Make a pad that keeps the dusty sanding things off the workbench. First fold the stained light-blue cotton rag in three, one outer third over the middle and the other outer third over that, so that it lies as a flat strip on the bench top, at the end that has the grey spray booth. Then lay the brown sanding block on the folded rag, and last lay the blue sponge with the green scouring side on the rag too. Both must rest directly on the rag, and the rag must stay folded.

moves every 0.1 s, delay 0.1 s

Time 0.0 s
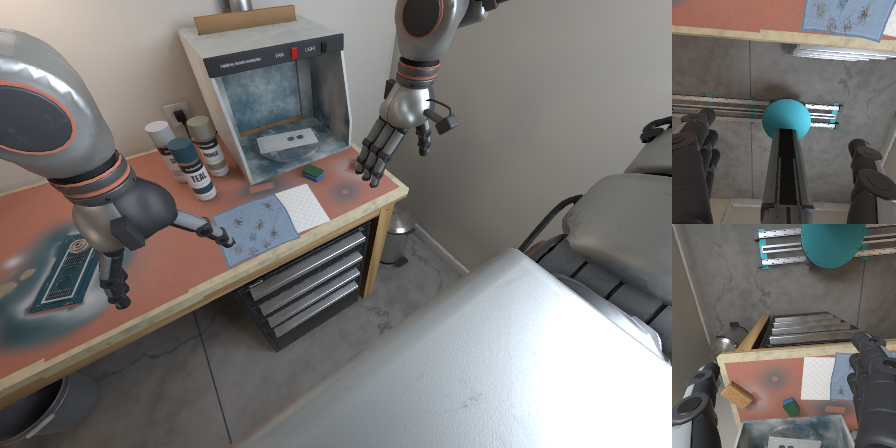C550 R531577353500600500416500446126t500425645i523574647m500574647r477574647e602492320 L442581296500600500584500554126t500576645i523426647m500426647r477426647e371533253

hold
B500495500
B500482500
B500468501
B500462501
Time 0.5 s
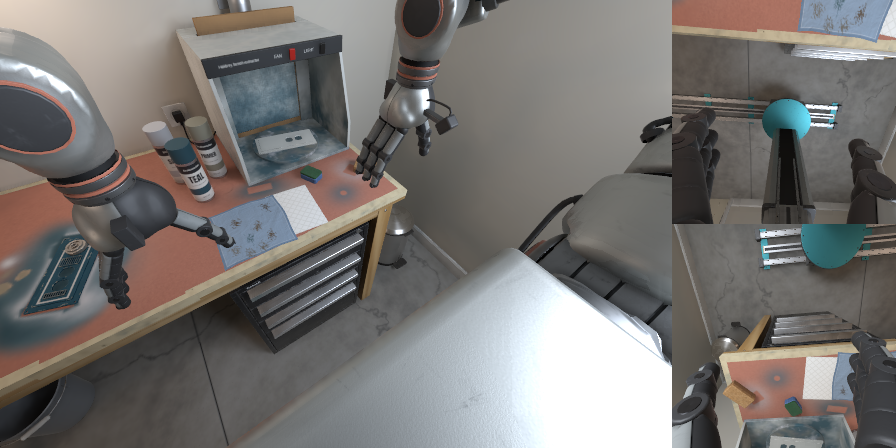C550 R531577353501600500416501446126t500425645i523574647m500574647r477574647e603492320 L442581297501600501584499554126t500576645i523426647m500426647r477426647e372533254

B500468501
B500483500
hold
hold
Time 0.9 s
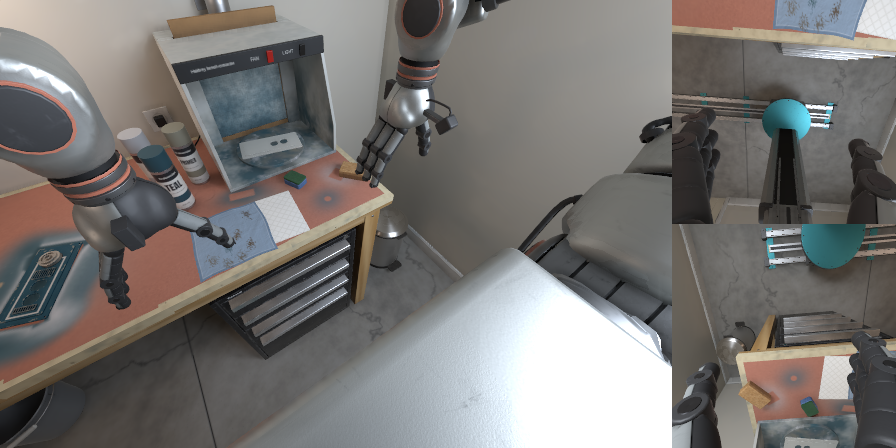C550 R530578352499600499416499446126t500425645i523574647m500574647r477574647e599492318 L441581296499600499584501554126t500576645i523426647m500426647r477426647e368533251

hold
hold
hold
hold
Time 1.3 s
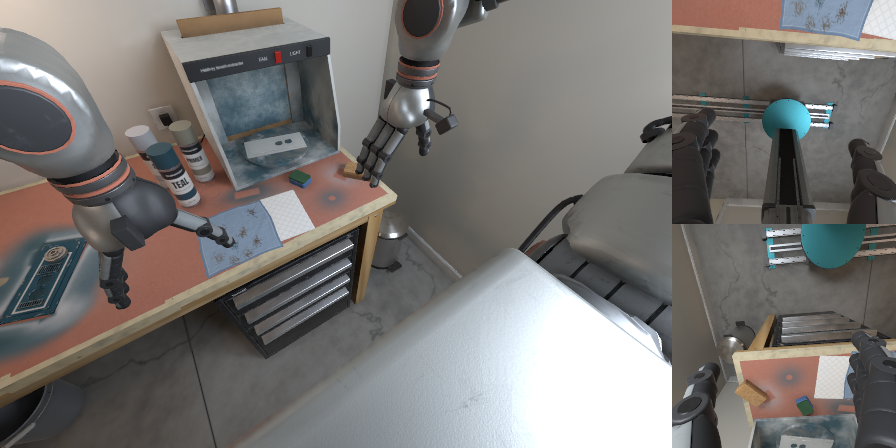C550 R531577353500600500416500446126t500425645i523574647m500574647r477574647e603492320 L442581296500600500584500554126t500576645i523426647m500426647r477426647e372533254

hold
hold
hold
hold
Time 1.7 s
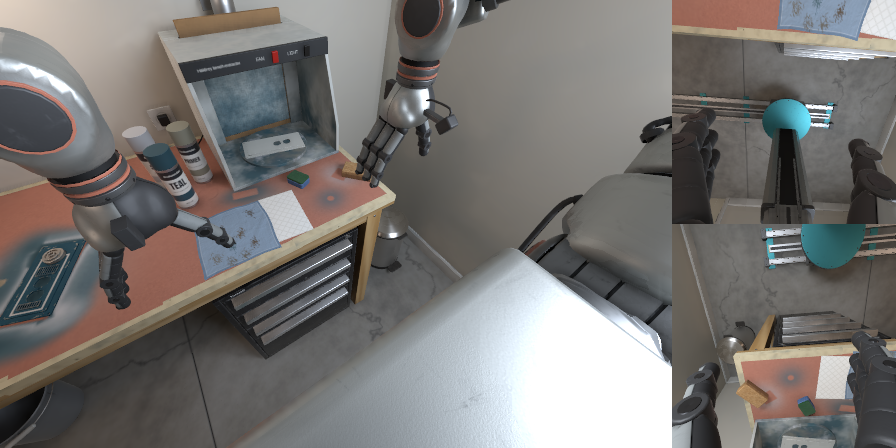C550 R531577353500600500416500446126t500425645i523574647m500574647r477574647e603492320 L442581296500600500584500554126t500576645i523426647m500426647r477426647e372533254

Re506511506
Re513524513
Re515530516
Re513530517
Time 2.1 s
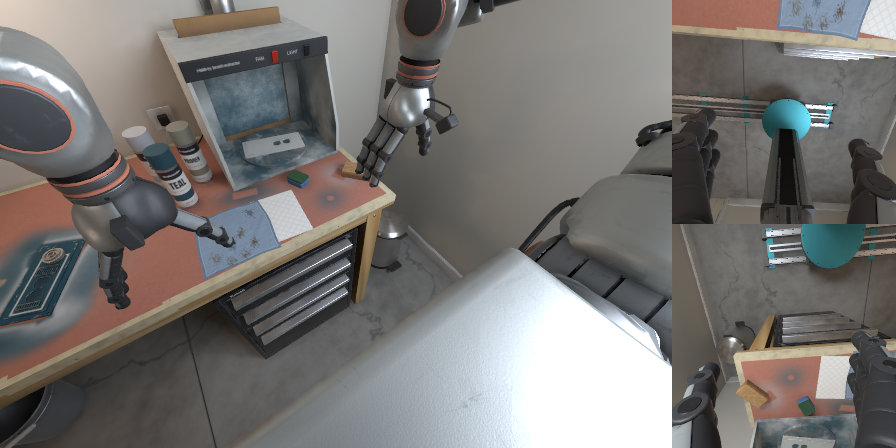C550 R531577352500600500416500446126t500425645i523574647m500574647r477574647e605497322 L441581296500600500584500554126t500576645i523426647m500426647r477426647e371533253

Re510530516
R502503500t500505500i500495500m500495500r500495500e509526512 L499501500500499500500t500495500i500505500m500505500r500505500
R506509500t500510500i500490500m500490500r500490500e509519505 L499503502500498500500t500489500i500511500m500511500r500511500
R512516500t500511500i500489500m500489500r500489500e512518501 L498505504500496500500t500488500i500512500m500512500r500512500
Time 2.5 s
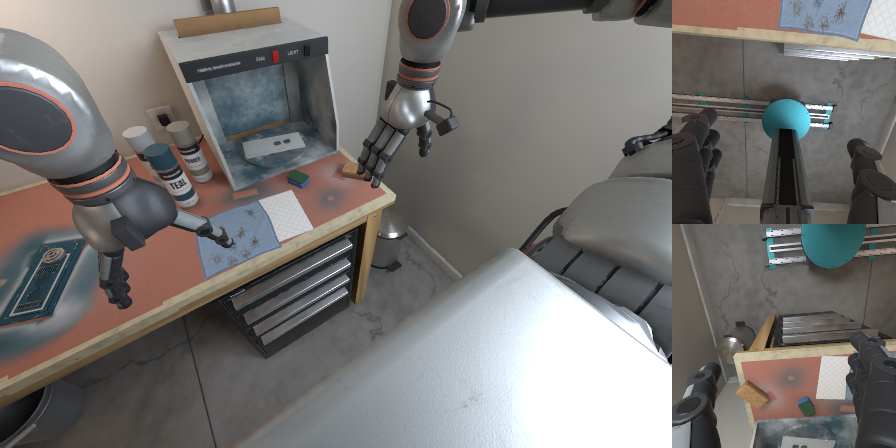C550 R532579353500600500416500446121t500430646i523568647m500568647r477568647e611512329 L441582297500600500583500555121t500571645i523432647m500432647r477432647e371534253

R519526500t500510499i500489499m500489499r500489499 L496507505500493500500t500490500i500511500m500511500r500511500
R525534501t500508499i500489499m500489499r500489499 L494508506500491500500t500493500i500511500m500511500r500511500
R529539501t500506500i500489500m500489500r500489500 L494510507499490500500t500494500i500511500m500511500r500511500
R528538501t500506500i500488500m500488500r500488500 L494511508499490500500t500494500i500511500m500511500r500511500
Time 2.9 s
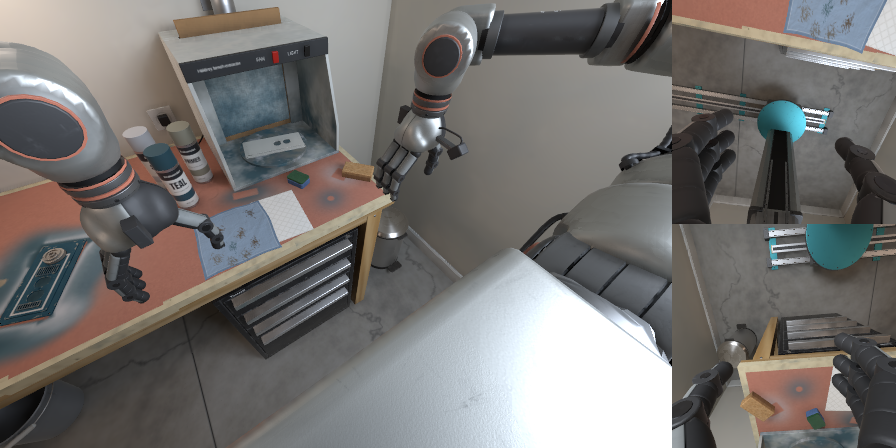C550 R541591353500600500416500446099t500439645i523555646m500555646r477555646e618522328 L439585299500600500577500564099t500561646i523444647m500444647r477444647e371535253

R522533500t500507500i500487500m500487500r500487500 L495510507500491501500t500493500i500511500m500511500r500511500
R517528499t500508500i500488500m500488500r500488500 L494509506500492501500t500492499i500511500m500511500r500511500
R513527499500499499500t500509499i500488500m500488500r500488500e505600495 L494509506500492500500t500491499i500511500m500511500r500511500
R506531497500496499500t500510499i500488500m500488500r500488500e498571494 L493511508500490500500t500490500i500512500m500512500r500512500
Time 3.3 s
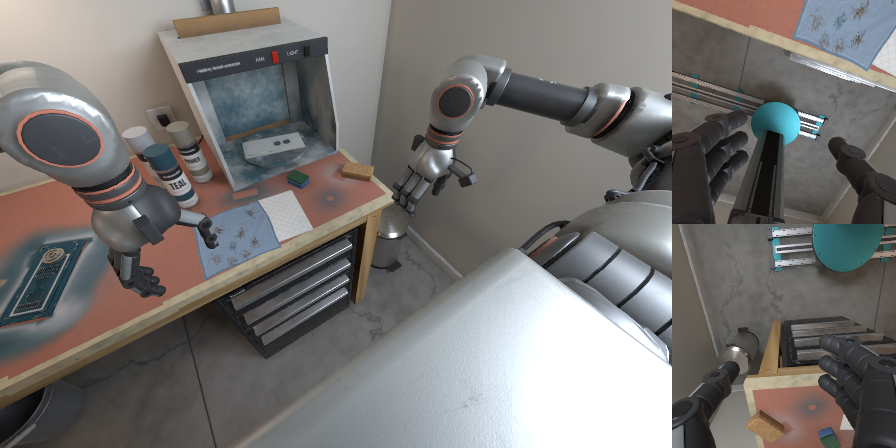C550 R549605353499600500416499445077t500446645i523541647m500541647r477541647e627552326 L437589302500600499567501574078t500553645i523458647m500458647r477458647e370537253

R500533494500493499500t500510500i500488500m500488500r500488500 L492513510499488500500t500490500i500512500m500512500r500512500
R491524494500488499500t500511500i500489500m500489500r500489500 L491514509499487500500t500490500i500512500m500512500r500512500
R484515494500484499500t500511500i500495500m500495500r500495500e491507510 L491514509500487500500t500490500i500506500m500506500r500506500
R478510494500482500500t500512500i500496500m500496500r500496500e483525513 L491514510500487500500t500489500i500506500m500506500r500506500
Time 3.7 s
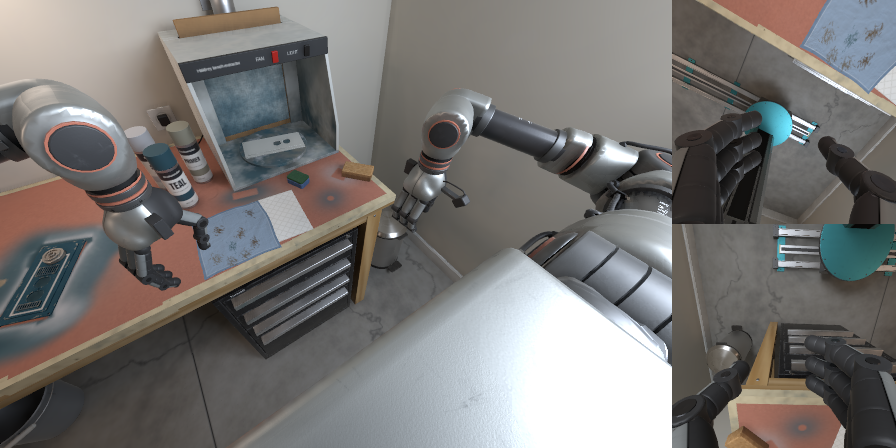C550 R547617350500600499427500431050t500459645i523527647m500527647r477527647e625572326 L433596306500600498550502586052t500541645i523472647m500472647r477472647e370541254

R473509493499481501500t500512500 L491514510500487500500t500488500
R469507492499482500500t500512500i500498500m500498500r500498500 L492514510500487500500t500488500
R465504492499482500500t500507499i500495499m500495499r500495499 L492514510500487501500t500496499i500503499m500503499r500503499
R463503492499481500500t500502500i500499500m500499500r500499500 L491514510500487501500t500488496i500507498m500507498r500507498
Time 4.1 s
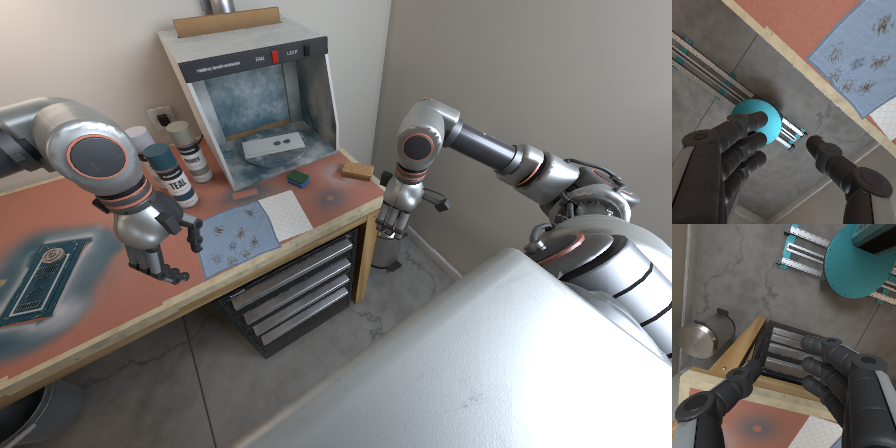C550 R535620347500600498446499416037t500470645i523525647m500525647r477525647e615584331 L429601310500600497535502594037t500530645i523475647m500475647r477475647e369543253

R463504491499482500500t500503499i500499500m500499500r500499500 L491513509500487500500t500498500i500500499m500500499r500500499
R464504491499482501500t500512497i500495499m500495499r500495499 L491513509499487500500t500493499i500502500m500502500r500502500
R464504491499482501500t500502500i500501500m500501500r500501500e464511516 L492514509499487500500t500501501i500496501m500496501r500496501
R464505492500482500500e465505517 L492514510500487500500
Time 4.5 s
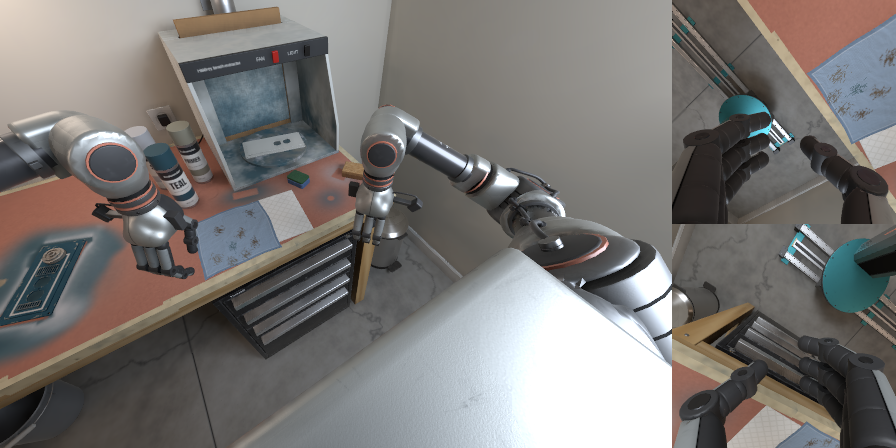C550 R519622343500600497472497404027t500477644i523521646m500521646r477521646e597596339 L426607314501600496515504599029t500525644i523478646m500478646r477478646e370546255

R464505492500482500500e465502516 L492514510500487500500
R464504491499482501500e465505512 L492514510500487500500i500499500m500499500r500499500
R464504491499482501500e464504510 L491514510500487500500
R464504491499482501500e464503509 L491514509500487501500
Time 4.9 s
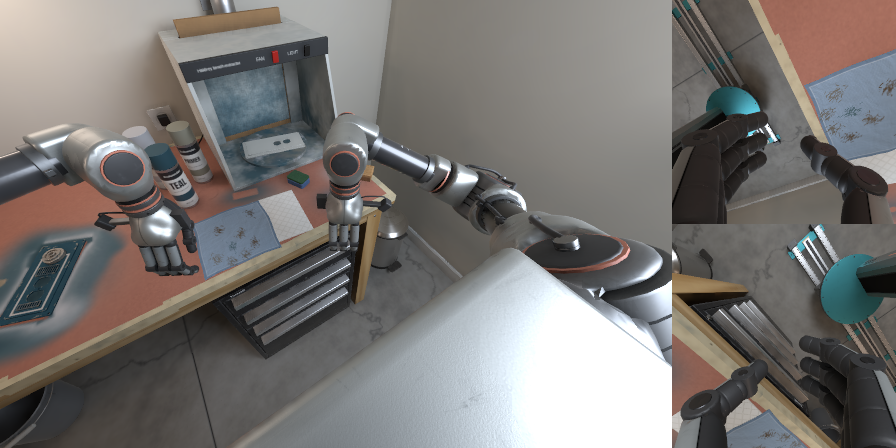C550 R501624339502600496503496400032t500474645i523524646m500524646r477524646e577598347 L421614319502600496492505600033t500526644i523476646m500476646r477476646e371550256

R464504492499482501500e464503508 L492514509500487501500
R465504493499482501500 L492513510500487500500
R465504494499482501500 L492513510500487500500
R465506497500482501500e469491507 L492514509500487500500
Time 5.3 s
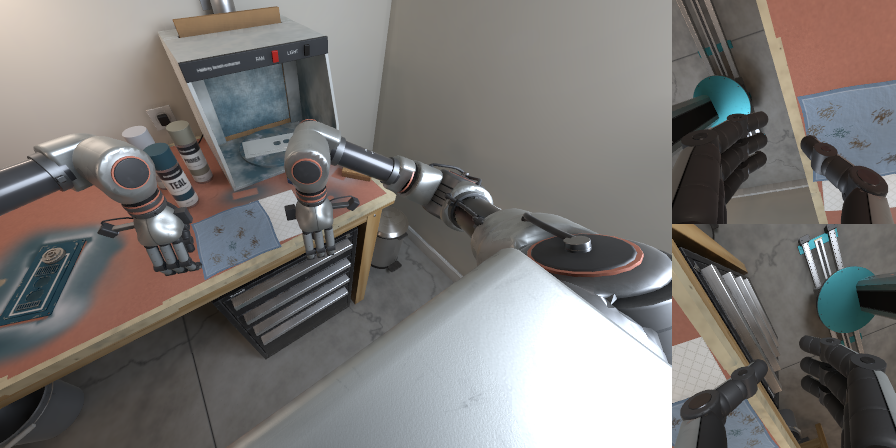C550 R486626336502600495531495405032t500474645i523524646m500524646r477524646e560599350 L418620324502600495472505596033t500526645i523476646m500476646r477476646e372553257

R465507500500483501500e473480511 L492514509500487500500
R462509506500488501500e472476512 L494515510500488500500
R458512512499494501500e469472512 L497516511500489500500
R457514520e468474509 L500519512500492501500
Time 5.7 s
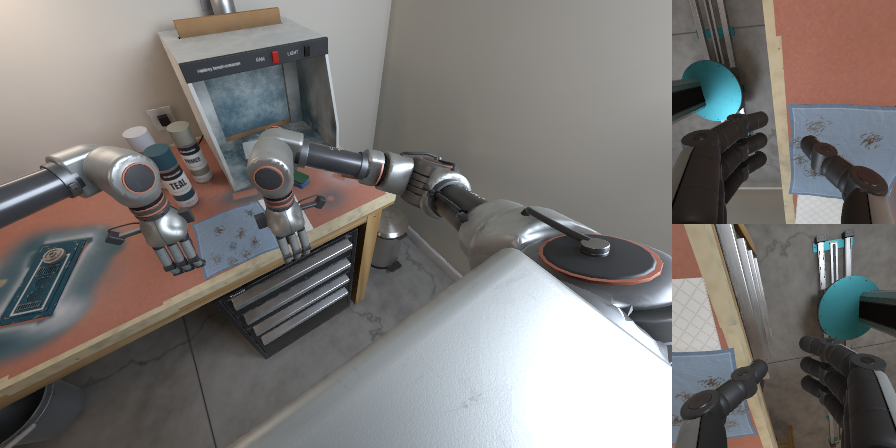C550 R471630337503600495548494412032t500474645i523524646m500524646r477524646e550592353 L415626327503600495457506590033t500526645i523476646m500476646r477476646e373556258

R459515525500500501500e468485502 L503521512500496501500
R463515525 L506520512
R468513522 L507518510
R477510517 L506514508
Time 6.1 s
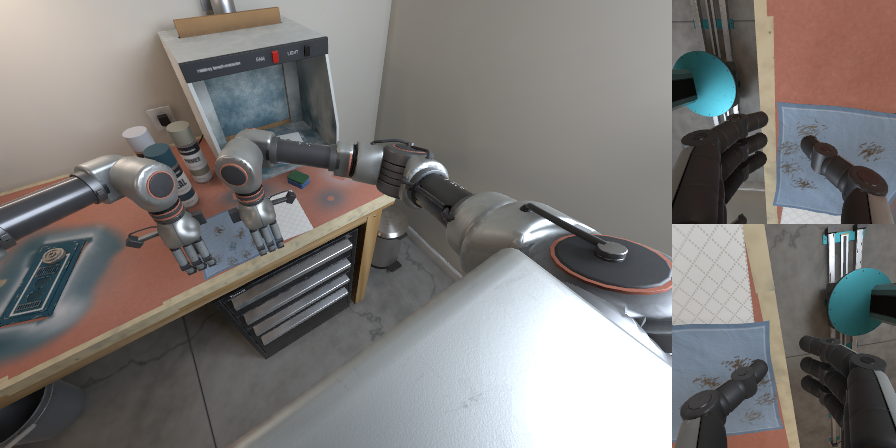C550 R452637348503600494549494413032t500474645i523524646m500524646r477524646e533585354 L417636333503600495452506587033t500526645i523476646m500476646r477476646e378562264

R485507511 L504510505
R493503505 L503505502
hold
L500500500
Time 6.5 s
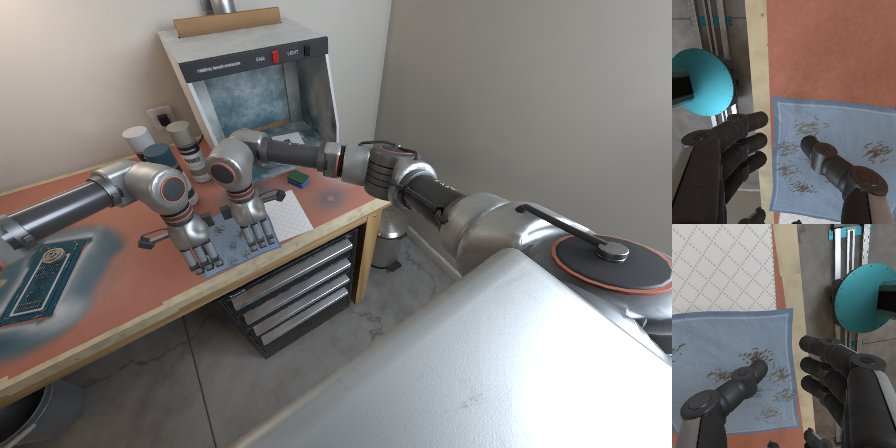C550 R448638351503600495548494413032t500474645i523524646m500524646r477524646e529585353 L419639334502600495452506588033t500526645i523476646m500476646r477476646e380564265

hold
R499501501 L499500501
R496503505 L497502505
R493505510 L494505511
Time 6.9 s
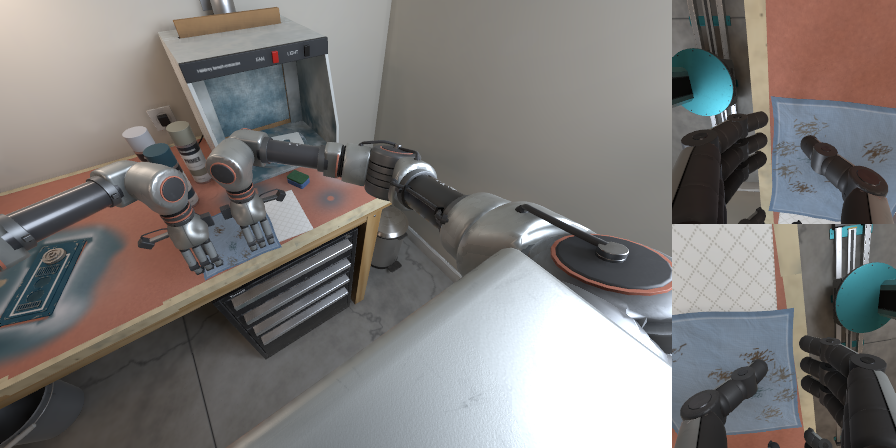C550 R447639351502600495548494413032t500474645i523524646m500524646r477524646e529585353 L418639335502600495452506588033t500526645i523476646m500476646r477476646e380564265

R488508518 L490508518500499500500
R485510523 L487511522
R485512523501499500500 L486512522
R486512519 L488512519
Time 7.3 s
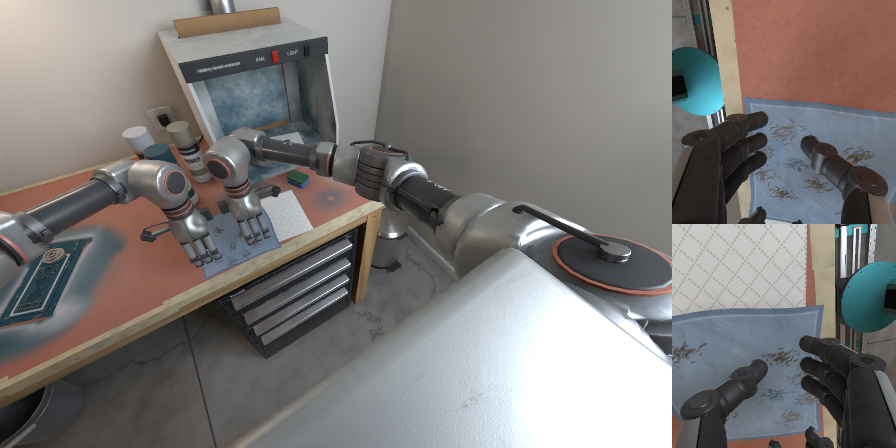C550 R441643361503600495549494413032t500474645i523524646m500524646r477524646e522584351 L413643344503600494451506587033t500526645i523476646m500476646r477476646e386568270

R491513511 L493513512
R496513505 L497514506
R499513502 L499512502
R500511501 L500510500
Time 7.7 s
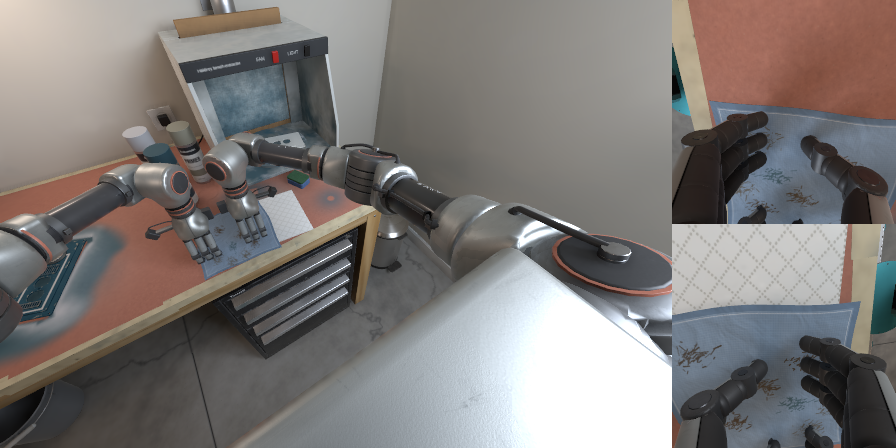C550 R439648364503600495549495413032t500474645i523524646m500524646r477524646e518585349 L410649347503600495451506587033t500526645i523476646m500476646r477476646e390570272

R500507500500500500500 L501507500
Lt500501501
Rt500499501
hold
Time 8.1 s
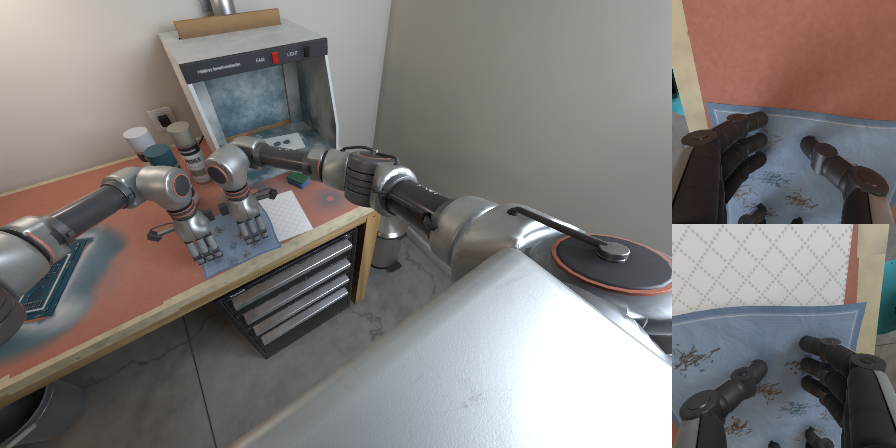C550 R438649365502600496549496413032t500474644i523524646m500524646r477524646e518586350 L410649348502600496451504587032t500525644i523476646m500476646r477476646e390571273

Rt500501501i500498500m500498500r500498500 Lt500499501i500503500m500503500r500503500
R501504499t500501500i500499500m500499500r500499500 L501505498i500501500m500501500r500501500
R502504498t500505499i500497500m500497500r500497500 L502505497t500495499i500503499m500503499r500503499
R502504497t500510497i500495499m500495499r500495499 L502505496t500490498i500505499m500505499r500505499
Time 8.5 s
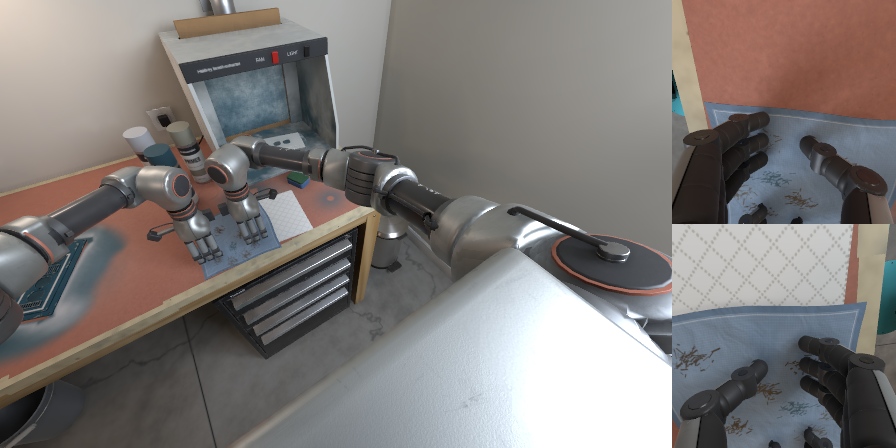C550 R438649364502600497549496413031t500475644i523523646m500523646r477523646e518586349 L410649348502600496451504587030t500525644i523477646m500477646r477477646e389571272

R502504497 L502505496t500494498i500503499m500503499r500503499
R502503497t500508498i500496499m500496499r500496499 L501504496t500494499i500504500m500504500r500504500
R502502497i500496500m500497500r500497500 L501504496t500495499i500504499m500504499r500504499
R502502497t500504500i500497500m500497500r500497500 L502503496
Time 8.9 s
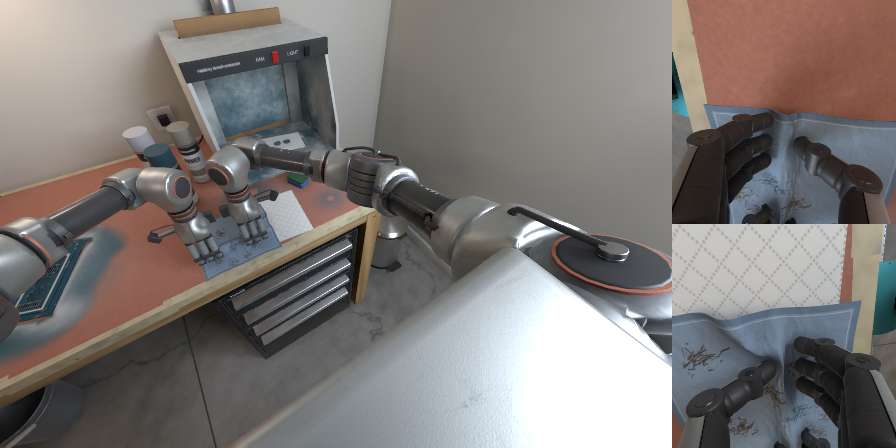C550 R439650362502600496549495413015t500485641i523517645m500517645r477517645e519586349 L411650346502600496451505587016t500516642i523482645m500482645r477482645e389571271

R502502497t500503500i500498500m500497500r500497500 L502503496t500496500i500503500m500503500r500503500
R502502497t500503500i500498500m500498500r500498500 L501503496t500497500i500502500m500502500r500502500
R502502497t500503500i500498500m500498500r500498500 L501503496t500497500i500502500m500502500r500502500
R502502497t500503500m500498500r500498500 L502503497t500497500i500502500m500502500r500502500
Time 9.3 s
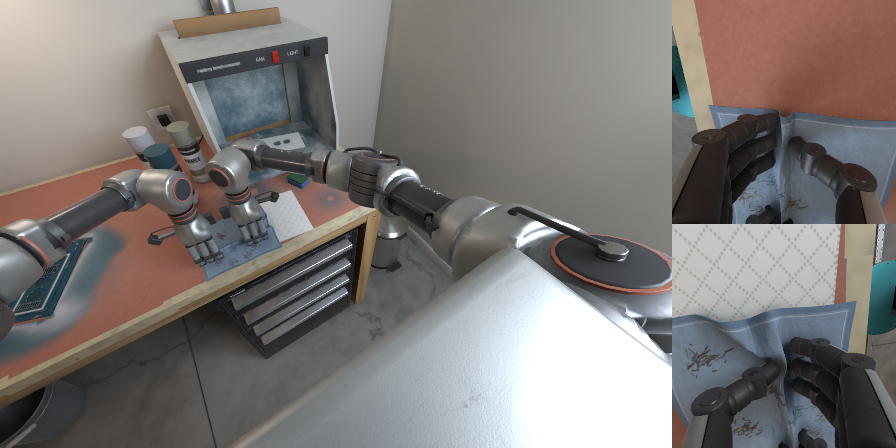C550 R440650361503600496549495413009t500488641i523514644m500514645r477514645e520586349 L412650345502600496451505587009t500513641i523486644m500486645r477486645e388571271

R501502497i500499500 L502503497m500502500r500502500
Rt500502500i500499500m500499500r500498500 Lt500498500
Rt500502500i500499501m500499501 Lt500498500i500501501m500501501r500501501
Rt500502500i500499501 Li500501501m500501501r500501501
Rt500502500m500499500r500499500 Lt500498500m500501500
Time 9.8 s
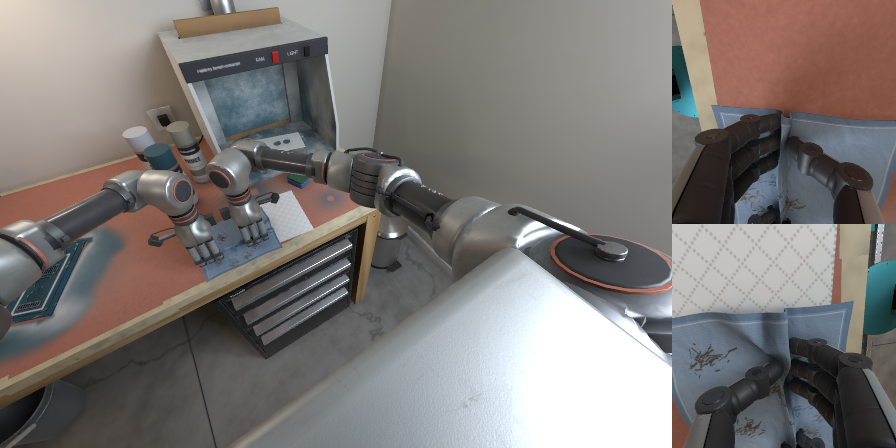C550 R440650361503600495549495413003t500491641i523511644m500511645r477511644e521587350 L412650344502600495451505587003t500509641i523489644m500489644r477489644e387571270

Rt500502500i500498500m500498500r500498500 Lt500498500i500501500m500502500r500502500
Rt500502500 Lt500498500i500502500
R499501501t500502500i500498500m500498500r500498500 L499502501t500498500m500502500r500502500
R496497503501500501500 L496498503501500500500
R492491506t500503499i500498500r500498500 L492492506502500501500t500498500i500502500m500503500
R487483509503500502500m500497499 L487483509503500502500t500497499r500502500
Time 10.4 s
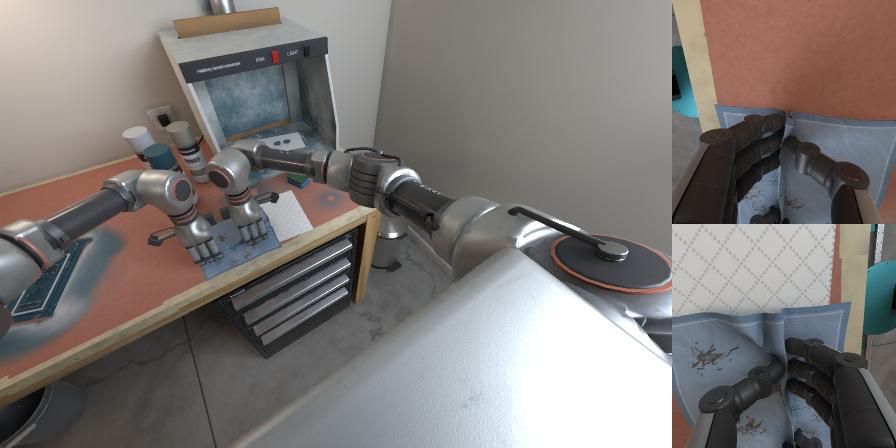C550 R440649361502600496549495413000t500492642i523509645m500510645r477509644e520586350 L412649345502600496451505587000t500508641i523491644m500490645r477491645e387571270

R483476511504500502500 L483476511504500502500
R480472512505500502500t500503499i500499500m500496499r500499500 L480472513505500502500i500502500m500504499
R479471514505500503500 L479472515505500503500t500497499r500501500
R480473514505500503500i500499500 L480473515505500503500t500496499r500501500
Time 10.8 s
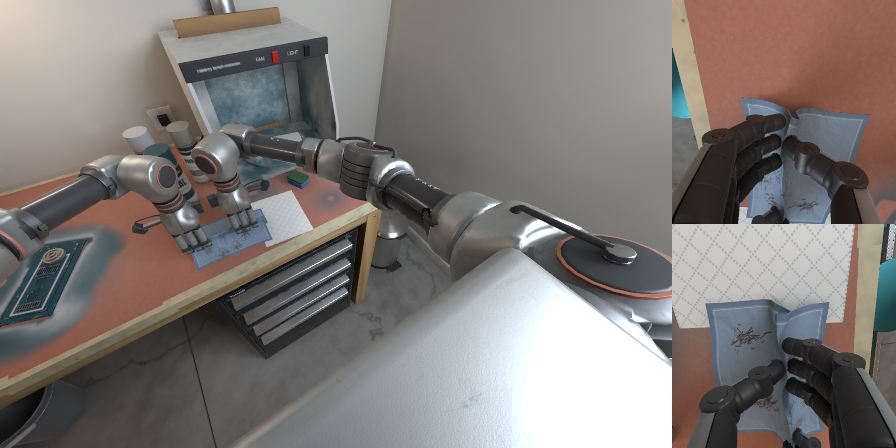C550 R432638366499600502549502413000t500493642i523507645m500510645r477507644e513578349 L404638350499600502451497587000t500507642i523493644m500490646r477493645e385564270

R482476512505500503500t500504499r500499500 L483476513504500502500
R487482509i500499500 L487482510503500502500r500501500
R491488506502500501500 L492488507502500501500i500501500m500505499r500501500
R496494503i500499500m500495499r500499500 L496494503
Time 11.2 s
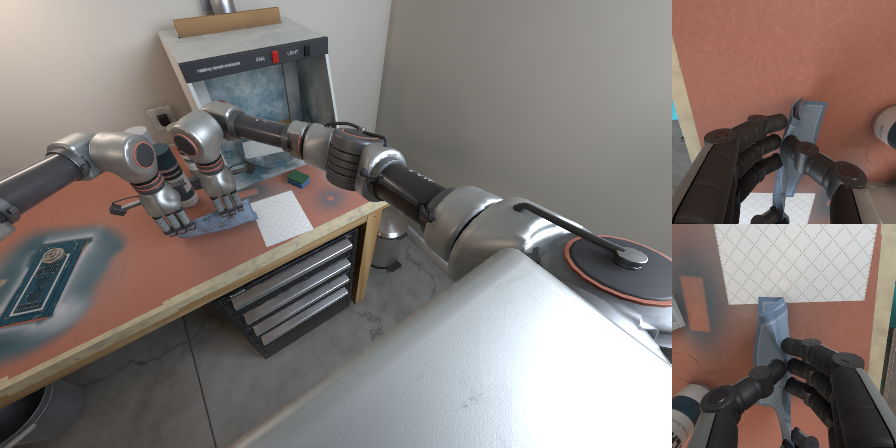C550 R425629371496600507549508413000t500493642i523507644m500510646r477506644e509573348 L397630355496600507452492587000t500507642i523494644m500490646r477494645e385560270

Rt500504498 Lt500496498r500501500
Ri500499500r500499500 Lt500495498i500501500r500501500
Rm500494498 Lm500506498
Rt500505498i500499500r500499500 Lr500501500
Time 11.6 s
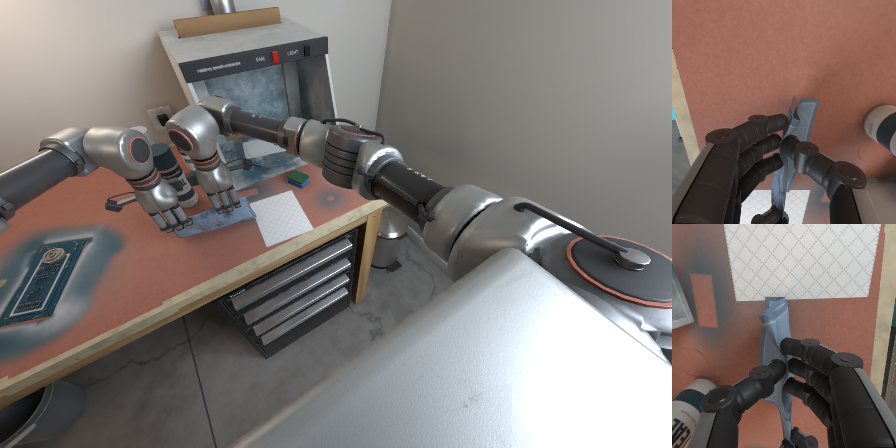C550 R424628372495600508549509413000t500493642i523506645m500510646r477506644e508572348 L396628356496600508451491587000t500507642i523495644m500490646r477495645e385559270

hold
Li500501500r500501500
hold
Ri500499500 Lt500495498
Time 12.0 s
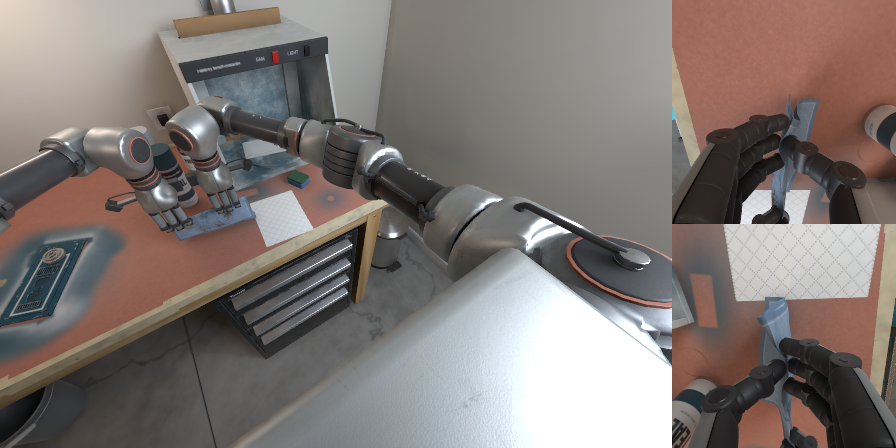C550 R424628372495600508549509413000t500493642i523505645m500510646r477505644e508572348 L396628356496600508451491587000t500507642i523495644m500490646r477495645e385559270

hold
Rr500499500
Lr500501500
Lm500507498
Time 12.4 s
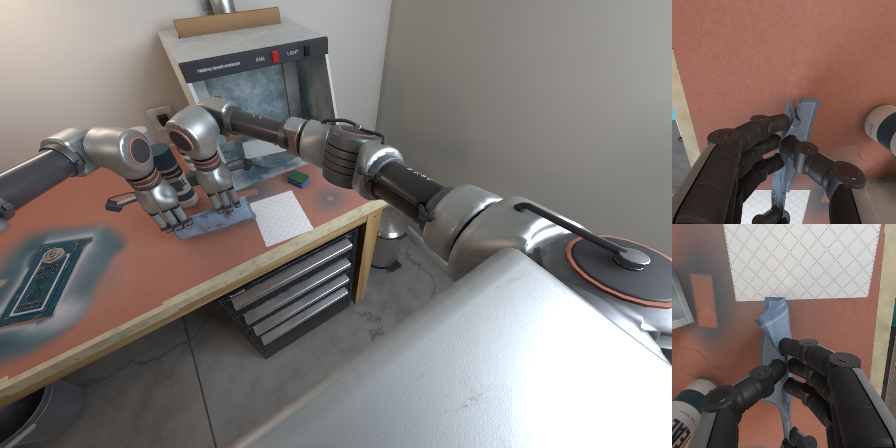C550 R424628372495600508549509413000t500493642i523504645m500510646r477505645e508572348 L396628356496600508451491587000t500506642i523496644m500490646r477495645e385559270

hold
R500501500m500493498 L500501500
R502507497 L501507498t500494498
R504513493 L504513494
R507517487498500499500 L507516487498500499500i500501500
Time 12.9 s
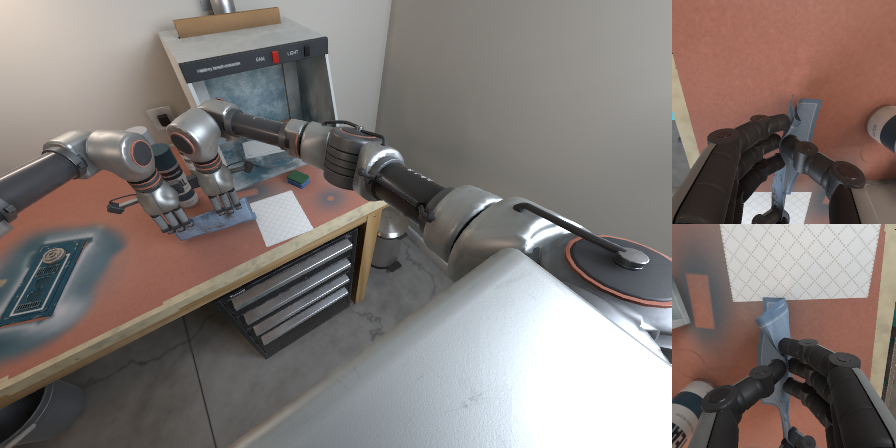C550 R425630371495600508549509413000t500493643i523504645m500510646r477504645e508573348 L397630355496600508451491587000t500506643i523496644m500490647r477496645e385560270

R510519482496500498500t500506498 L509517481496500498500
R511518479495500497500 L511518479495500498500t500494497m500508497r500501499
R512518479495500497500 L512519479495500497500i500501500
R511520480495500497500i500499500r500499500 L511520480495500497500r500501500
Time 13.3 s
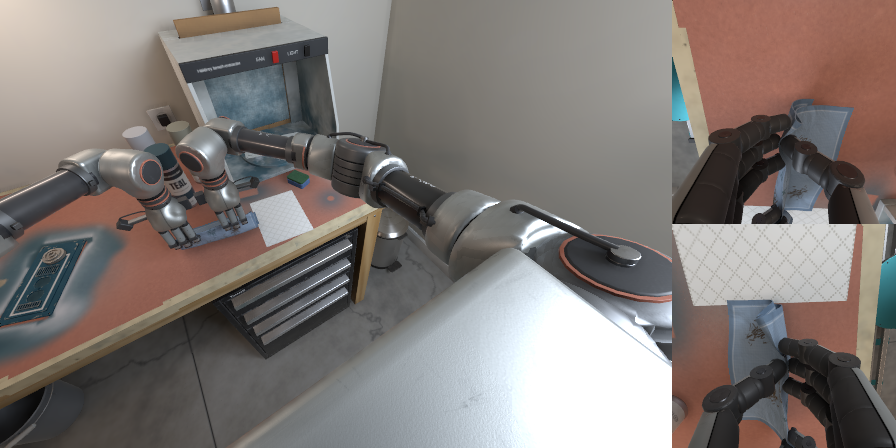C550 R430639361499600502549502413000t500493643i523504645m500511647r477504645e513580348 L402639346499600502451498587000t500506643i523497644m500490647r477497644e381565266

R511522481495500498500 L510521481496500498500
R510520483496500498500 L510520482496500498500
R509517484497500498500 L509516484496500498500
R508510485498500499500t500501499i500504501m500496499r500503501 L507511485t500499499i500496501m500504498r500496500
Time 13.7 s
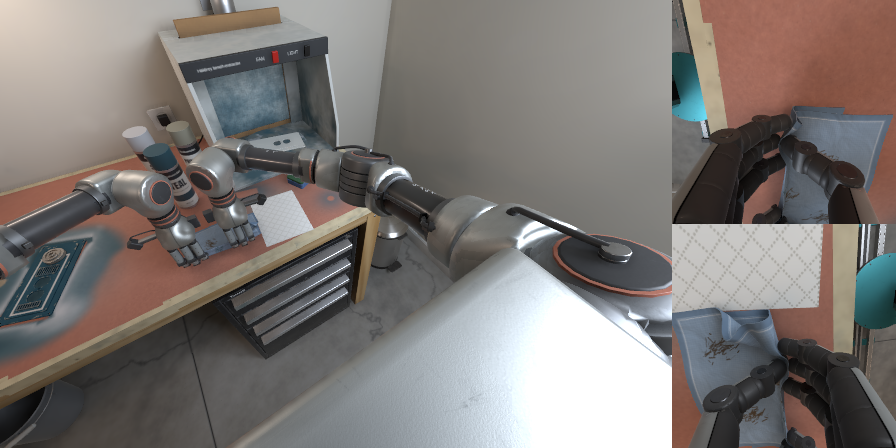C550 R434648353502600496549496413000t500494643i523503645m500511647r477504645e516586348 L406647338502600496451505587000t500506643i523497644m500490647r477497645e380569264

R507504486t500491501i500511502m500504500r500511502 L507505487t500509501i500488502m500496499r500489501
R507500488t500485502i500516502m500509500r500516502 L507501487t500515502i500483502m500491500r500484502
R507500487t500485502i500513501m500510500 L507500487t500516502m500489500r500486502
R507500487t500490501e507507500 L507500488t500510501m500493500e493495494
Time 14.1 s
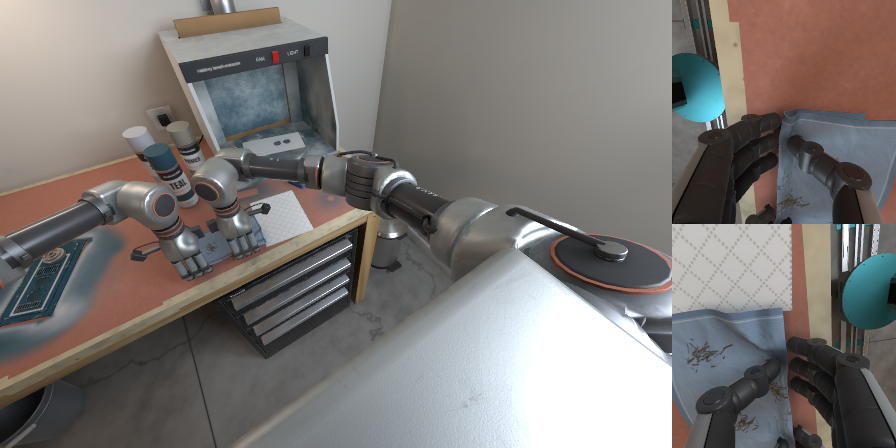C550 R437648348502600496549495413017t500482645i523517646m500517647r477517647e519588348 L409649332502600495451505587017t500517645i523483646m500483647r477483646e377569261

R507499489t500497500i500501500m500501500r500501500 L507499489t500503500i500499500m500499500r500499500
R505492493t500495500i500505500m500505500r500505500 L505494491t500507500i500495500m500496500r500495500
R502484498t500495500i500505500m500505500r500505500 L502487495t500506500i500495500m500495500
R502478509 L497480505t500504500
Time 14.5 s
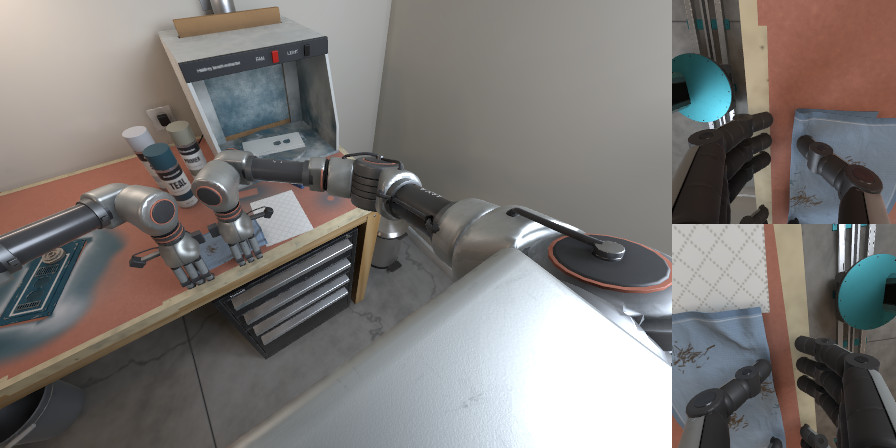C550 R440645344502600496549495413028t500476645i523522646m500522647r477522647e521588349 L412646328502600495451505587029t500525645i523478647m500478647r477478647e374566259

R503477520 L492476513
R504483521 L492480515
R503489517 L494487513
R501495509 L496494507
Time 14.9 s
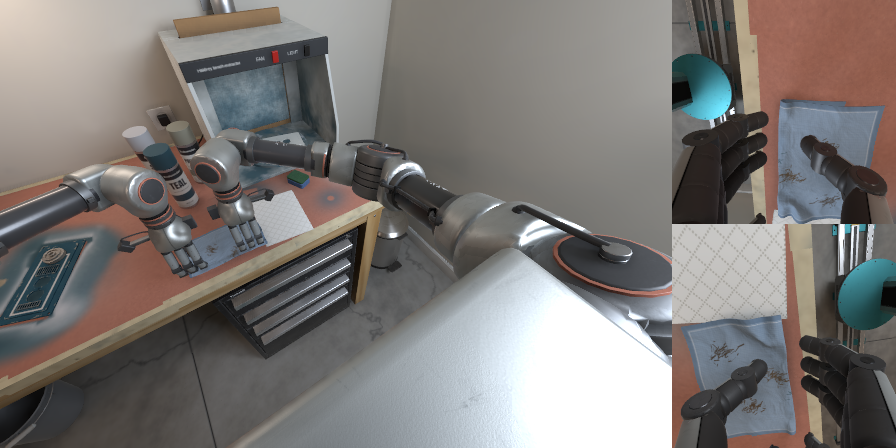C550 R441638351502600495549495413033t500474645i523524647m500524647r477524647e522584351 L409638333503600495451506587033t500526645i523476647m500475647r477476647e375563261

L498498502
hold
hold
R498503504 L498504504
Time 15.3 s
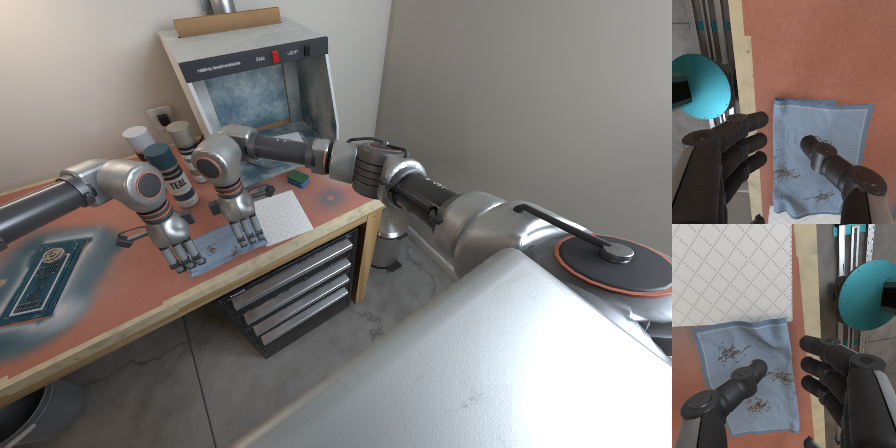C550 R441637353502600495549495413033t500474645i523524647m500524647r477524647e523583352 L408637334503600495451505587033t500526645i523476647m500475647r477476647e376562262

R495506509500499500500 L495507509501499500500
R491510515501498500500 L492510513501498500500
R488513519502498501500 L490512515501498501500
R488514519502498501500 L491514515502498501500
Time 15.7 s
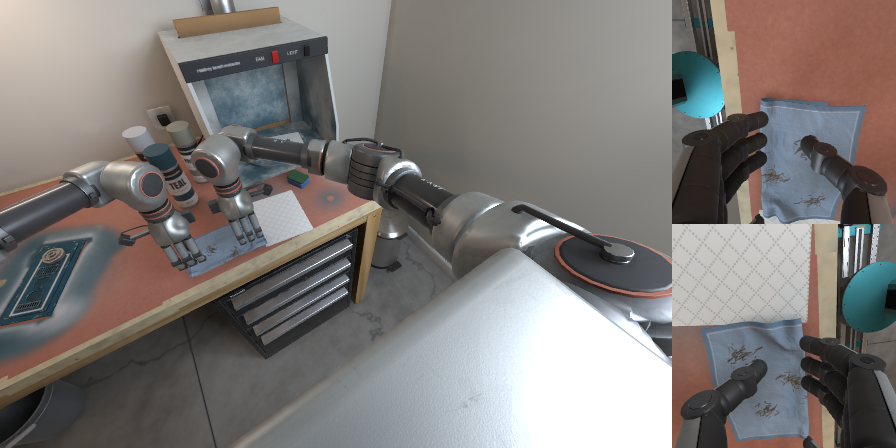C550 R438640358503600496551495414033t500474645i523524647m500524647r477524647e520582351 L405640338503600496450505586033t500526645i523476647m500475647r477476647e378564263

R491514515 L493515512502498501500
R494514510501499501500 L495514508
R497514504 L498512505
R499513501 L499512502
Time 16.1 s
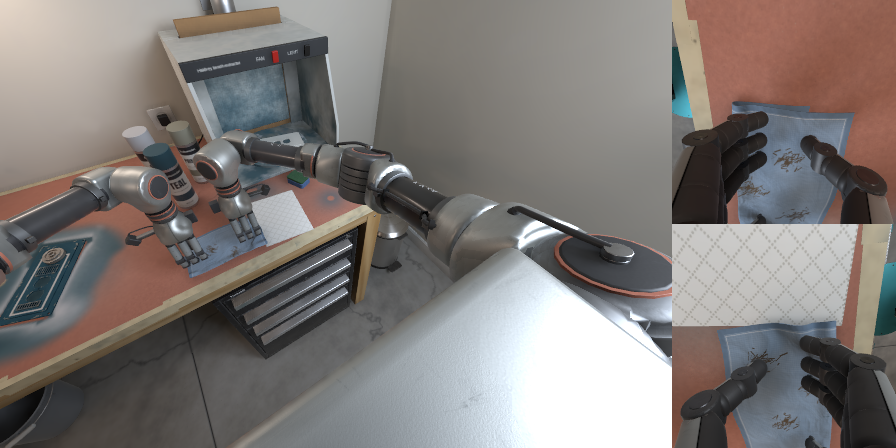C550 R434646363502600497553497415033t500474645i523524647m500524647r477524647e515583348 L403646343502600498448503585033t500526645i523476647m500475647r477476647e382568266

R500511500 L499511500
R500506500 L500506500
hold
hold
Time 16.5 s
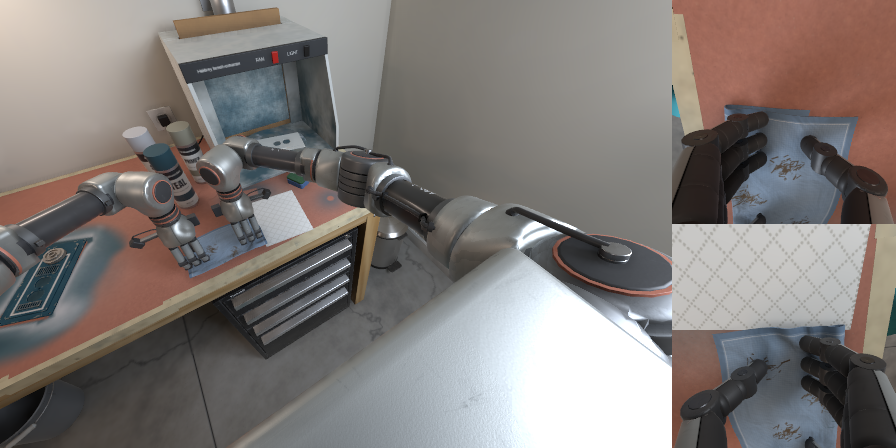C550 R434649364501600498553498415033t500474645i523524646m500524647r477524647e514585348 L402649344501600498448502585033t500526645i523476646m500476646r477476647e383570267

R499504501t500502500i500498500m500497500r500498500 L499504502t500498500i500502500m500502500r500502500
R499504502i500499500m500498500 L498505503i500501500m500501500
R498504503t500506498i500497499m500496499r500496499 L498505503t500494498i500503499m500503499r500504499
R497504504t500511497i500495499m500495498r500494498 L498505504t500490498i500506499m500505499r500506499
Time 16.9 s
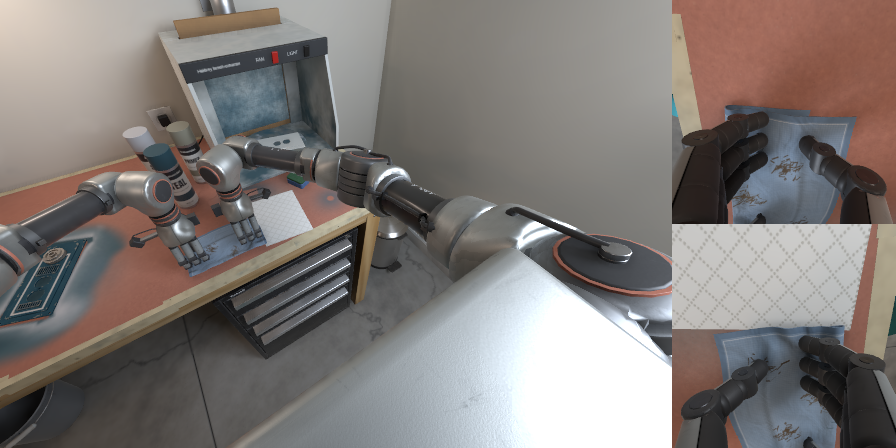C550 R434649364501600498553498415030t500475645i523523646m500523647r477523647e514584348 L402649345501600498448502585030t500524644i523476646m500476646r477477647e383570268

R498504504i500495499 L498505504t500491498m500505499
R498503504m500496499r500496499 L497504503m500504499r500505499
R498503504t500505499i500496500m500496500r500497500 L497504503t500495499i500504500m500504500r500505499
R498503504r500497500 L497504504t500496499i500504500m500504500
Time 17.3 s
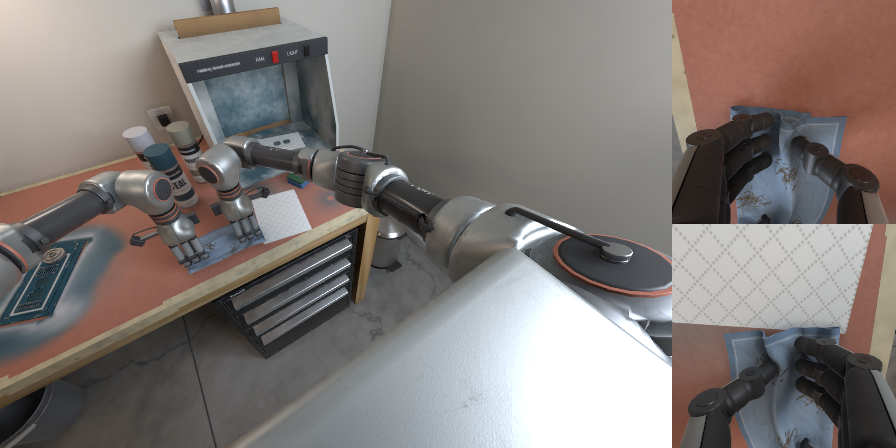C550 R433650366501600498553497415015t500485642i523518645m500518645r477517645e512584347 L401649346502600498448503585016t500515642i523482645m500482645r477483645e384570269

R498503504i500497500m500497500r500497500 L497504504t500496499i500504500m500504500r500503500
R498503504t500503500i500497500m500497500r500497500 L497504504i500503500m500503500r500503500
R498503504i500497500r500497500 L498504504t500497499i500503500m500503500r500503500
R498503504t500503500m500498500 L498504503r500503500
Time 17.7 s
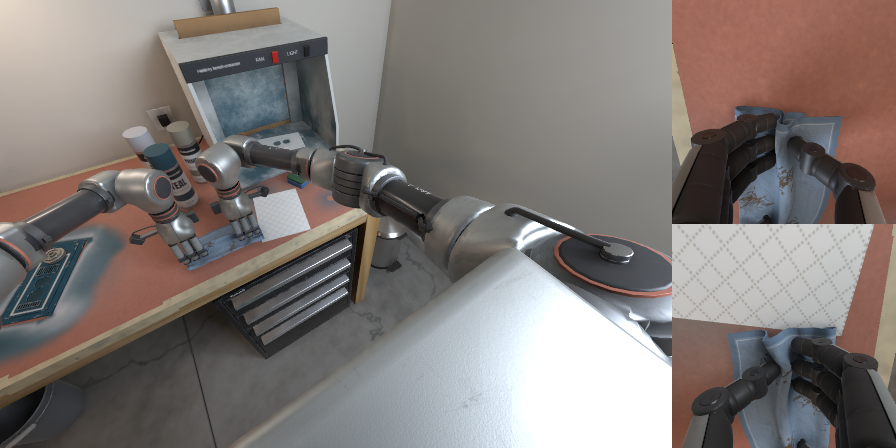C550 R432650367501600498553497415009t500488642i523515645m500515645r477514645e511584347 L400649347502600498448503585009t500512642i523486644m500485645r477486645e385571269

Ri500497500m500498500r500497500 Lt500497500i500502501m500502500
Rt500503499m500497500 Lm500502500r500502500
Rr500498500 Lt500498500i500502501r500502500
Ri500498500m500498500r500498500 Lt500498500m500502500r500502500
Rt500502500m500498500 Lt500498500i500502500m500502500r500503500
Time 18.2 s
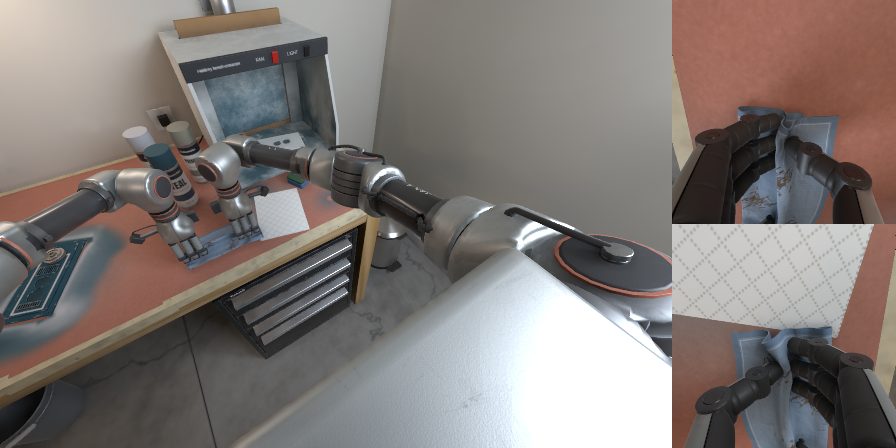C550 R432650367501600498553497415004t500491641i523511644m500512645r477511645e511583347 L400649347501600498448503585003t500509641i523489644m500488645r477489645e386571270

Lm500502500
Rt500502500i500499501m500498500r500499500 Lt500497499i500502500m500502500
Ri500499501m500497500r500498500 Lm500502500r500502500
Rt500503499i500498500 Lm500502500
Rr500498500 Lt500497499r500502500
Rm500497500r500498500 L498503502i500501501m500503500
R499498502i500499500 L498499502
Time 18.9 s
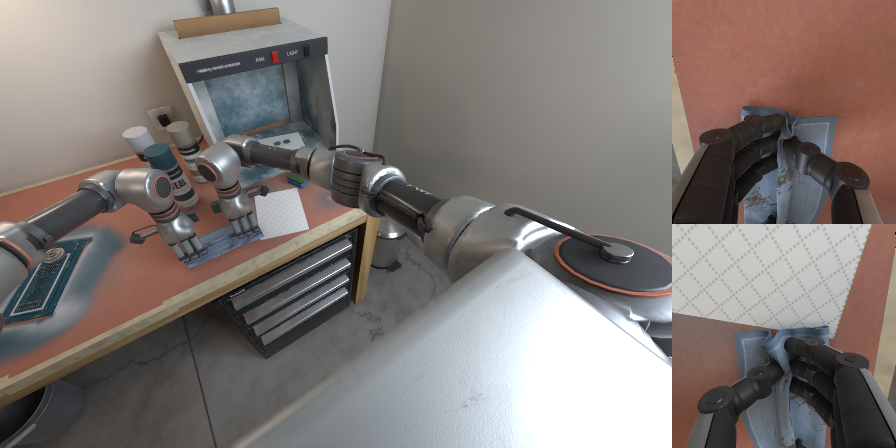C550 R432650367501600498553497415002t500492642i523509644m500511645r477509645e511583347 L400649347502600498448503585001t500508642i523491644m500489645r477491645e386571270

R499492503t500503499 L499493502t500497499
R498481503499500500500i500499500m500496499 L499481503499500499500t500496499i500502500m500503499r500502500
R498470502499500499500r500499500 L499470503
R497465504 L498465505m500504499r500502500
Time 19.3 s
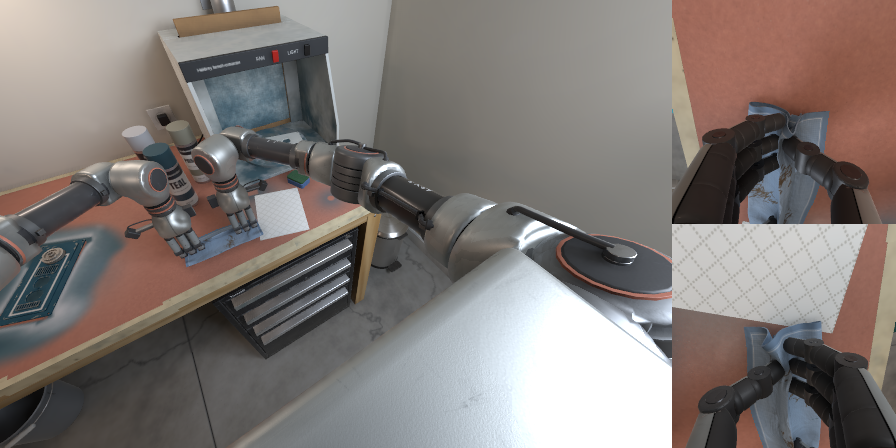C550 R432644368502600497553497415001t500492642i523509644m500511646r477508645e511581347 L400644348502600497448504585000t500507642i523492645m500489645r477493645e386568269

R494466509t500503499i500499500r500499500 L495466510t500496499i500501500
R490475517504499503500 L492476517503499503500i500501500m500505499
R488486524508499505500r500499500 L489486523508498505500r500502500
R490494522508499505500t500504499i500499500m500495499 L490493521508499505500t500495498i500502499
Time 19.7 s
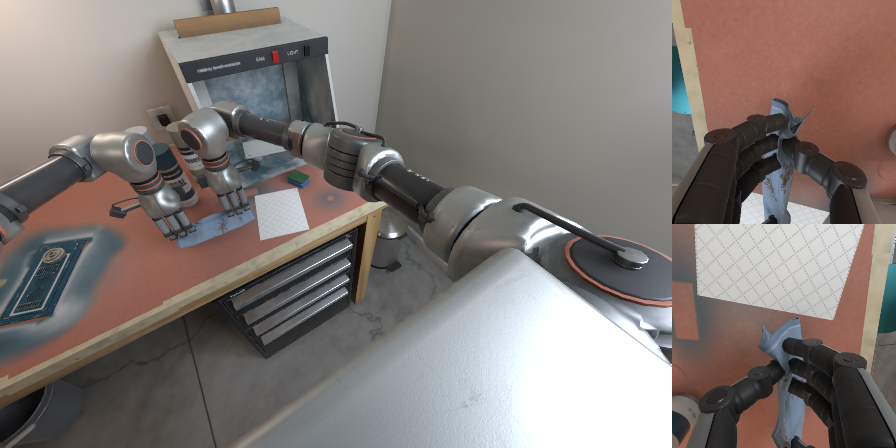C550 R428631373499600501553501415001t500492642i523508644m500511646r477507645e508573348 L397631354500600501447499585000t500507642i523493645m500489646r477494645e387562272

R492496516506499504500r500499500 L492496515506499504500m500506498r500502499
R495498508 L496499508
Ri500499500 L498500503i500501500
Rt500504498m500494498r500498499
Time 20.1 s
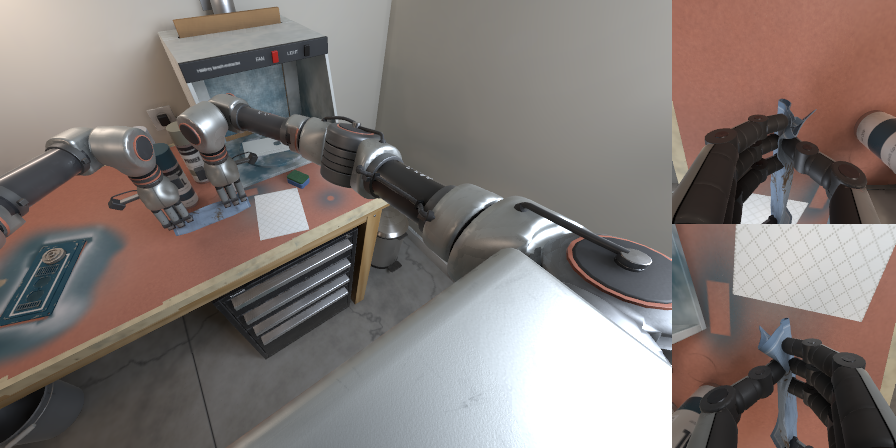C550 R425629379495600508554509416001t500493642i523507644m500511646r477507645e507571348 L394630359495600508446491584000t500507643i523495644m500489646r477496644e389560273

R500501501i500499500
Rt500505498r500499500
hold
hold
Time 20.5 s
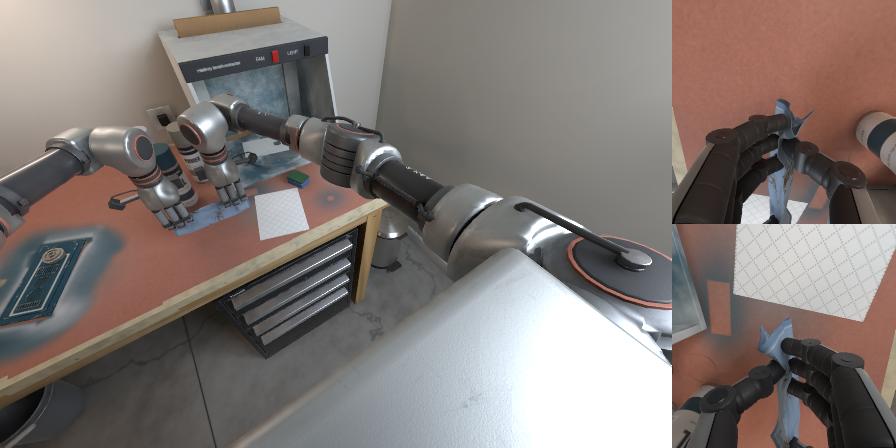C550 R425630379495600508554509416001t500493642i523506644m500511646r477506645e507571348 L394630359495600508446491584000t500507643i523495645m500489646r477496644e389560273

Rr500499500
Ri500499500
hold
R502502498 L501502498
R504507494 L504507494
R507511489499500499500 L507512489499500499500
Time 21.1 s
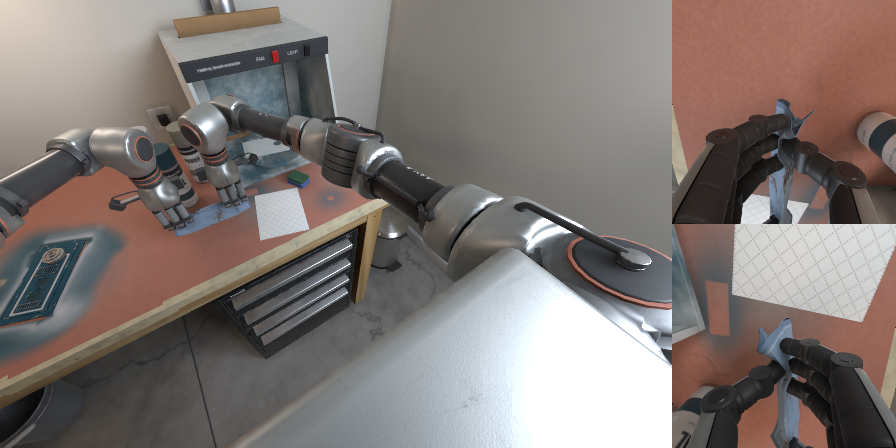C550 R426630379495600508554509416001t500493642i523505644m500511646r477505645e507571348 L395631359495600508446491584000t500507643i523495645m500489646r477496644e389560273

R510513484497500498500 L510514483497500498500
R512516480495500497500 L513515480495500497500
R513518479495500497500 L513517480495500497500
R513519481495500497500 L512519481495500497500
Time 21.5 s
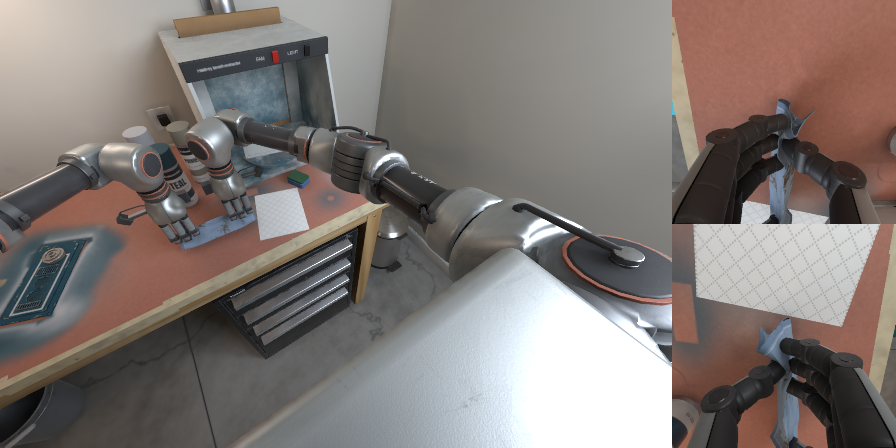C550 R430637371498600503554504416001t500493642i523505644m500511647r477505645e512576349 L399637351498600503446496584000t500507643i523495645m500489646r477496644e385563270

R512520482495500497500 L511520482496500497500
R510520484496500497500 L511520483496500497500
R510518485497500498500 L510518484497500497500
R509512486497500499500t500504499i500501500 L509513486498500498500t500496498i500499500m500505498r500499500
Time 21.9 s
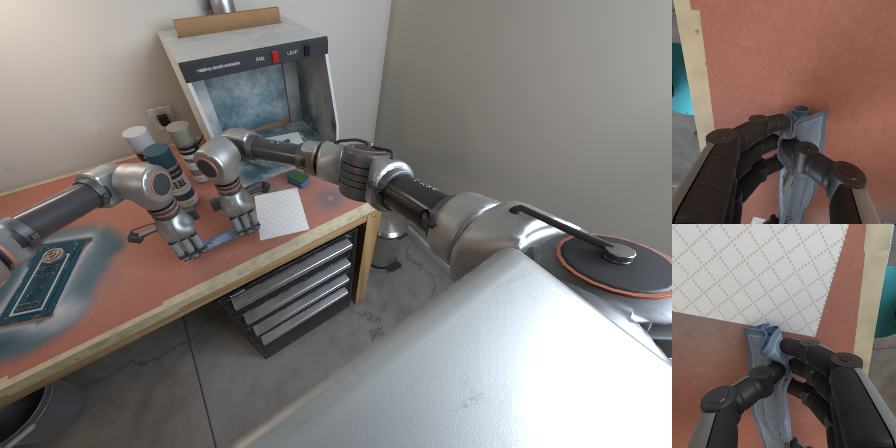C550 R435645363502600497554497416001t500493642i523505644m500511647r477505645e515582349 L405645343502600497446504584000t500507643i523495645m500489646r477496644e383568267

R508506486t500497501i500506501m500500499r500506501e509510500 L508506487t500503500i500494501m500500499r500494501
R508502487t500489502i500512502m500507500r500512502e509508501 L507501487499500500500t500512502i500488502m500493500r500487502
R508501488t500485502i500514502m500509500r500514501e509506502 L507500488t500515503i500486502m500490501r500485502
R507500489m500508501 L507500489m500491501
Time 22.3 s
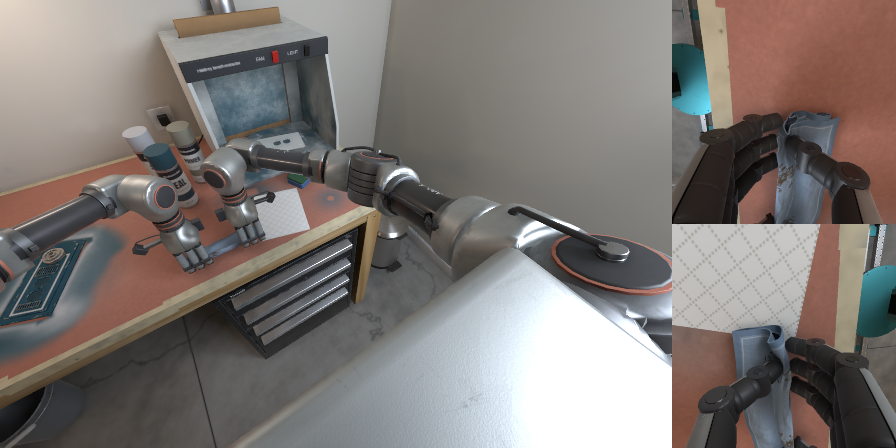C550 R439648358502600495554495416009t500488644i523513646m500514646r477513646e520586349 L408648337503600496446505584008t500512643i523487646m500486646r477488646e380569264

R507500489m500505500r500506500 L507500489t500507501
R507497490i500503500m500503500r500504500 L507497490t500505500i500497500m500497500r500497500
R505490493t500495500i500505500m500505500r500505500 L505490493t500507500i500495500m500495500r500495500
R500486502501500500500i500504500 L498486501500500500500i500496500m500496500r500496500
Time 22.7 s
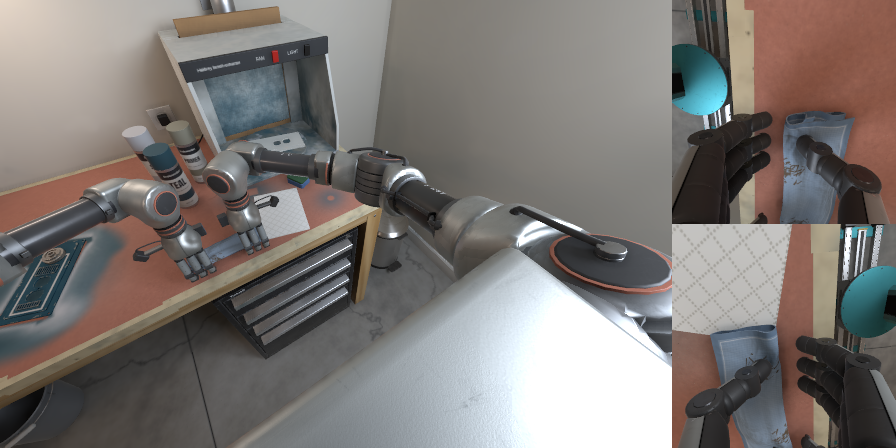C550 R442647353502600495554495416025t500478645i523521647m500521647r477521646e524587350 L411647333503600496446505584026t500522645i523479647m500479647r477479647e378568262

R493486516502500500500 L489486513501500501500t500503500
R490493523502500501500 L485493520502500501500
R491506521 L486506518502500501500
R494515514501500501500 L491516511502500501500
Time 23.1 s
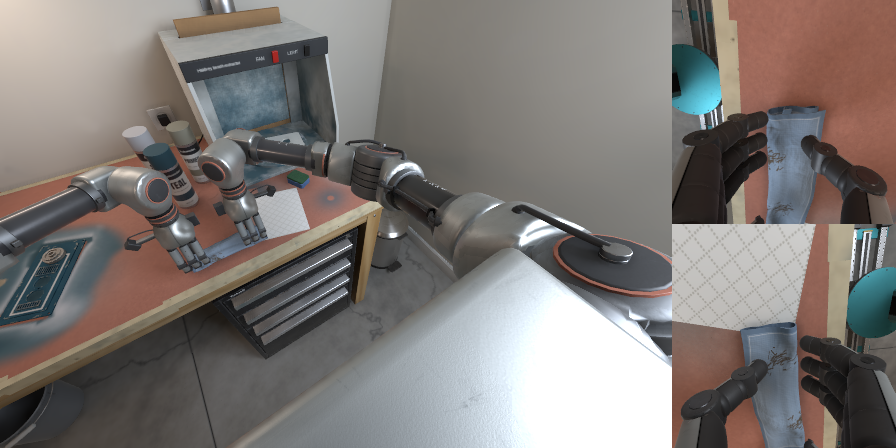C550 R439644361502600498554497416033t500474645i523524647m500524647r477524646e521583351 L406644339502600498446503584033t500526645i523476647m500476647r477476647e379567264

R498517507 L496517505
R500513501 L499513501
R500507499 L500507500
R500500500 L500500500
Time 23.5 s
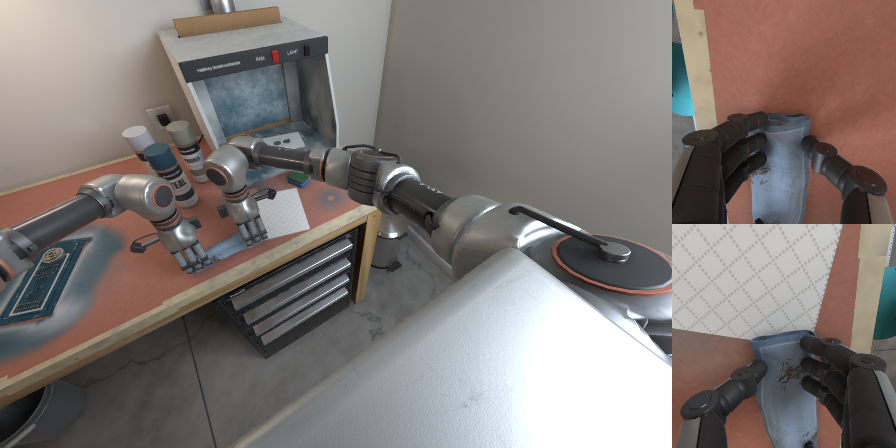C550 R438648362501600498554498416032t500474645i523524646m500524647r477524646e520585350 L405649341501600499446502584033t500526645i523476647m500476646r477476647e380569265

R500494500 L500494500
R501485501 L498485499
R503474501 L495474497
R507469501 L489469491
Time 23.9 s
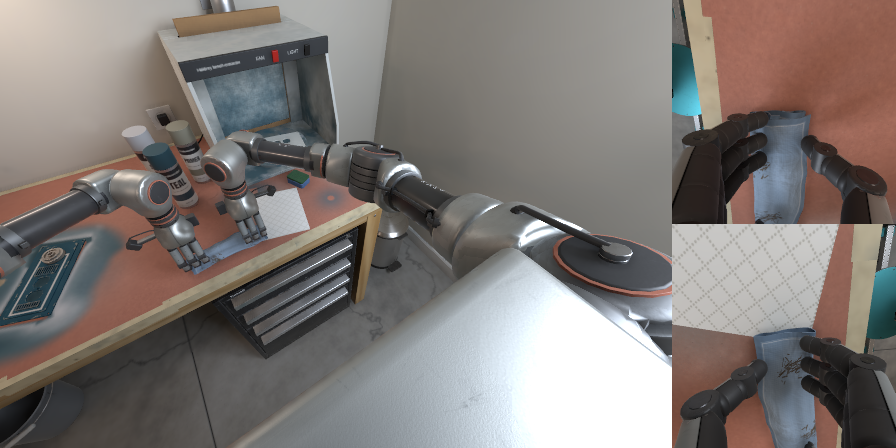C550 R439642362501600498554498416033t500474645i523524646m500524647r477524646e521582351 L404642340501600499446502584033t500526645i523476647m500476647r477476646e379566263

R513470503498500499500 L478471483499500500500
R515475503497500498500 L469475477498500499500
R511483504 L466477476e477484474
R507491502499500499500 L467479477498500499500e480484475
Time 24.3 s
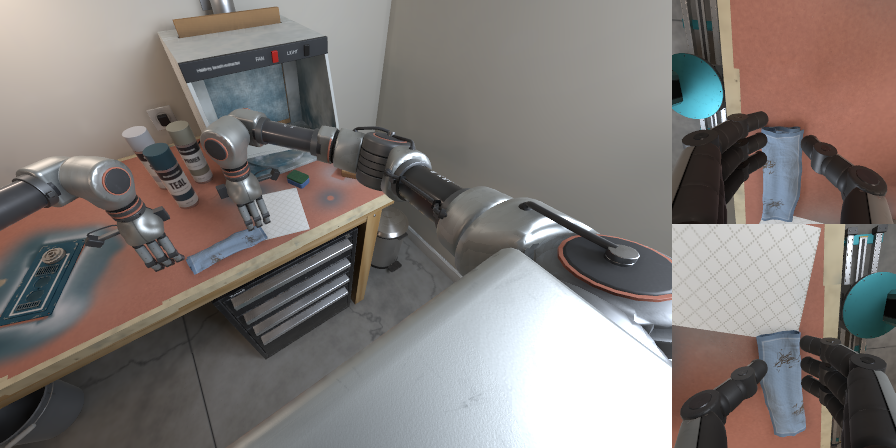C550 R444632364502600496554496416033t500474645i523524646m500524647r477524646e524579354 L394632332502600498446503584033t500526645i523476647m500476647r477476646e371561256

R504496501499500499500 L471481479498500499500
L478485483
L484489488499500499500
L490494493
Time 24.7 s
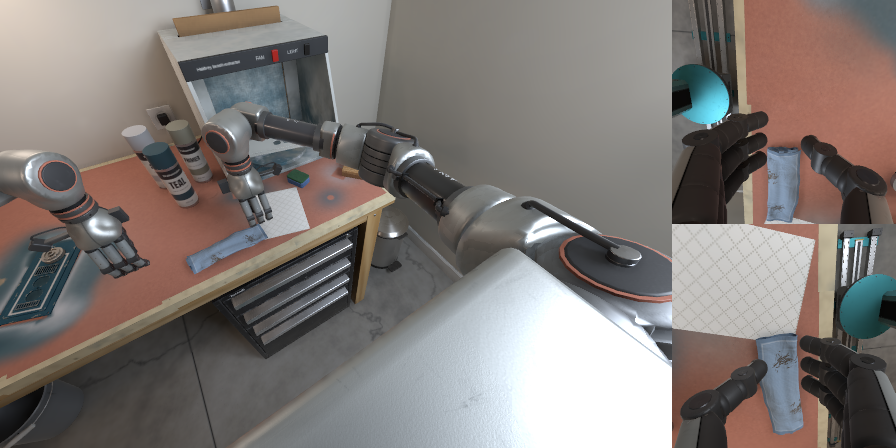C550 R446630364503600495554495416033t500474645i523524646m500524647r477524646e526577355 L383623324503600496446505584033t500526645i523476647m500476647r477476646e364555246

L496498497499500500500
hold
R500500500
hold
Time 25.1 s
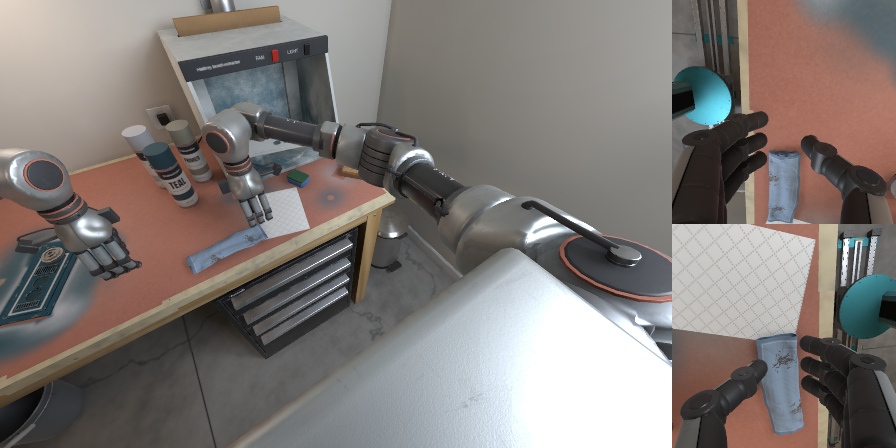C550 R446630364503600495554494416033t500474645i523524646m500524647r477524646e526577354 L381622322503600496446506584033t500526645i523476647m500476647r477476646e363554244

L500500500 B500499504
B500496517
B500493535
B500491549
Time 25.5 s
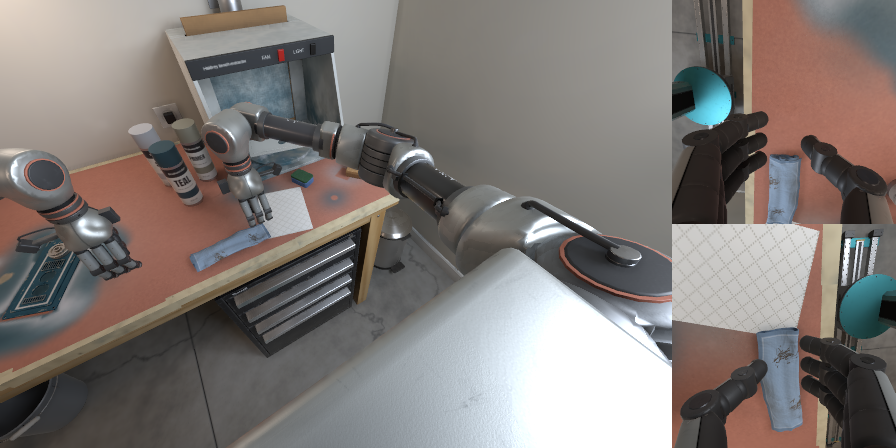C550 R445630364503600495554494416033t500474645i523524646m500524647r477524646e527577354 L381622322503600495446506584033t500526645i523476647m500476647r477476646e363554246

B500490554
B499490549
B499493535
B500497516
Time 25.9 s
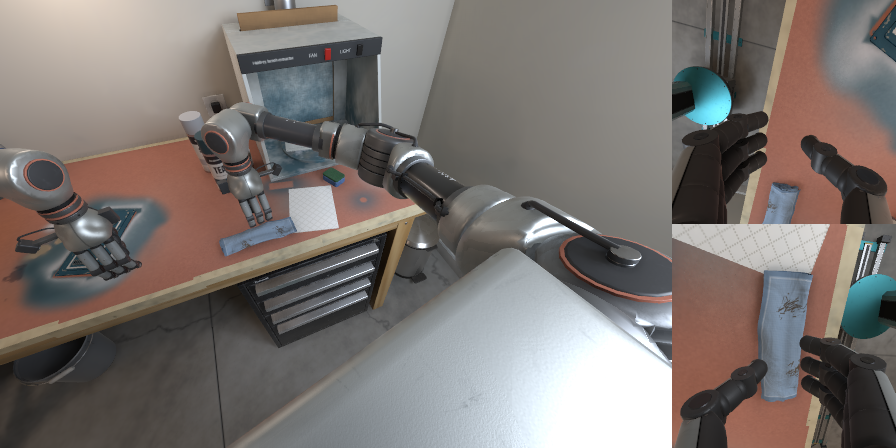C550 R446630364503600495554494416033t500474645i523524646m500524647r477524646e526577355 L381622322503600496446505584033t500526645i523476647m500476647r477476646e363554245

hold
hold
hold
hold
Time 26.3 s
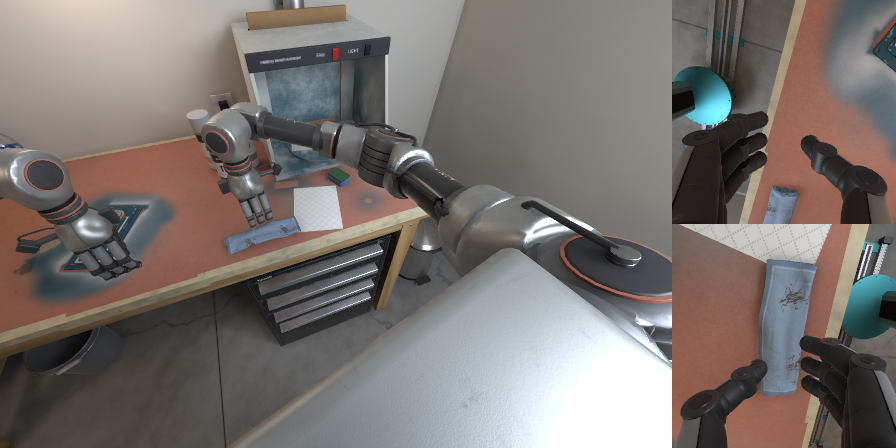C550 R445630364503600495554494416033t500474645i523524646m500524647r477524646e526577354 L381622322503600495446506584033t500526645i523476647m500476647r477476646e363554244

hold
hold
hold
R506500504500502500500t500494500i500505500m500505500r500505500
R514500508500504500500t500489500i500511500m500511500r500511500
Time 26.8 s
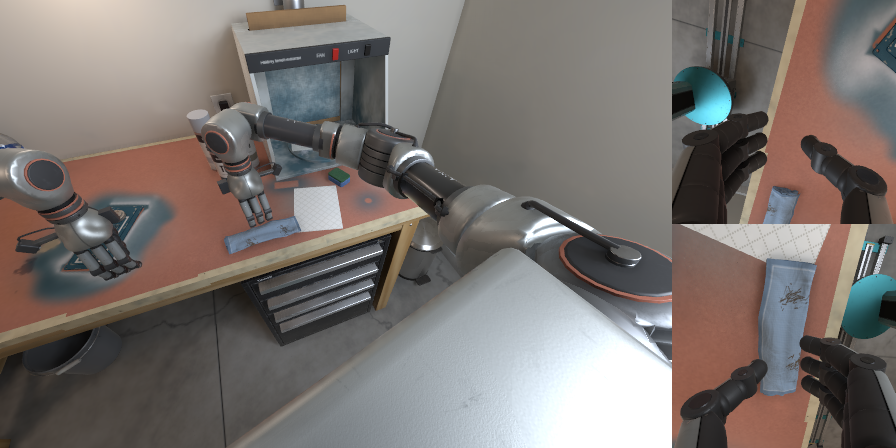C550 R446630364503600495554494416033t500474645i523524646m500524647r477524646e527577355 L381622322503600495446506584033t500526645i523476647m500476647r477476646e363554244

R525500513500506500500t500484500i500516500m500516500r500516500
R534500518501508500500t500482500i500518500m500518500r500518500
R541499522501510500500t500483500i500516500m500516500r500516500
R545499524500512500500r500511500
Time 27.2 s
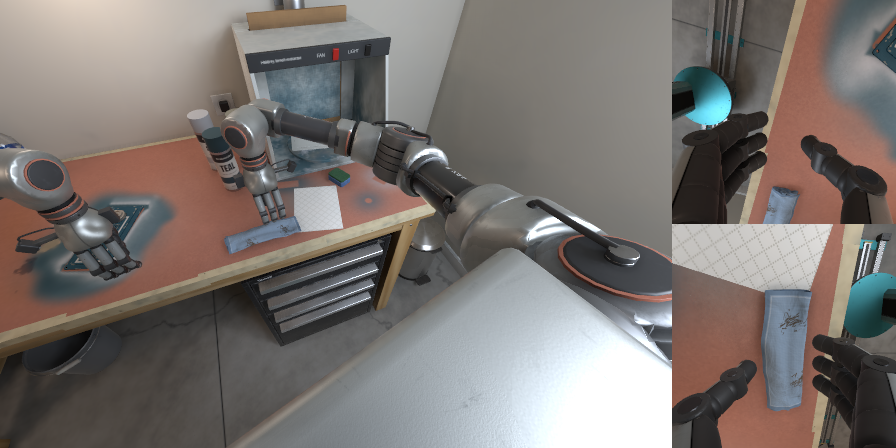C550 R458630371502600496545496411067t500458645i523542647m500542647r477542647e540577358 L381622322503600495446506584033t500526645i523476647m500476647r477476646e363554244

R546500525500512500500
R546500525501512500500
R545500525501512500500
R545499525501512500500i500501500
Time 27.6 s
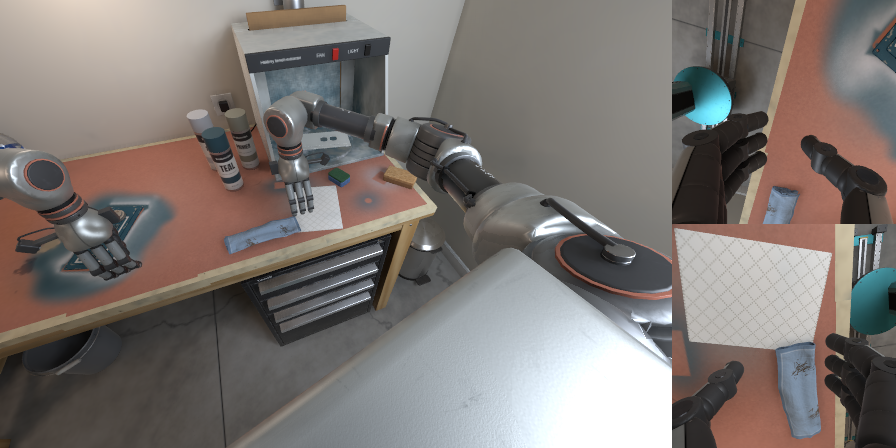C550 R475629381501600497529497404082t500449645i523549647m500549647r477550647e554577359 L381622322503600495446506584033t500526645i523476647m500476647r477476646e363554244

R546499525501512500500m500501500
R546500525500512500500
R546500524500512500500
R546500524501512500500
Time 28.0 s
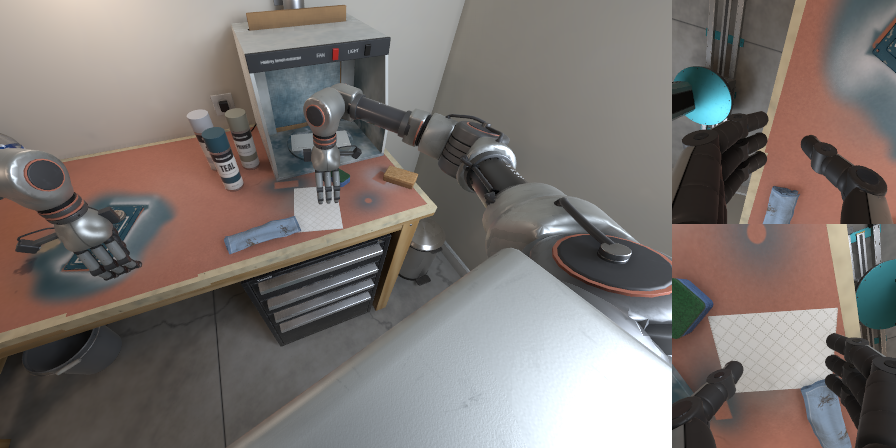C550 R498629393500600497509497400083t500449645i523550647m500550647r477550647e574575357 L381622322503600495446506584033t500526645i523476647m500476647r477476646e363554244

R546499525501512500500
R545499525501512500500
R545500525501512499500
R546500525501512499500
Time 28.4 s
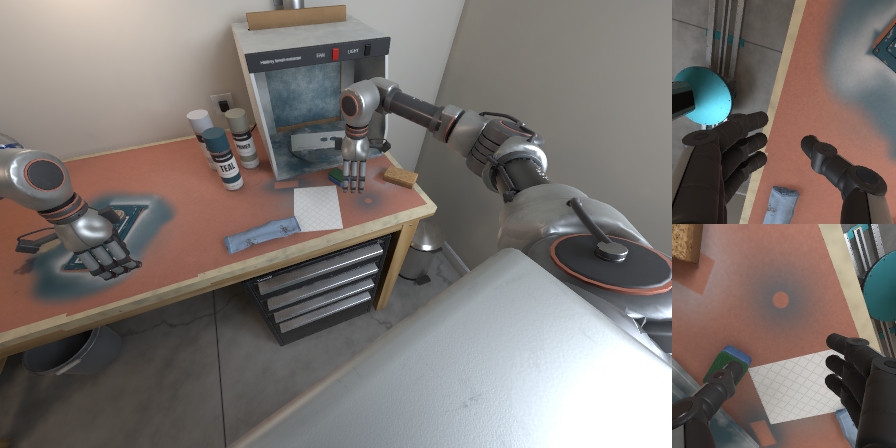C550 R516629403499600499493498400083t500449645i523550647m500550647r477550647e583573355 L381622322503600495446506584033t500526645i523476647m500476647r477476646e363554244

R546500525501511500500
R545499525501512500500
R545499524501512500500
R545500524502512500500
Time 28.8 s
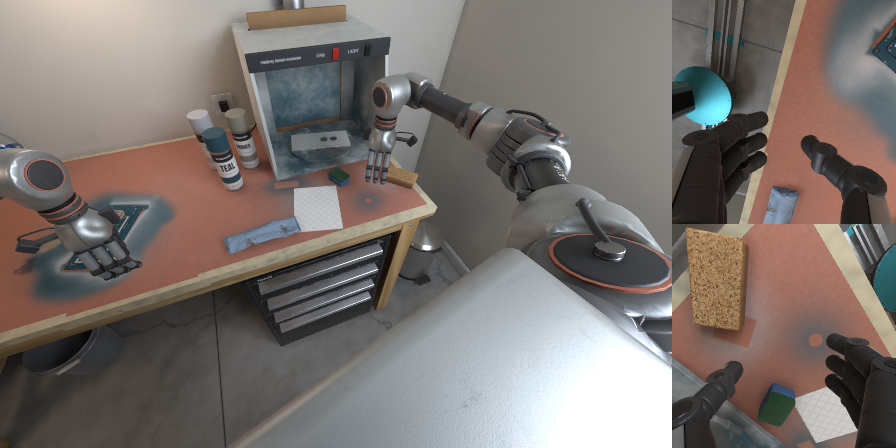C550 R536629414499600499475499403083t500449645i523550647m500550647r477550647e591571352 L381622322503600495446506584033t500526645i523476647m500476647r477476646e363554244

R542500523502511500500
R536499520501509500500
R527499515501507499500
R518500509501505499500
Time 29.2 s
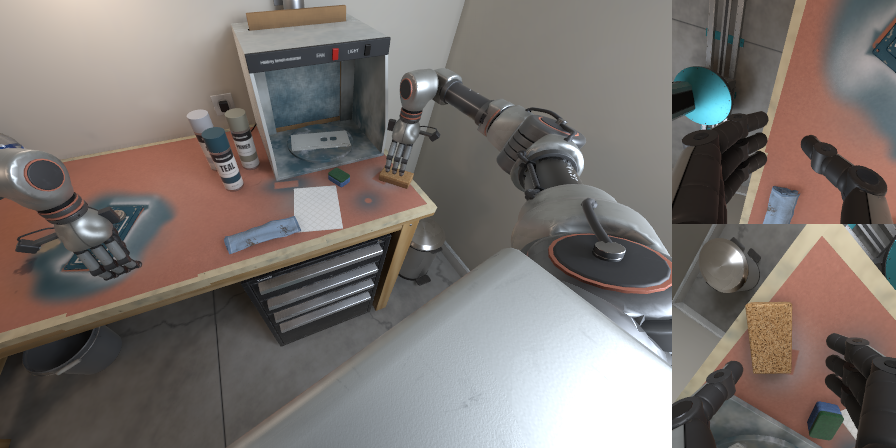C550 R554629424499600501459500409083t500449645i523550647m500550647r477550647e594569351 L381622322503600495446506584033t500526645i523476647m500476647r477476646e363554244

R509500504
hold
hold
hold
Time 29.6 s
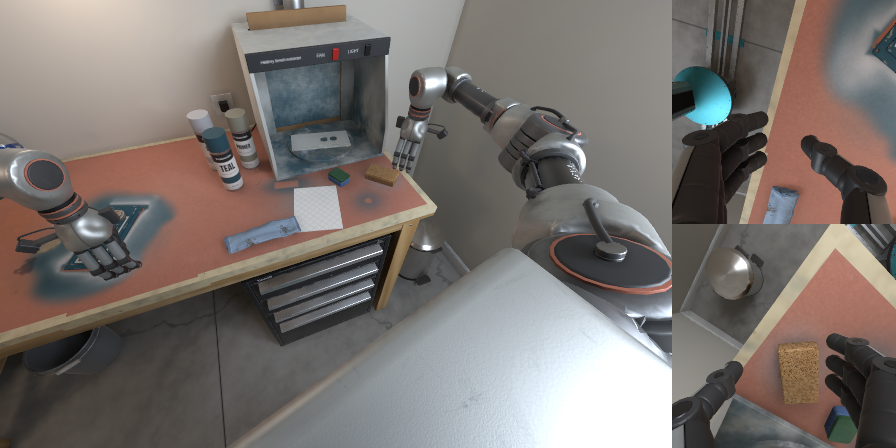C550 R559628427499600502455501411083t500449645i523550647m500550647r477550647e595569351 L381622322503600495446506584033t500526645i523476647m500476647r477476646e363554244

hold
R494502501501500500500
R486504502502500501500
R476506504503500501500
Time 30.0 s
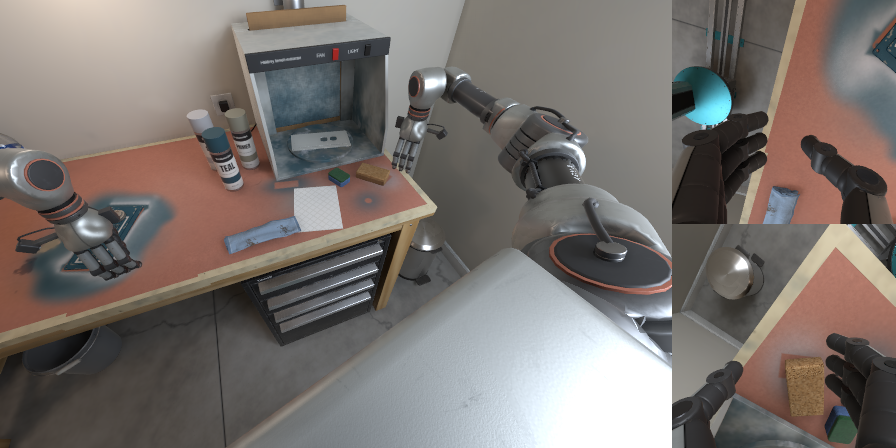C550 R558629427500600502455502411083t500449645i523550647m500550647r477550647e594569351 L381622322503600495446506584033t500526645i523476647m500476647r477476646e363554244

R468508505504500502500
R461510505505500502500
R460511506506500502500
R466514506505500502500
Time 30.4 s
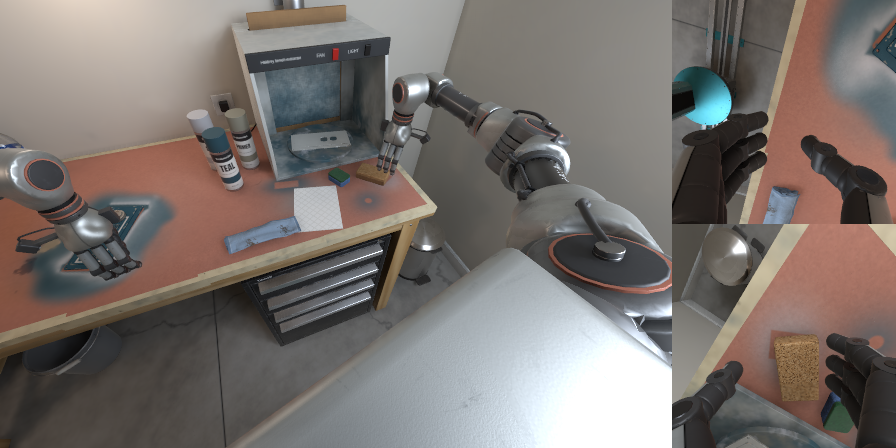C550 R545632429497600508455506411083t500449645i523550647m500550647r477550647e589572353 L381622322503600495446506584033t500526645i523476647m500476647r477476646e363554244

R475517505503500502500
R487521504
R496523503t500503500i500497500m500498500r500497500
R499521503t500508500i500492500m500492500r500491500
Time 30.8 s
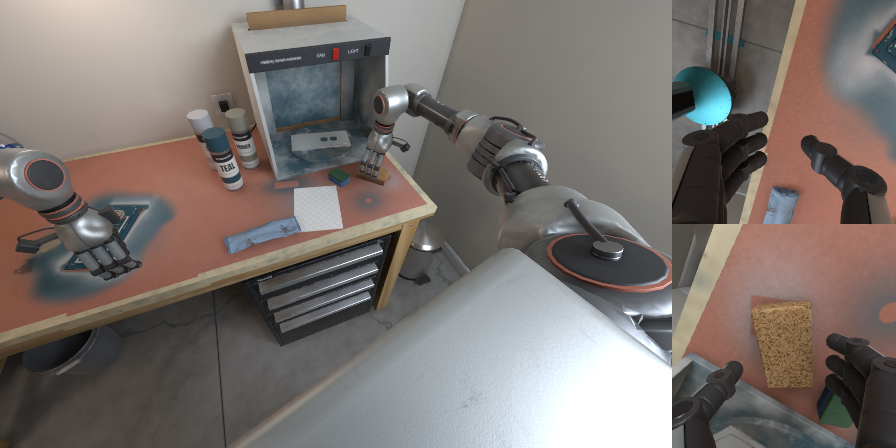C550 R534640431495599513455509411083t500449645i523550647m500550647r477550647e582576355 L381622322503600495446506584033t500526645i523476647m500476647r477476646e363554244

R500515502501500500500t500512500i500488500m500489500r500488500
R500508501i500488500m500488500r500488500
R500503500i500489500m500489500r500489500
Ri500495500m500495500r500495500
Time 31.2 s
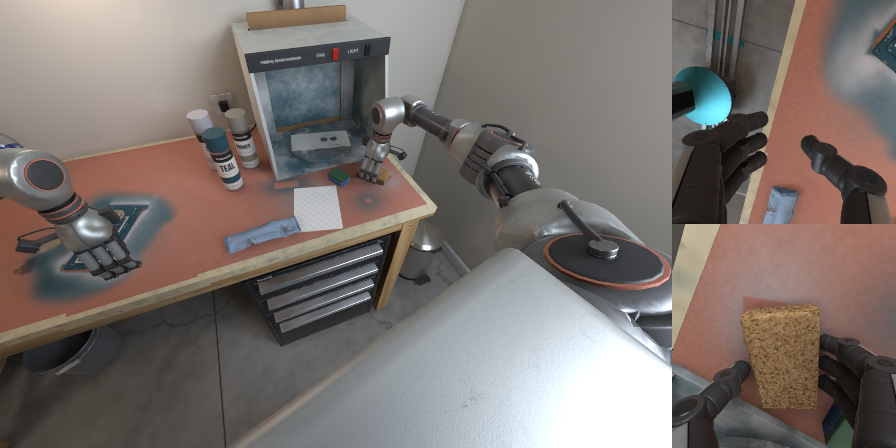C550 R533647432495599513455510411064t500458645i523539647m500540647r477539647e580578354 L381622322503600495446506584033t500526645i523476647m500476647r477476646e363554244

Rt500499500i500501500m500499500r500501500
Rt500507499i500498499m500498499r500498499
Rt500514498i500494499m500495499r500494499
Rt500519497i500490499m500491499r500490499
Rm500491499
Rt500519497i500489499m500490499r500489499
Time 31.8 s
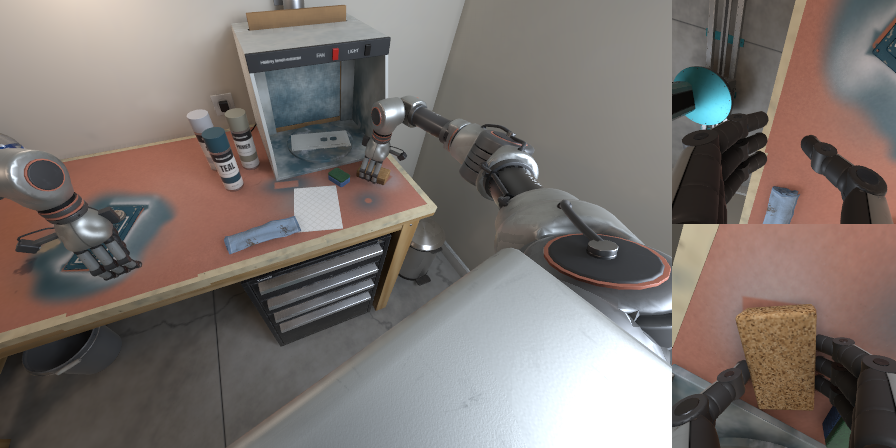C550 R533647432495599513455510411058t500460645i523536646m500536647r477536646e580578354 L381622322503600495446506584033t500526645i523476647m500476647r477476646e363554244

hold
hold
R499493500
R498484499
R497472497
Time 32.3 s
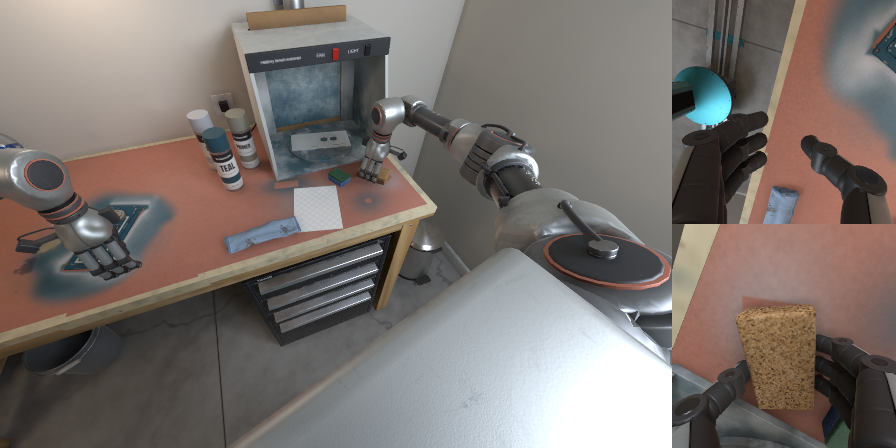C550 R533645432495599514455510411057t500460645i523535647m500535647r477535647e581577354 L381622322503600495446506584033t500526645i523476647m500476647r477476646e363554244

R493465494500499500500
R480470485500495500500
R467481476499491500500
R460491471499490500500
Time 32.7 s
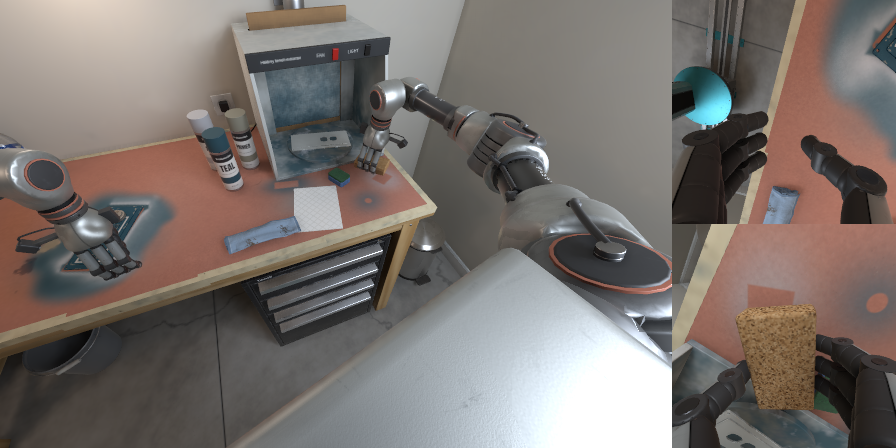C550 R527632427494599514459510409057t500460645i523535647m500535647r477535647e582573355 L381622322503600495446506584033t500526645i523476647m500476647r477476646e363554244

R458498469500489500500
R458500468500489500500
R459500468499489500500
R459500469499489500500
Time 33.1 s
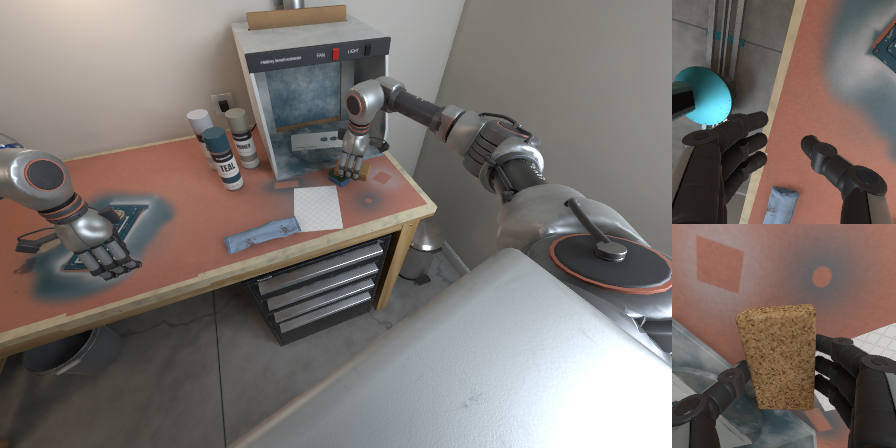C550 R509631413493599513475510404057t500460645i523535647m500535647r477535647e578575356 L381622322503600495446506584033t500526645i523476647m500476647r477476646e363554244

R458500469499489500500
R458500468499489500500
R458500468500489501500
R458500469500489501500
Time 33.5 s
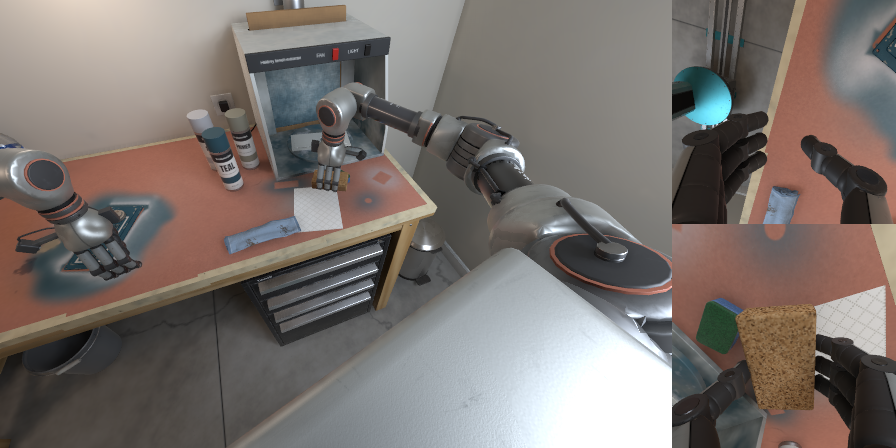C550 R493631401491599511489510401057t500460645i523535647m500535647r477535647e572577357 L381622322503600495446506584033t500526645i523476647m500476647r477476646e363554244

R458500469499488500500
R458500469499488500500
R458500469500489500500
R458500469500489500500
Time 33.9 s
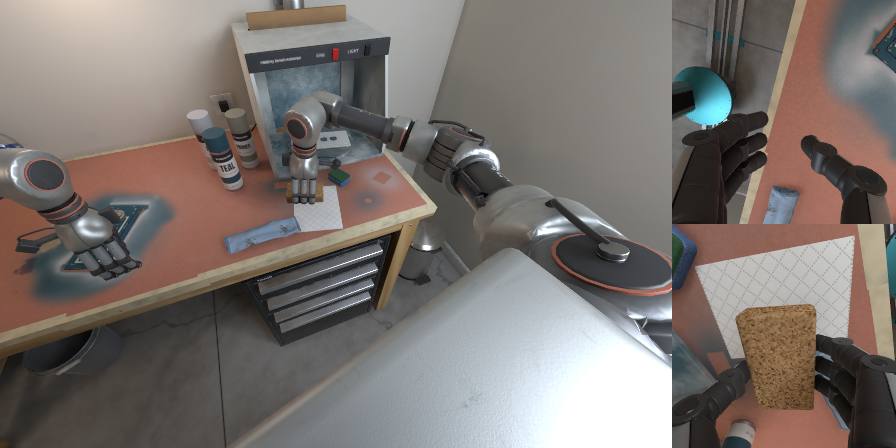C550 R474631387489599509507509401057t500460645i523535647m500535647r477535647e560579358 L381622322503600495446506584033t500526645i523476647m500476647r477476646e363554244

R458499468500489501500
R458500468500489501500
R459500468500489500500
R460501470499489500500
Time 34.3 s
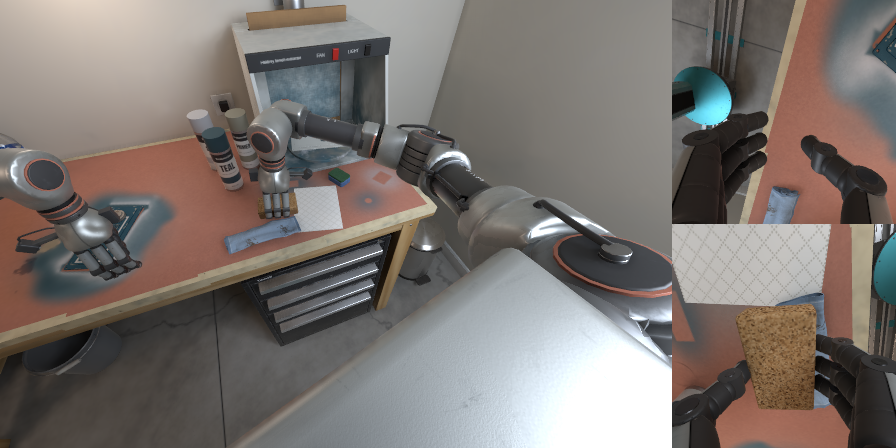C550 R455631373487599507524510403057t500460645i523535647m500535647r477535647e545580358 L381622322503600495446506584033t500526645i523476647m500476647r477476646e363554244

R462504472499490500500
R473514479500493500500
R484524488
R493526495500499501500
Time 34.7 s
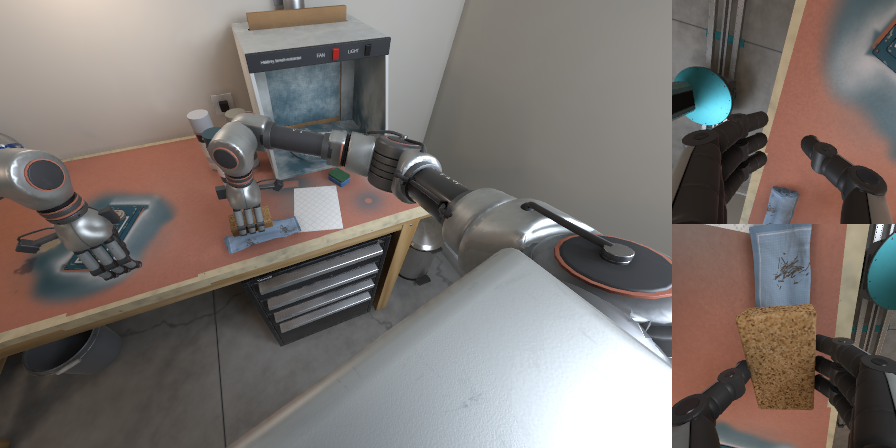C550 R439635360487599505538509408057t500460645i523535647m500535647r477535647e529583354 L381622322503600495446506584033t500526645i523476647m500476647r477476646e363554244

R498523498
R500518499
R500513500t500514498i500492499m500493499r500492499
R500507500t500505500i500497500m500497500r500497500
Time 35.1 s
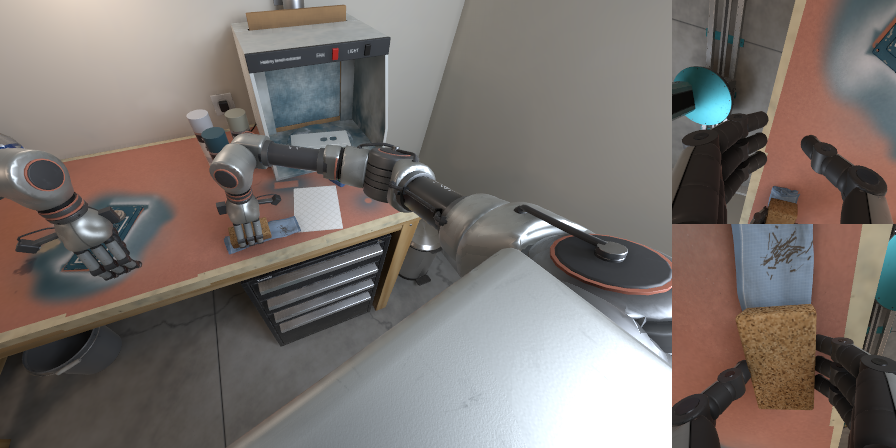C550 R438644359487599504538509408057t500460645i523535647m500535647r477535647e529587352 L381622322503600495446506584033t500526645i523476647m500476647r477476646e363554244

Rt500499500i500501500m500501500r500501500
R500501500t500499500i500501500m500501500r500501500
Rt500498500i500502500m500502500r500502500
Rt500498500i500503500m500503500r500503500
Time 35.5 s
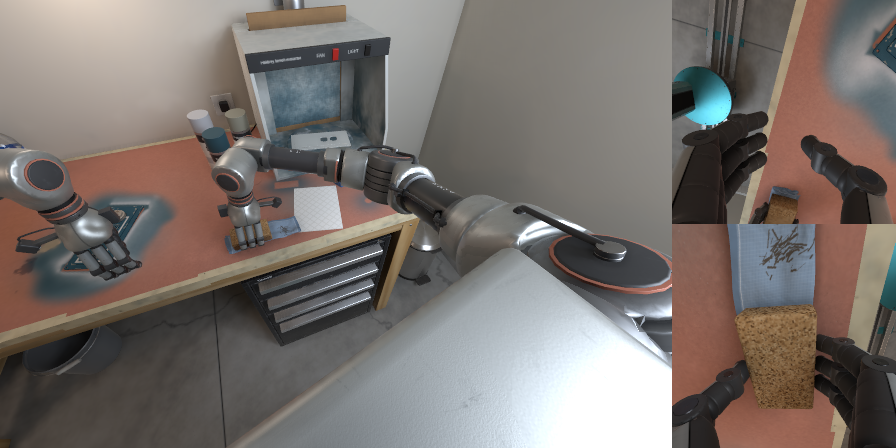C550 R438645359487599505538509408061t500458645i523537647m500537647r477537647e529587352 L381622322503600495446506584033t500526645i523476647m500476647r477476646e363554244

Rt500495500i500507500m500507500r500507500
R500500500t500492500i500509500m500509500r500510500
Rt500494500
Rt500497500
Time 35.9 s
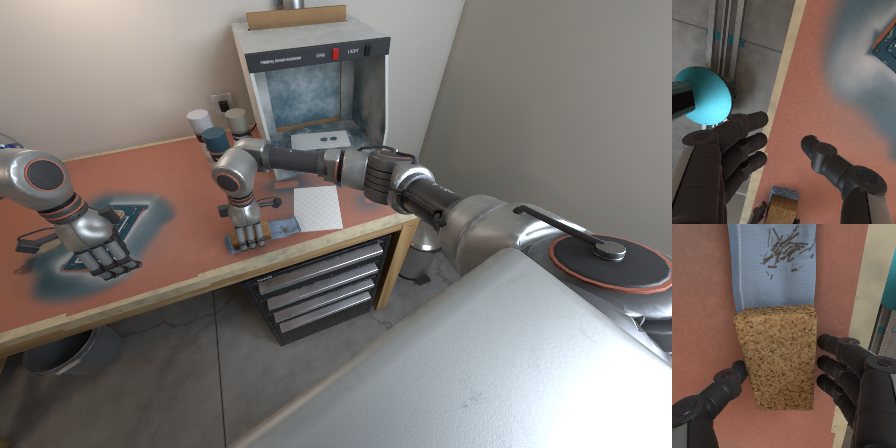C550 R438646359487599504538509408071t500454645i523543647m500543647r477543647e529587352 L381622322503600495446506584033t500526645i523476647m500476647r477476646e363554244

hold
hold
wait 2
R500492500
R500483500t500503500i500498500m500498500r500498500
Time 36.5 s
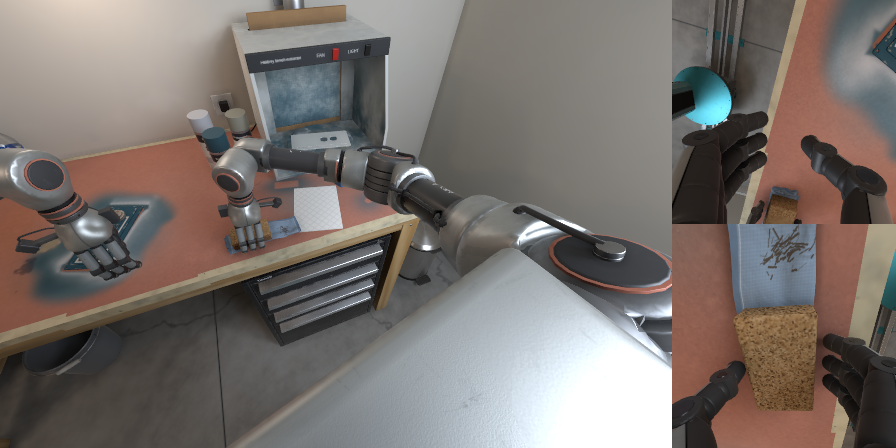C550 R438645359487599504538509408077t500452645i523546647m500546647r477547647e529587352 L381622322503600495446506584033t500526645i523476647m500476647r477476646e363554244

R503472502t500504500i500496500m500496500r500496500
R507466507500502500500r500496500
R518474517500509500500t500504500i500499500m500499500r500499500
R528486526500515501500t500501500i500499500m500499500r500499500
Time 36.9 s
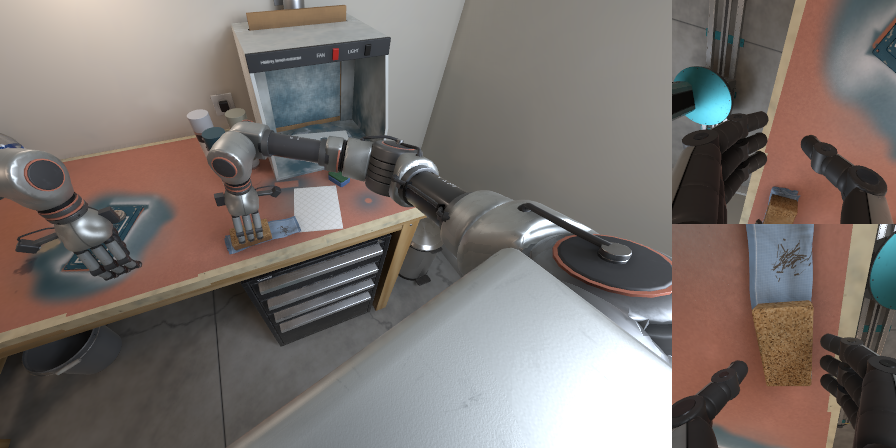C550 R440633361486599505535510407071t500455645i523543647m500543647r477544647e532581355 L381622322503600495446506584033t500526645i523476647m500476647r477476646e363554244

R534494532500518501500t500504500i500497500m500497500r500497500
R537498534500519501500t500500499i500499500m500499500r500499500
R537498535499519501500t500499500
R536498535499518501500t500499500
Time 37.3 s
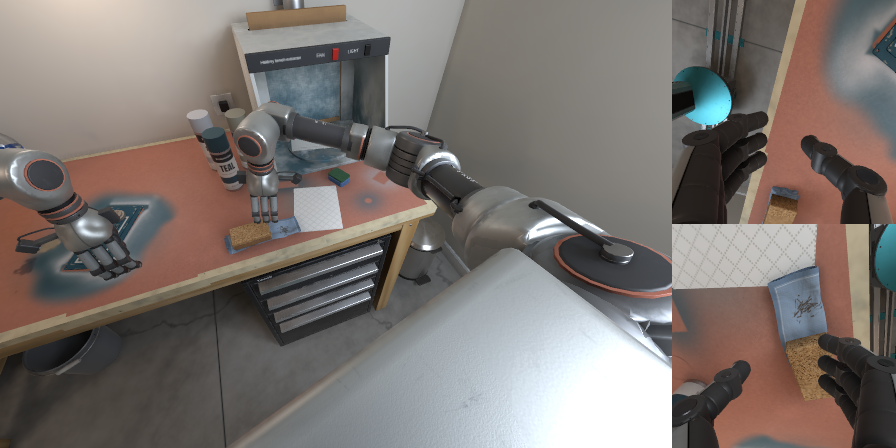C550 R453631374486599508512510401067t500457645i523542647m500542647r477543647e543580357 L381622322503600495446506584033t500526645i523476647m500476647r477476646e363554244

R537499535500518500500
R537499535500519500500
R537499535500519501500
R537498535500518501500
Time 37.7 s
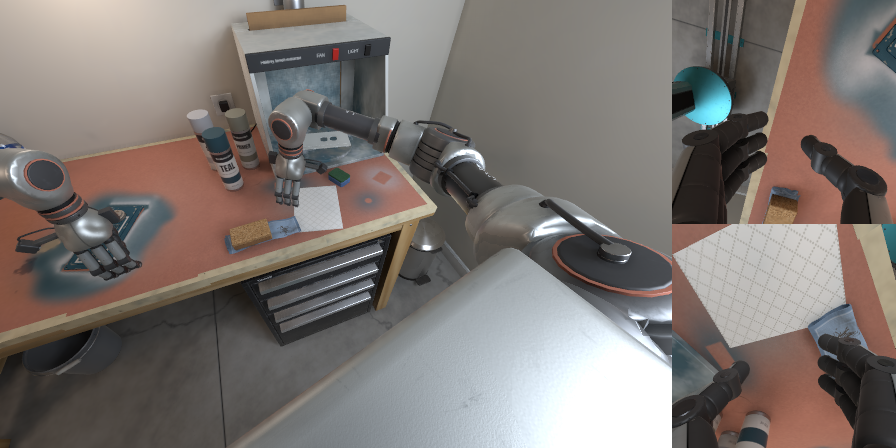C550 R469630389488599511483509402068t500456645i523542647m500542647r477543647e555579358 L381622322503600496446506584033t500526645i523476647m500476647r477476646e363554244

R537498535500518501500
R537498534500519500500
R537498534500519500500
R536498535501518501500
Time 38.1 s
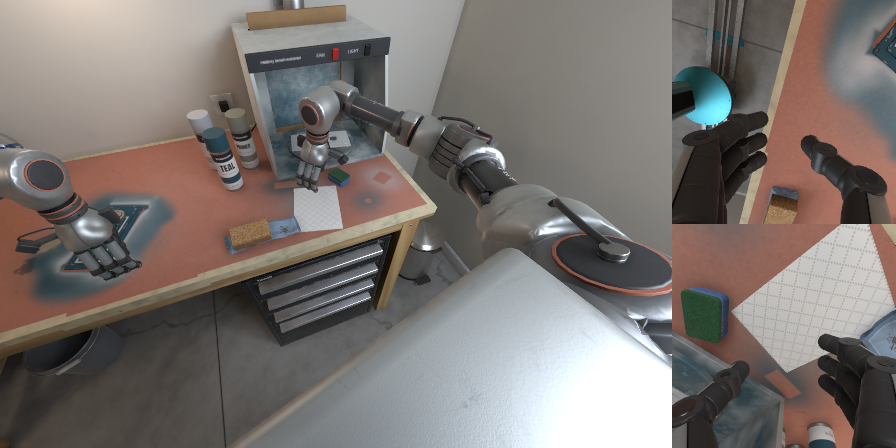C550 R488629407491599514453508412068t500456645i523542647m500542647r477543647e566576358 L381622322503600495446506584033t500526645i523476647m500476647r477476646e363554244

R533499532501517501500
R530499528500515501500
R522499521500511500500
R515499514501507500500
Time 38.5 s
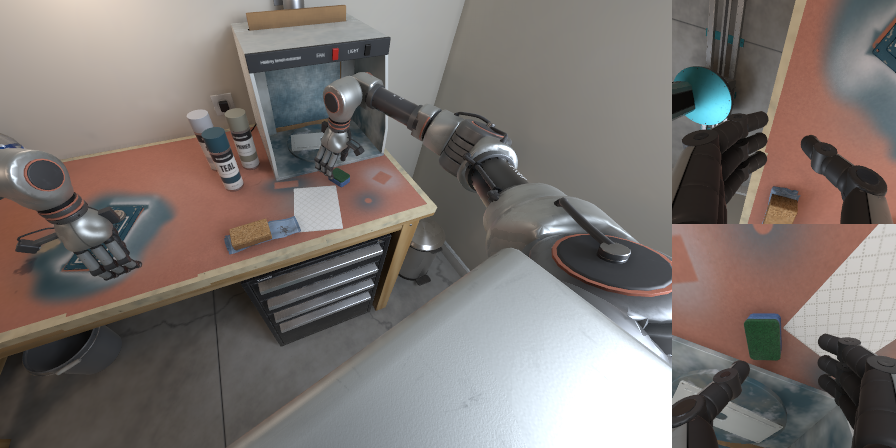C550 R500628419492598516435507425068t500456645i523542647m500542647r477543647e569575358 L381622322503600495446506584033t500526645i523476647m500476647r477476646e363554244

R507500507501504500500
R502500502
hold
hold
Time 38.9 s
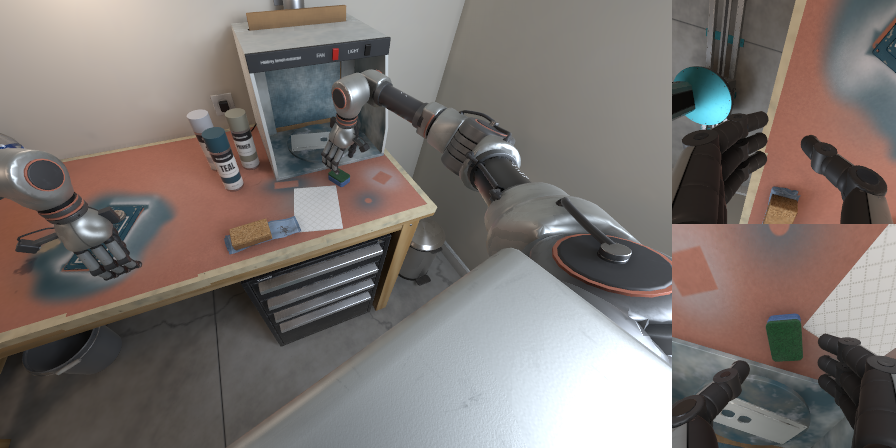C550 R505628423493598517429507430068t500456645i523542647m500542647r477543647e570574358 L381622322503600495446506584033t500526645i523476647m500476647r477476646e363554244

R499506500500499500500
R499514502500498499500
R499521503500497499500
R498525504
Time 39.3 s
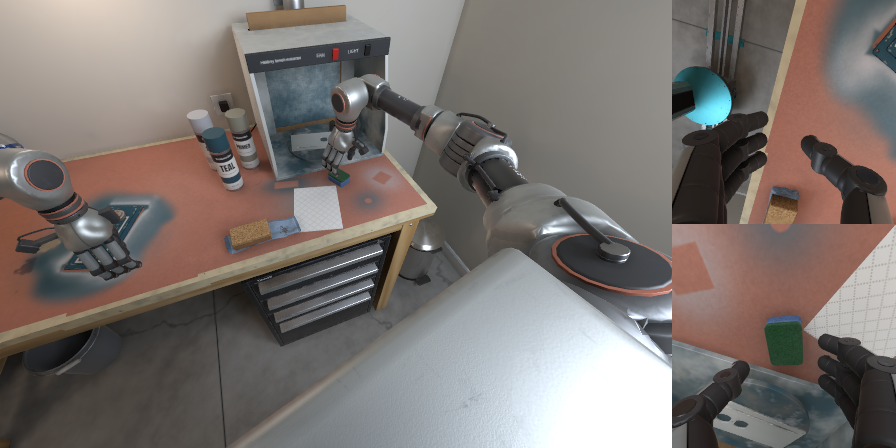C550 R504633424494598516431508428068t500456645i523542647m500542647r477543647e569576358 L381622322503600495446506584033t500526645i523476647m500476647r477476646e363554244

R498526504500499500500
R498525504t500503500i500497500m500498500r500497500
R499521504t500509500i500492500m500492500r500492500
R499515503t500512500i500488500m500488500r500488500
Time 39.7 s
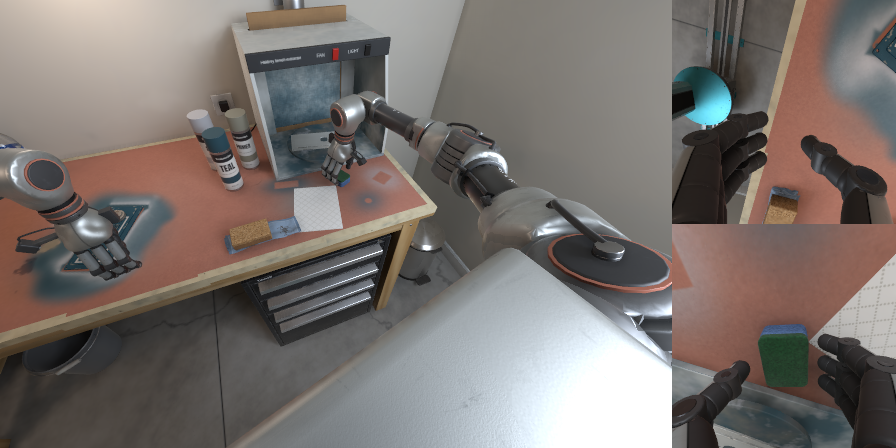C550 R503643425494599516432508427067t500457645i523541647m500541647r477541647e566580357 L381622322503600495446506584033t500526645i523476647m500476647r477476646e363554244

R499508501t500512500i500488500m500488500r500488500
R500503500t500502500i500499500m500499500r500499500
Rt500506499i500497499m500497499r500497499
Rt500504500i500496500m500496500r500496500
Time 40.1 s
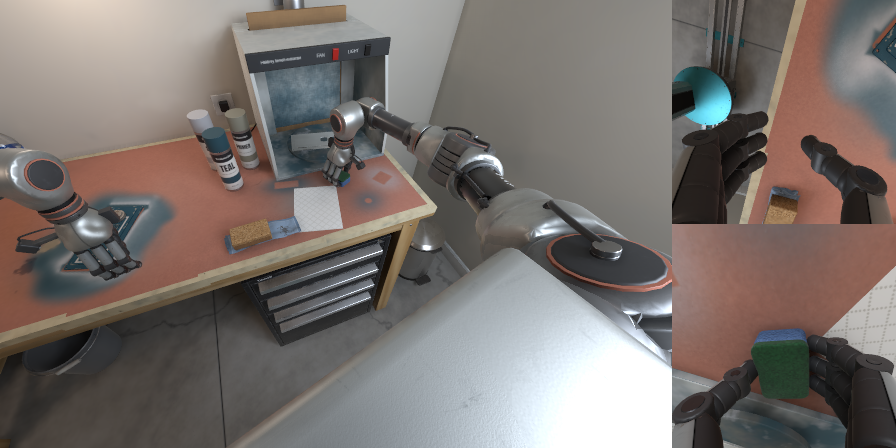C550 R503646426494598516432508427048t500466645i523532647m500532647r477532647e565581357 L381622322503600495446506584033t500526645i523476647m500476647r477476646e363554244

Rt500503500i500497500m500497500r500497500
Rt500505499i500496499m500496499r500496499
Rt500509498i500494499m500494499r500494499
Rt500509498i500495499
Rt500508498i500496499
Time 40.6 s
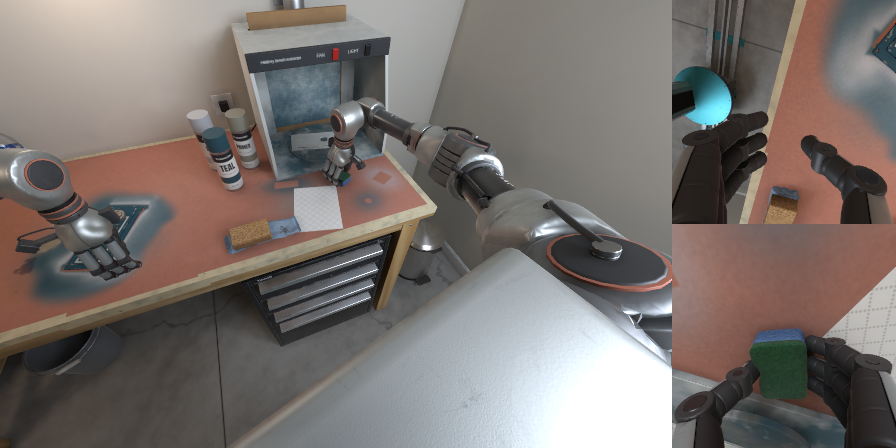C550 R503646426494598516432508427039t500471644i523527646m500527646r477528646e565581357 L381622322503600495446506584033t500526645i523476647m500476647r477476646e363554244

Rt500507498i500496499m500495499r500496499
Rt500505499m500496499
Rt500503500i500497500m500497500r500498500
Rt500502500i500498500m500498500
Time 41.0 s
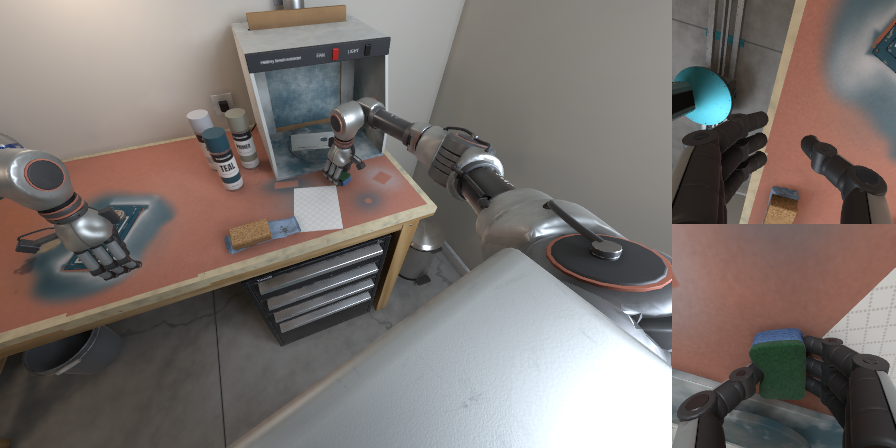C550 R503646426494598516432508427034t500473644i523525646m500525646r477526646e565581357 L381622322503600495446506584033t500526645i523476647m500476647r477476646e363554244

Rt500501500i500499500m500499500r500499500
Rt500501500r500499500
R499493500t500501500m500499500
R499484499t500501500
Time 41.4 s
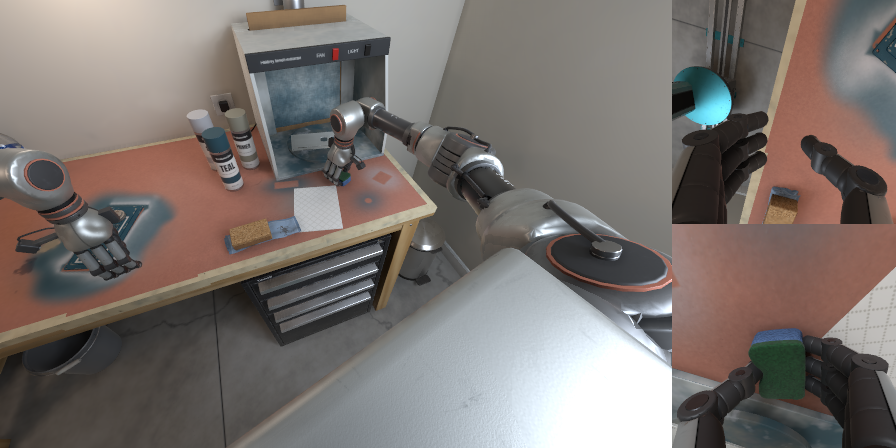C550 R503646426494598516432508427037t500472645i523525646m500526647r477526646e565581357 L381622322503600495446506584033t500526645i523476647m500476647r477476646e363554244

R497472497t500501500i500500501m500499500
R495465493500499500500r500499500
R489470486500493500500i500499500
R484482479500486500500
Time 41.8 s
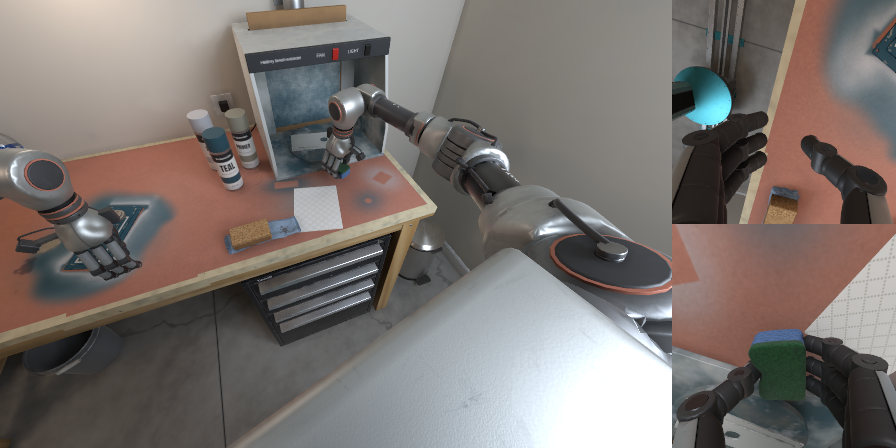C550 R502635424493598517432508427038t500470645i523526647m500526647r477526647e566577358 L381622322503600495446506584033t500526645i523476647m500476647r477476646e363554244

R480491474500483500500
R478498470499482500500
R477500469499481500500i500499500
R477500469500481500500
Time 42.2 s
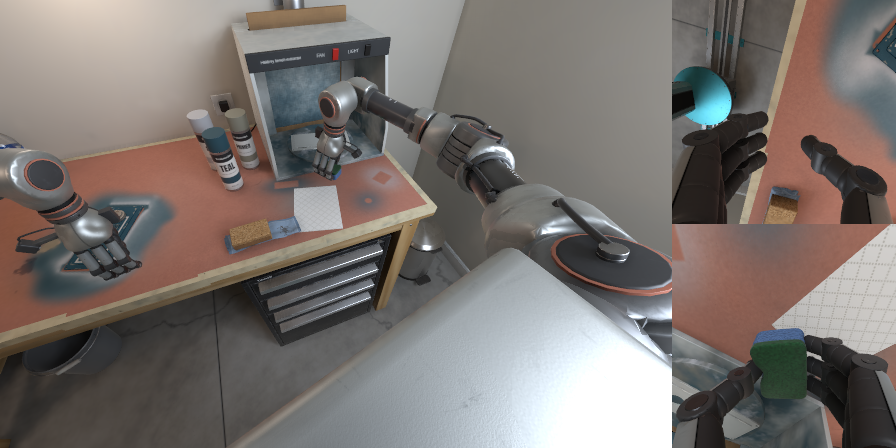C550 R494630413490598515452508413039t500470645i523526647m500526647r477526647e568577358 L381622322503600495446506584033t500526645i523476647m500476647r477476646e363554244

R477500469500482500500m500499500
R477501469499482500500
R477501470499481500500r500499500
R477500470499481500500
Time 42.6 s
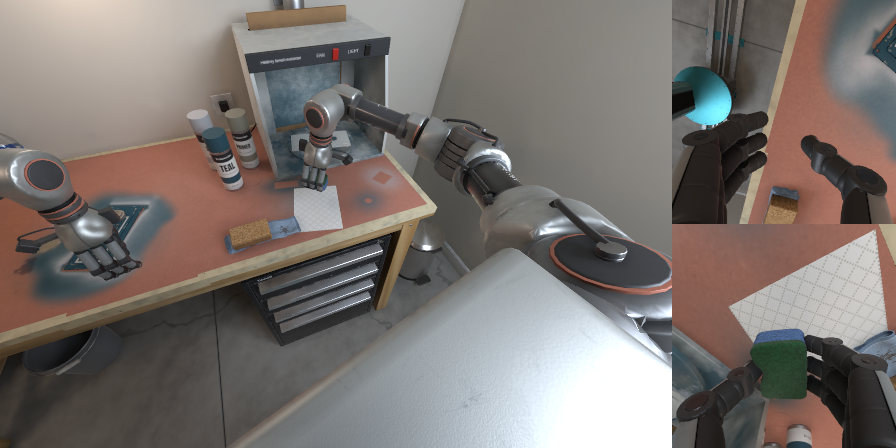C550 R482630398486598511482508402039t500470645i523526647m500527647r477526647e566579358 L381622322503600495446506584033t500526645i523476647m500476647r477476646e363554244

R476500469499482500500
R477500469500482500500r500499500
R477500470500481500500
R477500470499481501500
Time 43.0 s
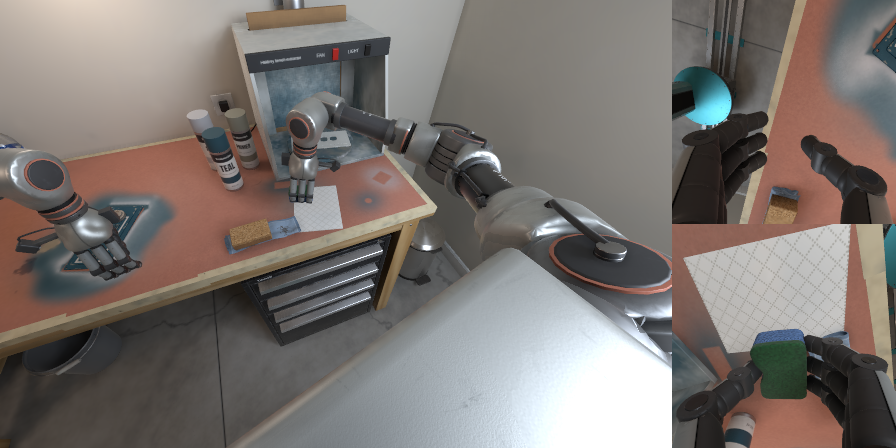C550 R472630384484598507510508401039t500470645i523526647m500527647r477527647e560580358 L381622322503600495446506584033t500526645i523476647m500476647r477476646e363554244

R478501471499482501500
R480505474500484500500
R485514481500489500500
R491523488500495500500
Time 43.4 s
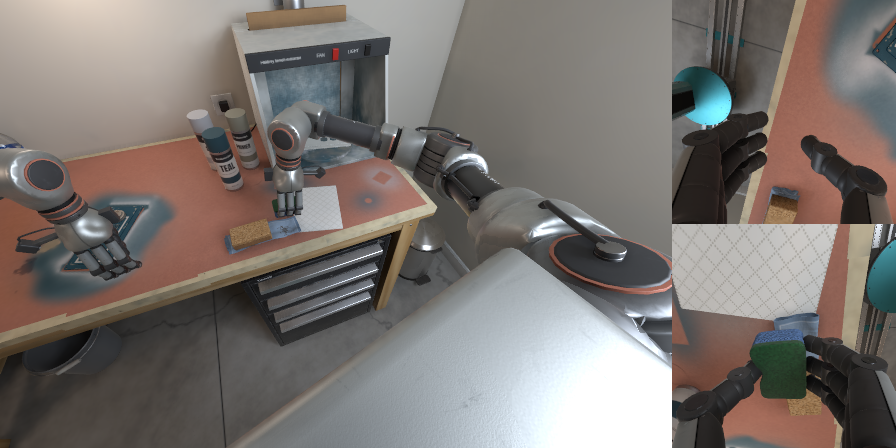C550 R463632372482598502535508407039t500470645i523526647m500527647r477527647e555583357 L381622322503600495446506584033t500526645i523476647m500476647r477476646e363554244

R496526494500498500500
R498524497
R499519499
R500513500t500501500
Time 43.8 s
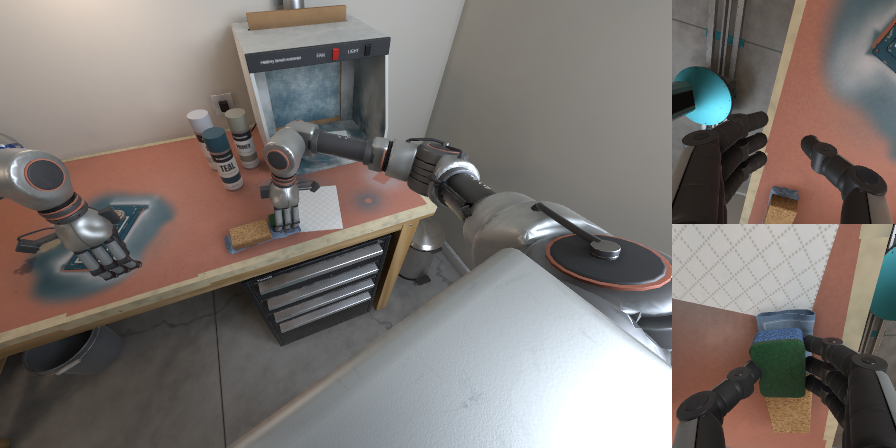C550 R461641369482598501538508408039t500470645i523526647m500527647r477527647e553586356 L381622322503600495446506584033t500526645i523476647m500476647r477476646e363554244

R501507500t500499500i500502500m500502500r500502500
Rt500494500i500508500m500507500r500507500
Rt500491500i500511500m500510500r500510500
Rt500492500m500509500r500509500
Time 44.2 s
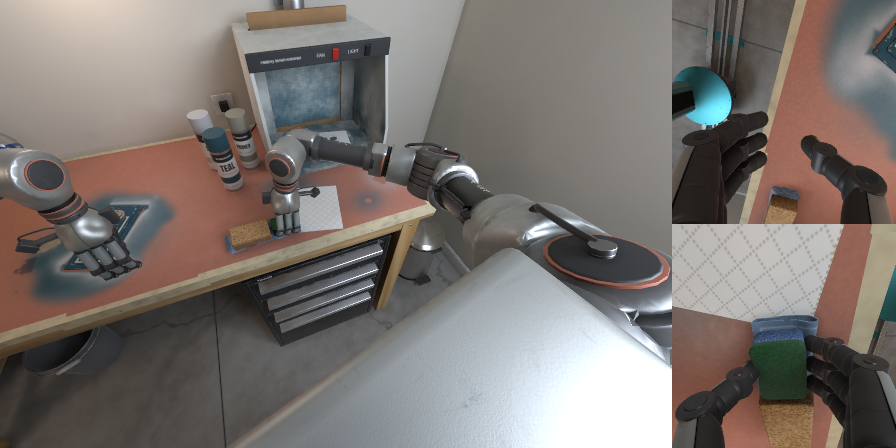C550 R461645369482598501538508408044t500468645i523529647m500529647r477530647e554588355 L381622322503600495446506584033t500526645i523476647m500476647r477476646e363554244

hold
hold
hold
hold
hold
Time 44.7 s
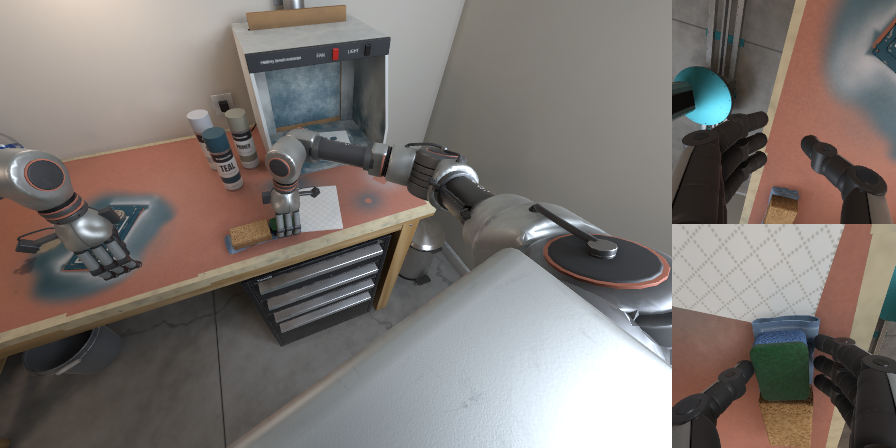C550 R461645369482598501538508408060t500460645i523537647m500538647r477538647e554588355 L381622322503600495446506584033t500526645i523476647m500476647r477476646e363554244

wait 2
R500493500
R500485500
R501475500
R504468498
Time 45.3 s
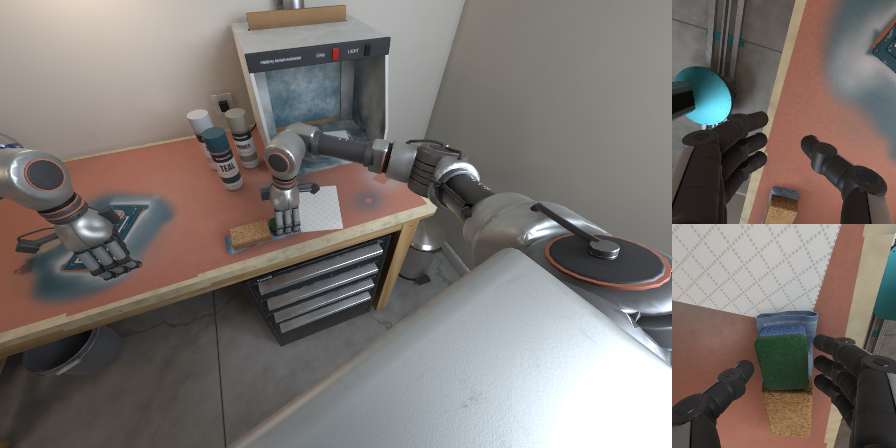C550 R461641369482598501538508408060t500460645i523537647m500538647r477538647e554586356 L381622322503600495446506584033t500526645i523476647m500476647r477476646e363554244

R514465491
R526467485
R534472481
R538478479
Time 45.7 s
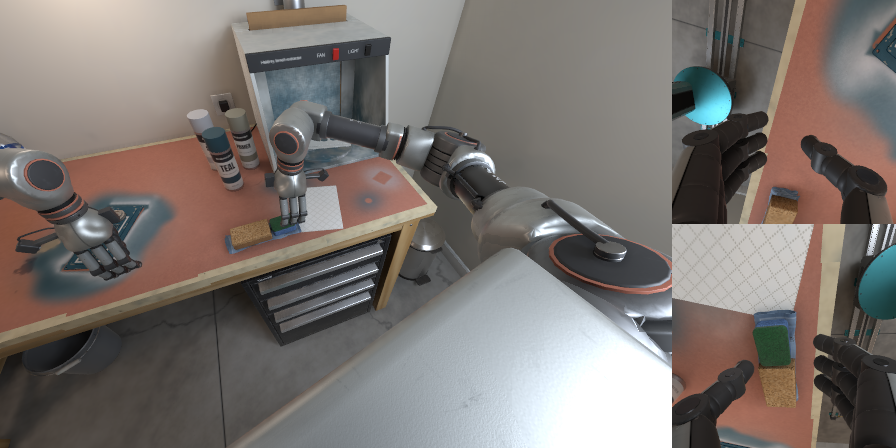C550 R469626365482598502538509408060t500460645i523537647m500538647r477538647e560581358 L381623322503600495446506584033t500526645i523476647m500476647r477476646e363554244

R540481478
R539481478
R535482479
R531484482
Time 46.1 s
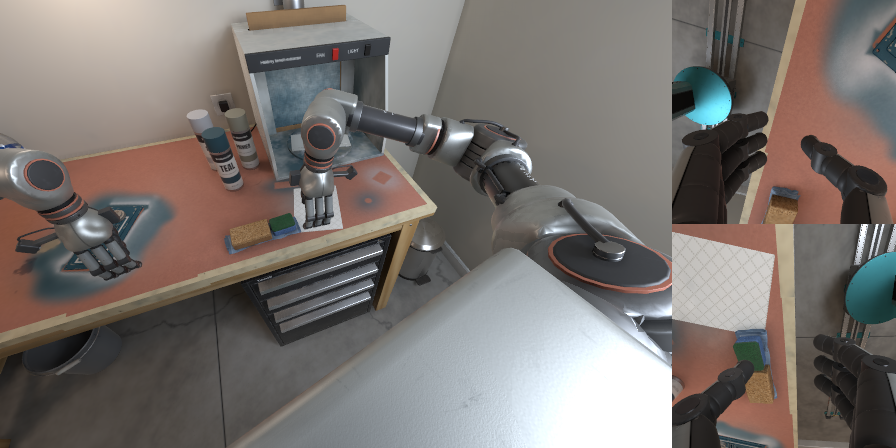C550 R488616354482598502538509408060t500460645i523537647m500538647r477538647e580575355 L381622322503600495446506584033t500526645i523476647m500476647r477476646e363554244

R523489487
R515493492
R507497497
hold
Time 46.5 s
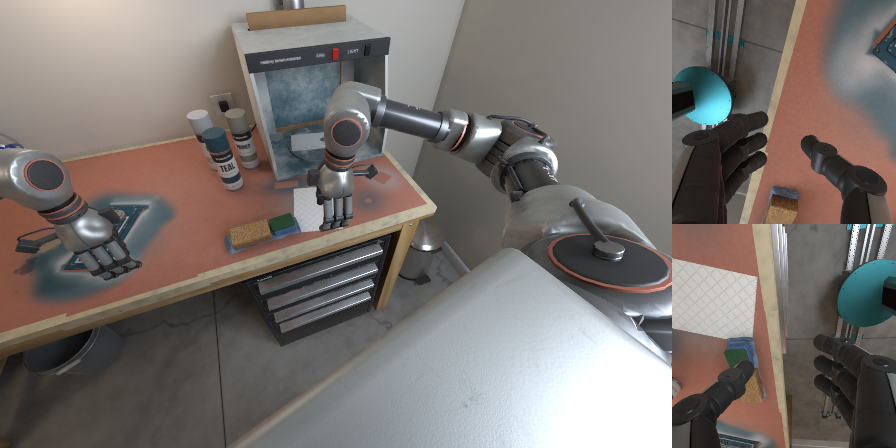C550 R495612350482598502538509408060t500460645i523537647m500538647r477538647e586573354 L381622322503600495446506584033t500526645i523476647m500476647r477476646e363554244

hold
hold
hold
hold
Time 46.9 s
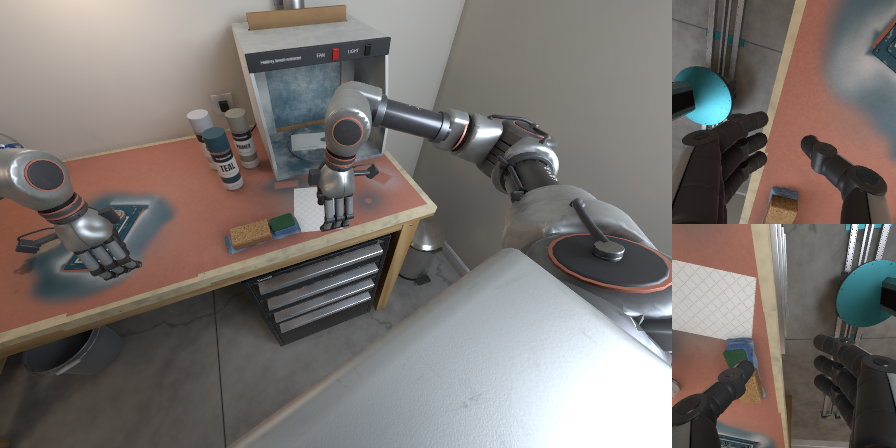C550 R495612350482598501538508408060t500460645i523537647m500538647r477538647e586573354 L381622322503600495446506584033t500526645i523476647m500476647r477476646e363554244

hold
R500500500
hold
hold
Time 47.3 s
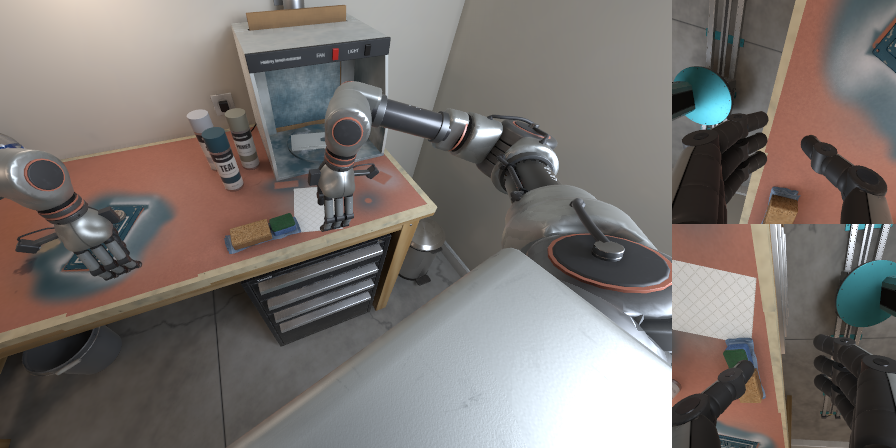C550 R495612350482598501538508408060t500460645i523537647m500538647r477538647e586573354 L381622322503600495446506584033t500526645i523476647m500476647r477476646e363554244

hold
hold
hold
hold
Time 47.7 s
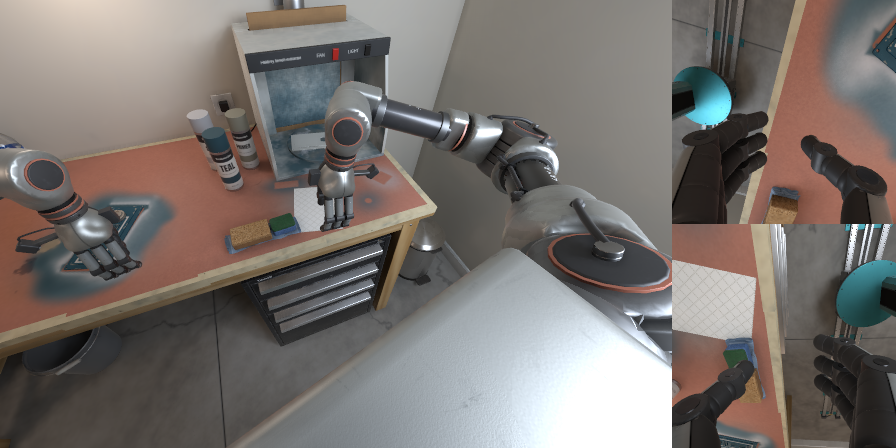C550 R495612350482598501538508408060t500460645i523537647m500538647r477538647e586573354 L381622322503600495446506584033t500526645i523476647m500476647r477476646e363554244

done
